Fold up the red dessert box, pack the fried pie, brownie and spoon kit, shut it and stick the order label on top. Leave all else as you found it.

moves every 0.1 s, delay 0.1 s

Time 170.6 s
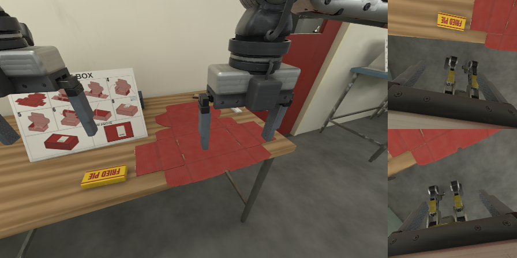C535 R523544302500600500598500519110e594500298 L444539299500600500598500519110e392497251

hold
R500498500 L500498500
R500491500e500491500 L500492500e500492500
R500483500e500483500 L500483500e500483500
R500478500e500479500 L500477500e500478500
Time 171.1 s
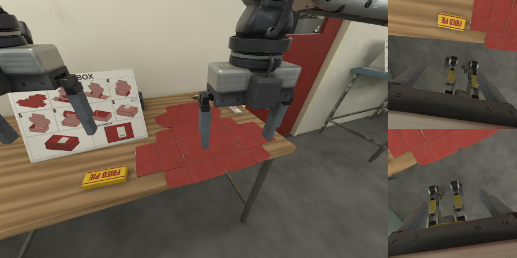C535 R523544302500600500598500519110e594501297 L444538299500600500598500519110e392498251

R500474500e499478500 L500474500e501477500
R500476500e500478500 L500477500e501478500
R500478500e500479500 L500479500e500479500
R500480500e500479500 L500480500e500480500
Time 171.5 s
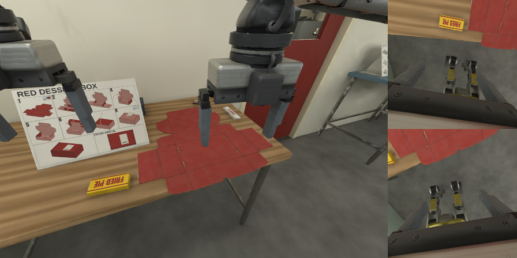C535 R523543302500600500598500519110e594501297 L444537299500600500598500519110e392498251

R500481500e500480500 L500481500e500480500
R500482500e500480500 L500482500e500481500
R500486500e501482501 L500485500e499482500
R500493500e501489501 Le499489500
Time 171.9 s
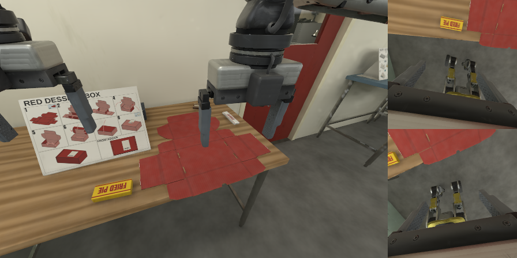C535 R523543303500600500598500519110e594501297 L444538299500600500598500519110e392498251

L500499500
hold
hold
hold
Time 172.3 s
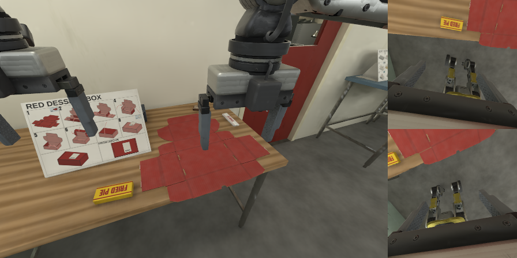C535 R523544302500600500598500519110e594500298 L444539299500600500598500519110e392497251

hold
B500500496
B500500487
B500500476
R501500500 B501500465
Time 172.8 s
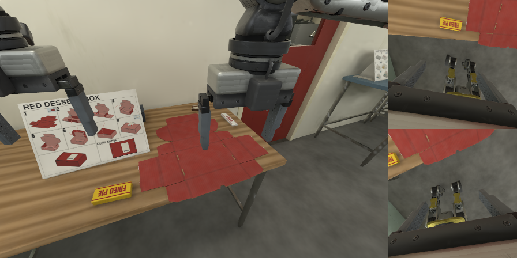C535 R523544302500600500598500519110e594500298 L444539299500600500598500519110e392497251

B501500455
L501500501 B501500447
B501500440
B501500433
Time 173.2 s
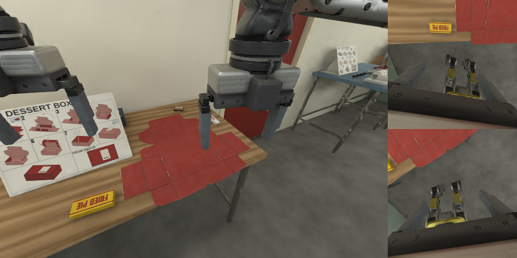C535 R523544302500600500598500519110e594500297 L444539299500600500598500519110e392497251

R501500500 B501500428
B501500425
B501500423
B501500423
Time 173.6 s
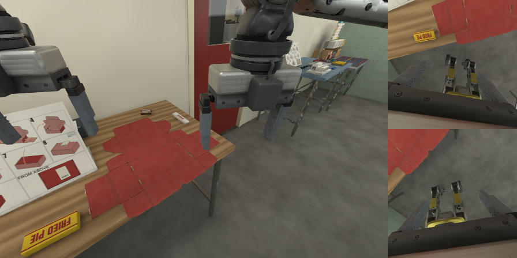C535 R523544302500600500598500519110e594500297 L444539299500600500598500519110e392497251

B501500424
B501500427
B501500431
B501500437
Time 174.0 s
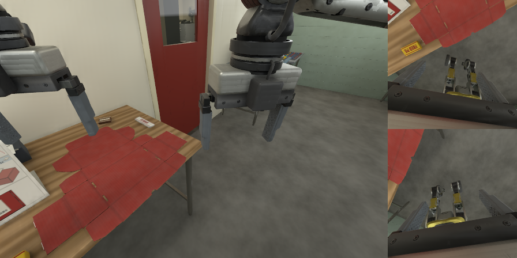C535 R523544302500600500598500519110e594500297 L444539299500600500598500519110e392497251

B501500445
B501500453
B501500462
R499500500 B500500472
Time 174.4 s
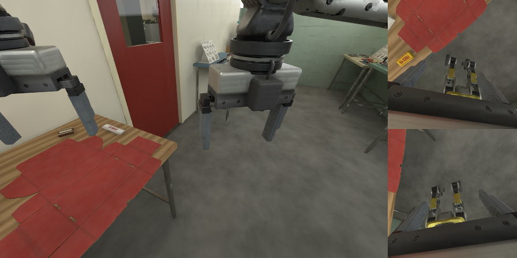C535 R523544302500600500598500519110e594500297 L444539299500600500598500519110e392497251

L499500499 B500500483
B501500493
R499500500 B506500500
B515500505
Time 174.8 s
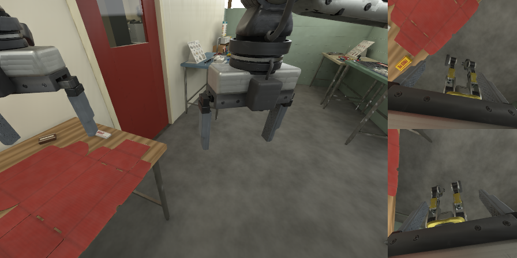C535 R523544302500600500598500519110e594500298 L444539299500600500598500519110e392497251

B527500508
B538500510
B547500512
B554501514
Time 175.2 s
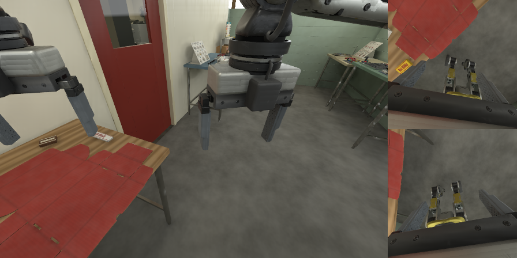C535 R523544303500600500598500519110e594500298 L444539299500600500598500519110e392497251

B559501516
B563501517
B565501518
B565501518
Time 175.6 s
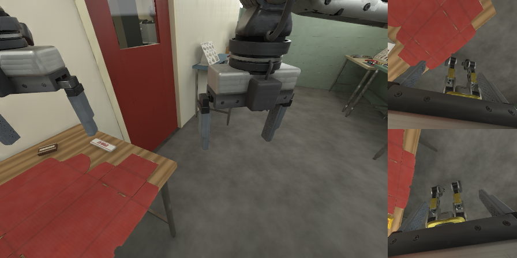C535 R523544302500600500598500519110e594500298 L444539299500600500598500519110e392497251

B562501517
B558501516
B552501514
B544500512
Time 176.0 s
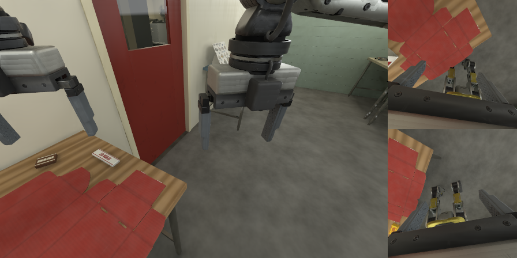C535 R523544302500600500598500519110e594500297 L444539299500600500598500519110e392497251

B535500510
B525500507
B514500504
B504500503
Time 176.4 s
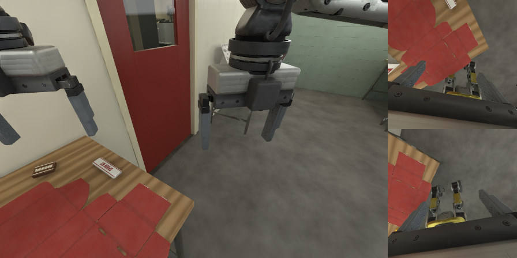C535 R523544302500600500598500519110e594500297 L444539299500600500598500519110e392497251

B498500508
B494500519
L499500500 B492500531
B490500541
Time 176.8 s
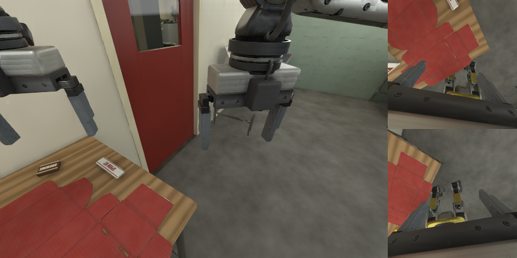C535 R523544302500600500598500519110e594500298 L444539299500600500598500519110e392497251

L499500499 B487499551
R499500500 B485499559
B484499566
B482499571
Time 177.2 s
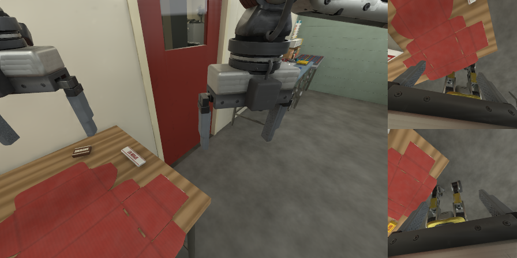C535 R523544303500600500598500519110e594500298 L444539299500600500598500519110e391497251

B481499574
R500499499 L500499499 B481499576
B481498577
L500500500 B481498575
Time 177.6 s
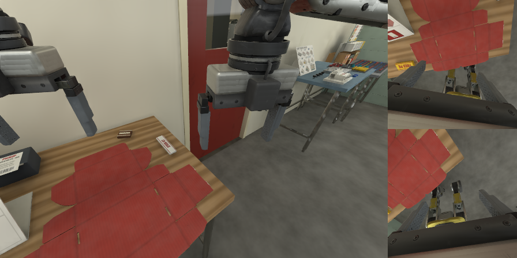C535 R522544303500600500598500519110e594500298 L444539299500600500598500519110e391497251

B481499571
B483499566
B485499560
B487499552
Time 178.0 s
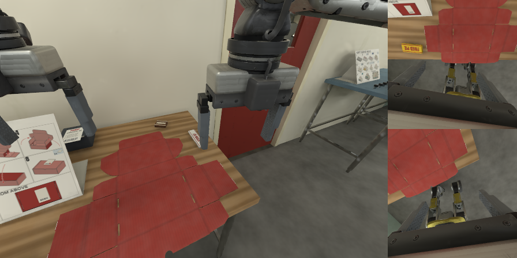C535 R522544303500600500598500519110e594500298 L444539299500600500598500519110e392497251

B489500543
R501500500 B492500533
L500500501 B495500521
L501500502 B497500510
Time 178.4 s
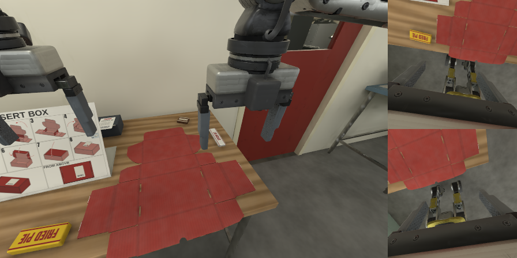C535 R522544303500600500598500519110e594500298 L444539299500600500598500519110e392497251

hold
L501500500
hold
hold
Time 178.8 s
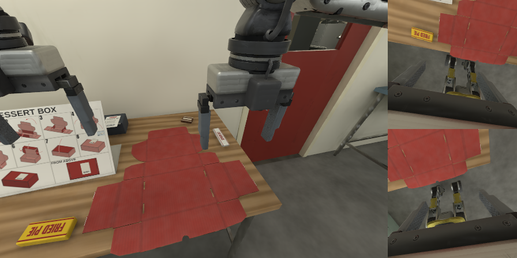C535 R523544303500600500598500519110e594500298 L444539299500600500598500519110e392497251

hold
R503513512500500500460 L497514508500500500460
R505526526500499500460 L493529518500499500460
R507535536500499500460 L490538524500499500460
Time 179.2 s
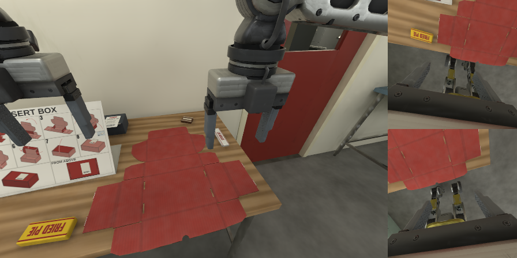C535 R523548306500600500598500519077e594502299 L443543302500600500598500519077e391498252

R508539540500499500460 L489541525500499500460
R509541541500499500460e502520507 L489543526500499500460e500515513
R509542542501499500470 L489544528500499500470e502514514
R509541542 L489545528e503517516
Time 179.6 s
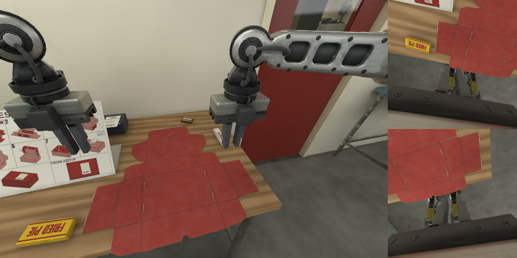C535 R527565324500600499598500521003e596512302 L438561313500600499598500521000e391505258

R509541542 L489545527e504518516
R508542542500499500500 L489545527501499500500
R508542541 L489545528
R508541542 L489545528
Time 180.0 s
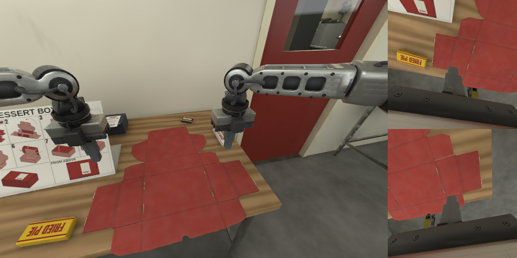C535 R531584342500600499598500522000e593520306 L433582325500600499598500522000e393513265

R509541542501499500500 L489544527501499500500
R508541542 L489543527
R507540541 L490542526
R507536537501499500500 L491538524500499500500
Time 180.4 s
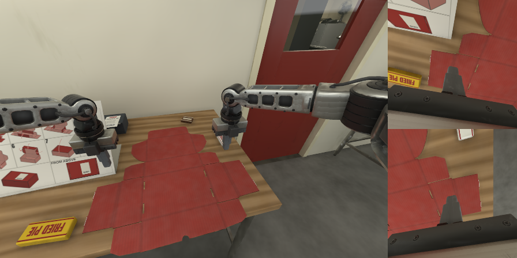C535 R534602360500600499597500523000e586530311 L428601337500600500597500523000e397524274

R506529530 L492532520
R503516517 L496518512
R500505506
hold
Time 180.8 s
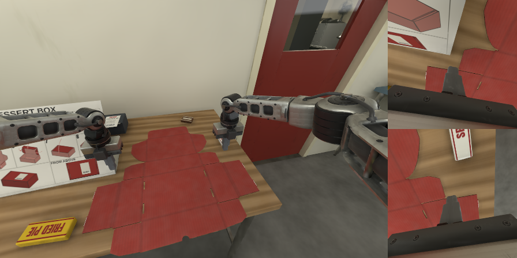C535 R537613370501600499597500524000e577539313 L426613343500600499597500524000e403533279

L500499500
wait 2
R499499500
R499499501
hold
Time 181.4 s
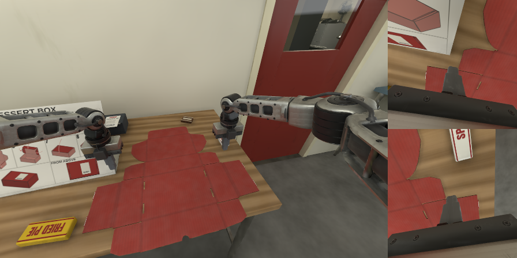C535 R537612371500600500597500524000e576539314 L426612344500600500597500524000e403533280

hold
hold
R499511499 L501511500
R498522499 L502522500e505508503
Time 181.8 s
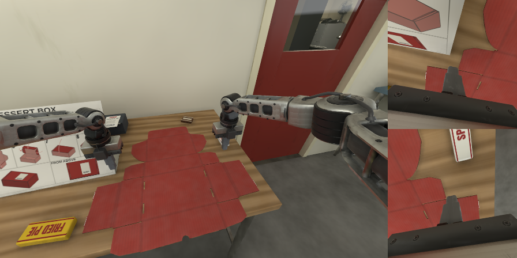C535 R536613371500600500597500524000e576539314 L426613344500600500597500524000e403533280

R497528499 L503528500
R497527499 L503527501
R498521499 L503521500
R497513499 L502513500
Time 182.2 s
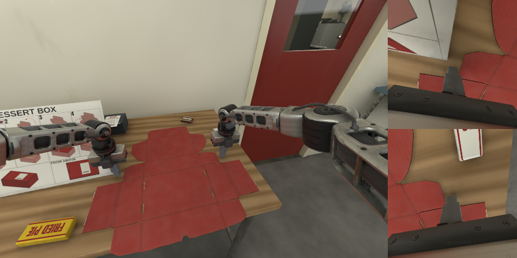C535 R535624370500600500597500524000e573544314 L427624344500600499597500524000e406538281

R497506499 L503506501
R496502499 L505502501
R494500499 L506500501
R494498499 L506499501
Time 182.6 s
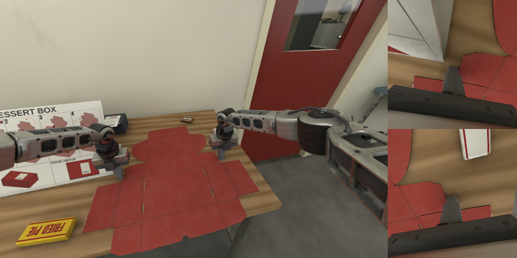C535 R534627370500600500597500524000e571546314 L429627344500600500597500524000e408541282

R496493499 L504494501
R497488499 L504488501
R495483498 L505483501
R492480498e502486501 L507480502
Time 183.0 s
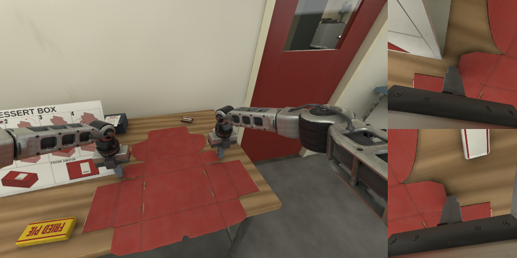C535 R533623370501600500597499523000e572545314 L429623344499600499597501524000e408539283

R489479498 L510478503
R487479497 L514478503
R482480496 L518479504
R478481495 L522481505
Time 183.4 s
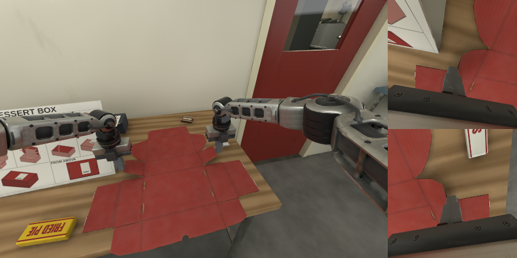C535 R529614369501600500597499523000e572539315 L433614345499600500597501524000e408534283

R474484494 L526484506
R471489493 L530488507
R468494492499499503500 L532494508501500497500
R467500492499499506500 L532500508501500495500
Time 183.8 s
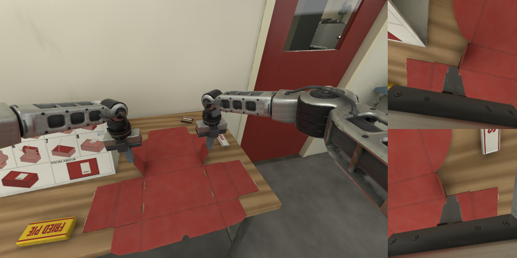C535 R518607366500600500597500523000e567536316 L445607348500600500597500524000e413531286

R468506492498500507500 L532506508501500493500
R470511493498500507500 L531509508502500493500
R474517494498500506500 L525516506502500494500e512510505
R481523496499500505500 L518522504502500495500
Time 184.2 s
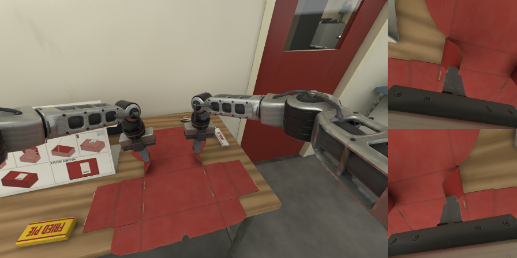C535 R504610363490600497597510524000e562538316 L458610351510600502597490524000e419534289

R492528498 L508527502501500497500
R500529500500500501500 L500529500
R503526501 L497527499
R503519501 L497520499
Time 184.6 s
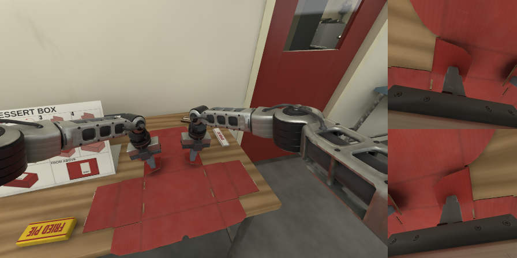C535 R501622362487599496596513524000e558546315 L461622352513599503596486524000e423541290

R502500500 L498500500
R503481501 L496482500
R510470503501500498500 L490470498500500502500
R519467504501500495500 L481467495499500505500
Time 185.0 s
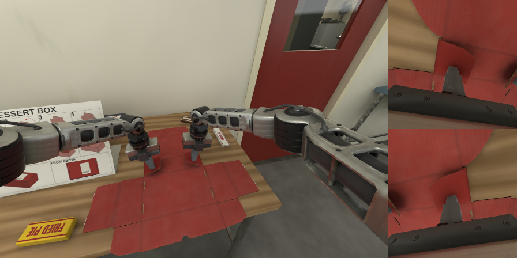C535 R503619362487599497596513524000e558546315 L459619351513599503596487524000e422542289

R531475507501500493500 L469474493498500507500
R541485509502500492500 L460485490497500508500
R547493505502500493500e527488497 L456493483498500507500e475484485
R549496499501500496500e534489495 L456496477499500504500
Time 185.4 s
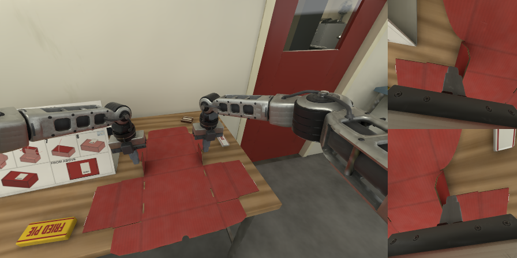C535 R518610365498600500597502524000e566538316 L445610347502600501597498524000e414533286

R550498494 L458498472
R550499491 L460499469
R549501488 L462501467
R547503484 L465504464
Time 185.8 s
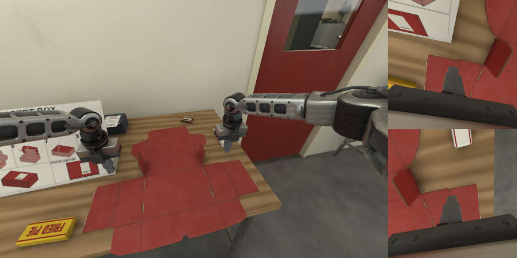C535 R540609363500600501597500524000e584535311 L426609335500600501597500524000e399528275

R544508479 L470508461
R540511475 L475511460
R534511476 L480511463
R527509480 L485510470e486501476
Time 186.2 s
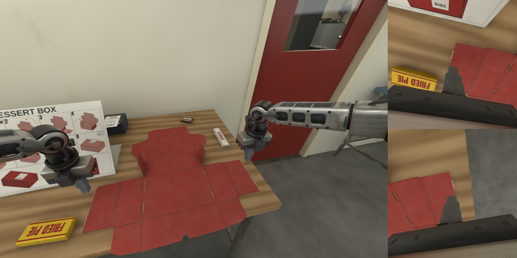C535 R559612353500600501597500524000e602535302 L414613317500600500597500524000e385528260

R516506489 L492506483e493499487
hold
hold
hold
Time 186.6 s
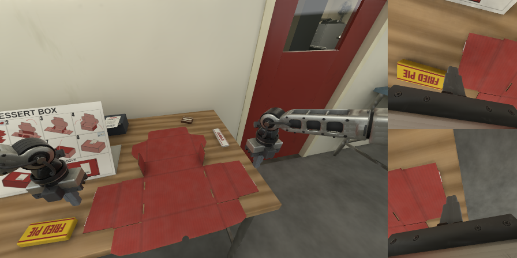C535 R564615349500600500597500524000e608535297 L411616311500600500597500524000e382529253

hold
hold
R499510500 L500510501
R498519499 L501519502
R497523499 L503523502
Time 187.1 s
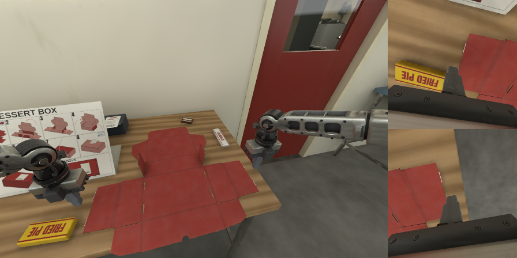C535 R564618349500600500597500524000e607536297 L411618312500600500597500524000e382530254

R497522500 L503521502
R498517500500500500500 L502517501
R499511500 L501511501
R497505499 L503505501
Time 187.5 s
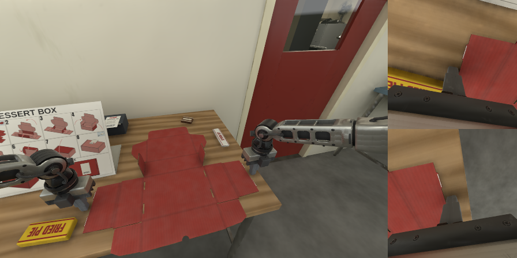C535 R563627349500600500597500524000e605540299 L412627312500600500597500524000e384534257

R495501499 L505501501
R494499499 L506500501
R495498499 L505499501
R497495499 L504495501
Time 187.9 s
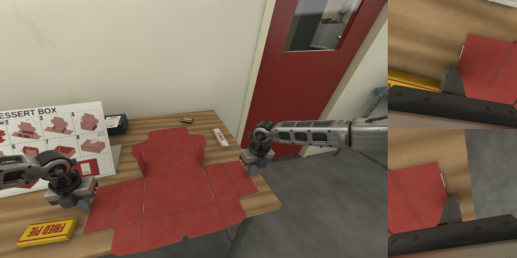C535 R561627348500600500597500524000e604541300 L414627313500600500597500524000e384535258

R496491499 L504490501
R495486499 L504486501
R494484499 L505484501
R493482499 L507482502
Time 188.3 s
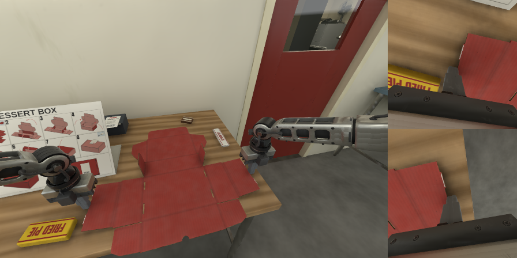C535 R561623348501600500597499523000e605539299 L414623313499600500597501524000e384533258

R490481498 L510481502e502489502
R487480497e499490502 L513480503
R483481496 L517480504
R479482495 L521481505
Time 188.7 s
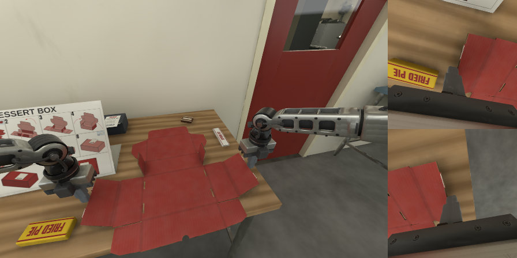C535 R558614348501600500597499523000e605535299 L417614314499600500597501524000e384528258

R475485494 L524484506
R473489494 L527488506
R472493494 L528493507
R474497494 L526498506
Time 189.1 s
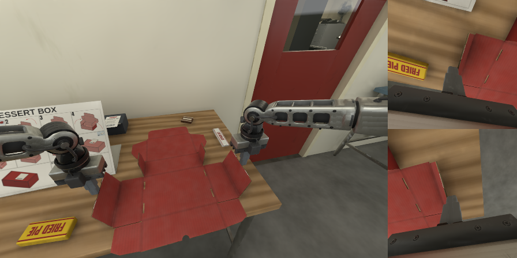C535 R548607346501600500597499523000e602532302 L427607316499600500597500524000e387525262

R480500496 L519500505
R497501500 L503499501
R514501504 L486498497
R524497506 L476495495
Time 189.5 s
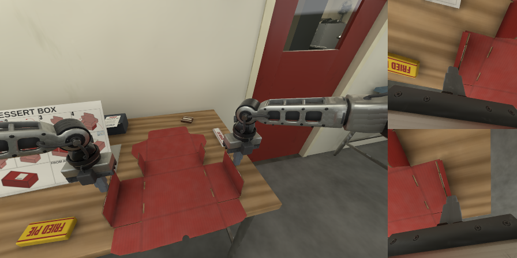C535 R543606344500600500597500524000e599532304 L432607317500600500597500524000e390525266

R525492503 L476491492
R517487488 L490487481
R506486470e518491484 L507486470e491491482
R501492458 L518492462
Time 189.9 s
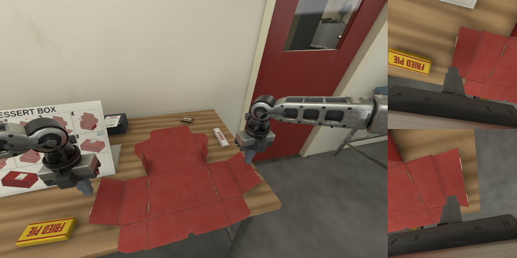C535 R552602341500600500597500524000e606531298 L425602310500600500597500524000e385524257

R499500452 L522500458
R497508453 L523509459
R496515458 L522515465
R495524475 L516524480
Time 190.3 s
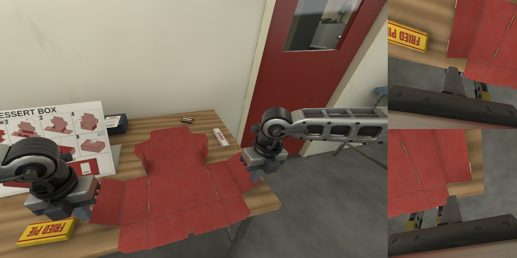C535 R551603321500600501597500524000e614531291 L435604293500600501597500524000e382523251

R495528491 L509528494e505508513
R496519499 L504519500
R499507500
L500500500
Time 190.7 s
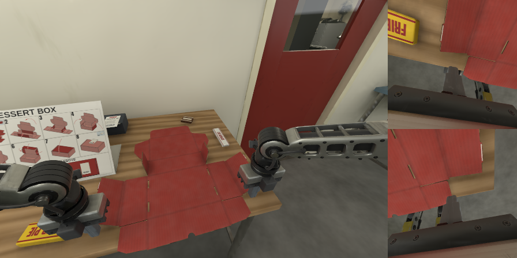C535 R549612317500600500597500524000e613534291 L439613290500600500597500524000e383527255

hold
L500500501
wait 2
L500500501
hold
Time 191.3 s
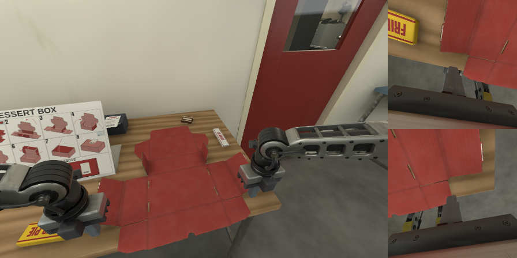C535 R550612317500600500597500524000e613534292 L439612290500600500597500524000e383527255

hold
hold
R503510502 L506510501
R505521504500499500500 L511521502
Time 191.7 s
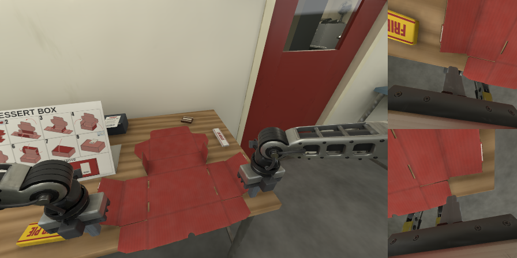C535 R550613317500600500597500524000e613534292 L439613290500600500597500524000e383527256

R506528505e496507504 L513527503500499500500
R505527505500499500500e495506505 L512527503
R502521503 L508522501500499500500
R500514500 L504514500
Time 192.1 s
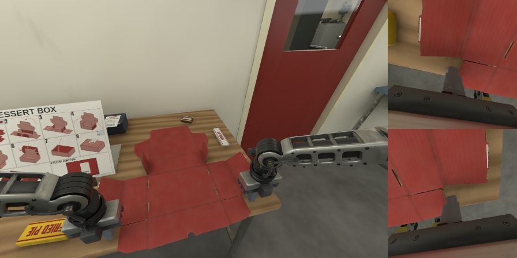C535 R552624319500600500597500525000e612537293 L444624291500600500597500525000e388532263

R497506499 L503506501
R495501499 L505501501
R494500499 L506500501
R495499499 L505499501
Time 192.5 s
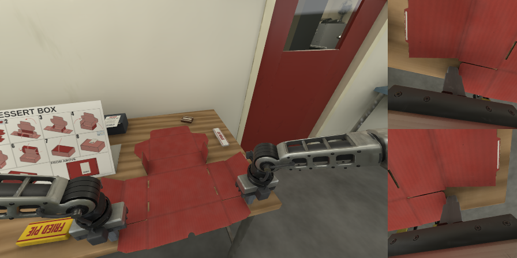C535 R550626319500600500597500525000e610538295 L446626292500600500597500525000e390534266

R497494499 L503494501
R496487499 L504488501
R495483499 L505483502
R493481498 L507480503e500487500
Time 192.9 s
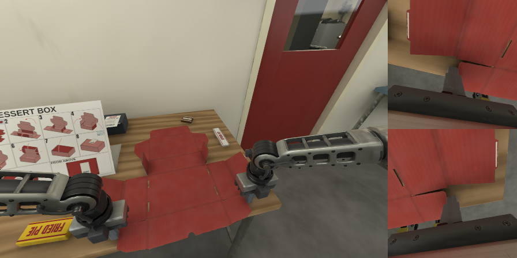C535 R550623319501600500597499525000e610538295 L447623292499600500597501526000e390533267

R489479497 L510479503e503486503
R486478496 L514478503
R482480495 L518479504
R479482495 L521481505
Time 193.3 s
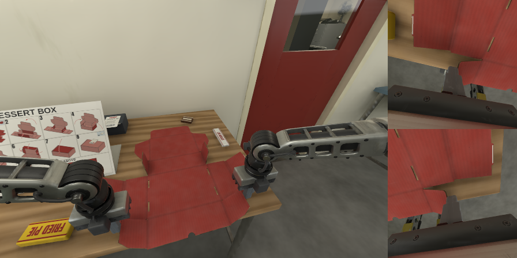C535 R546614318501600500597499525000e610535295 L451614293499600500597501526000e391528268

R474485494 L526485507
R471488493 L529489507
R469494492499500503500 L531494508501501497500
R468500492499500505500 L532500508501500495500
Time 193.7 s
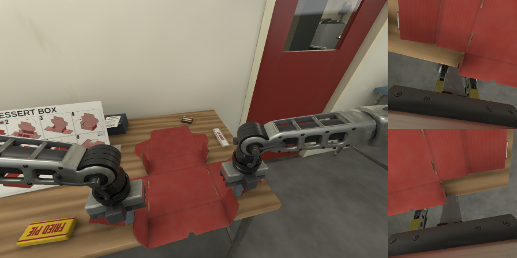C535 R535607315500600500597500525000e604532301 L462607296500600500597500525000e398525274

R468506492498500507500e482503512 L532506508501500493500
R470511493498500508500e485506510 L530512508502500492500
R475517494498500507500 L525518507502500493500
R482524496499500505500 L517524505501500495500
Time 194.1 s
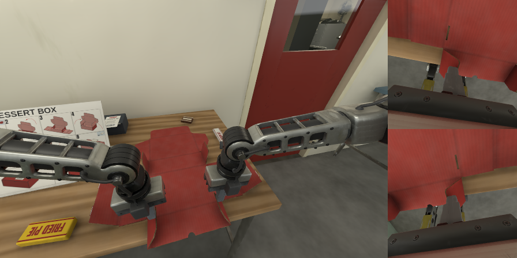C535 R521609311490599497596510525000e596533306 L476609299511599503596489525000e404528280

R493530499 L506530502e507516506
R502533500e497510502 L499532500e505515503
R503527500e498513500 L498526500
R502519500 L497520499
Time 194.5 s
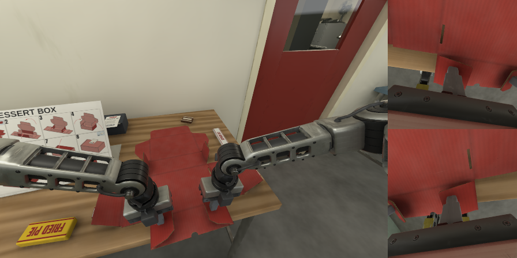C535 R519622310487599497596513525000e592540307 L478622300514599503596486525000e408536283

R502500501 L498501499
R503482501 L497481499
R509470503500500498500 L491469498500500502500
R518467504501500495500 L481466496499500505500
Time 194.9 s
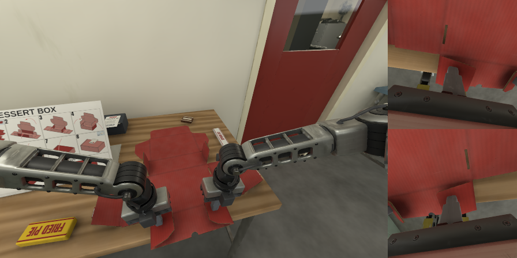C535 R520619311487599497596513525000e594540307 L477619300513599503596487525000e407536282

R529471507502500493500 L471471493498500508500
R536476508502500491500 L465477490497500509500
R526475502501500493500 L477476489498500507500e491479489
R511475494501499496500 L492474490e497480493
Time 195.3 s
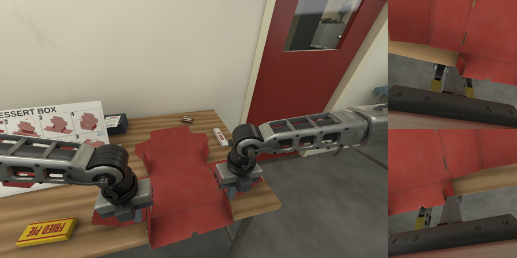C535 R533607314498600499597502525000e601533302 L464607296502600501597498526000e400526276

R503484495 L500483494
R500495498 L500495498499500501500
R500500500
hold
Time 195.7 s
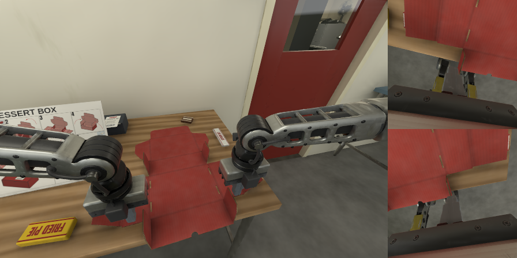C535 R534601312500600500597500525000e603529300 L464601294500600500597500525000e399521274

hold
hold
L500501499
R500501500
hold
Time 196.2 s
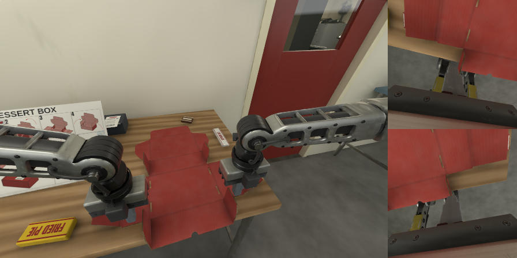C535 R534601312500600500597500525000e603529301 L464601294500600500597500525000e399521275

hold
hold
R500500496500500501500 L505500507500490500540
R501501493499500502500 L510499515500478500540
R503501491499500503500 L514499520500471500540
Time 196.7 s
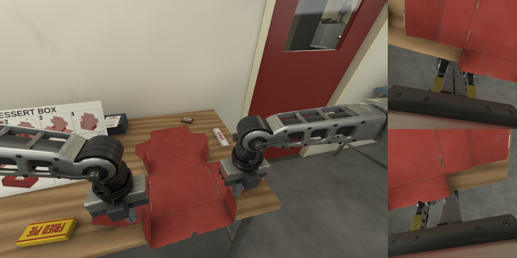C535 R534601311500600500597500525000e604530300 L465601295500600500595500531016e400521275

R503501490499500503500 L515499522500467500540
R502501489499500503500 L515499522500465500540
R502501489499500503500 L516499523501465500530e518498512
R502501489499499503500 L516499523501465500500e520498512
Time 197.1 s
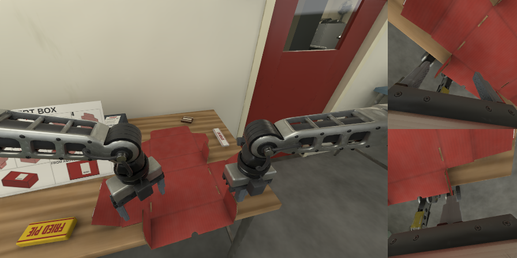C535 R535602307495600499597505525000e607531297 L471601304500600499569501572096e407522281

R502501488499499503500 L515499523500465500500e519500511
R503501489499500503500 L515499523500465499500e519501510
R503502489499500503500 L516500523501465499500
R503505489499500503500 L516505525501465500500
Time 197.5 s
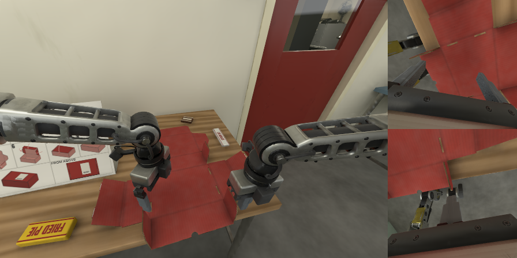C535 R536602302491600497596510526000e611532294 L478600315500600499522501598110e416522286

R502508490500500503500 L516512525500467500500
R501513493e501502498 L513524521500478500500
R501518497 L510536516500490500500
R500520500 L507541512501496500500
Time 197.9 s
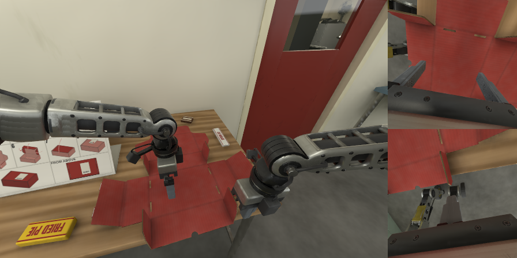C535 R537606298487599497596513526000e614533291 L484606325500600499476501597110e425526291

R500520500499499500500 L506541510
R500516499 L504535507
R500512500 L502527505
R500508500 L501520502
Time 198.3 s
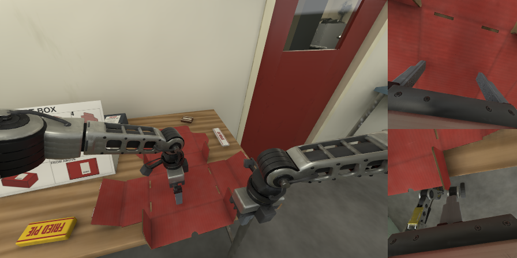C535 R537614297487599496595514527000e612536292 L487623329500600500473500596110e432538293

R500505501 L500514500
R499503506 L500514500
R498501510
R497495511
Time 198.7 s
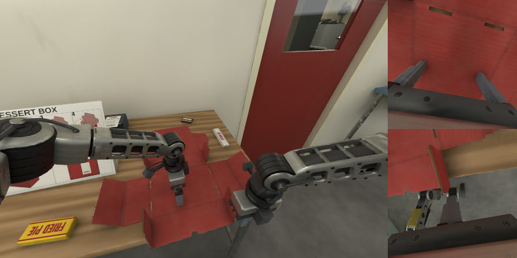C535 R537616299487599496595514527000e612537294 L487626331500600500473500596110e434540294

R497489511
R497487512
R497486514
R496486518
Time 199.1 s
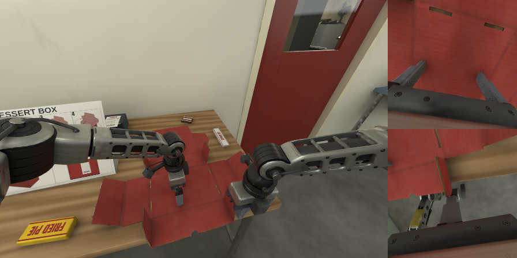C535 R536612303487599496595514527000e611536295 L487626331500600500473500596110e434540294

R494486523
R493488528
R492491533
R492497535e488496511
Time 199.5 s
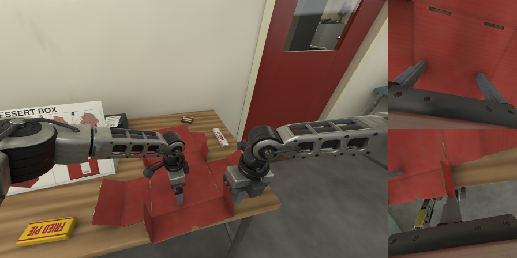C535 R534606310487599495595514527000e609533297 L487626332500600500472500596110e434541294

R492503535501501500500e486498512
R492510533e484501513
R493516530
R496519523
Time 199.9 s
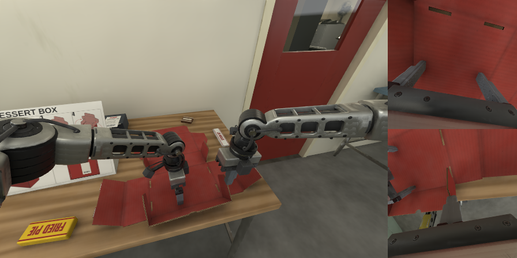C535 R530603324486599497595514527000e603531302 L487626332500600500472500596110e434541294

R498517515
R501503506
R501488503499500499500
R495480520503500501500 L500514497
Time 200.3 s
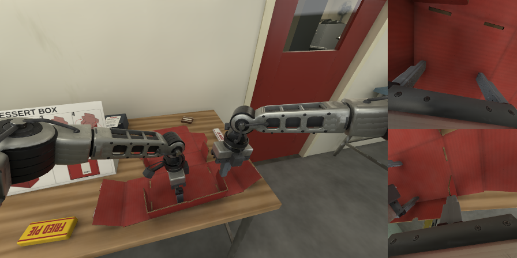C535 R528605331486599496595514526000e599532304 L487626331500600500472500596110e434541294

R491483536506500501500
R488491546507500501500
R486499550508500502500e477499513
R486502552509500503500
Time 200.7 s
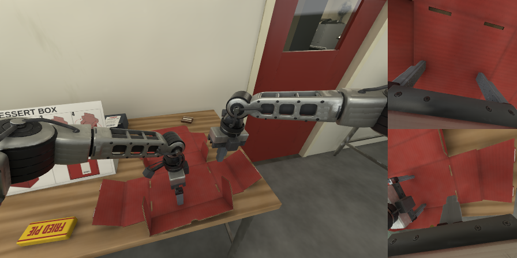C535 R525598344485599504595513527000e594530307 L487626331500600500472500596110e434540294

R487502553509500503500
R486503552509500502500
R486504551509500502500
R487509548508500502500
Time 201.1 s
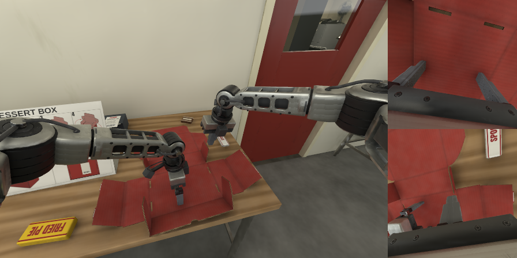C535 R518598366481597516595514529000e583532312 L487626331500600500472500596110e434541294

R490517541507500502500
R493527529
R496534518502500500500
R497534510
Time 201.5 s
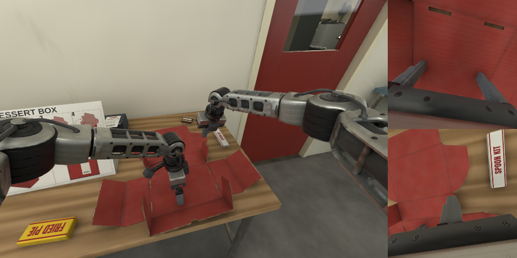C535 R514605383479595525594513530000e570539316 L487626331500600500472500596110e434541294

R499528506
R501516500
R502505493
R504498490
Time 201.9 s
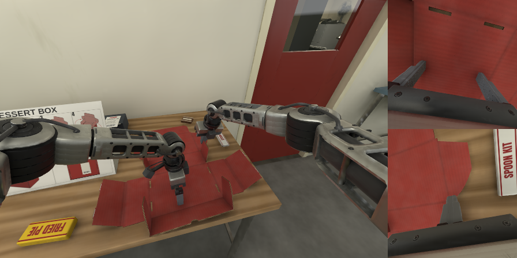C535 R513616386479594525594513531000e565546315 L487626331500600500472500596110e434541294

R504495489
R504493487499500500500
R504491486
R505489483
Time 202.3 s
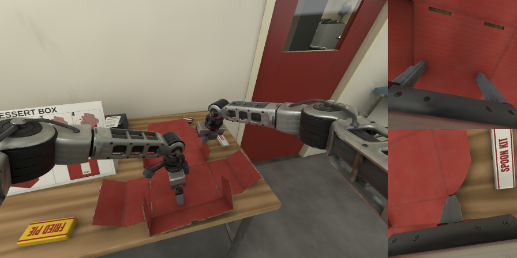C535 R514612381478594527594513530000e572542315 L487626331500600500472500596110e434541294

R505487480e519484496
R507488475
R508490472
R509494469
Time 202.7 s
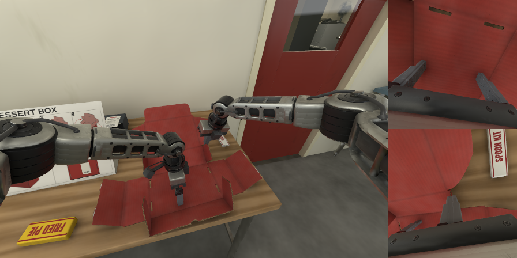C535 R516606373478594527594513531000e581536313 L487626331500600500472500596110e434541294

R509499468
R509505468
R508509471
R506514477
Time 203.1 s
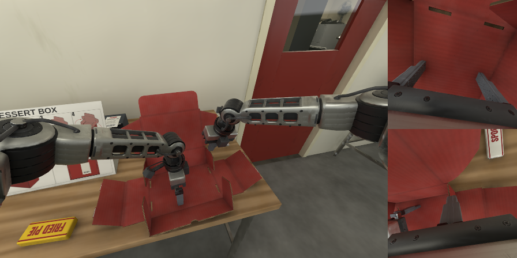C535 R520604360478594527594513530000e591534309 L487626331500600500472500596110e434541294

R505516484 L500511497
R503513491 L500498498
R502510497 L500483498
L500470500
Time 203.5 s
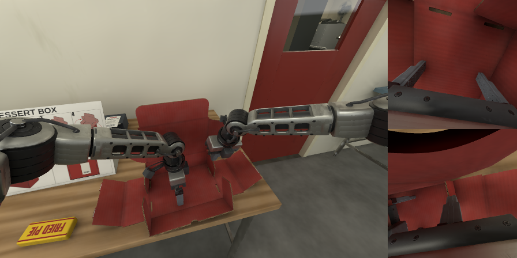C535 R522608352478594527594514531000e595535306 L487626330500600500473500596110e434540293

L499470500
L500482500
hold
hold
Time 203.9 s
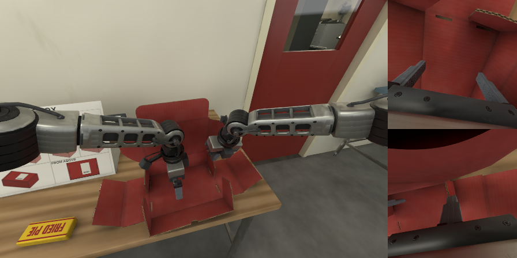C535 R522608352477594527594514531000e596535306 L487615330500600500473500596110e431533293

hold
hold
L496487494500500500460
L491472487
L486464480e478470491
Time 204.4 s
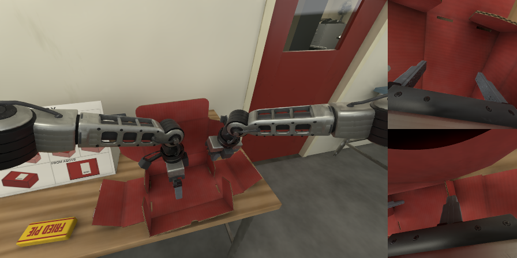C535 R522608352477594527594514531000e595535306 L487613329500600500473500596092e430532293

L483465473e473471487
L477478465499499500500e467479483
L473494459
L471504456
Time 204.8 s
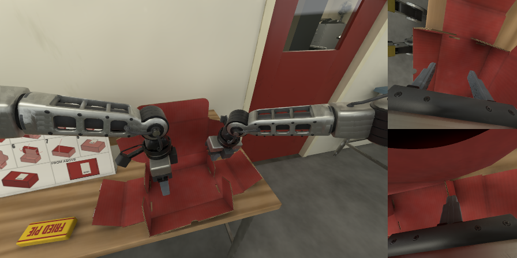C535 R522608352477594527594514531000e595535306 L479599317500600501472499596070e417520287

L474509460
L482518478
L491524498
L494514513
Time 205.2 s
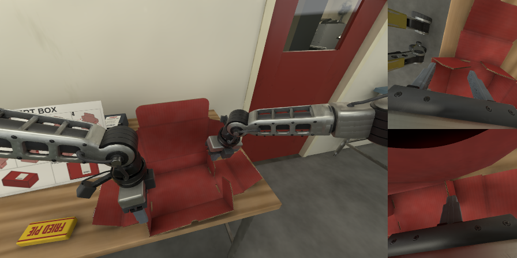C535 R522608352477594527594514531000e596535306 L469603302500600501472499596070e405520280

R502508498 L494500522
L493496526
L492500527
L492504527
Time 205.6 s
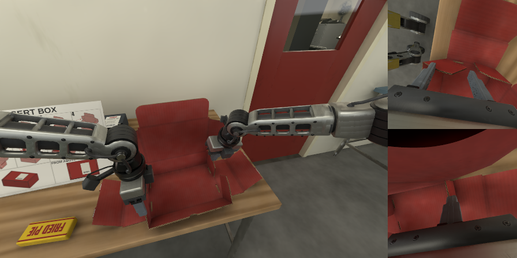C535 R522608352477594527594514531000e596535306 L466605309500600500472501596070e406522280

L493507527
L494510525
L495512522
L499510516
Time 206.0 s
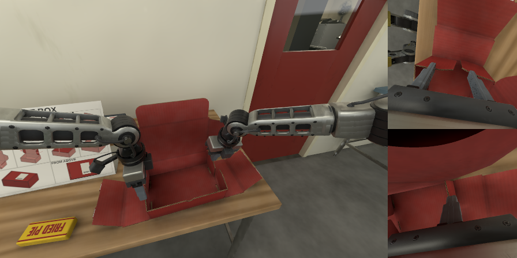C535 R522608352477594527594514531000e596535306 L463606320501600499472501596070e407525282

R502506498 L503508511
R502493498 L504507506
R505481500498500498500 L502507503
R521481504496500496500
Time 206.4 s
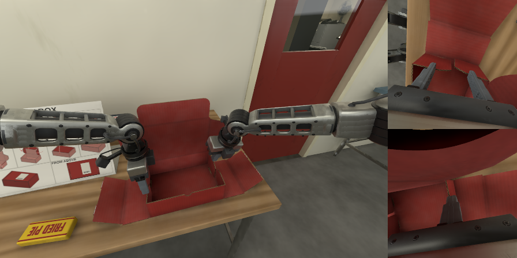C535 R523607351478594526594513530000e596534306 L463608325500600500472500596070e410527284

R540494504493500494500
R551505505491500493500e515495489
R554509505490500493500 Le502499501
R554510505490501492500
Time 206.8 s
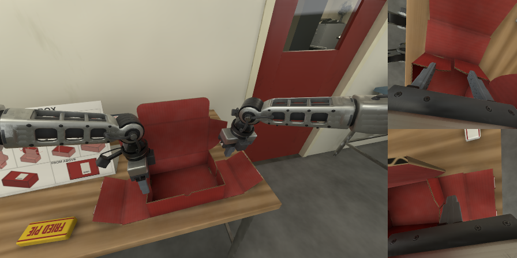C535 R538603353486598517595509529000e601531302 L463607325500600500472500596070e410527284

R553511504491501492500
R547510504492500493500
R539508503493500494500
R522505502496501496500
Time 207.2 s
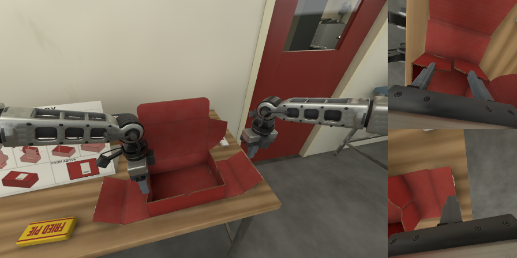C535 R560607354497600504596502528000e606532299 L463608325500600500472500596070e410526284

R507502501
hold
hold
hold
hold
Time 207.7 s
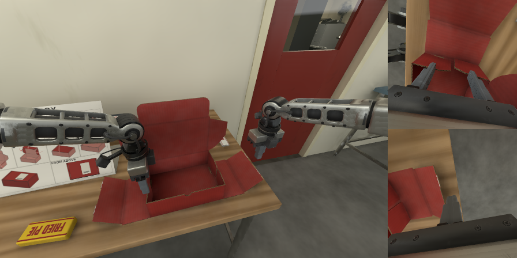C535 R566608355500600500596500527000e606532298 L463608325500600500472500596070e410526284

R499500502
R499501503
R499501502
hold
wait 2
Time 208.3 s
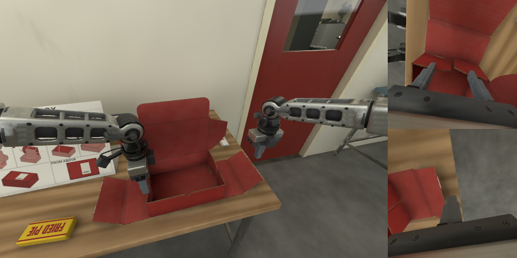C535 R566608355500600500596500527000e606532299 L463608325500600500472500596070e410526284

R501513500 L500506501500500500515
R501525499 L500505501
R502534498499501500500 L499506500
R501536498 L499507500
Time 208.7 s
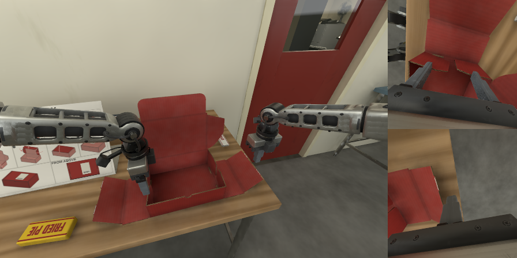C535 R566615355500600500596500527000e605534299 L463607326500600501472499596085e410525284

R496526497500501500500
R491512497
R489499498499500504500
R488491497498500508500
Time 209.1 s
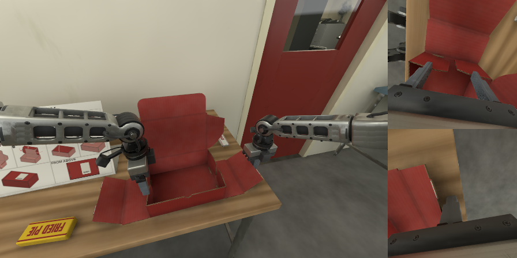C535 R564624353499600500597501526000e603539301 L463607326500600501472499596085e410525284

R483490496497500511500
R476493495496500514500
R472500494496500516500
R472504494496500515500
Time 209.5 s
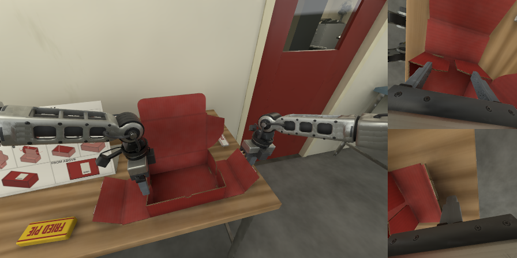C535 R556620351481598495595520525000e605539299 L463607326500600501472499596085e410525284

R476500495497500511500
R481493496
R486486497501500497500e496488505
R487480497502500491500 L499507499
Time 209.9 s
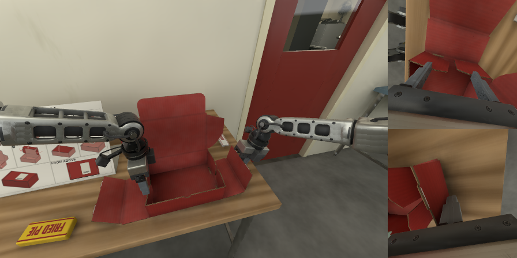C535 R547619348469595492592532524000e605542299 L463607326500600501472499596085e410525284

R486478497502500489500
R485480497502500489500
R484482497503500489500
R483483497503500489500
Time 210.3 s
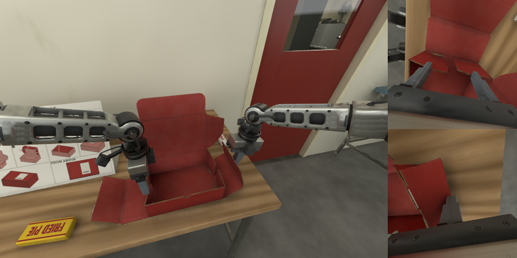C535 R542609347485599496596516525000e601534302 L463606326500600501472499596085e410525284

R481485496502500491500
R478487495502500493500
R477490495502500495500
R476492494501500496500
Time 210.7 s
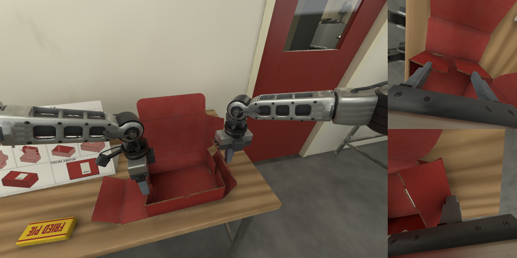C535 R533603345498600499597503525000e594529307 L463606326500600501472499596085e410525284

R476493494
R475495495
R478497496
R482499496
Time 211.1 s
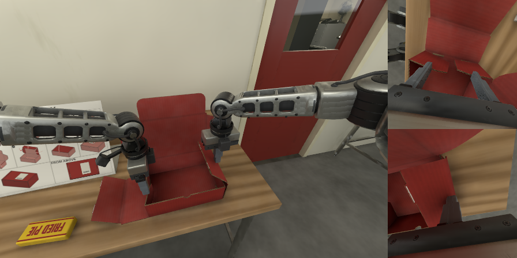C535 R522600342500600500597500525000e586527311 L463606326500600501472499596085e410525284

R489500498
hold
hold
R500501500
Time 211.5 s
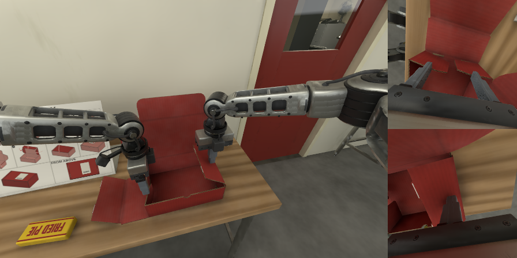C535 R519600341500600500597500525000e582527312 L463606326500600501472499596085e410525284

R500501500500500500540 L499507499499501500485
R502502501500500500540
R504502502500500500540 L500507499499500500500
R506502502500500500533 L500508499
R506503503
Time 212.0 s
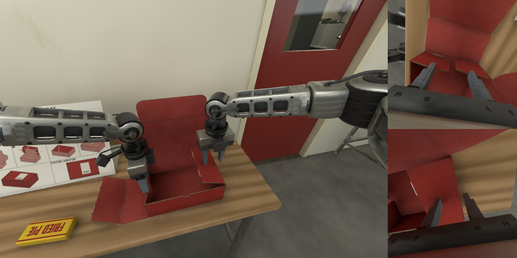C535 R520600341500600500597500525046e583527312 L463607326501600501473499596070e410525284

R500509501502500501500 L500509499
R495517500505500501500
R495523500509500502500e501504500
R497525501512500503500
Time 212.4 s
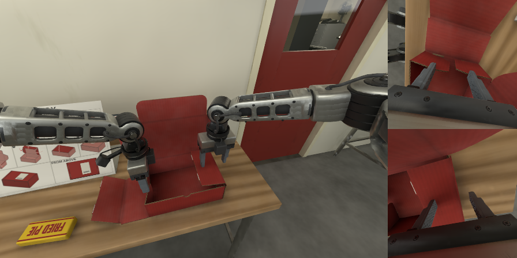C535 R520604342499600504597500525070e584529312 L463607326501600501472499596069e410526284

R501524502512500503500
R503524502511500502500
R504522503509500502500
R504521504508500502500
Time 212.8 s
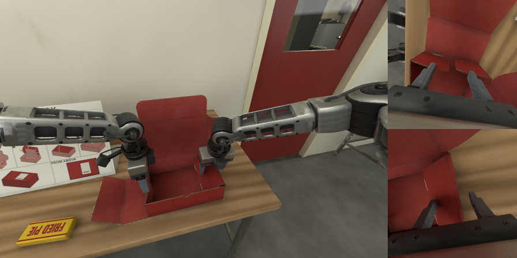C535 R520614342494597522597500525070e586532311 L463607326501600501472499596069e410526284

R504519504507500501500
R504516504505500501500
R502509503503500501500
hold
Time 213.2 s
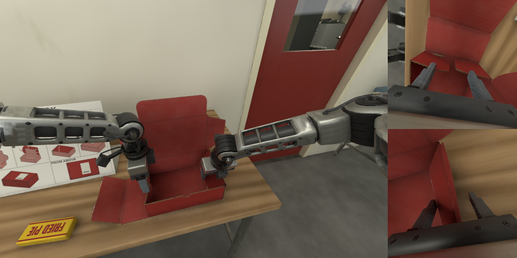C535 R521622343492594532597500525070e588537310 L463607326501600501472499596069e410526284

hold
R500501501500500500460
R500501501500500500460
R500501501500500500460
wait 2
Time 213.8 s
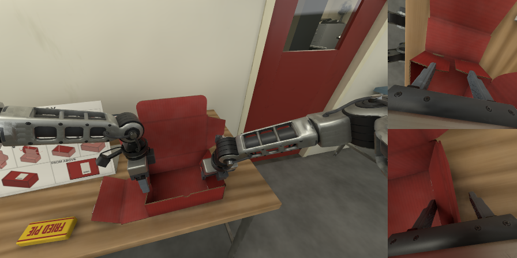C535 R521622343491594533597500525069e589537310 L463607326501600501472499596069e410526284

R502501502500500499460
R503500502500501499478
L499509498
R497501500
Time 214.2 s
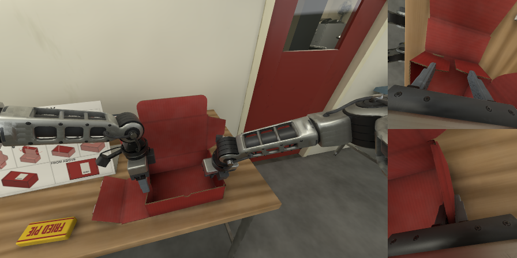C535 R522622343492594533597500525011e588537310 L463607326501600501472499596070e410526284

R498504500
R499508500
R499514500
R499519500
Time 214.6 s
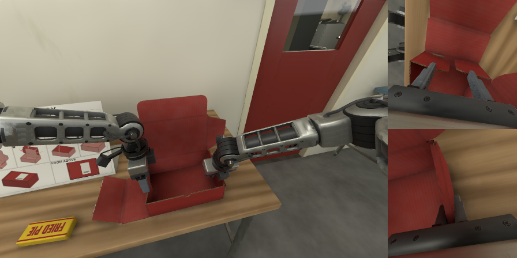C535 R523623344492594533597500525010e589538310 L463607326501600501472499596070e410526284

R498522500
R498525500499499500500
hold
hold
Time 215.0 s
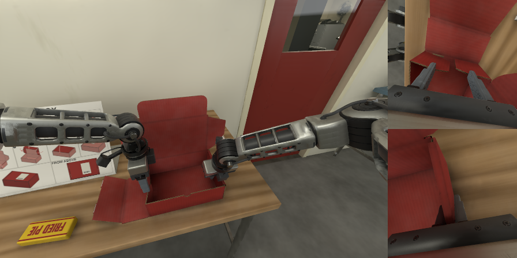C535 R522625344492594533597500525010e588539311 L463607327501600501472499596070e410526285

R498516500
R498510500 L499508498
R498504500 L499505498
R498499501 L499500498
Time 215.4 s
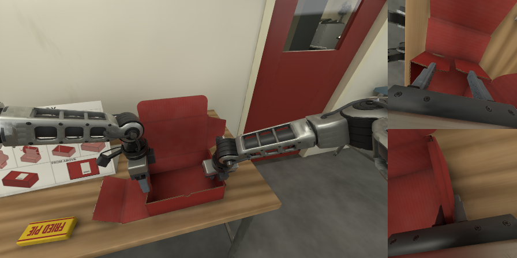C535 R523624343492594532597499525010e588538310 L463607326501600501472499596069e410526284

R497498501 L499493498
L500487499
L500490499
L500497500
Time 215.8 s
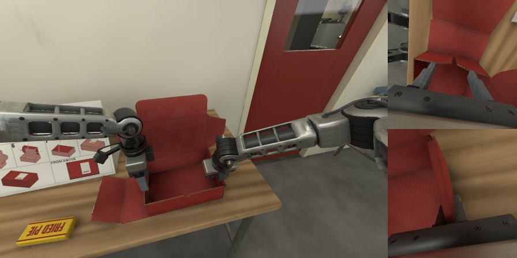C535 R522624343492594532597500525010e589538310 L463603325500600500472500596070e409524283

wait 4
R501501500
hold
R501500500
hold
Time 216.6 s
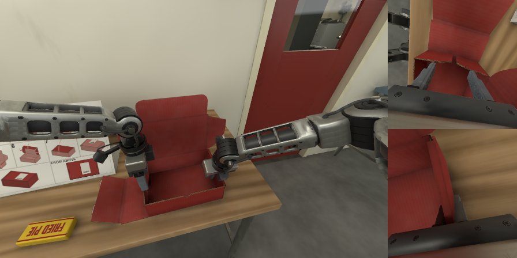C535 R522624343491594532597500525009e589538309 L463603325500600500472500596070e409523283

hold
hold
L492499498500510500460
L483499495500520500460
L476499493500527500460
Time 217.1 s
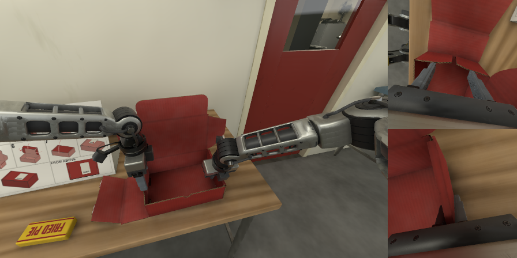C535 R522624343491594532597500525009e589538309 L461603325500600500478500598070e408523282

R500501500 L474498492500531500460
L473498492500533500500
L472498492500534501500
L472499491500534501500e483496483
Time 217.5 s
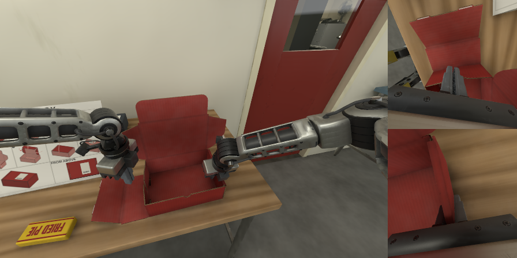C535 R522624343491594533597500525009e589538309 L450602322501600500523500597000e399524276

L471499492500533500500e483498482
L470501492499533500500
L468504492499533500500
L465510494500534500500
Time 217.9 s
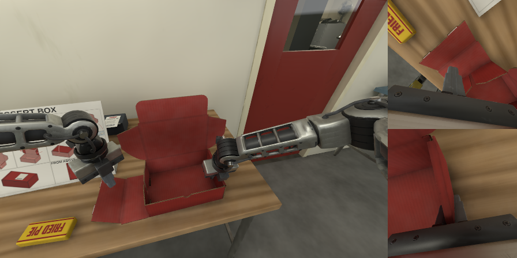C535 R522624343492594532597500525009e589538309 L437602318500600500568500573000e391524267

L462516495500533500500
L466524496500527500500
L474532498500520501500
L487538499500511501500e501513503
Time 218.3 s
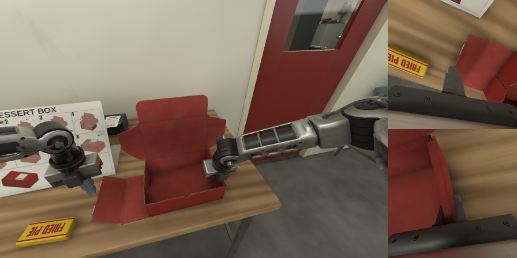C535 R523624343492594532597500525009e589538309 L422609315501600500594499534000e385529259

L497538500e505513509
L505526501
L510512502500500499500
L512498504502500495500
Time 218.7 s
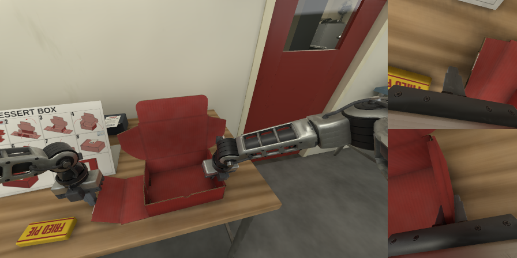C535 R523624343492594532597500525009e589538309 L419624315500600500597500525000e386534261

L514490504503500491500
L521489505503500487500
L528494507504500483500
L531501508505500482500
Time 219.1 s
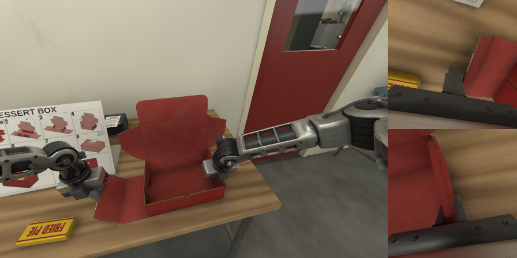C535 R523624343492594532597500525009e589538309 L426621317513599503596487525000e385535260

L529504507504500483500
L522495505501500493500
L514483504499500504500
L513476503498500510500e509480516
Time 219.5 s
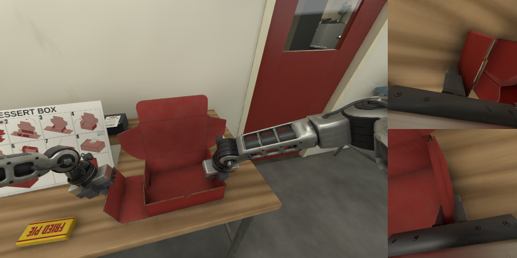C535 R523624343492594532597500525009e589538309 L438621320533594508591466524000e386539260

R498500500 L514475503497500512500e515477521
L516477504497500512500
L518480505498500512500
L520482505498500511500
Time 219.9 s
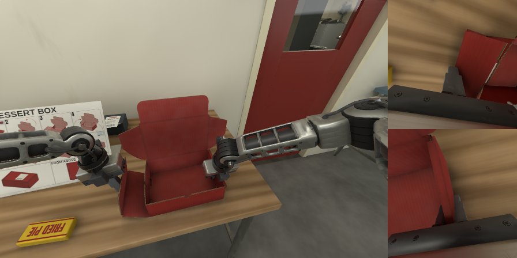C535 R523624343492594532597499525009e589538309 L443611321517599504595483525000e391531268

L522484506498500509500
L523487506498500507500
L525489506499500505500
L526491507500500503500
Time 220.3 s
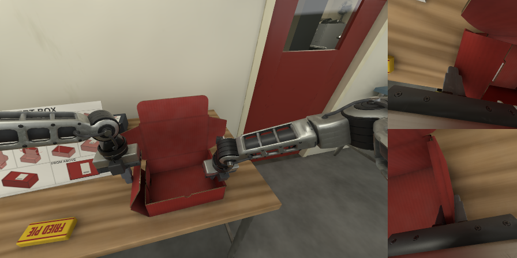C535 R523624343492594532597499525009e589538309 L452603324503600500597497525000e401525277

L526493507
L524496507
L520498505
L512499503
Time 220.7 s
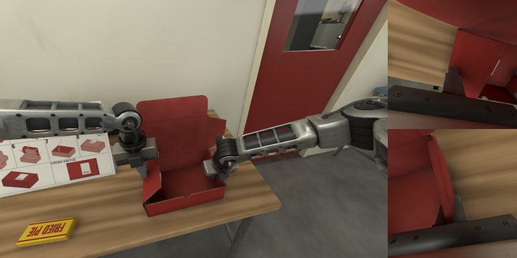C535 R523624343492594532597500525009e589538309 L464600327500600500597500525000e410524283

hold
hold
L500501500
L500501500500501500540
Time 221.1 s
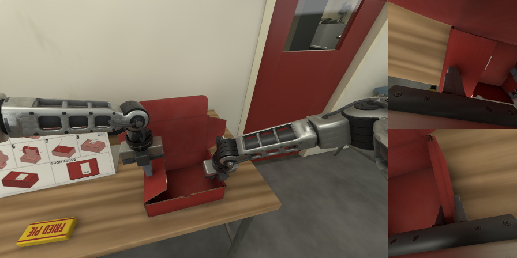C535 R523624343492594532597500525009e589538309 L467600327500600500597500525000e412524285

L497501499500501500540
L495501499500500500540
L494501499500500500533
L493503499
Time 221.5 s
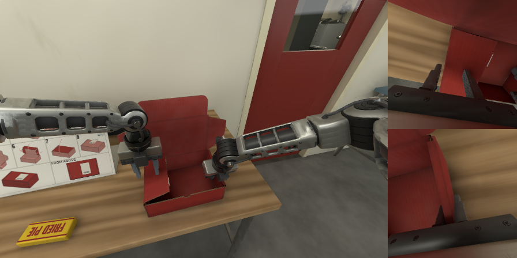C535 R523624343492594532597500525009e589538309 L465600327500600500597500524061e411524284

L498508500502500501500
L503514501505500502500e505501503
L505520501508500502500e505501503
L503524501511500503500
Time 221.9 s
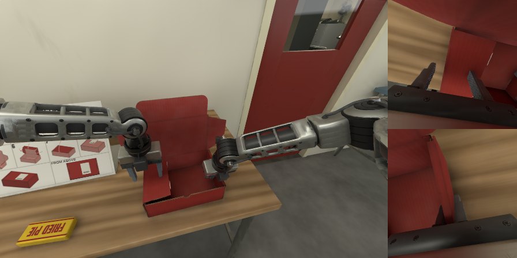C535 R522624343492594532597500525009e589538309 L465604327499600506597500524070e411525284

L499525500512500503500
L496524500512500503500
L495523500511500503500
L495522501509500502500
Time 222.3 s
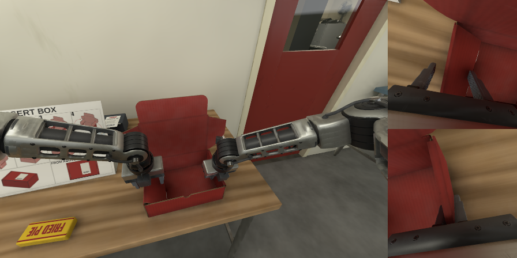C535 R522624343492594532597500525009e589538309 L464615327494597524597500524070e412527285

L495519501507500502500
L495515501505500501500
L497508500503500501500
hold
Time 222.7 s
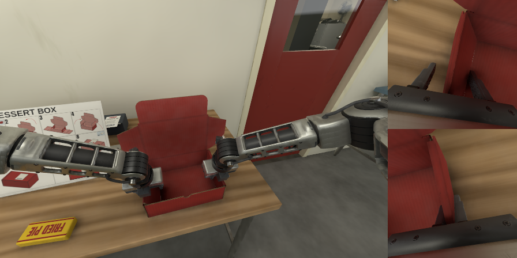C535 R522624343491594532597500525009e589538309 L463622328492594533597499524070e412531285

L499501500
hold
L499501500500500500460
L499501500500500500460
L498501500500500501460
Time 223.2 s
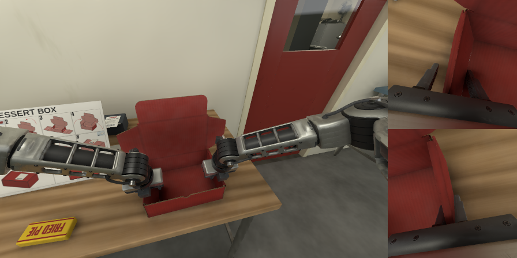C535 R522624343491594532597500526009e589538309 L463622328493594533597499524044e412532285

L497501501500500501478
L499500501501500500500
hold
L501500500
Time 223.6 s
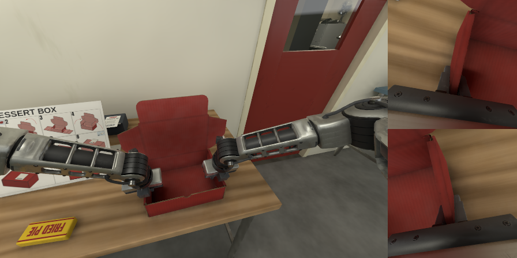C535 R523624343492594532597500525009e589538309 L462623328492594533597500525011e411532285

L500504500500500500497
L499508500
L500513500
L500518500
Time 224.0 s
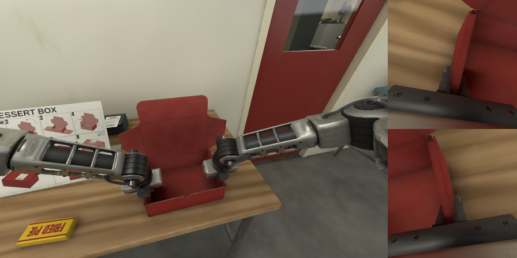C535 R523624343492595532597500525010e589538310 L462623328492594533597500525009e411532285

L500521499
L500524499
hold
hold
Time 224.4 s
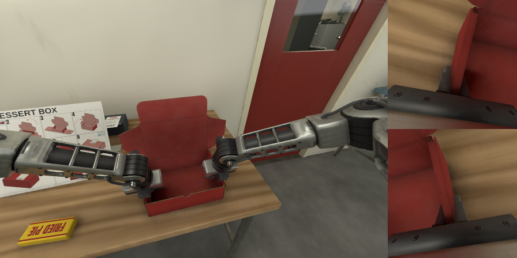C535 R523624343492595532597500525009e588539310 L462625328492594532597500525010e411534286

L499515499
L499509499
L500504500
L500499500
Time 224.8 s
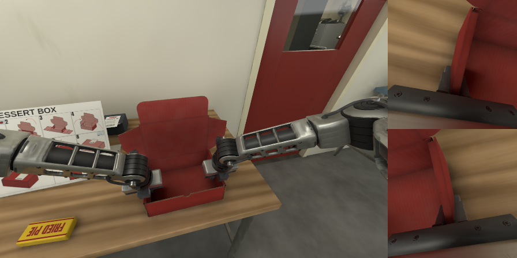C535 R523624343492594532597500525009e588538310 L462624328492595532597500525009e411533285

L500498500
hold
hold
hold
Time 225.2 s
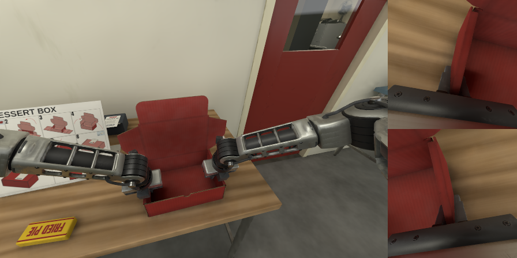C535 R523624343492594533597500525009e589538309 L462624327492594532597500525009e411533285

R500500500500500500540 L500499500501501500540
R500500500500500500540 L500499500501501500540
R500501500500500500540 L500500500500500501540
R500501500500500500520 L500500501500500501521
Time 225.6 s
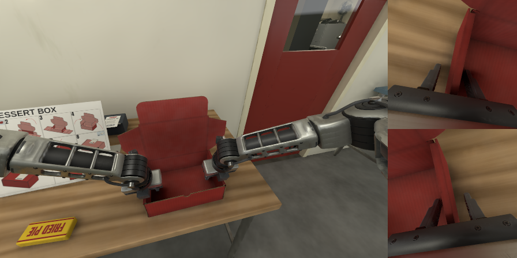C535 R522624343491594533597500525052e589538309 L462624327492594533597500524050e411533285

L500500501
hold
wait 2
R501500500 L500498500
R501498500 L500488498499500499500
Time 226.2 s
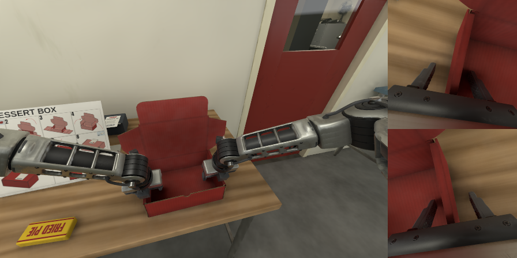C535 R522624343491594533597500525070e589538309 L462624328491594533597500524070e411533285

R501495499 L500477496498500499500
R500489498499500500500 L501468495497500499500
R501484497498500499500 L500462494496499499500e494474493
R502479497498500499500 L496460491495497499500e492473490
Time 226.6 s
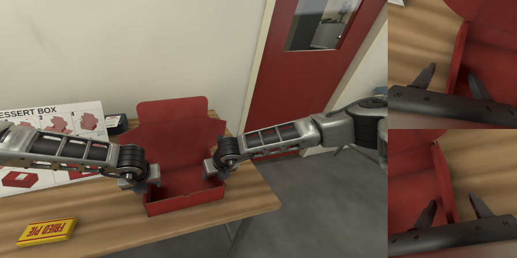C535 R523621342491594532597500525070e590537309 L462614326493595531597500524070e409527283

R502476496497500500500 L489461488495493498500e486477485
R502473496497501499500 L474470483496483497500e475484477
R502472496497501499500 L459480479497473496500e468490470
R505473496497500499500 L452491477497469496500e466497466
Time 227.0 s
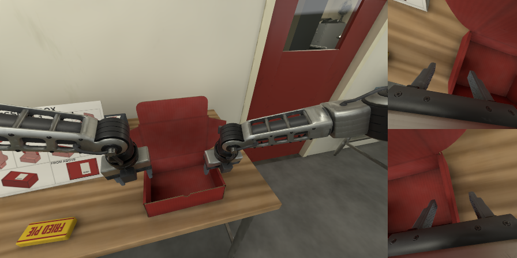C535 R524611341493595529597500525070e592531308 L456598321492597523593498537070e402517276

R509473497497500499500 L450499478497469496500e469503465
R518476498496500499500 L450508481497469497500
R528479501495500499500 L449516483496469497500
R533482502495500499500e523490482 L449520483496469497500
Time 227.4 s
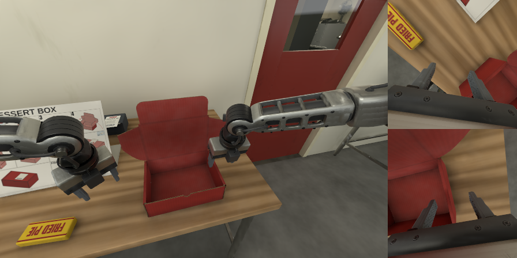C535 R528599340494597524597500525070e597525304 L435597311489598515565496576070e388517260

R534483502496500499500 L449521482497469497500e479520465
R532483502496500499500 L449518479497469497500e481520462
R531485502496500498500 L451515477497470497500
R528487502497500498500 L458512479498474497500
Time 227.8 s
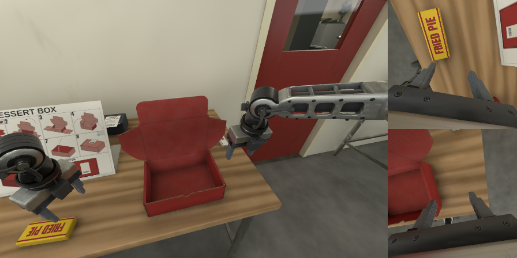C535 R543591340495598517597501525070e607522296 L412605302490599505522498597070e379526244

R524489502497500499500 L466510483498479498500
R514494502 L480505490499488499500
R505499501
R500500500
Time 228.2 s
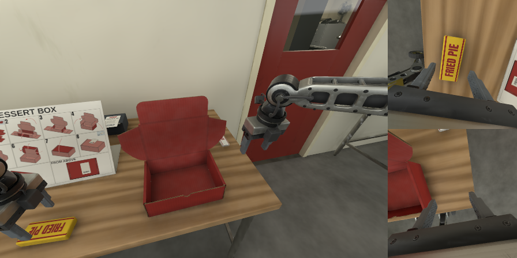C535 R553586341496599514597500525070e612522291 L398609295494600499491500600070e375530233

L500500501
hold
hold
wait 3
L498506498500497500500
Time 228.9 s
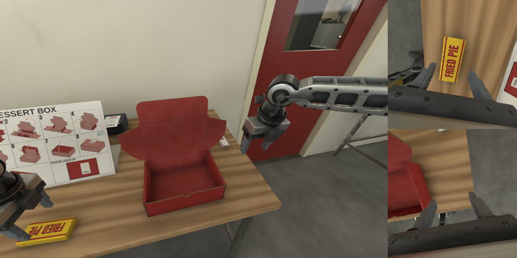C535 R553586341497599514597500525070e612522291 L397609295493600500491500600070e375530233

L496514497500494500500
L496522497500495500500
L498526499
L499524500e500511506
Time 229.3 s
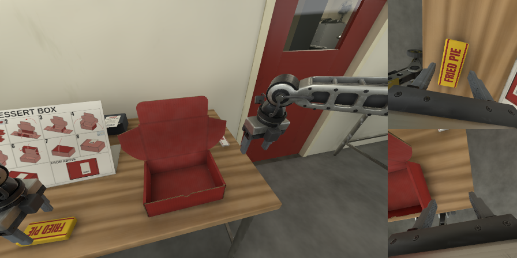C535 R553586341497599514597500525070e612522291 L396615294493600499485500599070e375531233

L500519500e500510505
L500515500e502505504
L500511500e502505504
L500506500
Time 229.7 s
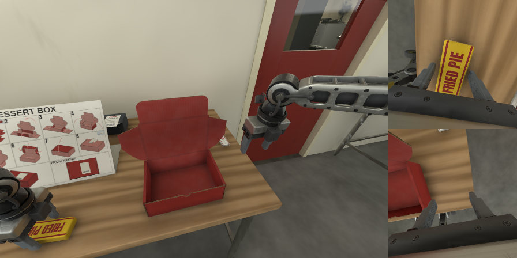C535 R553586341497599514597500525070e612522291 L396624294493600499485500599070e376534236

L500502500
hold
hold
L500500500500500500497
hold
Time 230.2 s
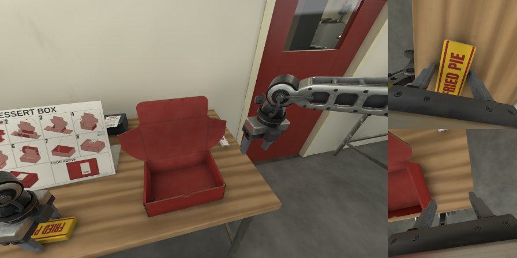C535 R553586341497599514597500525070e612522291 L396626294493600499485500599070e376536236

L500499500500500500497
hold
L500500500500500500497
hold
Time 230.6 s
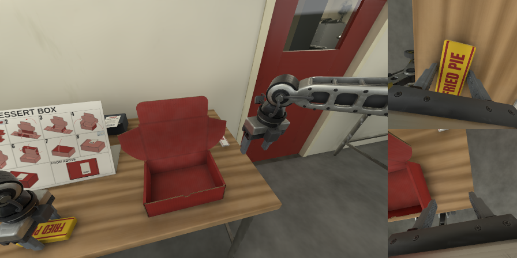C535 R553586341497599514597500525070e612522291 L396626294493600499485500599064e376536236

L500500500500500500497
L500500500
L500500500500500500497
hold
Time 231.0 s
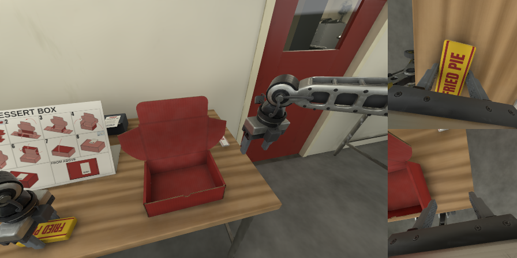C535 R553586341497599514597500525070e612522291 L396626294493600499485500599058e376536236

L500500500500500500497
hold
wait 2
L500495500
L500486500
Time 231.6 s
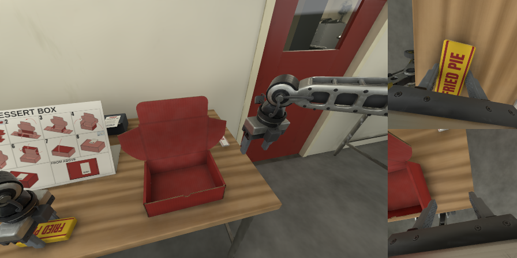C535 R553586341497599514597500525070e612522291 L396626294493600499485500599055e376536236

L505476502500503500500
L512468505500507500500
R500500500 L525468511500515500500
L539474517500524500500
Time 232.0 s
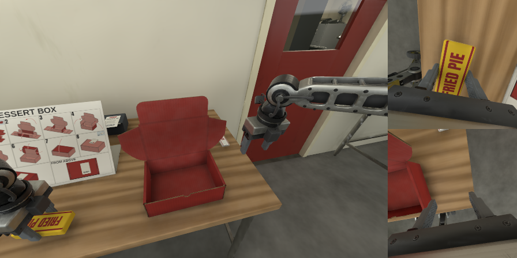C535 R553586341497599514597500525070e612522291 L400614296493600500493499600055e375533234

L547478521499529500500e510488535
L550480522499530500500e515485541
L550480523500530500500
L550481523500529500500
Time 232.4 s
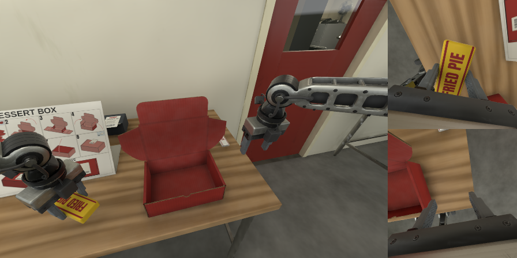C535 R553586341497599513597500525070e612522291 L420605305493600502536500593055e380528248

L550483523500528500500
L551486523500527500500
L553489521500526499500
L554493520501525499500e534495535
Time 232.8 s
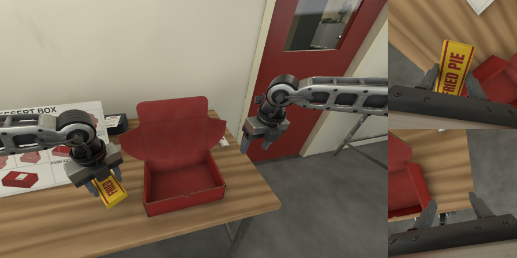C535 R553586341497599514597500525070e612522291 L443598315495600504572501569055e390525266

L554497519501524500500e538496534
L554499518500523500500
L551501515500521499500
L544501513500518499500
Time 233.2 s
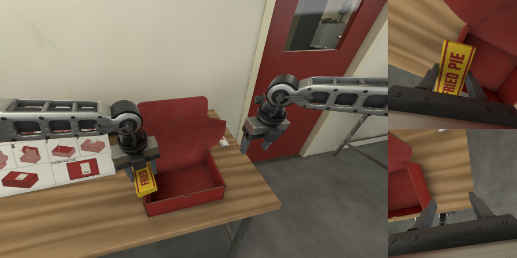C535 R553586341497599514597500525070e612522291 L467597324497600506592501539055e407524282

L530500509501512500500
L513500504501505500500
hold
hold
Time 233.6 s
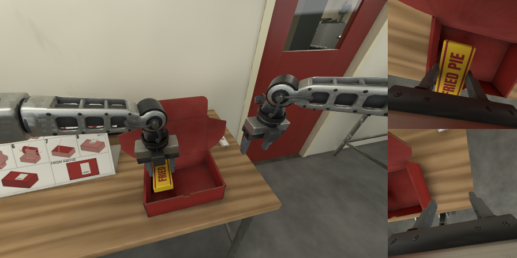C535 R553586341497599514597500525070e612522291 L478597327498600507597500525055e418526288

hold
hold
L498508505
L497516510
L497524511
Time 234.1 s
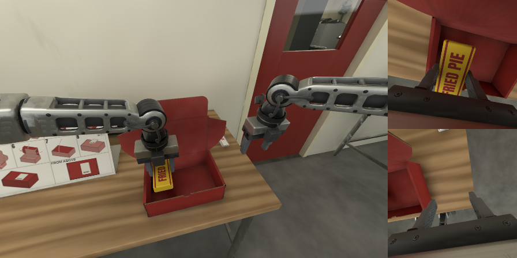C535 R553586341497599514597500525070e612522291 L477598328498600507597500525055e418526288

L498530509500501500500
L498534504
L499535501
L500532500
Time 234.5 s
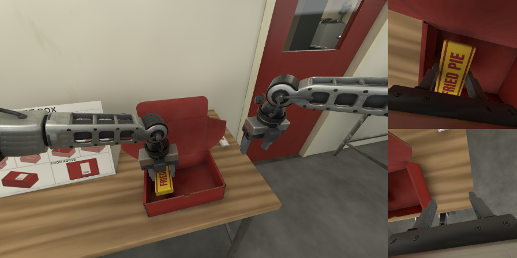C535 R553586341497599514597500525070e612522291 L476611331498600506597500524055e420534289

L500528501
L500520500
L500512500
L500505500
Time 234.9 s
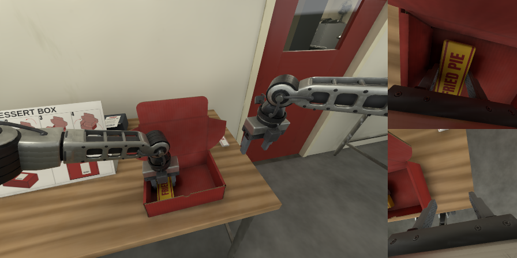C535 R553586341497599514597500525070e612522291 L476623331498600507597500524055e422541290

hold
hold
R503499506498509504504 L500500500500500500508
R507498512495518509500
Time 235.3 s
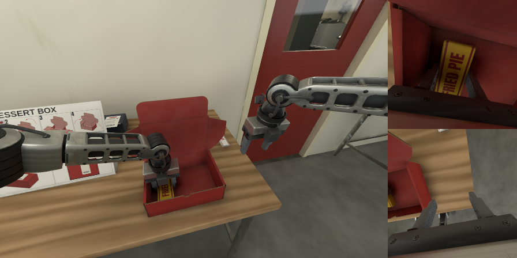C535 R553586341497599514597500525070e612522291 L476625331498600507597500524055e422542290

R510497516493524512500
R510496518493527514500 L500498500
R510496520493528515500 L500495500
R511496521492528515500 L500491500
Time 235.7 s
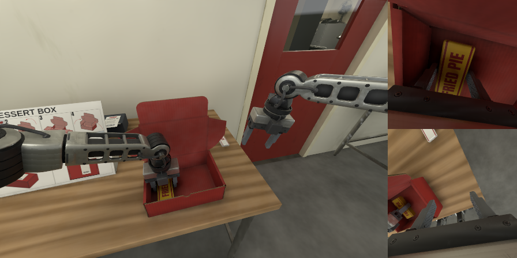C535 R556585348483598508598518490074e614524290 L476625331498600507597500524063e422542290

R511495521492528514500 L500484499
R511495521493529514500 L500477499e495483499
R511495521493529514500e502503498 L501470498
R512495521493528514500e501500499 L501464496
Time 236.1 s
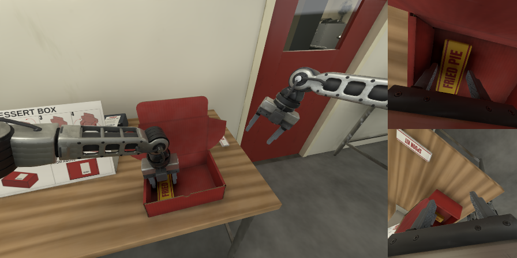C535 R561583357465593507578534447074e614527290 L476617331498600507597500524063e421537290

R511495522493528514500 L501460495
R511495523493528515500 L498459494
R512495523493528515500 L489461490
R512495522492528514500 L478466485
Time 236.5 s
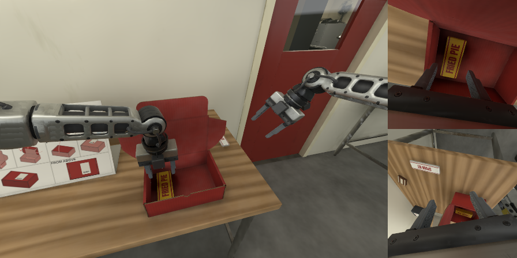C535 R566580367449585516539539417074e615528289 L476600329498600507597500524063e418527288

R512495522492528514500 L470470482
R512495523493529514500 L466473481
R513495524493529514500 L463476480
R514494524493528514500 L461477479
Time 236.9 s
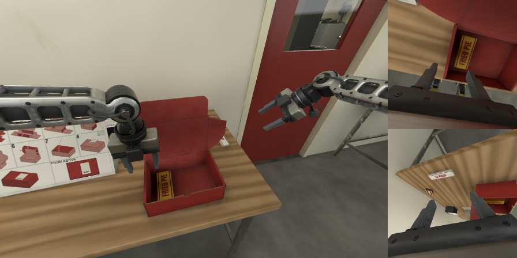C535 R572578377442576530491531405074e615530289 L464586322498600507597500524063e405520279

R514495523493528514500 L462477480
R514496523493528514500 L464478481e473492467
R513496521494525513500 L467481483e478493469
R511497516495520510500 L472485486
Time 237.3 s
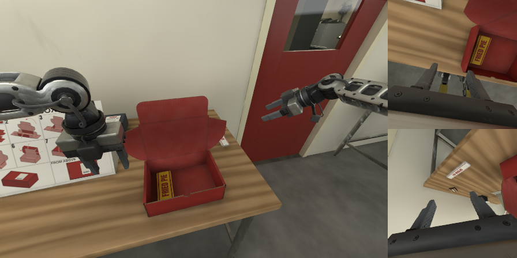C535 R578576388443567547447513417074e614531290 L448576313499600507597500524063e391516265

R506498509497512506500 L484491491
hold
hold
hold
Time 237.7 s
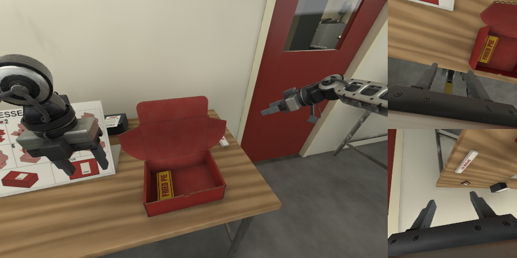C535 R581575392446564555430503428074e614531291 L440572308499600507597500524063e386516257

R500500500
R500503500e499500501 L500504500e500503500
R500510500e499506501 L500510500e500510500
R500517500e500515500 L500516500e500517500
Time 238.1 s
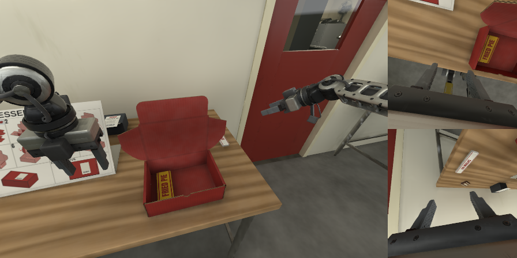C535 R581575392446564555431503428074e614531291 L440572308498600507597500524063e387516257

R500522500e500521500 L500521500e500521500
R500526500e500524500 L500526500e499524500
R500526500e500524501 L500527500e499524500
R501523500e500522500 L500523501e500522500
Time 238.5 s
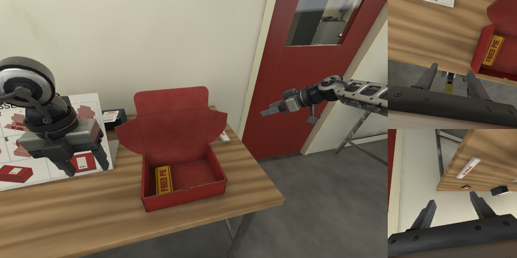C535 R580576392446564555431503428074e614531291 L440573308498600507597500524063e386516257

R500522500e500522500 L500521501e500521500
R500521500e500521500 L500520500e500521500
R500520500e500520500 L500520500e500520499
R500521500e500521500 L500522500e500521500
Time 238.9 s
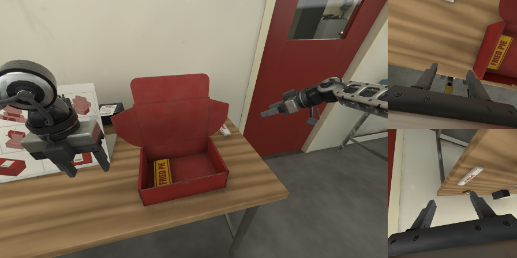C535 R581577392446564555431503428074e614531291 L440574309498600507597500524063e386516258

R500522500e500521500 L500521500e500521500
R500521500e500521500 L500520500e500521500
R500519500e500521500 L500520500e500521500
R500517500e500520500 L500518500e500520499
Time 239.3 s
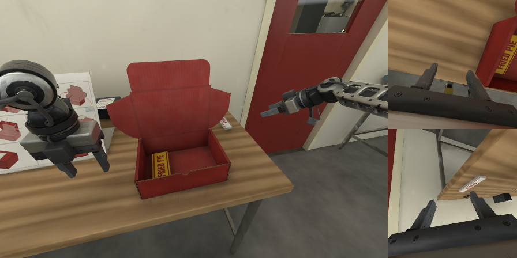C535 R581577392446564555431503428074e614531291 L440573308498600507597500524063e386516258

R500512500e500516500 L500512500e500516499
R500505500
hold
hold
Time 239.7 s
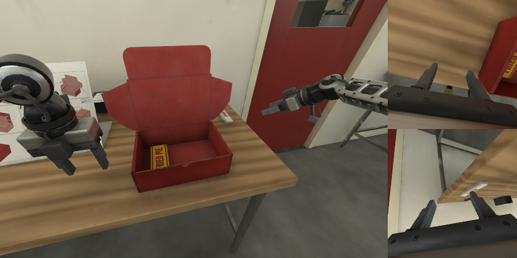C535 R581575392446564555431503428074e614530291 L440571308498600507597500524063e387515257

L500502500
R500501500
hold
B507500508
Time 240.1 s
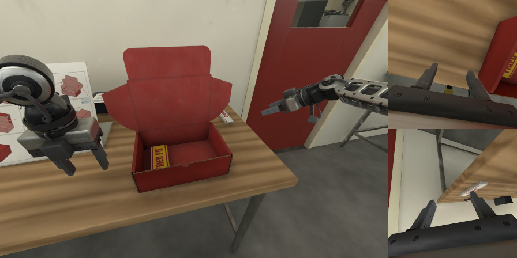C535 R581575392446564555431503428074e614530291 L440572309498600507597500524063e387516257

B519500523
R498502502 L499501501 B533501539
R497502502 B543502552
L498501500 B550503562
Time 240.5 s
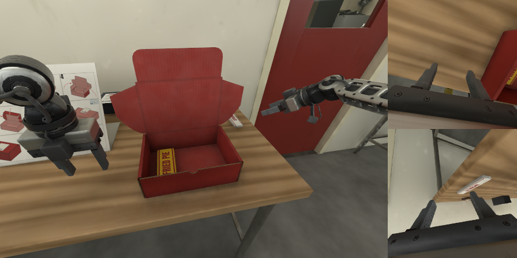C535 R580575392446564555431503428074e614530291 L440572309498600507597500524063e386516258

R499500501 B554503566
B553503563
B547503556
B537502546
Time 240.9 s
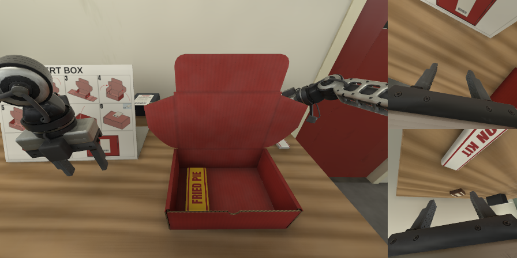C535 R580575392446564555431503428074e614530291 L440572308498600507597500524063e386516257

B524501532
R502499498 B511500515
R503499497 L502499499
hold
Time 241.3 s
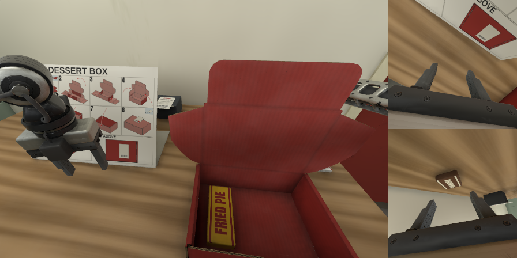C535 R580575392446564555431503428074e614530291 L440572308499600507597500524063e386516257

R500500500
hold
hold
hold
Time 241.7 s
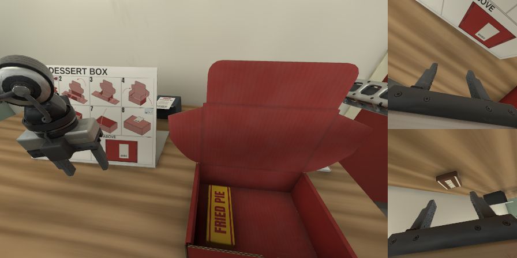C535 R581575392446564555431503428074e614530291 L440572308498600507597500524063e386516257

R497508504
R494517508
R492521510500499500500
R492519510
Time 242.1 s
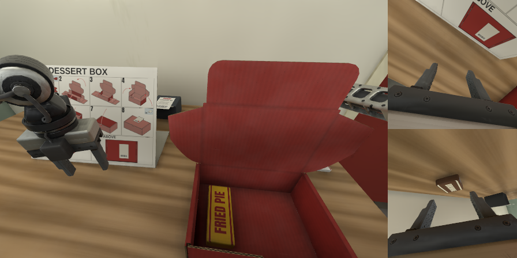C535 R579580394446564555431503428074e612532293 L440572308498600507597500524063e386516257

R491516509
R492514508
R494511507
R495509506
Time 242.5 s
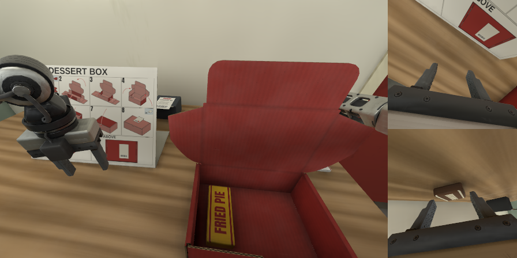C535 R575587398446564554431503427074e607536298 L440572308498600507597500524063e386516257

R496505503
hold
hold
R501500500
R501500500500500500497
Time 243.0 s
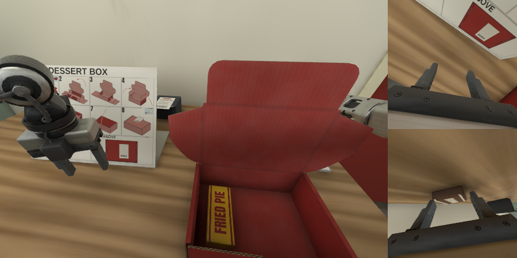C535 R574589399446564554431503427074e605537299 L440572308498600507597500524063e386516257

R500500500
R500500500500500500497
hold
R500500500500500500497
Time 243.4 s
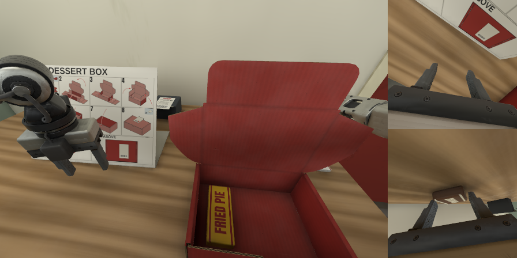C535 R574589399446564554431503427068e605537299 L440572308498600507597500524063e386516257

hold
R500500500500500500497
hold
R500500500500500500497
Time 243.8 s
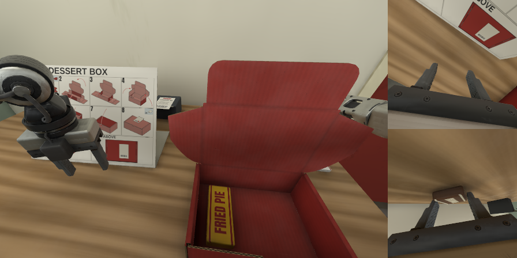C535 R574589399446564554431503427062e605537299 L440572308498600507597500524063e386516257

hold
R500500500500500500497
hold
R500500500500500500497
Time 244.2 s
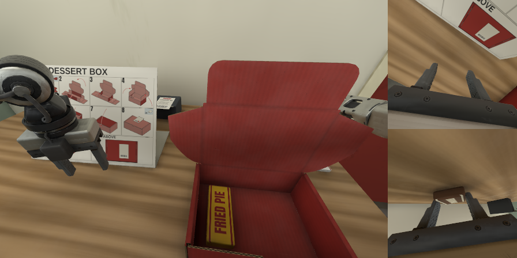C535 R574589399446564554431503427056e605537299 L440572308498600507597500524063e386516257

hold
hold
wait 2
R500500500500500500497
R500500499500500500496
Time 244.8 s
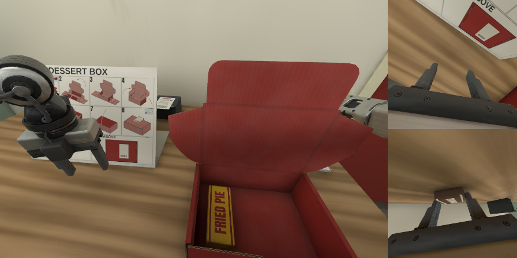C535 R574589399446564554431503427052e605537299 L440572308498600507597500524063e386516257

hold
hold
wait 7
R501495500
R502489498
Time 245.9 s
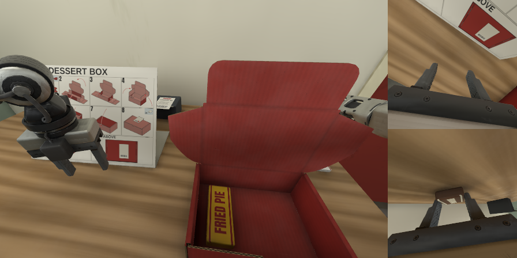C535 R574588399446564554431503427049e605537299 L440572308498600507597500524063e386516257

R506483494
R511480489
R513479487
R513481486
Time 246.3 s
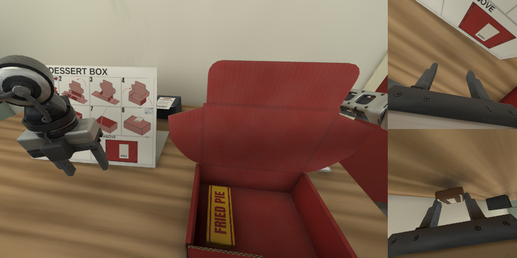C535 R577582397446564555431504428049e609534296 L440572308498600507597500524063e386516257

R511484488
R509487491
R505492495
hold
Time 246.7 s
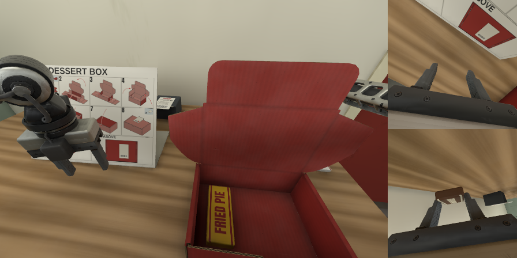C535 R582575391446564554431504427049e614531290 L440572308498600507597500524063e386516257

hold
hold
B495500497
B484500491
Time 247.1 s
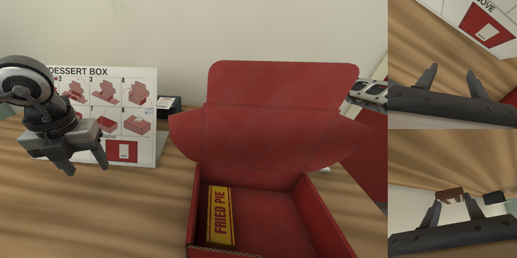C535 R583574391446564554431503427049e615531290 L440572308498600507597500524063e386516257

B469501482
B456501475
R501498498 L501499499 B448501470
R501499499 B447501469
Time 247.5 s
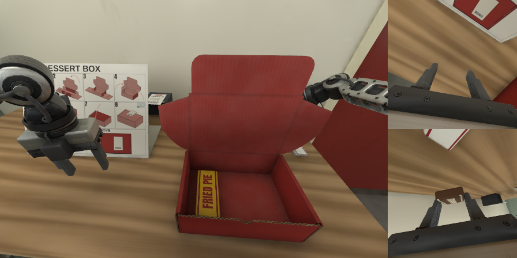C535 R583574391446564554431503427049e613531294 L440572308498600507597500524063e385516259

B452501472
B462501478
B475501485
R498501501 L499501501
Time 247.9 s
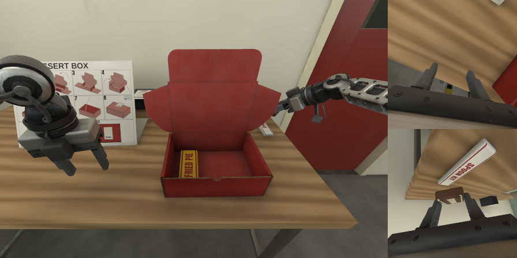C535 R583574391446564555431504427049e614531292 L440572309498600507597500524063e386516259

hold
L499501501
hold
hold
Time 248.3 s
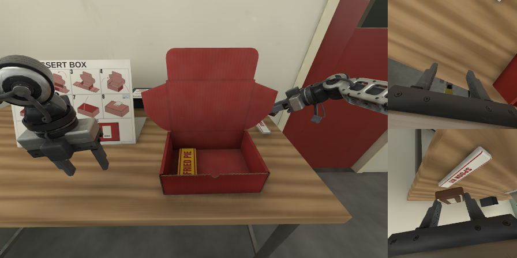C535 R582574391446564554431503427049e615531289 L440572308498600507597500524063e387516257

hold
hold
R500496500e500496500 L500496500e500496500
R500489500e500489500 L500490500e500489500
R500483500e500483500 L500483500e500483500
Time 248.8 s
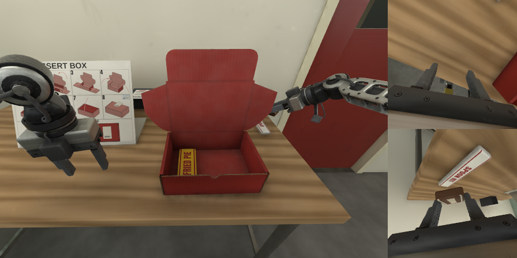C535 R582574391446564554431503427049e615531289 L440572308498600507597500524063e386516257

R500478500e500480500 L500478500e500480500
R500474500e500478500 L500473500e500478500
R500474500e500477499 L500474500e500477500
R500476500e500477500 L500477500e500477500
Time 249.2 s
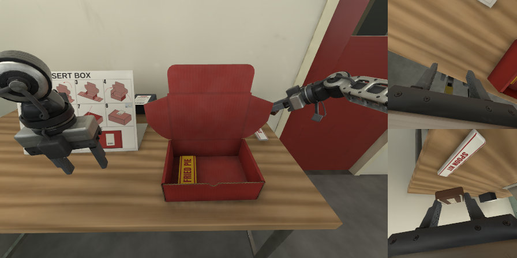C535 R582572391446564554431504427049e615532289 L440570308498600507597500524063e386517257

R500479500e500478500 L500480500e500478500
R500478500e500478500 L500479500e500478500
R500478500e500478500 L500478500e500478500
R500478500e500478500 L500478500e500478500
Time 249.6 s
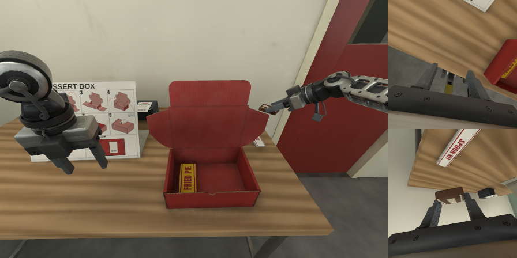C535 R582572391446564554431503427049e615532289 L440570308498600507597500524063e386516257

R500478500e500478500 L500478500e500478500
R499478500e500478500 L500478500e500478500
R499480500e500479500 L500480500e500479500
R500484500e500481500 L500484500e500481500
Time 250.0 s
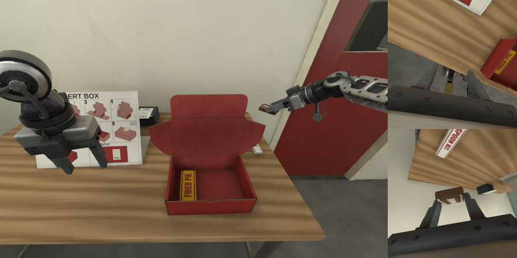C535 R582572391446564554431503427049e615532289 L440570308498600507597500524063e386516257

R500490500e500486500 L500490500e500486501
hold
hold
hold
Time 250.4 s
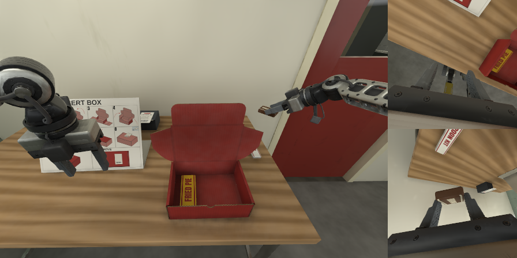C535 R582575391446564554431503427049e615531290 L440572308498600507597500524063e386516257

hold
hold
R500501480493501498500
R499503460486503496500
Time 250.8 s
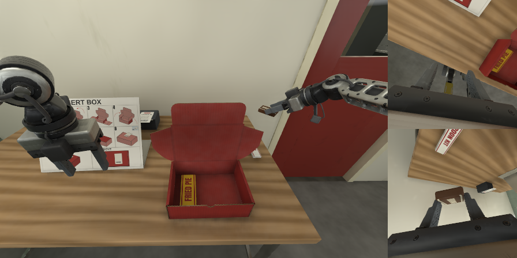C535 R582575390446565554431503428049e615531289 L440572308498600507597500524063e386516257

R499504445482504495500
R498505437479505495500
R497506435478506494500
R494507435479506493500
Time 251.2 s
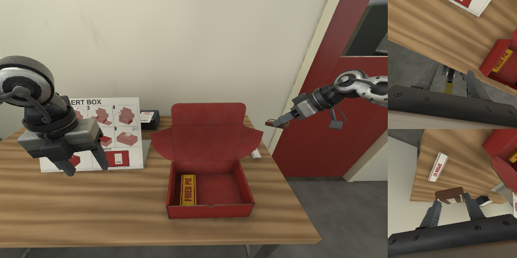C535 R582576365455582536426489434049e623528277 L440572308498600507597500524063e386516257

R486508438482509492500
R477510443486512491500
R466512454492515491500
R457513467499517491500
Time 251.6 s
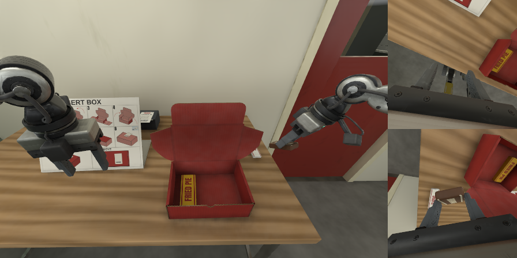C535 R574580340471593522415485450049e628531267 L440572308498600507597500524063e386516257

R449514480505517492500e489486524
R444514489509516494500e479480541
R443513496513516496500e469479552
R443513500514515498500
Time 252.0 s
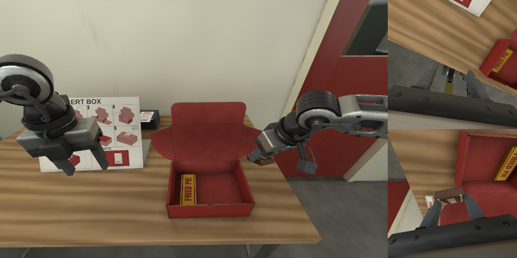C535 R551586332489592537404499472049e623526277 L440572308498600507597500524063e386516257

R442512503515514499500
R442511504515513500500
R448509504514512501500
R459507503512510501500e439507532
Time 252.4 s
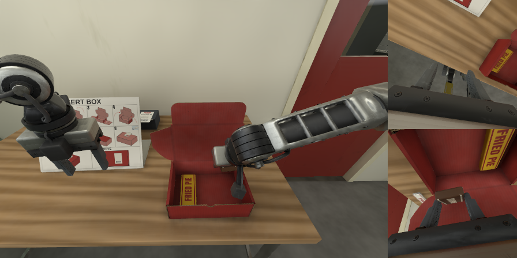C535 R526592333500582558400505493049e598521303 L440572308498600507597500524063e387516257

R477504502507505500500
R492501501
hold
hold
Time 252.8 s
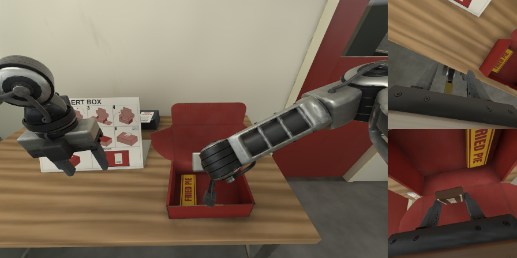C535 R518593334504576565400506500049e580524312 L440572308498600507597500524063e386516257

hold
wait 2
R500500501
hold
hold
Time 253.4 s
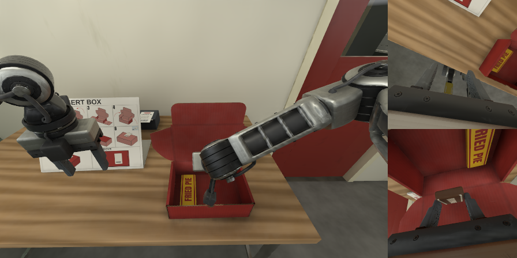C535 R518593334504576564400505500049e581524312 L440572308498600507597500524063e386516257

hold
R500509504
R500519508
R501527507
R500533505
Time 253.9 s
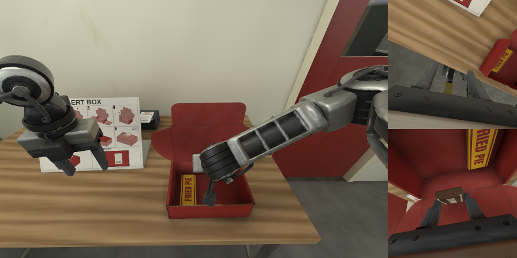C535 R518598336504577564400506500049e580526312 L440572308498600507597500524063e386516257

R500537503e492521504
R500537501e491520503 Le500500500
R500532500e493518502
R500526500
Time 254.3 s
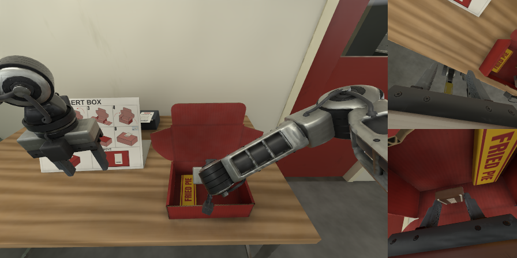C535 R518613337504576564400506500049e577536314 L440572308498600507597500524063e386516257

R500518500
R500512500
R500507500
hold
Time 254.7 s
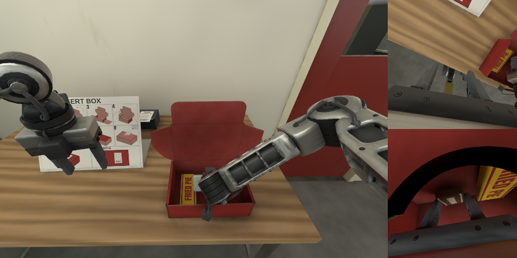C535 R518621337504576564400506500049e575540314 L440571308498600507597500524063e386515257

R500500500
hold
R500500500500500500514
hold
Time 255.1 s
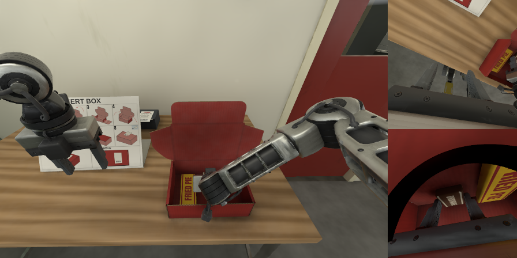C535 R518622337504576564400505500049e575541314 L440571308498600507597500524063e386515257

hold
R500499500
hold
hold
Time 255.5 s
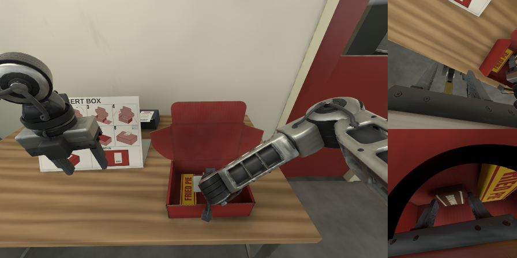C535 R518622337504576564400505500063e575541314 L440571308498600507597500524063e386515257

R500498500
R500491500
R500481500
R501469499e505480499
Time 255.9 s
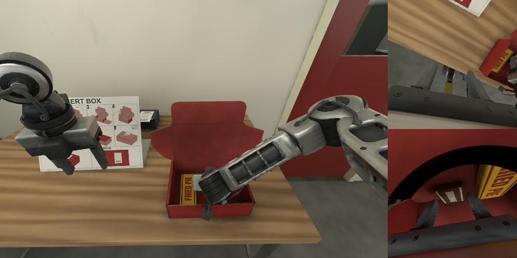C535 R518619337504576564400505500063e575540314 L440571308498600507597500524063e386515257

R501459496e508472498 Le499498500
R500453495e510469497
R504453494500498499500
R521461497499491493500
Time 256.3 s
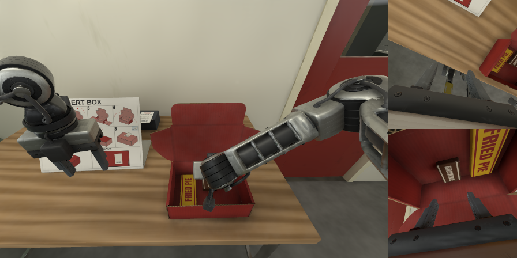C535 R518601336504576564400505499063e579530313 L440572308498600507597500524063e386516257

R541473500498483487500
R553484502498477485500
R556492503497474483500e567501452
R556495503498474482500e564516444
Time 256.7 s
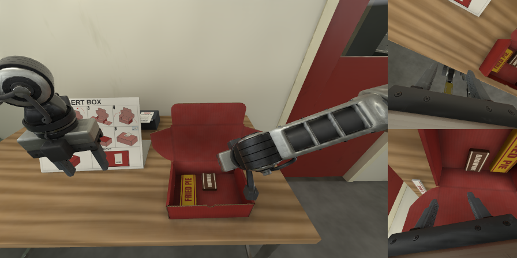C535 R536590336500578563407523472063e599520302 L440572308498600507597500524063e386516257

R557495504498474483500
R554495507498474483500
R550496510499475483500
R546496514500474484500
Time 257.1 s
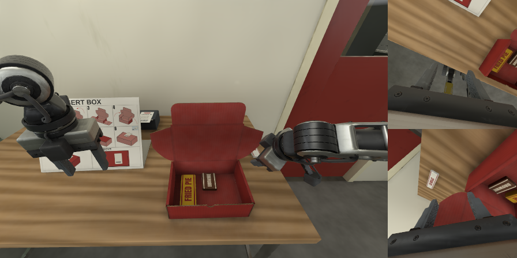C535 R560588338496580560434543439063e623527276 L440572308498600507597500524063e386516257

R543495519500473484500
R541495524501472484500
R537496529501471484500
R533496533502471485500
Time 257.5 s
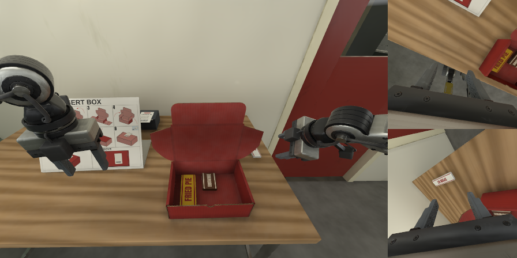C535 R579586348490581558475554420063e630535261 L440572308498600507597500524063e386516257

R529496536502470485500
R524498537502470485500
R518501536501470485500
R512505533501470485500
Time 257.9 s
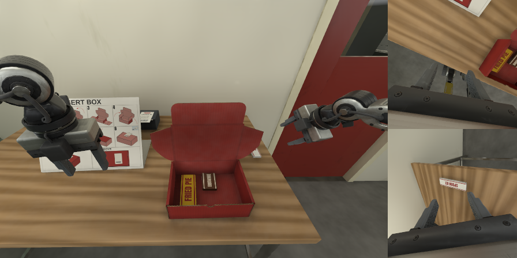C535 R591585364483583554524556421063e628532266 L440572308498600507597500524063e386516257

R506509530501471484500
R499513527500472483500
R492517524499472482500
R486521521499472482500
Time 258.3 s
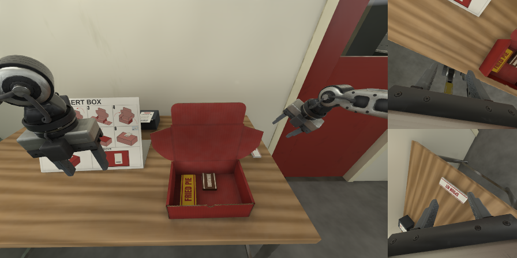C535 R592590377481587546568545442063e621527281 L440572308498600507597500524063e386516257

R481524518498473481500
R478526516498474480500
R476527516499474480500
R477526515499476482500
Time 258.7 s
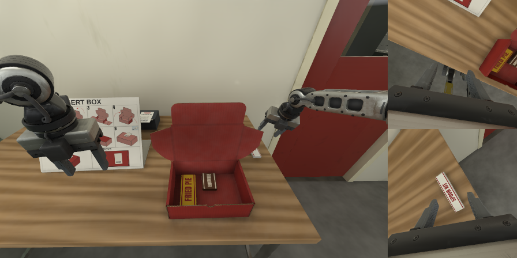C535 R583601385491592537595520475063e608528296 L440572308498600507597500524063e386516257

R480522513498480485500
R487514508499486490500
R494505503500494495500
hold
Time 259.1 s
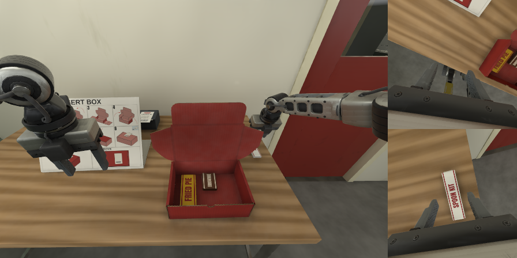C535 R576609389499594534600500502063e596532305 L440572308498600507597500524063e387516257

hold
R500502500500500501494
R500509502
R500516503
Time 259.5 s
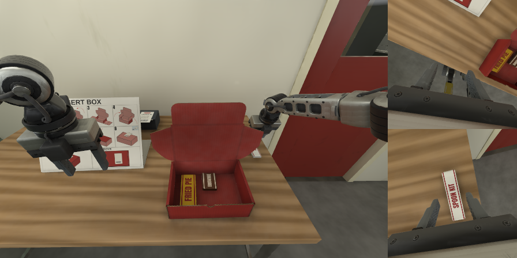C535 R576610389499594534600500502057e596532306 L440572308498600507597500524063e386516257

R499522503
R500524503
R500522502
R500517501
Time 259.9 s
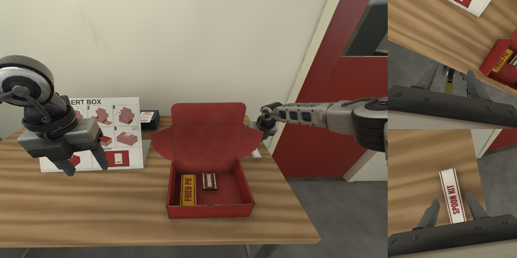C535 R576619391499594534600500502057e592538308 L440572308498600507597500524063e386516257

R500513500
R500510500
R500506500
hold
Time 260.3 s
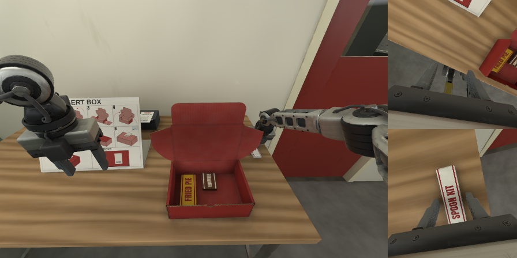C535 R576625391499594534600500502057e590542308 L440572308498600507597500524063e386516257

hold
hold
R501500500500499500497
hold
R500500500500500500497
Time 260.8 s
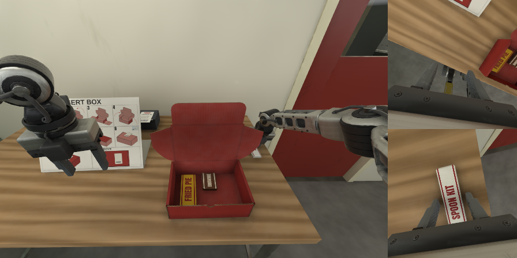C535 R576625391499594534600500502054e590542308 L440572308498600507597500524063e386516257

hold
R500500500500500500497
R500500500
R500500500500500500497
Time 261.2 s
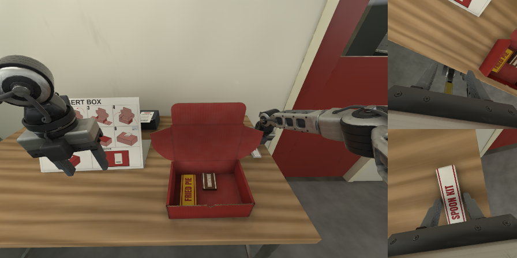C535 R576625391499594534600500502048e590542308 L440572308498600507597500524063e386516257

hold
R500500500500500500497
hold
R500500500500500500497
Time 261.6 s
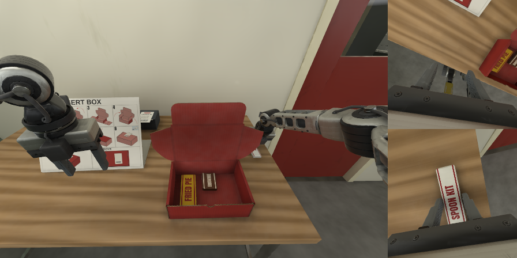C535 R576625391499594534600500502042e590542308 L440572308498600507597500524063e386516257

hold
R500500500500500500497
hold
R500494500
R500484500
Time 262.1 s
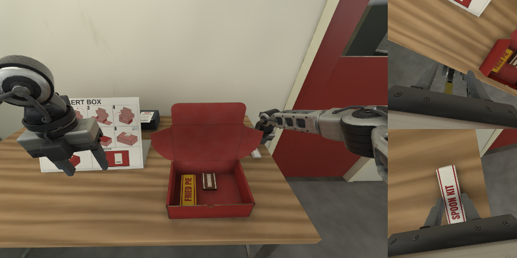C535 R576625391499594534600500502039e590542308 L440572308498600507597500524063e386516257

R502474493
R506467482501497500500
R511468467501495501500
R514475453500493502500
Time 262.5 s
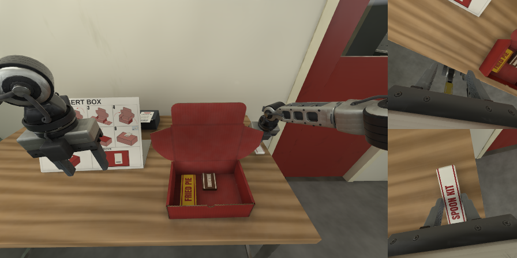C535 R577614387498594535600500504039e598534305 L440572308498600507597500524063e386516257

R515479445500491502500
R515480443501491502500
R513481442500493501500
R509482441498495501500
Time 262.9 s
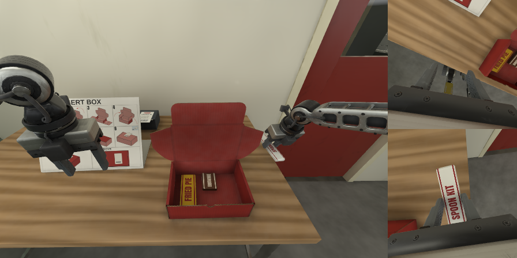C535 R584604365492593536599503516039e619529284 L440572308498600507597500524063e386516257

R501484440496498500500
R490487440494503499500
R476491446492508498500
R462495455491511497500
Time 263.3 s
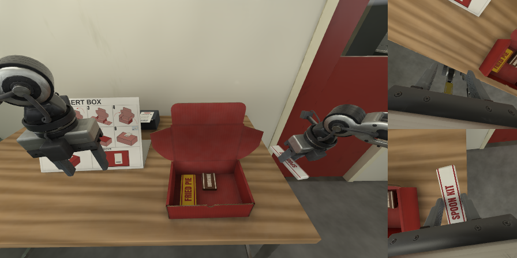C535 R584597338491594532598503518039e629534262 L440572308498600507597500524063e386516257

R451498468493510497500
R443498482495507498500
R439498493497504499500e470477559
R437498500500501500500e460478560
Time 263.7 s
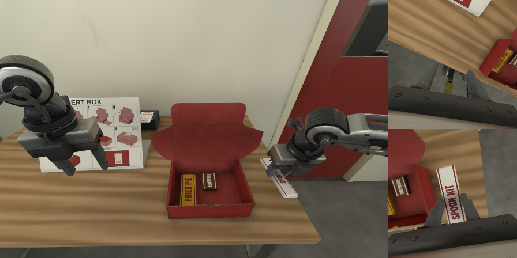C535 R564595324499597523600500504039e625530274 L440572308498600507597500524063e386516257

R441499503e458482552
R449499504
R465499503500500500500
R484499501
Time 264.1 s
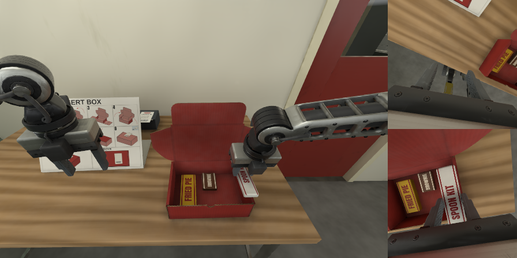C535 R538594324500597523600500503039e607522297 L440572308498600507597500524063e386516257

R497500500
hold
hold
R500509505
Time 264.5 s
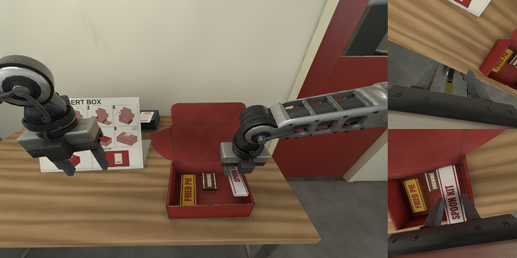C535 R534594325500597524600500503039e603522300 L440572308498600507597500524063e386516257

R500519510
R500528510
R500534507
R500538504
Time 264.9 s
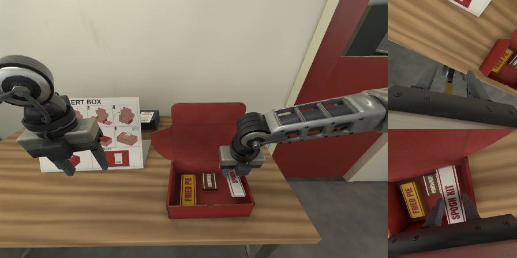C535 R534602328500597523600500503039e601525301 L440572308498600507597500524063e386516257

R500538501
R500532500e494514505
R500526500e493510505
R500519501
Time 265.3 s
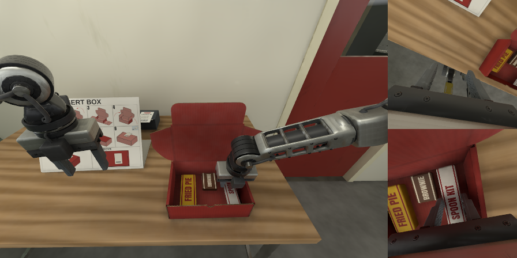C535 R534618329500597523600500503039e598533304 L440572308498600507597500524063e386516257

R500514500
R500507500
hold
hold
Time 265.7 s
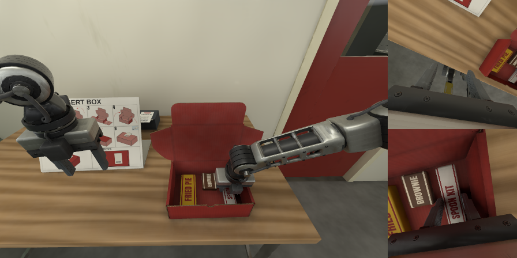C535 R534624329500597524600500503039e597536305 L440572308498600507597500524063e386516257

R500500500500500500509 L511494505501503500460
L523487510502505499460
L531482513502506499460
R500497500 L534481514502507498471
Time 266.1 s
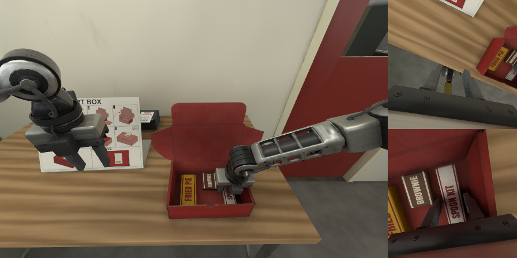C535 R534624329500597524600500503048e597536305 L445569310499600508598499520030e389514261

R500489500 L536480516501507498500e524486522
R500480500 L537479517501506497500e528485522
R500468498 L538478517500504497500
R500457496 L538479517499503496500
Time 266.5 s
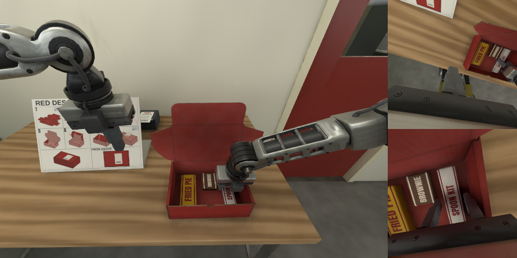C535 R534619329499597524600500503048e598533305 L461560318503599510599496510000e400509271

R501451495 L538480518497502496500
R504449496 L538481518496501496500
R517452503499499501500 L538482520498500496500
R532457511e530487470 L537483522
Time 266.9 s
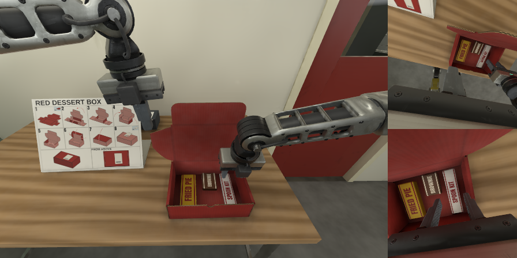C535 R535598327499597524600500503048e603524300 L477551325509599505599491507000e415506280

R542463517499500502500e531494466 L536485524503500500500
R546466520498500502500e530502466 L535487526506501502500
R547467521498499502500e524505470 L533489528509501504500
R547468520499499502500e517503475 L531491528511501506500
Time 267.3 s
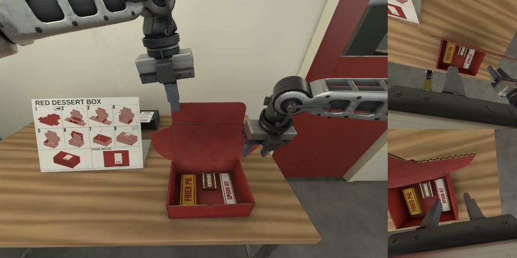C535 R552581334496597522600503504048e616521286 L493544336509599508599490507000e433503287

R542472518499500502500 L527493527513502507500
R534477515 L522494524513502507500
R519486509499500500500 L512496515509501504500
hold
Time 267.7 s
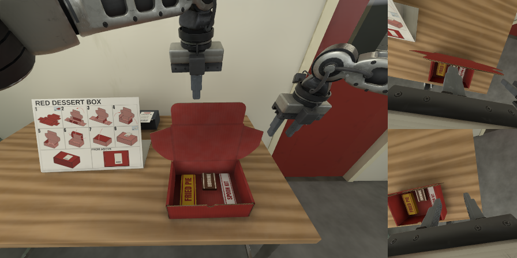C535 R570568342492598521600507505048e622523277 L506541348500597525600499503000e452501287

L499500501
hold
hold
hold
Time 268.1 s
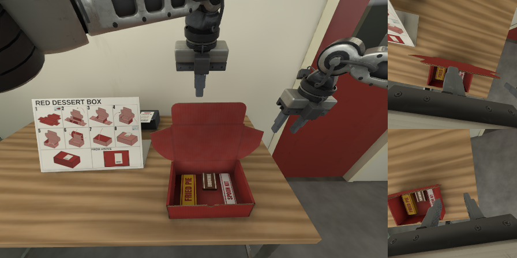C535 R571567342493598520600507505048e622523277 L507540349499596528600500503000e453501287

R500500500500500500460 L499506499
R500500500500500500460 L500512499
R500500500500500500470 L500513499
L500511499
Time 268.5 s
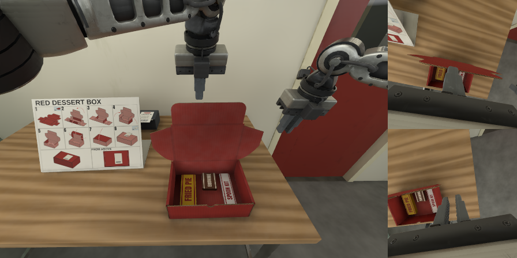C535 R571567342493598520600507505006e622523277 L507543349500596528600500503000e452502288

L500509500
L500507500
L500504495
L500505491
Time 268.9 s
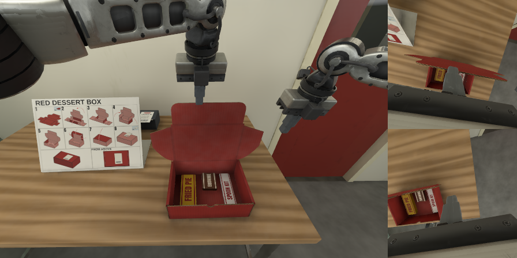C535 R571567342493598520600507505000e622523277 L507546349500596528600500503000e451503288

L500507487
L500509484500500501500
L500512482502500501500e488494497
L500516481503500501500e487494496
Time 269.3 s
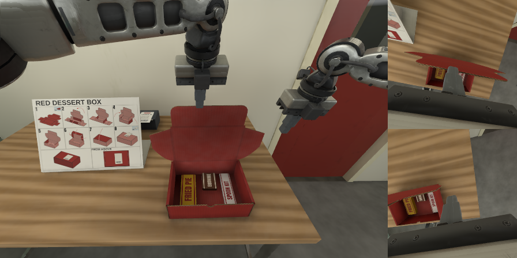C535 R571567342493598520600507505000e622523278 L507547343499596530600500503000e447501288

L500523480502500500500
L500529481501500500500
L500533485
L500529488
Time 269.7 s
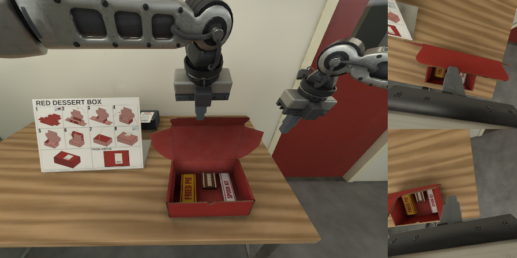C535 R571567342493598520600507505000e622523278 L507552334499594535600499503000e442499286

L500529491
L500530496
L500527499
L499519501
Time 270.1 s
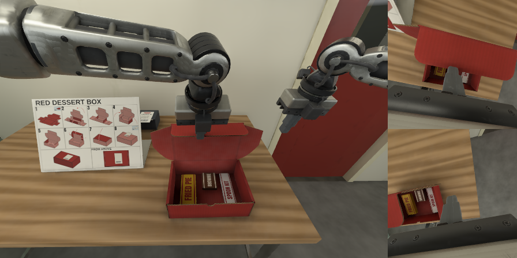C535 R571567342493598520600507505000e622523277 L507564330499594535600499503000e440503288

L500501498
L499482495
L497469498
L492464503
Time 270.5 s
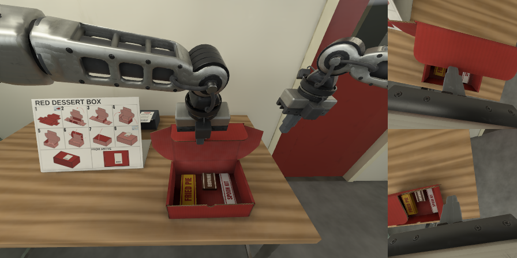C535 R571567342493598520600507505000e622523277 L507565329499594534600500503000e440503288

L480464505499500501500
L467469503
L458481502497500500500e466493488
L453492503496500499500e463500488
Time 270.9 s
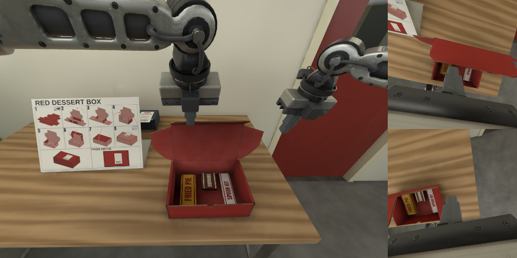C535 R571567342493598520600507505000e622523277 L498550330498594534600500503000e433498283

L451498505496500500500e464505489
L451501505495500500500e466508489
L454508507495500499500
L457517509496500499500
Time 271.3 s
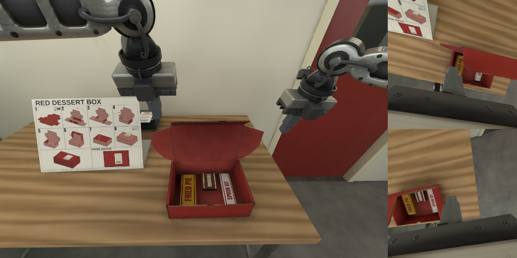C535 R571567342493598520600507505000e622523277 L477548332500596527600500503000e417499278

L465528511497501498500
L473535512498501497500
L479535511498500497500
L485528509499500497500
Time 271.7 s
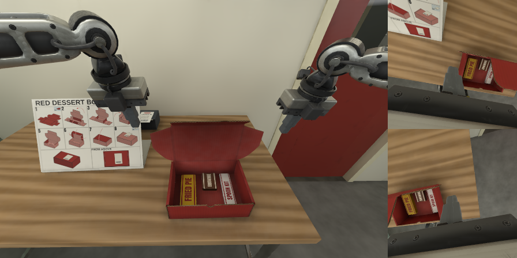C535 R571567342493598520600507505000e622523277 L461559336503597522600496502000e406508276

L492516505
hold
L501500500500500500500
hold
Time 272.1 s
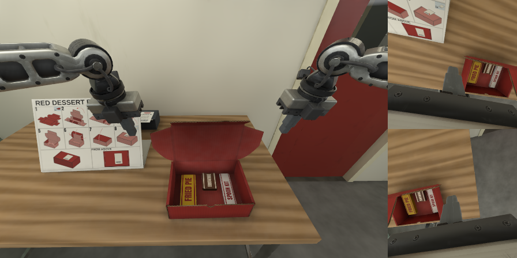C535 R571567342493598520600507505000e622523277 L457567339506597521600493502000e403513276

R499501501 L501501501
R497506505500500502500 L503506505500501499500
R494512510500500503500 L505512510500501497500
R492518514500499503500 L508517515500501496500
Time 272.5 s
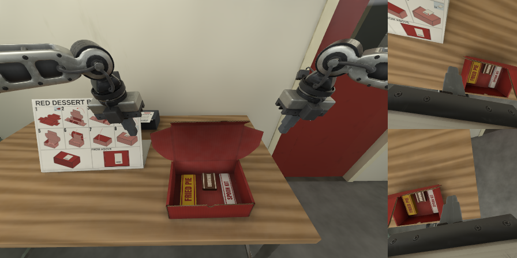C535 R571568343491598520600508505000e622523278 L458568340507597521600493501000e404514277

R490519516500499504500 L509519516500501496500
R489514511 L511514512500500497500
R489508505500500502500 L511507506500500498500
R490503502 L510502502e507498504
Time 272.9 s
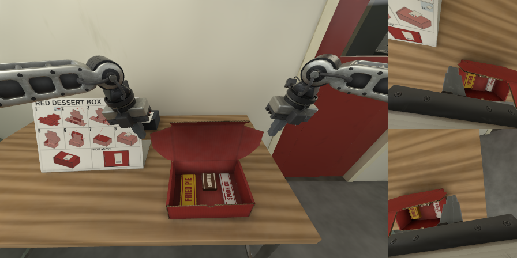C535 R566575349487597520599513506000e619523282 L462576346512597521599487501000e407519280

R492500500 L508501500
R495499496 L506500497
R496500492 L505500492
R494500487 L506500487
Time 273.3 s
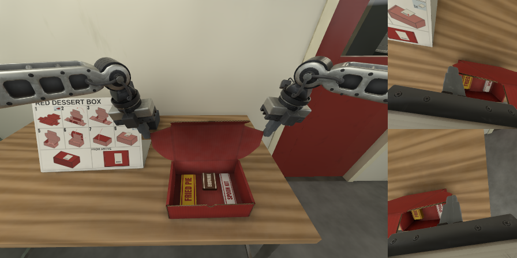C535 R563576349486597520599513505000e618523284 L465576346513597521599487501000e409518281

R493500483 L508500483
R491500480500499501500 L510500480
R489500478 L513500479
R484500479e502497496 L518500480
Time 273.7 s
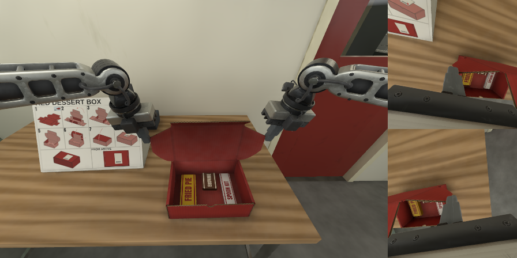C535 R562576342487597520599512505000e621524281 L466576339512597521599487501000e406517280

R480500482 L522500482
R476501486 L525501487
R474501491 L527501492
R476501496 L525501497
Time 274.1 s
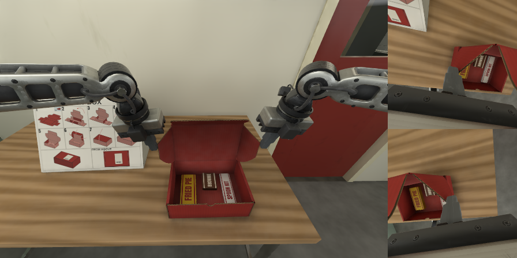C535 R554576335486597520599513506000e620523281 L475576332513597521599487501000e408516281

R482501499 L518501500
R501501501 L499501501
R520500504 L480500503
R528496510498500501500 L471496509498500499500
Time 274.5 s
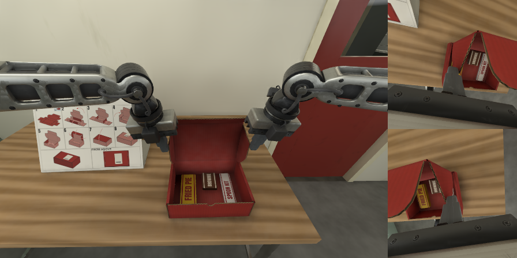C535 R548576333486597520599513506000e617522284 L481576331513597521599487500000e412515283

R527492517495500502500 L472492516495500498500
R518489523493499502500 L481489522493501498500
R508489523493499502500e489489513 L491489522493501498500
R502493514496500501500e491491510 L498493514496500498500
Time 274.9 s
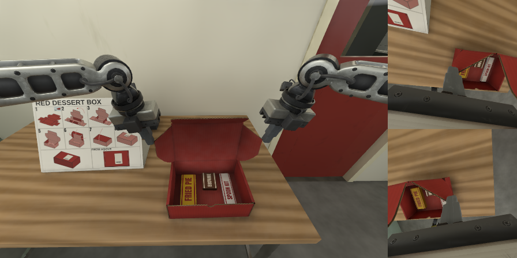C535 R559573340483598513599516505000e619523282 L470573338515598514599484501000e408517281

R500497505 Le503497501
hold
hold
hold
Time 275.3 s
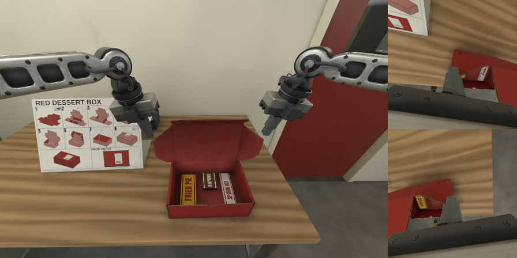C535 R559571344482598510598517505000e617520285 L469571341517598511598483501000e411517282

hold
hold
L499500501
hold
hold
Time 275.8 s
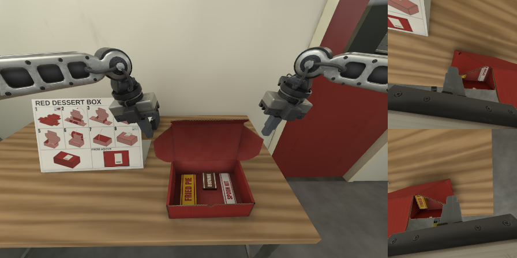C535 R559571344483598510598517505000e617520285 L469571341517598511598483501000e410517282

hold
R499500501 L499500500 B500500499
R497500503500499500500 L497500501 B499500496
R495500506 L495500503500499500500 B497500492
R494500508500499500500 L494500504 B494500487
R492500510500499500500 L492500505500498500500 B492500484
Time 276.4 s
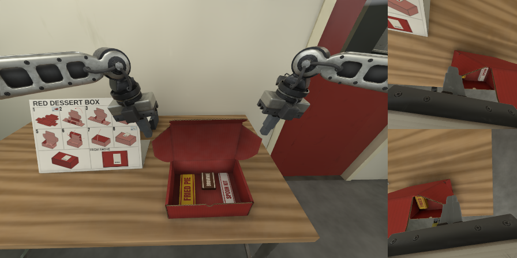C535 R558571345483598510598517506000e616520286 L468571342517598511598483502000e410517282

R490500511500498500500 L490500505500498500500 B491500482
R487500513500497500500 L487500505500497500500 B491500481
R485500514500497500500 L485500505500497500500 B491500480
R483500514500497500500 L484500503500497501500 B492500481
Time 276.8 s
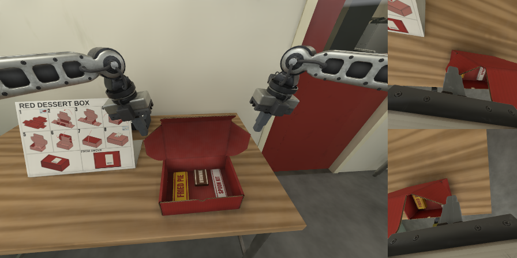C535 R553571350482598509598517509000e611519292 L463571344517598512598482505000e409517281

R483500512500497500500 L484500502500497501500 B493501483
R484500511500497500500 L485500501500497500500 B494501486
R485500509501497500500 L486500500500497500500 B495500489
R488500506501497500500 L489500498500497500500 B497499494
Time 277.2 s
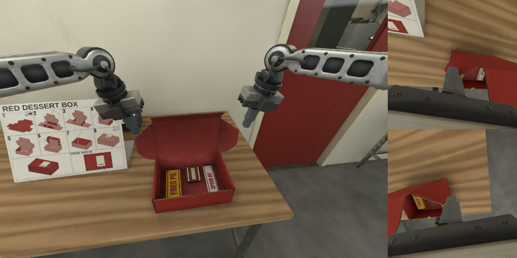C535 R546571356482598508598517513000e604517298 L456571345516598512598483510000e406518279

R491500504500498500500 L492500498500498500500
R491500503500498500500 L492500498500498500500
R493500502 L493500498
R496500501 L497500498
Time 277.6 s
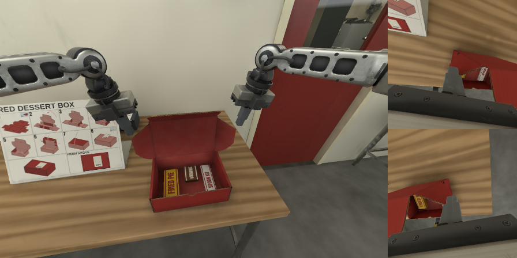C535 R541571358482598507597517517000e600517301 L452571344515598513598483513000e403518277

R499500500
hold
hold
R494502503 L505502504
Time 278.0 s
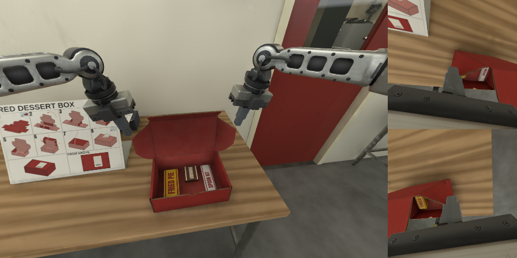C535 R540571358482598508597517517000e600517301 L451571344515598513598483514000e402518277

R487504506 L511504508
R481506506 L516506511
R479506504500499501500 L519505510
R481504500 L519503505
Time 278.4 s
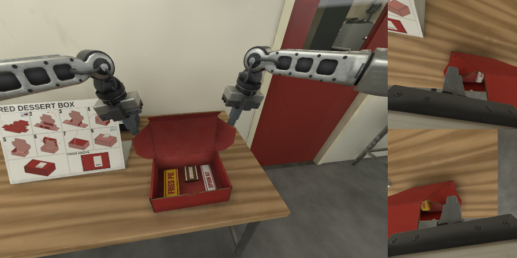C535 R534573360481598507597517518000e596517304 L456573347515598513598483514000e406519280

R484502494500500500500 L518502500
R486501491 L516502495
R489501490 L514502493
R491501493 L511502496500500499500
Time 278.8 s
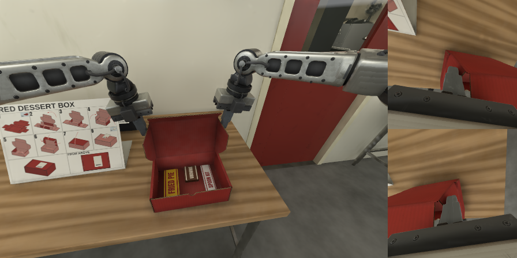C535 R528574358482598507597517518000e592517306 L463574347515598513598483514000e411519283

R492501496 L509501498
R493503492502500501500 L509503494502500499500
R496505487505499502500 L508506488505500500500
R498508482507499502500 L508508483507501500500
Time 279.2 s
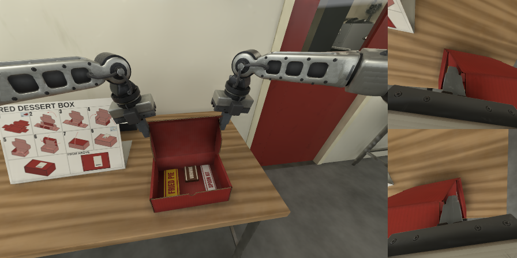C535 R527574355482598511597516518000e593517306 L465574345514598516598484515000e410519283

R499510480508499503500 L508510481508501500500
R499512479508499503500e519501487 L508512480509501500500
R499514479508499503500 L508514481509502500500
R499515480508498502500 L508516482509502500500
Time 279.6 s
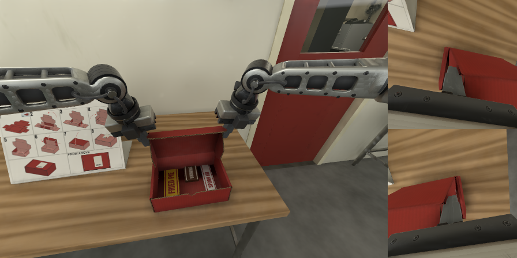C535 R528577347480595524597516520000e601517301 L467577337511595530598484513000e404517278

R498516481508498502500 L507517483509501501500e493499494
R498518483509499503500 L507518484508501501500
R498519483508499503500 L507519484508501500500
R498521484508498502500 L507521486508502500500
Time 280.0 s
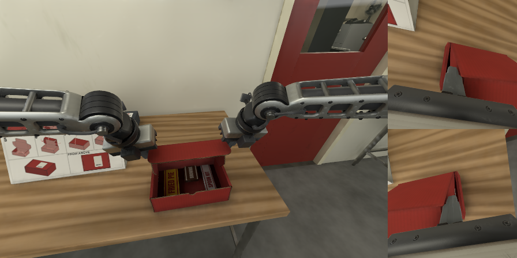C535 R529582340478589539596515522000e608520296 L468582329508590544598486510000e400516275

R498521486507498502500 L507521487508502500500
R497520488506499503500 L506519490507502500500
R498516491505499503500 L504516492505501500500
R506509495 L495510494502501499500
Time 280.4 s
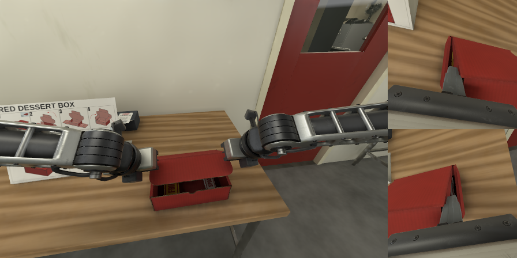C535 R530590334475583549596514524000e611525293 L469589324507583555599486508000e399521275

R516504500 L485504495
R521502503500499500500 L479502496
R521500503 L480501496
R513500502 L488500498
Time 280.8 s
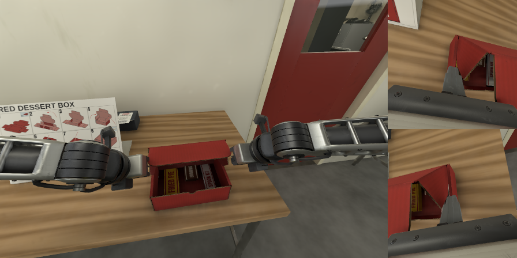C535 R537591334474582550596515526000e617528287 L463591321508583555599485507000e394523270

hold
L499500500
hold
hold
hold
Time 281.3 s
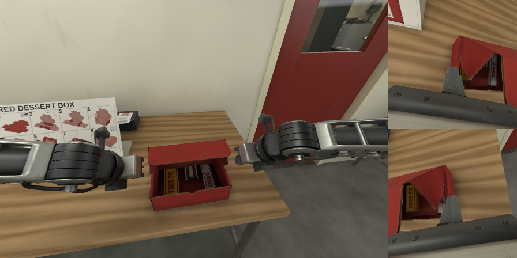C535 R539591334474582550596515526000e619528284 L461591321508583555599485507000e392523267

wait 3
R507495514498497501500 L499486497500500499500e497491494
R513490529495494502500 L499470495500499498500e494481488
R507485539492493501500e491486510 L501457495501498497500e495478486
R494483543489494499500e476480529 L504451495502498498500e498476487
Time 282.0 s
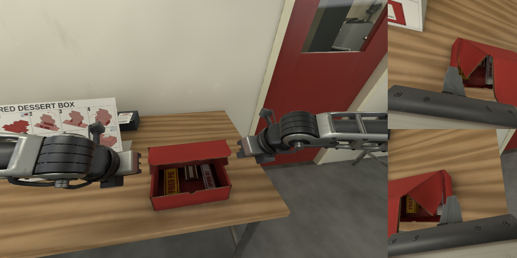C535 R542589340471584546594517529000e620528282 L460585320509583556598484508000e391519265

R474484539487497495500e458477544 L513452497505499503500e512471501
R459488529486500492500e443479549 L525458499507499508500e529467518
R451494519485503490500e434483546 L538472501508498511500e548468533
R448500511485504489500e428490539 L546487502508497511500e562473539
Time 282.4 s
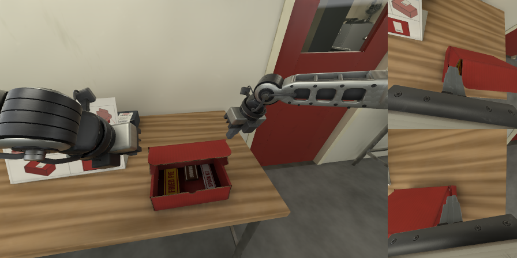C535 R532583357475593527594517531000e603518299 L467564318505579561599487509000e396506265

R448511499486505489500e429498530 L549501500505496507500e566484537
R451519488488506489500 L548511498501496504500
R459521484490506490500 L542515498500497503500
R469518485492504492500 L533513498500498502500
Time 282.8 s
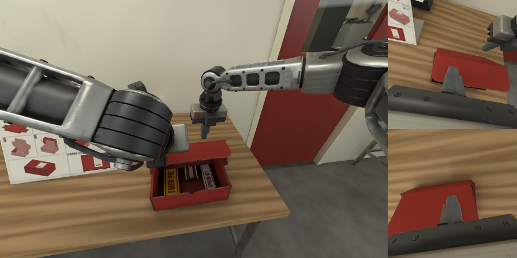C535 R509587357492599507598506521000e572517313 L487563318492574566599499514000e423499281

R483511491496502496500 L519508498
hold
R500500500 L500500500500500499500
hold
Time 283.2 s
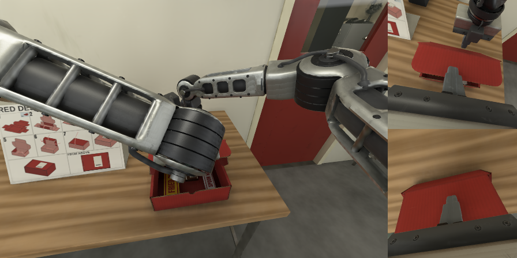C535 R501592353500600500599500517000e560520315 L496567318489574566599500516000e435500286

R500501501
R500504501 L500502501
R500508500 L500505501
R500509499 L500511498
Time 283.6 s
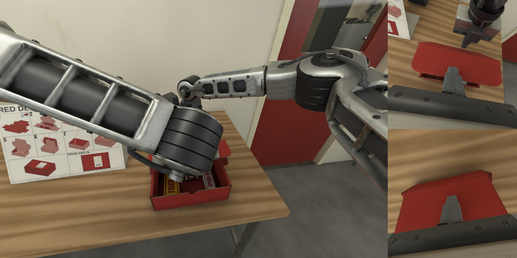C535 R501592353500600500599500517000e560520315 L496567318489574566599500516000e435501286

R500507498 L501516494
R501505497 L501520490
R501505496 L502522489
R501504496 L501521491
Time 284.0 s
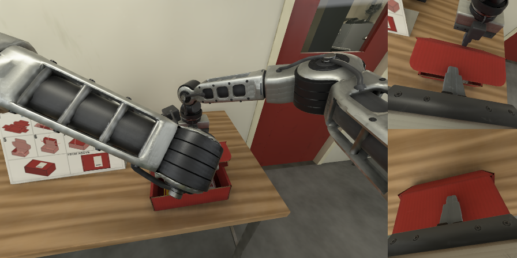C535 R501596352500600500599500517000e560522315 L497574316490574566599500516000e437504288

R501504496 L501520493
R501504496 L501520494
R500504497 L501519496
R500503497 L500518500
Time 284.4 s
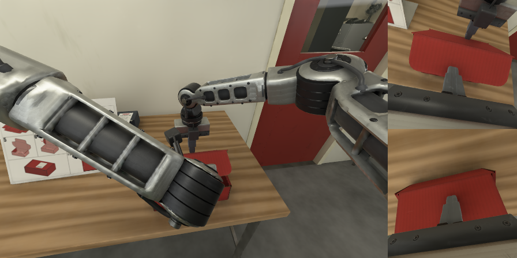C535 R501597351500600500599500517000e561522315 L497583312489574566599500516000e441508290

R500503497 L499517505
R500504497 L498517508
R500504497 L498515510
R500505497 L498513512
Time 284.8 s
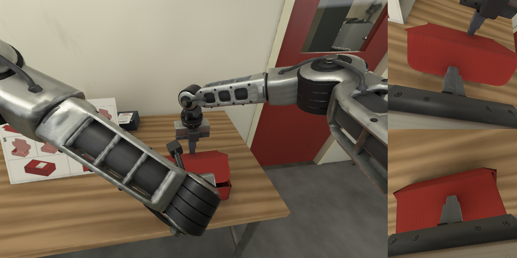C535 R501598350500600501599500517000e561522315 L497590314489574566599500516000e442513292

R500507496 L498513512
R501509495 L499515506
R501511494 L500516500
R500510496 L500513498
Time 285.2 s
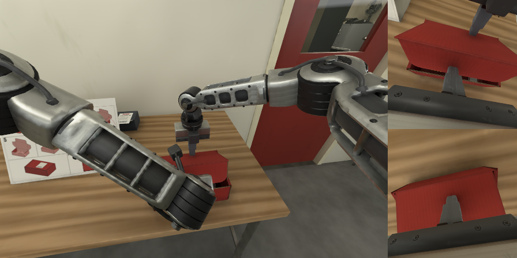C535 R501599349500600501599500517000e562523315 L497597317490574566599500516000e443517293

R500510496 L500507498
R500508498 L499498496
R500506499 L498490492
R500506499 L498485486
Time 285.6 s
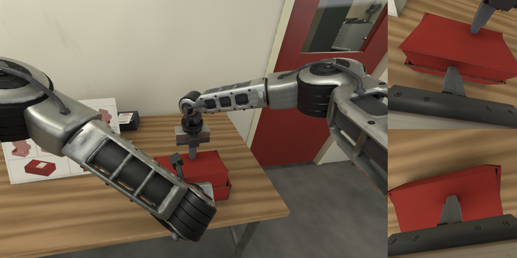C535 R501602348500600500599500517000e562524316 L497600315489574566599500516000e444519294

R500507499 L497483483
R500508499 L492485485497500500500
R500508499 L485487490494500500500
R500509499 L478491496491500499500
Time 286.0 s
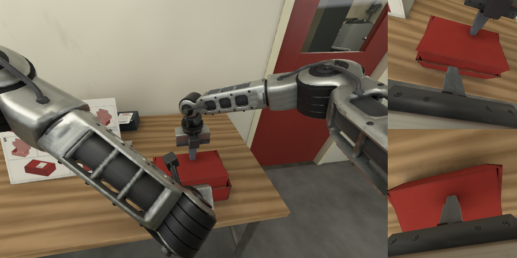C535 R501603347500600500599500517000e562524316 L495593308490575565599500516000e441515292

R500509500 L473495501489500498500
R500509500 L471497503488500498500
R500508501 L472497503488500498500
R500507501 L476497502490500498500
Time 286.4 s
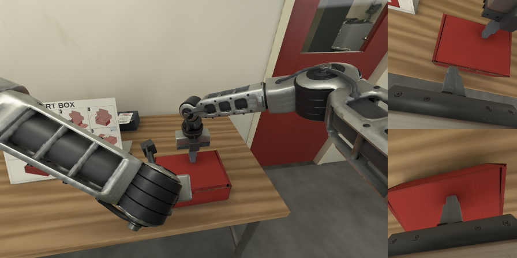C535 R502606347500600500599500517000e562526316 L484590307492585553599500516000e424511287

R500506501 L480498502492500499500
L488499501495500500500
hold
hold
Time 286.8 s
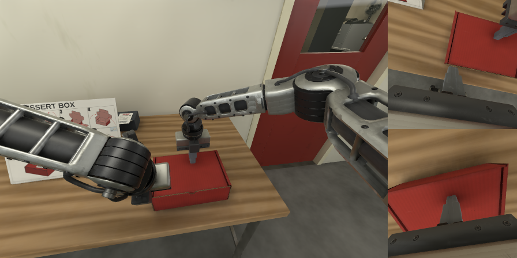C535 R502607347500600500599500517000e562526316 L475589308494591542599500516000e413510282

hold
hold
hold
L500501502
hold
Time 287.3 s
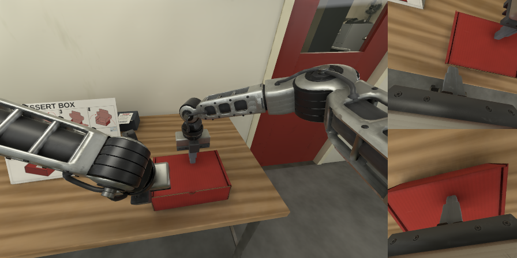C535 R502607347500600500599500517000e562526316 L475589308493591542599500516000e413510282

hold
hold
R501496501e500494499 L487495502
R503487501 L473490504e474492479
R503478501 L462485504
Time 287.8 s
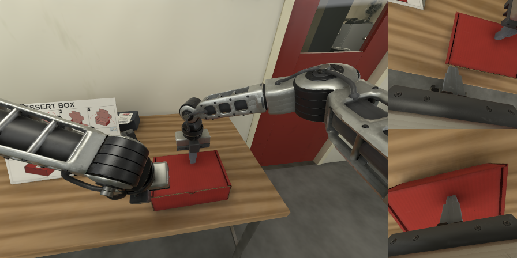C535 R502606347500600500599500517000e562525316 L473588308493591542599500516000e410509280

R504473501 L458482504
R505473501 L455483504
R505474501 L456483504
R504476501 L462485503
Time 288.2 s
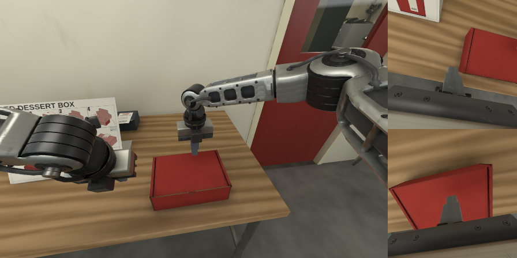C535 R504595347500600500599500517000e565519314 L455580310494591542599500516000e394507264

R503480501 L470488503
R502489500 L483494503
R501497500 L494498501
hold
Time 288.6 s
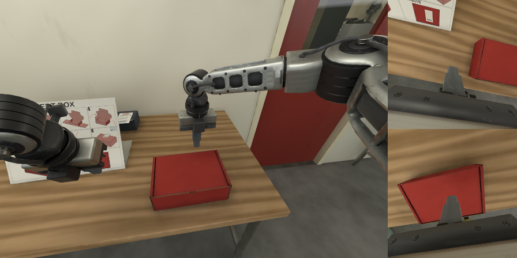C535 R505587347500600500599500517000e567515313 L442575311494591542599499516000e385510252

hold
hold
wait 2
R500501499 L501500500
hold
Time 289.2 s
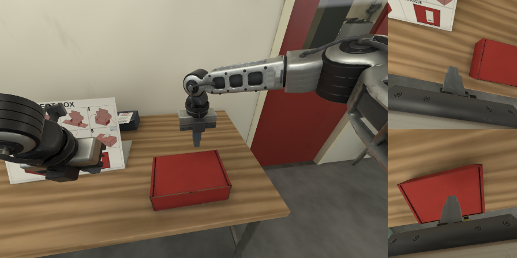C535 R505587347500600500599500517000e567515313 L442575311493591542599500516000e385510251

hold
hold
R499500500500501500500
R497500499499503502500
R491501496497506505500e502499499
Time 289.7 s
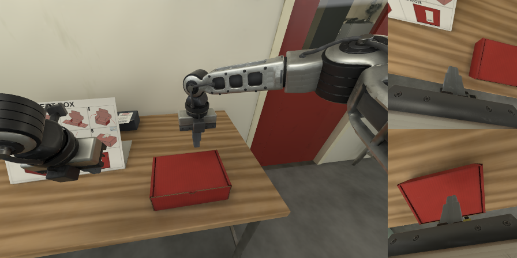C535 R505587347499600500599501516000e567515313 L442575311493591542599500516000e385510252

R485502493495510509500e501500500
R478500490493515513500e503501500
R473498489490520516500e505504500
R468495488487524518500e506505500
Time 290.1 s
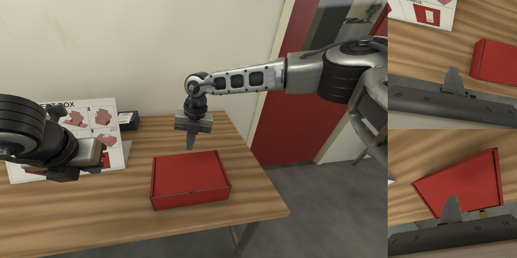C535 R497587343483598493599517496000e568516313 L442575311493591542599500516000e385510252

R464490489484528520500e507505500
R462484492480533522500e508506500
R461478498476538523500e509507500
R462473505471541524500e509508500
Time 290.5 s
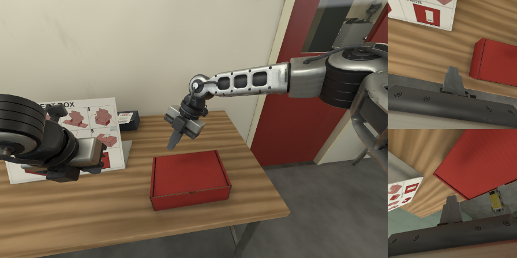C535 R481582339448584484576536446000e570518314 L442575311493591542599500516000e385510252

R465468513467543524500e508508500
R472466523463545524500e510508499
R481466532458547524500e511508499
R491469541455548524500e511509499
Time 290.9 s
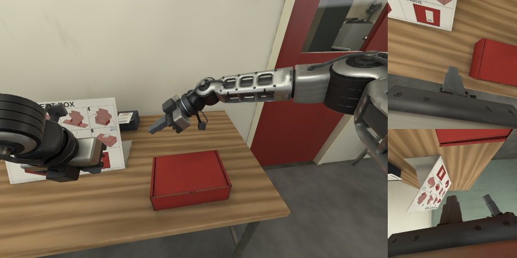C535 R467568347415552495512509401000e573521313 L442575311493591542599500516000e385510252

R502475548453547525500e510509499
R513485552451546525500
R524496552451545524500
R532505549452544524500
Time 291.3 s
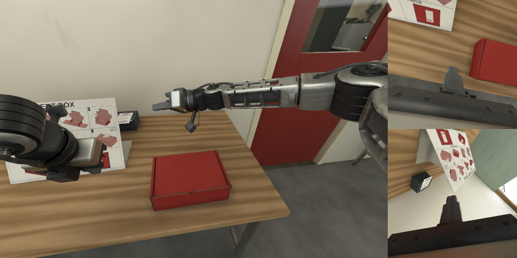C535 R469559368409528532458436436000e577524313 L442576311493591542599500516000e385510252

R538515543453543524500
R541523535455541522500
R542530526458539520500
R542533517462537518500e507507498
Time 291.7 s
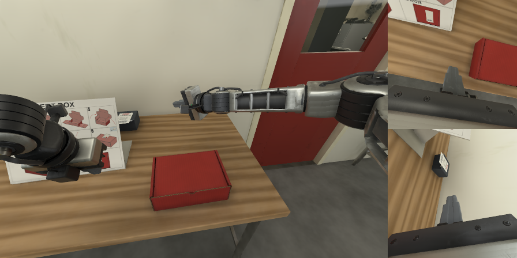C535 R486566385431535563473406522000e582528312 L442576311493591542599500516000e385510252

R539534508466534516500e506504498
R535532502470530513500e505502498
R530529497474526511500e504503498 Le501497500
R524525494478522509500e503503499
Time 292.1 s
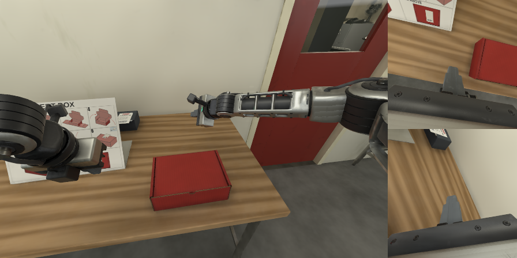C535 R503581388455556569517429569000e585530311 L442575311493591542599500516000e385509252

R519520493483518506500e501502500
R514515494488513504500
R508509496493508503500
R504505498496504501500
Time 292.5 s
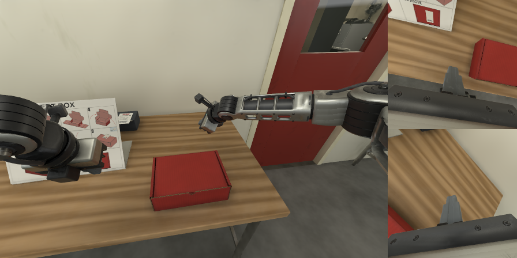C535 R511589386465568564540449576000e586532311 L442576311493591542599500516000e386509252

hold
hold
R500499500
hold
B505500506
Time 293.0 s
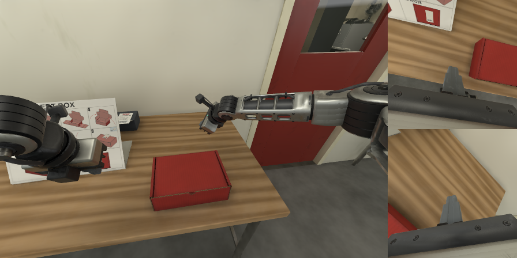C535 R511590385466570563542451576000e586532311 L442576311493591542599500516000e386509252

B517500521
R498501501 L499501501 B530501536
L498502502 B535501541
B529501533
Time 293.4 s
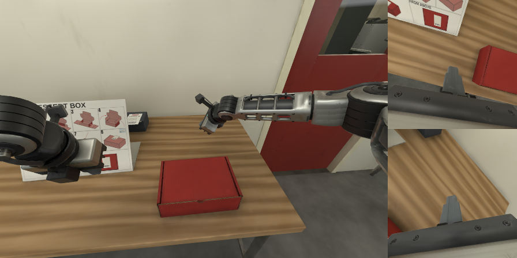C535 R511590385466570564542451576000e588532307 L442576311493591542599500516000e386509251

B514500517
R503498498
R503498498501500500500 B499500500
B501501501
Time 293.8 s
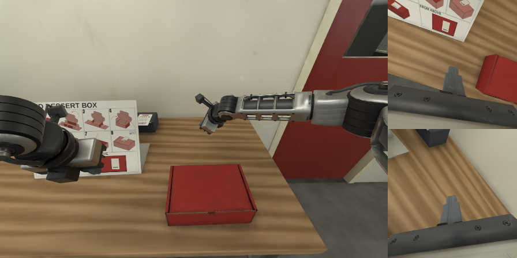C535 R511590385467570564542451576000e586532311 L442576311493591542599500516000e385509252

B503500503
B504500505
B505500506
B506500507
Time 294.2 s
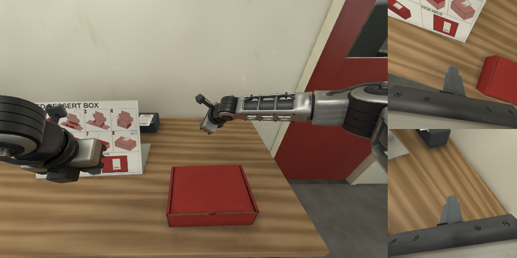C535 R511590385467569564542450576000e587532310 L442576311493591542599500516000e385509252

B506500508
B507500509
B508500509
B509500510
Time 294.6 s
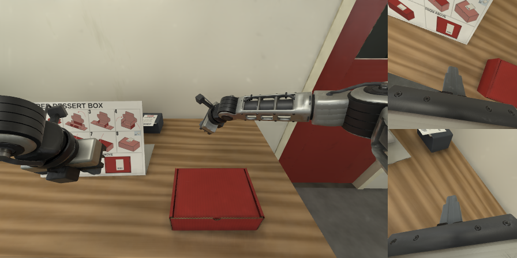C535 R511590385467569564542450576000e587532310 L442576311493591542599500516000e386509252

B509500511
B509500512
B510500512
B510500512
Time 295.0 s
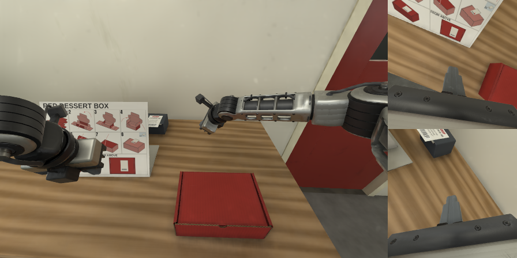C535 R511590385467569564542450576000e587532310 L442576311493591542599500516000e386509252

B510500512
B510500512
B511501513
B511501513
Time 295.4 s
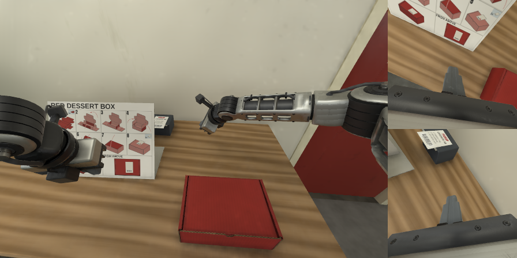C535 R511590385467569564542450576000e587532310 L442576311493591542599500516000e386509252

B510500513
R500500500 B510500512
B510500512
B510500512
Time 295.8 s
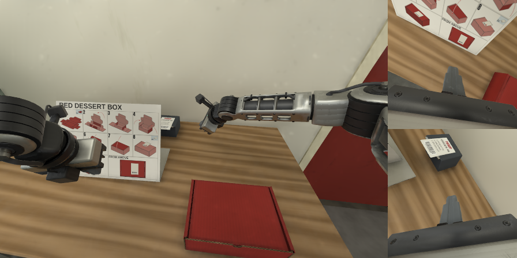C535 R511590385467569564542450576000e587532310 L442576311493591542599500516000e386509251

B509500511
B509500510
B508500510
B508500510
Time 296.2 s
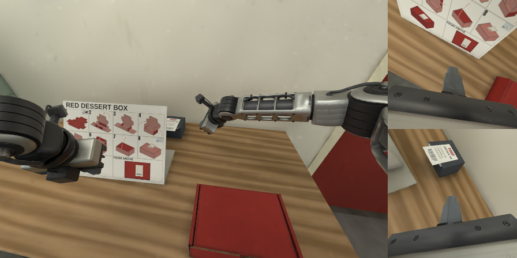C535 R511590385467569564542450576000e587532310 L442576311493591542599500516000e386509251

B507500509
B506500507
B506500506
B505500506
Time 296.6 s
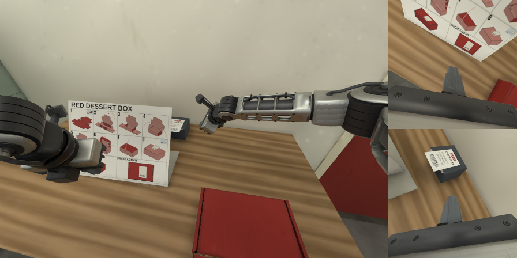C535 R511590385467569564542450576000e587532310 L442576311493591542599500516000e386509251

B504500505
B503500504
hold
B501500501
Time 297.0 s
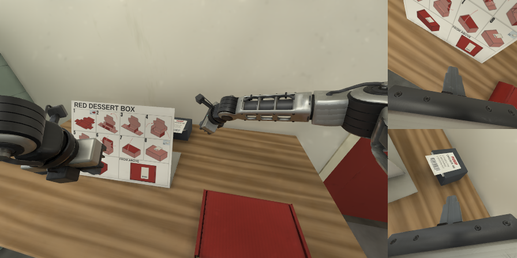C535 R511590385467569564542450576000e587532310 L442576311493591542599500516000e386509251

hold
hold
hold
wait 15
R485506504504494500540
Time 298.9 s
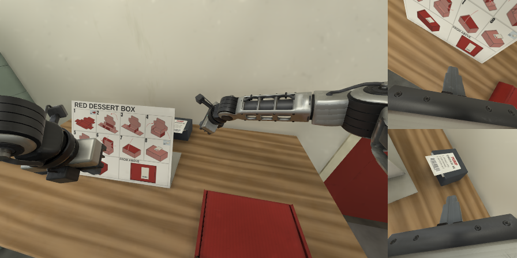C535 R511590385467569564542450576000e586532311 L442576311493591542599500516000e386509251

R469513509509488499540
R458519513513484499523
R453520514515482500500
R457519511514483499500
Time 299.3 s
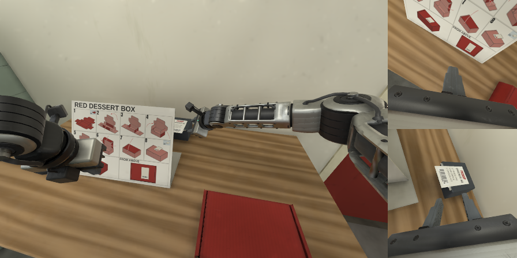C535 R497596390455560566527439574042e579538313 L442576311493591542599500516000e386509251

R465515509511487499500
R480508505506492500500
R493502501
hold
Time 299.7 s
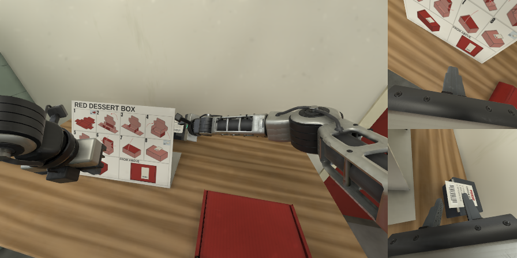C535 R485602393444552565515430569042e567546315 L442576311493591542599500516000e386509251

R500500500
R500501501
R497504504
R493507506
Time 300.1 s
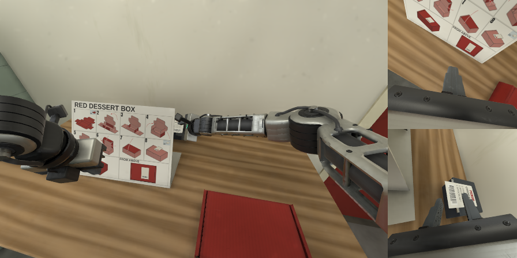C535 R484602393444552565515429569042e567546315 L442576311493591542599500516000e386509251

R490509509
R489510510
R490510509
R492507507
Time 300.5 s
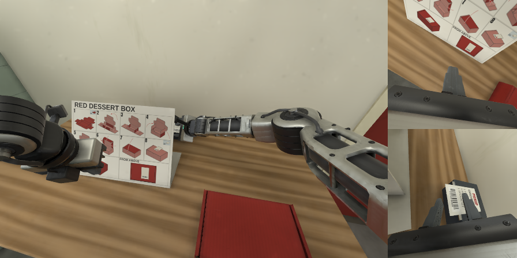C535 R480606397444552565515430569042e558547315 L442576311493591542599500516000e386509251

R495503505
R498500502501499500500
hold
R501500500500500500500
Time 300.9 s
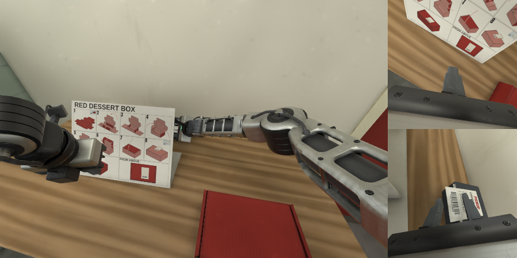C535 R478607398444551565514429569042e552547315 L442576311493591542599500516000e386509251

R500500500500500500460
R500500500500500500460
R500500500500500500470
hold
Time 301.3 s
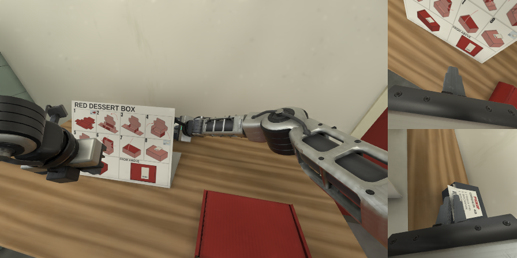C535 R478605399443550565514428568003e552547316 L442576311493590542599500516000e385509252

R500514495
R502511493
R504505491
R507498488
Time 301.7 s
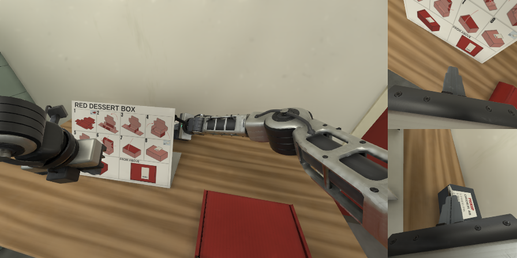C535 R478603399443549566514427567000e555547315 L442576311493591542599500516000e386509251

R509490486
R511484486
R509480491
R509482492e519483499
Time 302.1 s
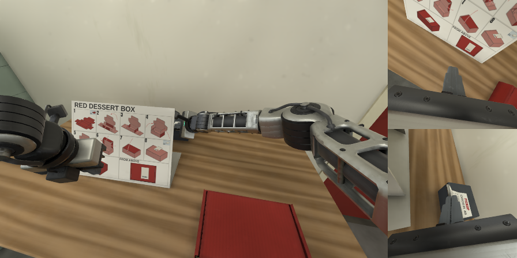C535 R482598395443551565514429569000e562544316 L442576311493591542599500516000e385509252

R513479492
R517478492
R519478493
R520478493
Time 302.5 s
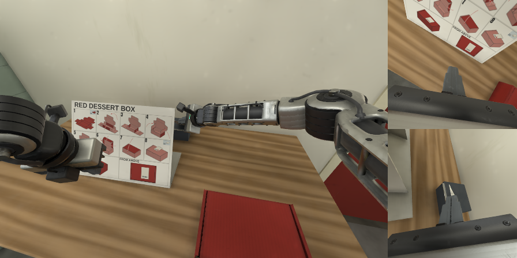C535 R488589391444551565514429569000e572537315 L442576311493591542599500516000e385509251

R519478493
R517481494
R514485495
R508491497
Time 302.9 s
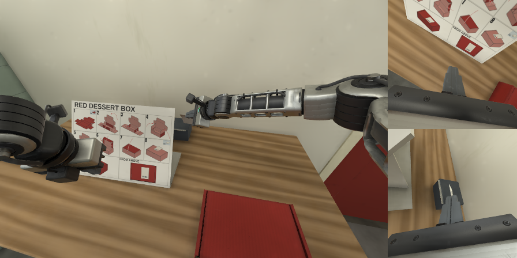C535 R496580388444551565514429569000e581529312 L442576311493591542599500516000e385509251

R502497499
hold
hold
R499500494500499500500 L510506509497504499500
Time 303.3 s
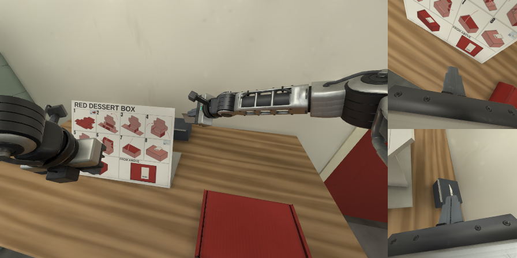C535 R498578388444552564514429569000e583527311 L442576311493591542599500516000e386509251

R499500488500498500500 L520512519493508498500
R500500486500497500500 L527517526491511497500
R500501486500497500500 L531519530490512496500
R499500486500497500500 L532520531489513496500
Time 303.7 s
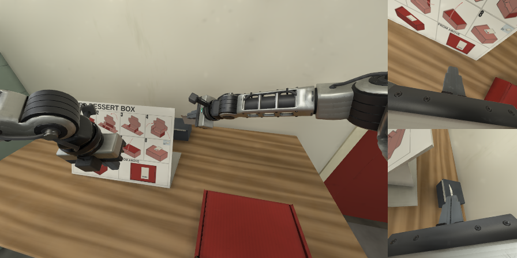C535 R497578383441551563512429569000e586528310 L451582320501595532600497503000e391510261

R499501486499497500500 L532519531490513496500
R499500486500497500500 L528516527491512496500
R499500487500497500500 L522513521493509497500
R499500492 L513507512496505498500
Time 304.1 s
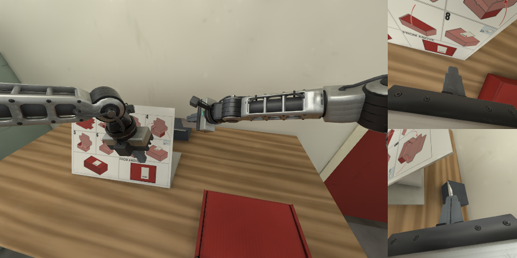C535 R497578377439552560509429570000e590528309 L464589333511598516599491486000e403516277

R500500497
hold
hold
hold
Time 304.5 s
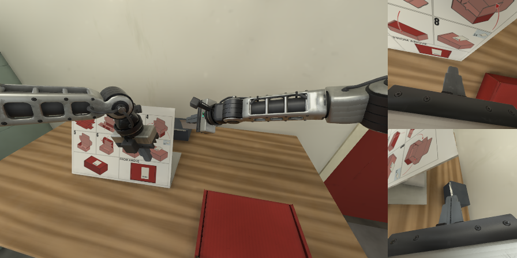C535 R497578375438552559508429570000e591528308 L466590335513598513598489483000e407519280

hold
B496500496
B486500484
B471501467
R502498498 L502499498 B458502452
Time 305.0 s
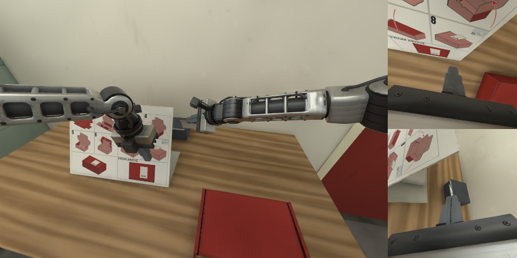C535 R497579375438552559508429570000e591528308 L466591334513598513598489483000e407519280

R503498498 L502499498 B448503442
B444503437
B444503437
L500500500 B449503442
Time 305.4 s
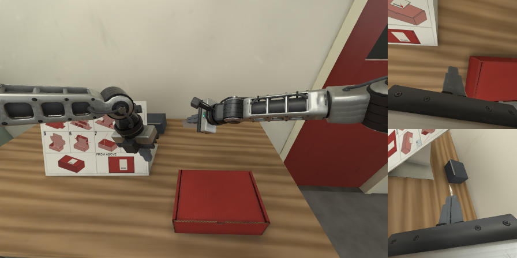C535 R498579375438552559508429570000e591528308 L466591335513598513598489483000e407519280

B457502451
B470501465
R498501501 B485501482
L498501502
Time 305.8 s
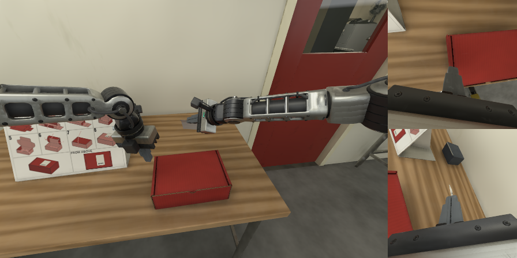C535 R497578375438551559508429570000e591528309 L466590335513598514598490483000e407519281

R497502502 L497501501
hold
hold
hold
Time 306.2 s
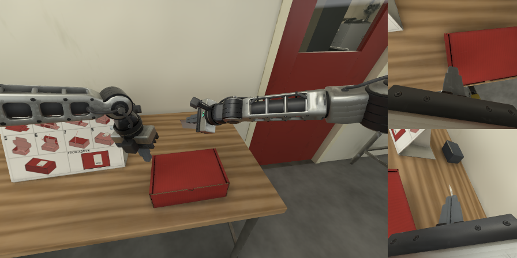C535 R497578375438552559508429570000e591528308 L466591334513598513598489483000e407519280

hold
R500500498
R499497486500498500500 L504502504499502500500
R498494472500495500500 L508505508497503499500
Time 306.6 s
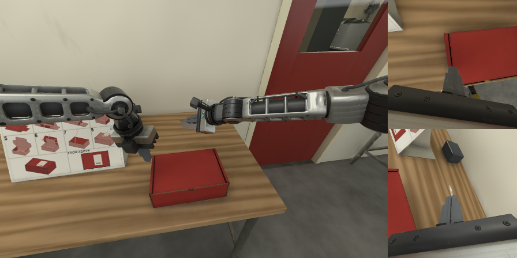C535 R497578375438552559508429570000e591528308 L466590334513598514598489483000e407519280

R498493460500492500500 L509506509497503499500
R499495452500491500500 L509505509497504499500
R500500448500489500500 L509505509497504499500
R500506449500488500500 L509506509497504499500
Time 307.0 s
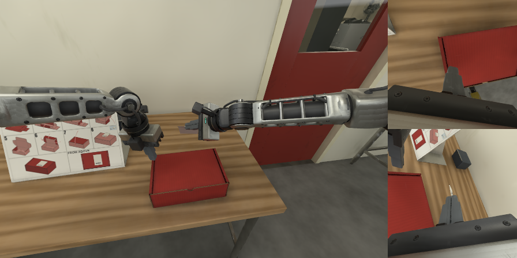C535 R496576358433552553501429570000e598528304 L469593338515599508597487479000e412522284

R498508456500489500500 L509506509498504499500
R495507465499490500500 L508505509498503499500
R496504480 L504503505498502499500
R499501494500498500500
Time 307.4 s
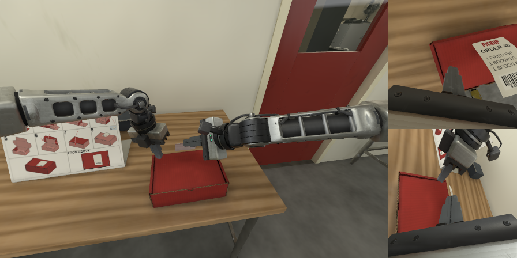C535 R496578339425552541489429570000e604530300 L473595342517599503595485474000e417526288

L500500500
hold
hold
hold
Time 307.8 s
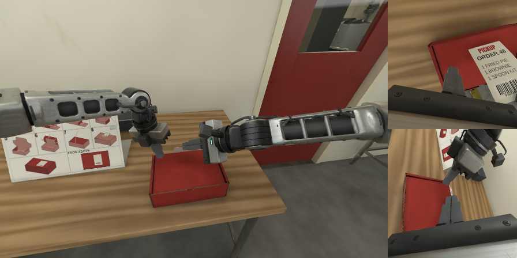C535 R496579337424552539488429570000e605530300 L474595342517598502595484473000e418526288

hold
L499500501
hold
hold
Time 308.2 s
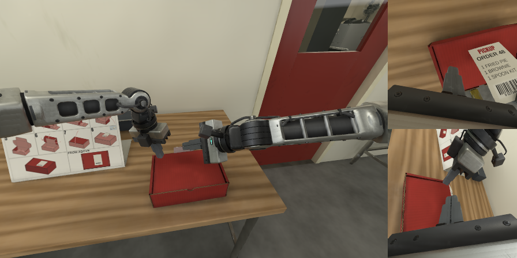C535 R495579337424552539488429570000e605530300 L473595343517598503595484473000e418526288

hold
R500507499
R499514498
R500517496500501500500 L500500500
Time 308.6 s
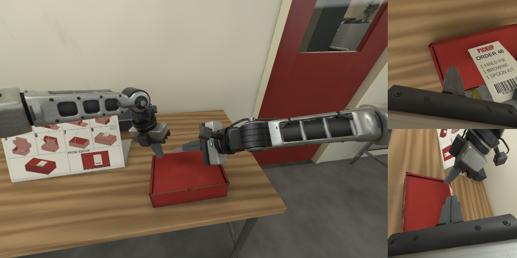C535 R495581337424552539488429570000e605531300 L473595343517598503595484473000e418526288

R500517494
R501516491
R501514490
R502514489
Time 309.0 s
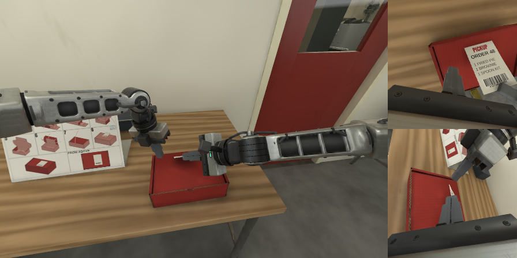C535 R496588334424552540488429570000e605538299 L473595343517598503595484473000e418526288

R502515489 L501500500
R502517490 L504501501
R501519492 L510502502
R501520494 L520504503
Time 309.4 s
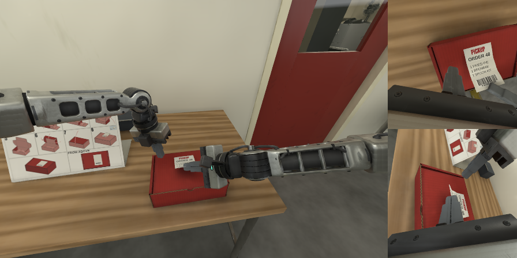C535 R496595329424552540488429570000e606545298 L475596343517598503595484473000e418526288

R501517496e499511498 L529506505
R501510498e500505499 L536510507
R500504499e499502500 L539513507
L530516505
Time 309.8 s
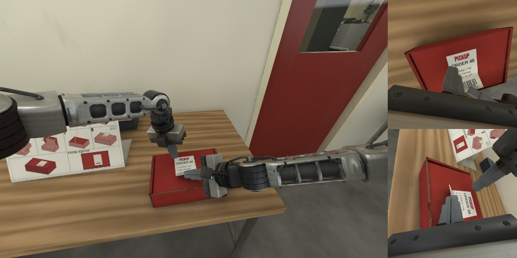C535 R497601328424552540488429570000e606550296 L488599345517598502595484473000e429529292

L517518503
L507516501
L503512500
L500506501
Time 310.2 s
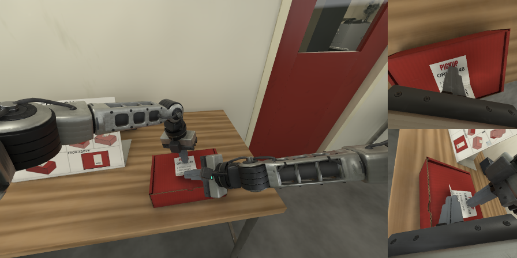C535 R497601328425552540488429570000e606550296 L495606347517599502595484473000e438534294

L500504501
hold
hold
R500501500500500501512
hold
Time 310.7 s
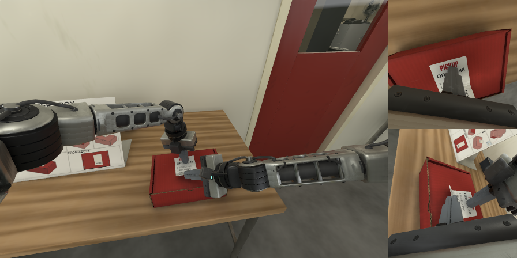C535 R497601328425552540488429569000e606550297 L495606347517599502595484473000e438535294

hold
hold
R501498499
R501495495
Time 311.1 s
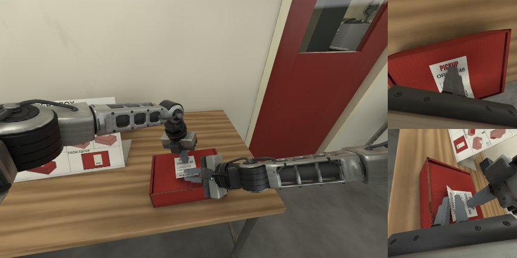C535 R497601328424551540489429569012e606550296 L495606347517599502595484473000e438535295

R502493491
R503491487
R511490487498501498500
R525491493496503495500
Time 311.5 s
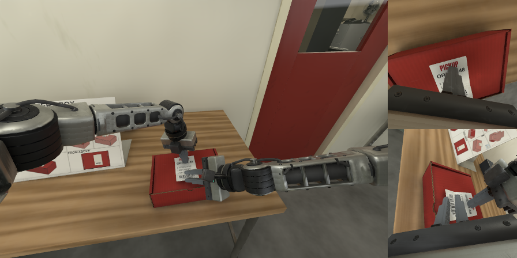C535 R497598324424551540489429569012e608549295 L495606347517599502595484473000e438535294

R537492499495505493500 L500499498
R545494504494506492500 L501490495500500501500
R544495505494506492500 L502488487500500503500
R536495504495505493500 L503496477500500505500
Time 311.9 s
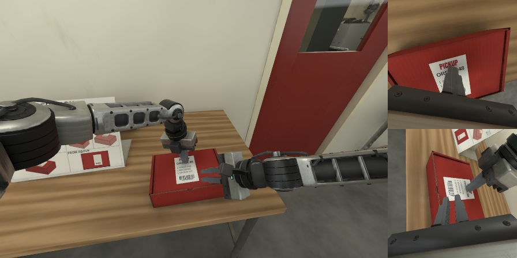C535 R513595322433561541487435575012e617539286 L495605345516599502595485473000e437533294

R523497503497503495500 L503507477499500505500
R509499501 L502513489
L501507498
L500494500
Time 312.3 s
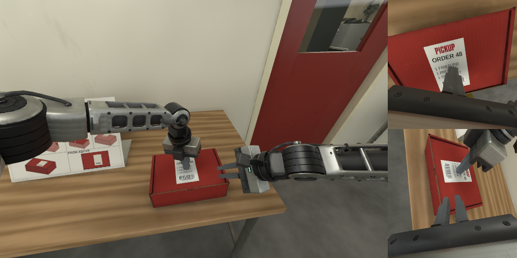C535 R523593324439568542487440579012e622535279 L497606338511599502596490473000e436531294

R507498504498502498500 L500486497500500501500e500486499
R520494510495504493500 L501484491500500502500e500484499
R531491515493506489500e504487493 L503487487499500503500e499493499
R537489518491507486500 L503491484499500503500e501489499
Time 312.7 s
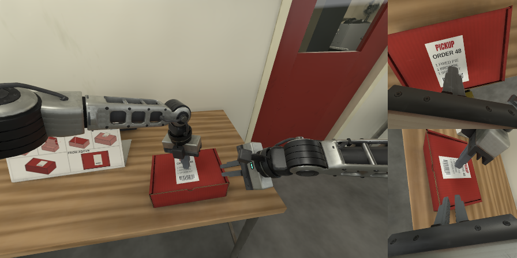C535 R527592326444572541486443581012e623533278 L497602336509600502596492473000e436527294

R537488517491507486500 L502498484499500503500e502489499
R532489514492506489500 L502503486500500503500e502496500
R522492510494504492500 L501509490500500502500
R509496505 L501515496
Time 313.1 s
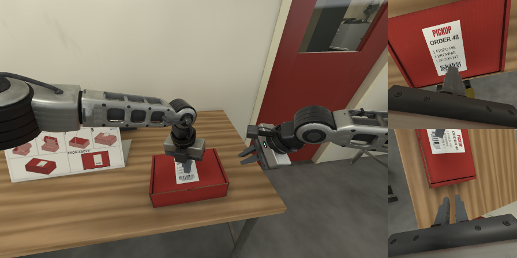C535 R543587333463586535485457589012e624529276 L498600330504600501596496474000e437523293

L500517500
L500515500
L500510500
L500505500
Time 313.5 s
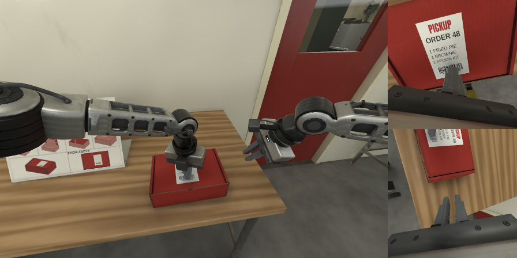C535 R545586334466588534485459590012e623528276 L498607328504600501596497474000e438527294

L500497500
L500487500
L500477501
L500473500
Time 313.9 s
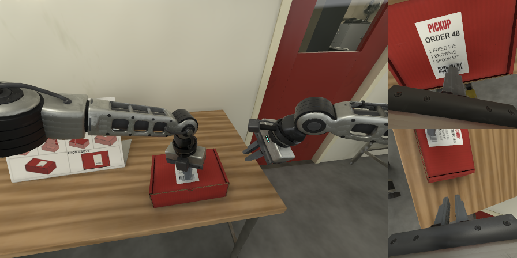C535 R545586334466588534485459590012e623528276 L498605328504600501596497474000e437526293

L499479500
L500491500
hold
hold
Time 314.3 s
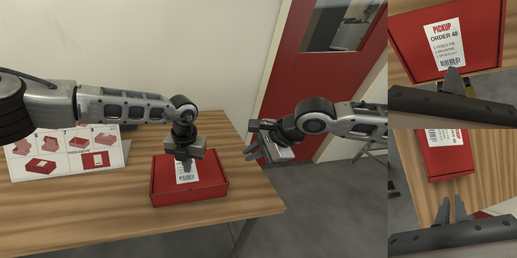C535 R545586334466588534485459590012e623528276 L498596328504600501596497474000e436522293

L500500500
R501500500500500500540 L492499499500500500540
R501499500500500500540 L478496498500500500540
R500497500500500500540 L464494496500500500540
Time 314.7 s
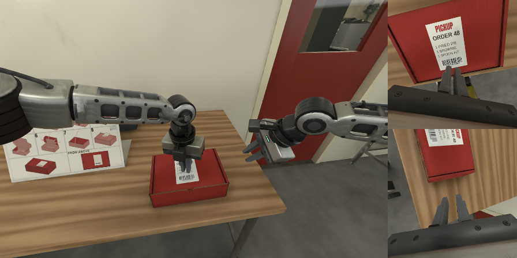C535 R545586334466588534485459590033e623528276 L495596328504600501596497474022e435522293

R499496500500500500512 L455493494499500500523e462489486
R500496500 L451492494
R500495500 L450491494
R500495501 L450492494500500501500
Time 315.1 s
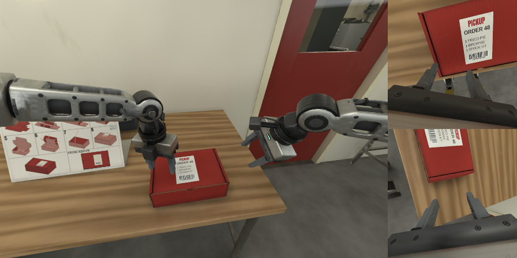C535 R545584334466588534485460590060e624528276 L476592326504600500596496474060e419517287

R500496500 L450492494
R500496500 L451492494
R500496500 L451492494e469496473
R500496500 L454493494
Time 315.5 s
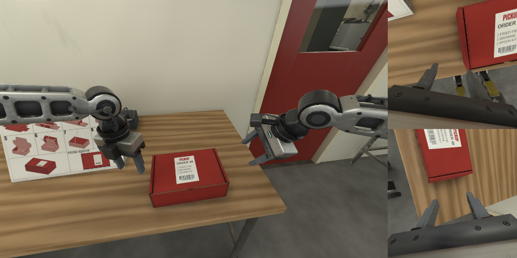C535 R545582334466588534485459590060e624528276 L454589323504600501596497474060e402516276

R500497500 L460493495
R500498500 L472495497
L488498499
hold
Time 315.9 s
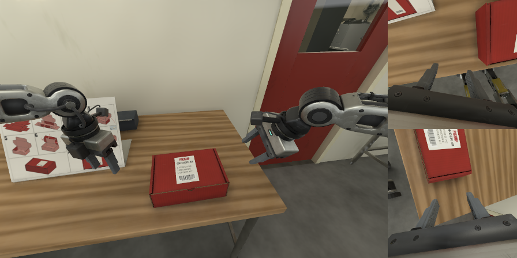C535 R545581334466588534485459590060e624528276 L439586321504600501596497474060e392516266

hold
hold
hold
hold
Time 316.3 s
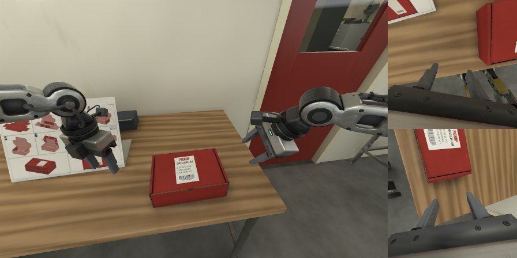C535 R545581334466588534485459590060e624528276 L439586321503600501596497474060e392516266

hold
hold
hold
hold
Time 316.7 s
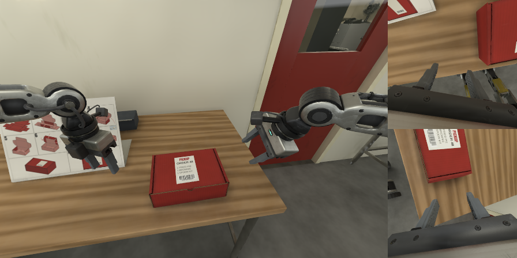C535 R545581334466588534485459590060e624528276 L439586321503600500596497474060e392516266

hold
hold
hold
hold
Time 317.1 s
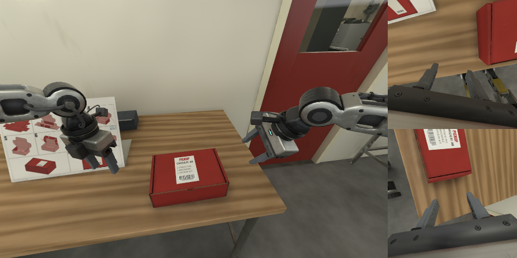C535 R545581334466588534485459590060e624528276 L439586321503600500596497474060e392516266

done
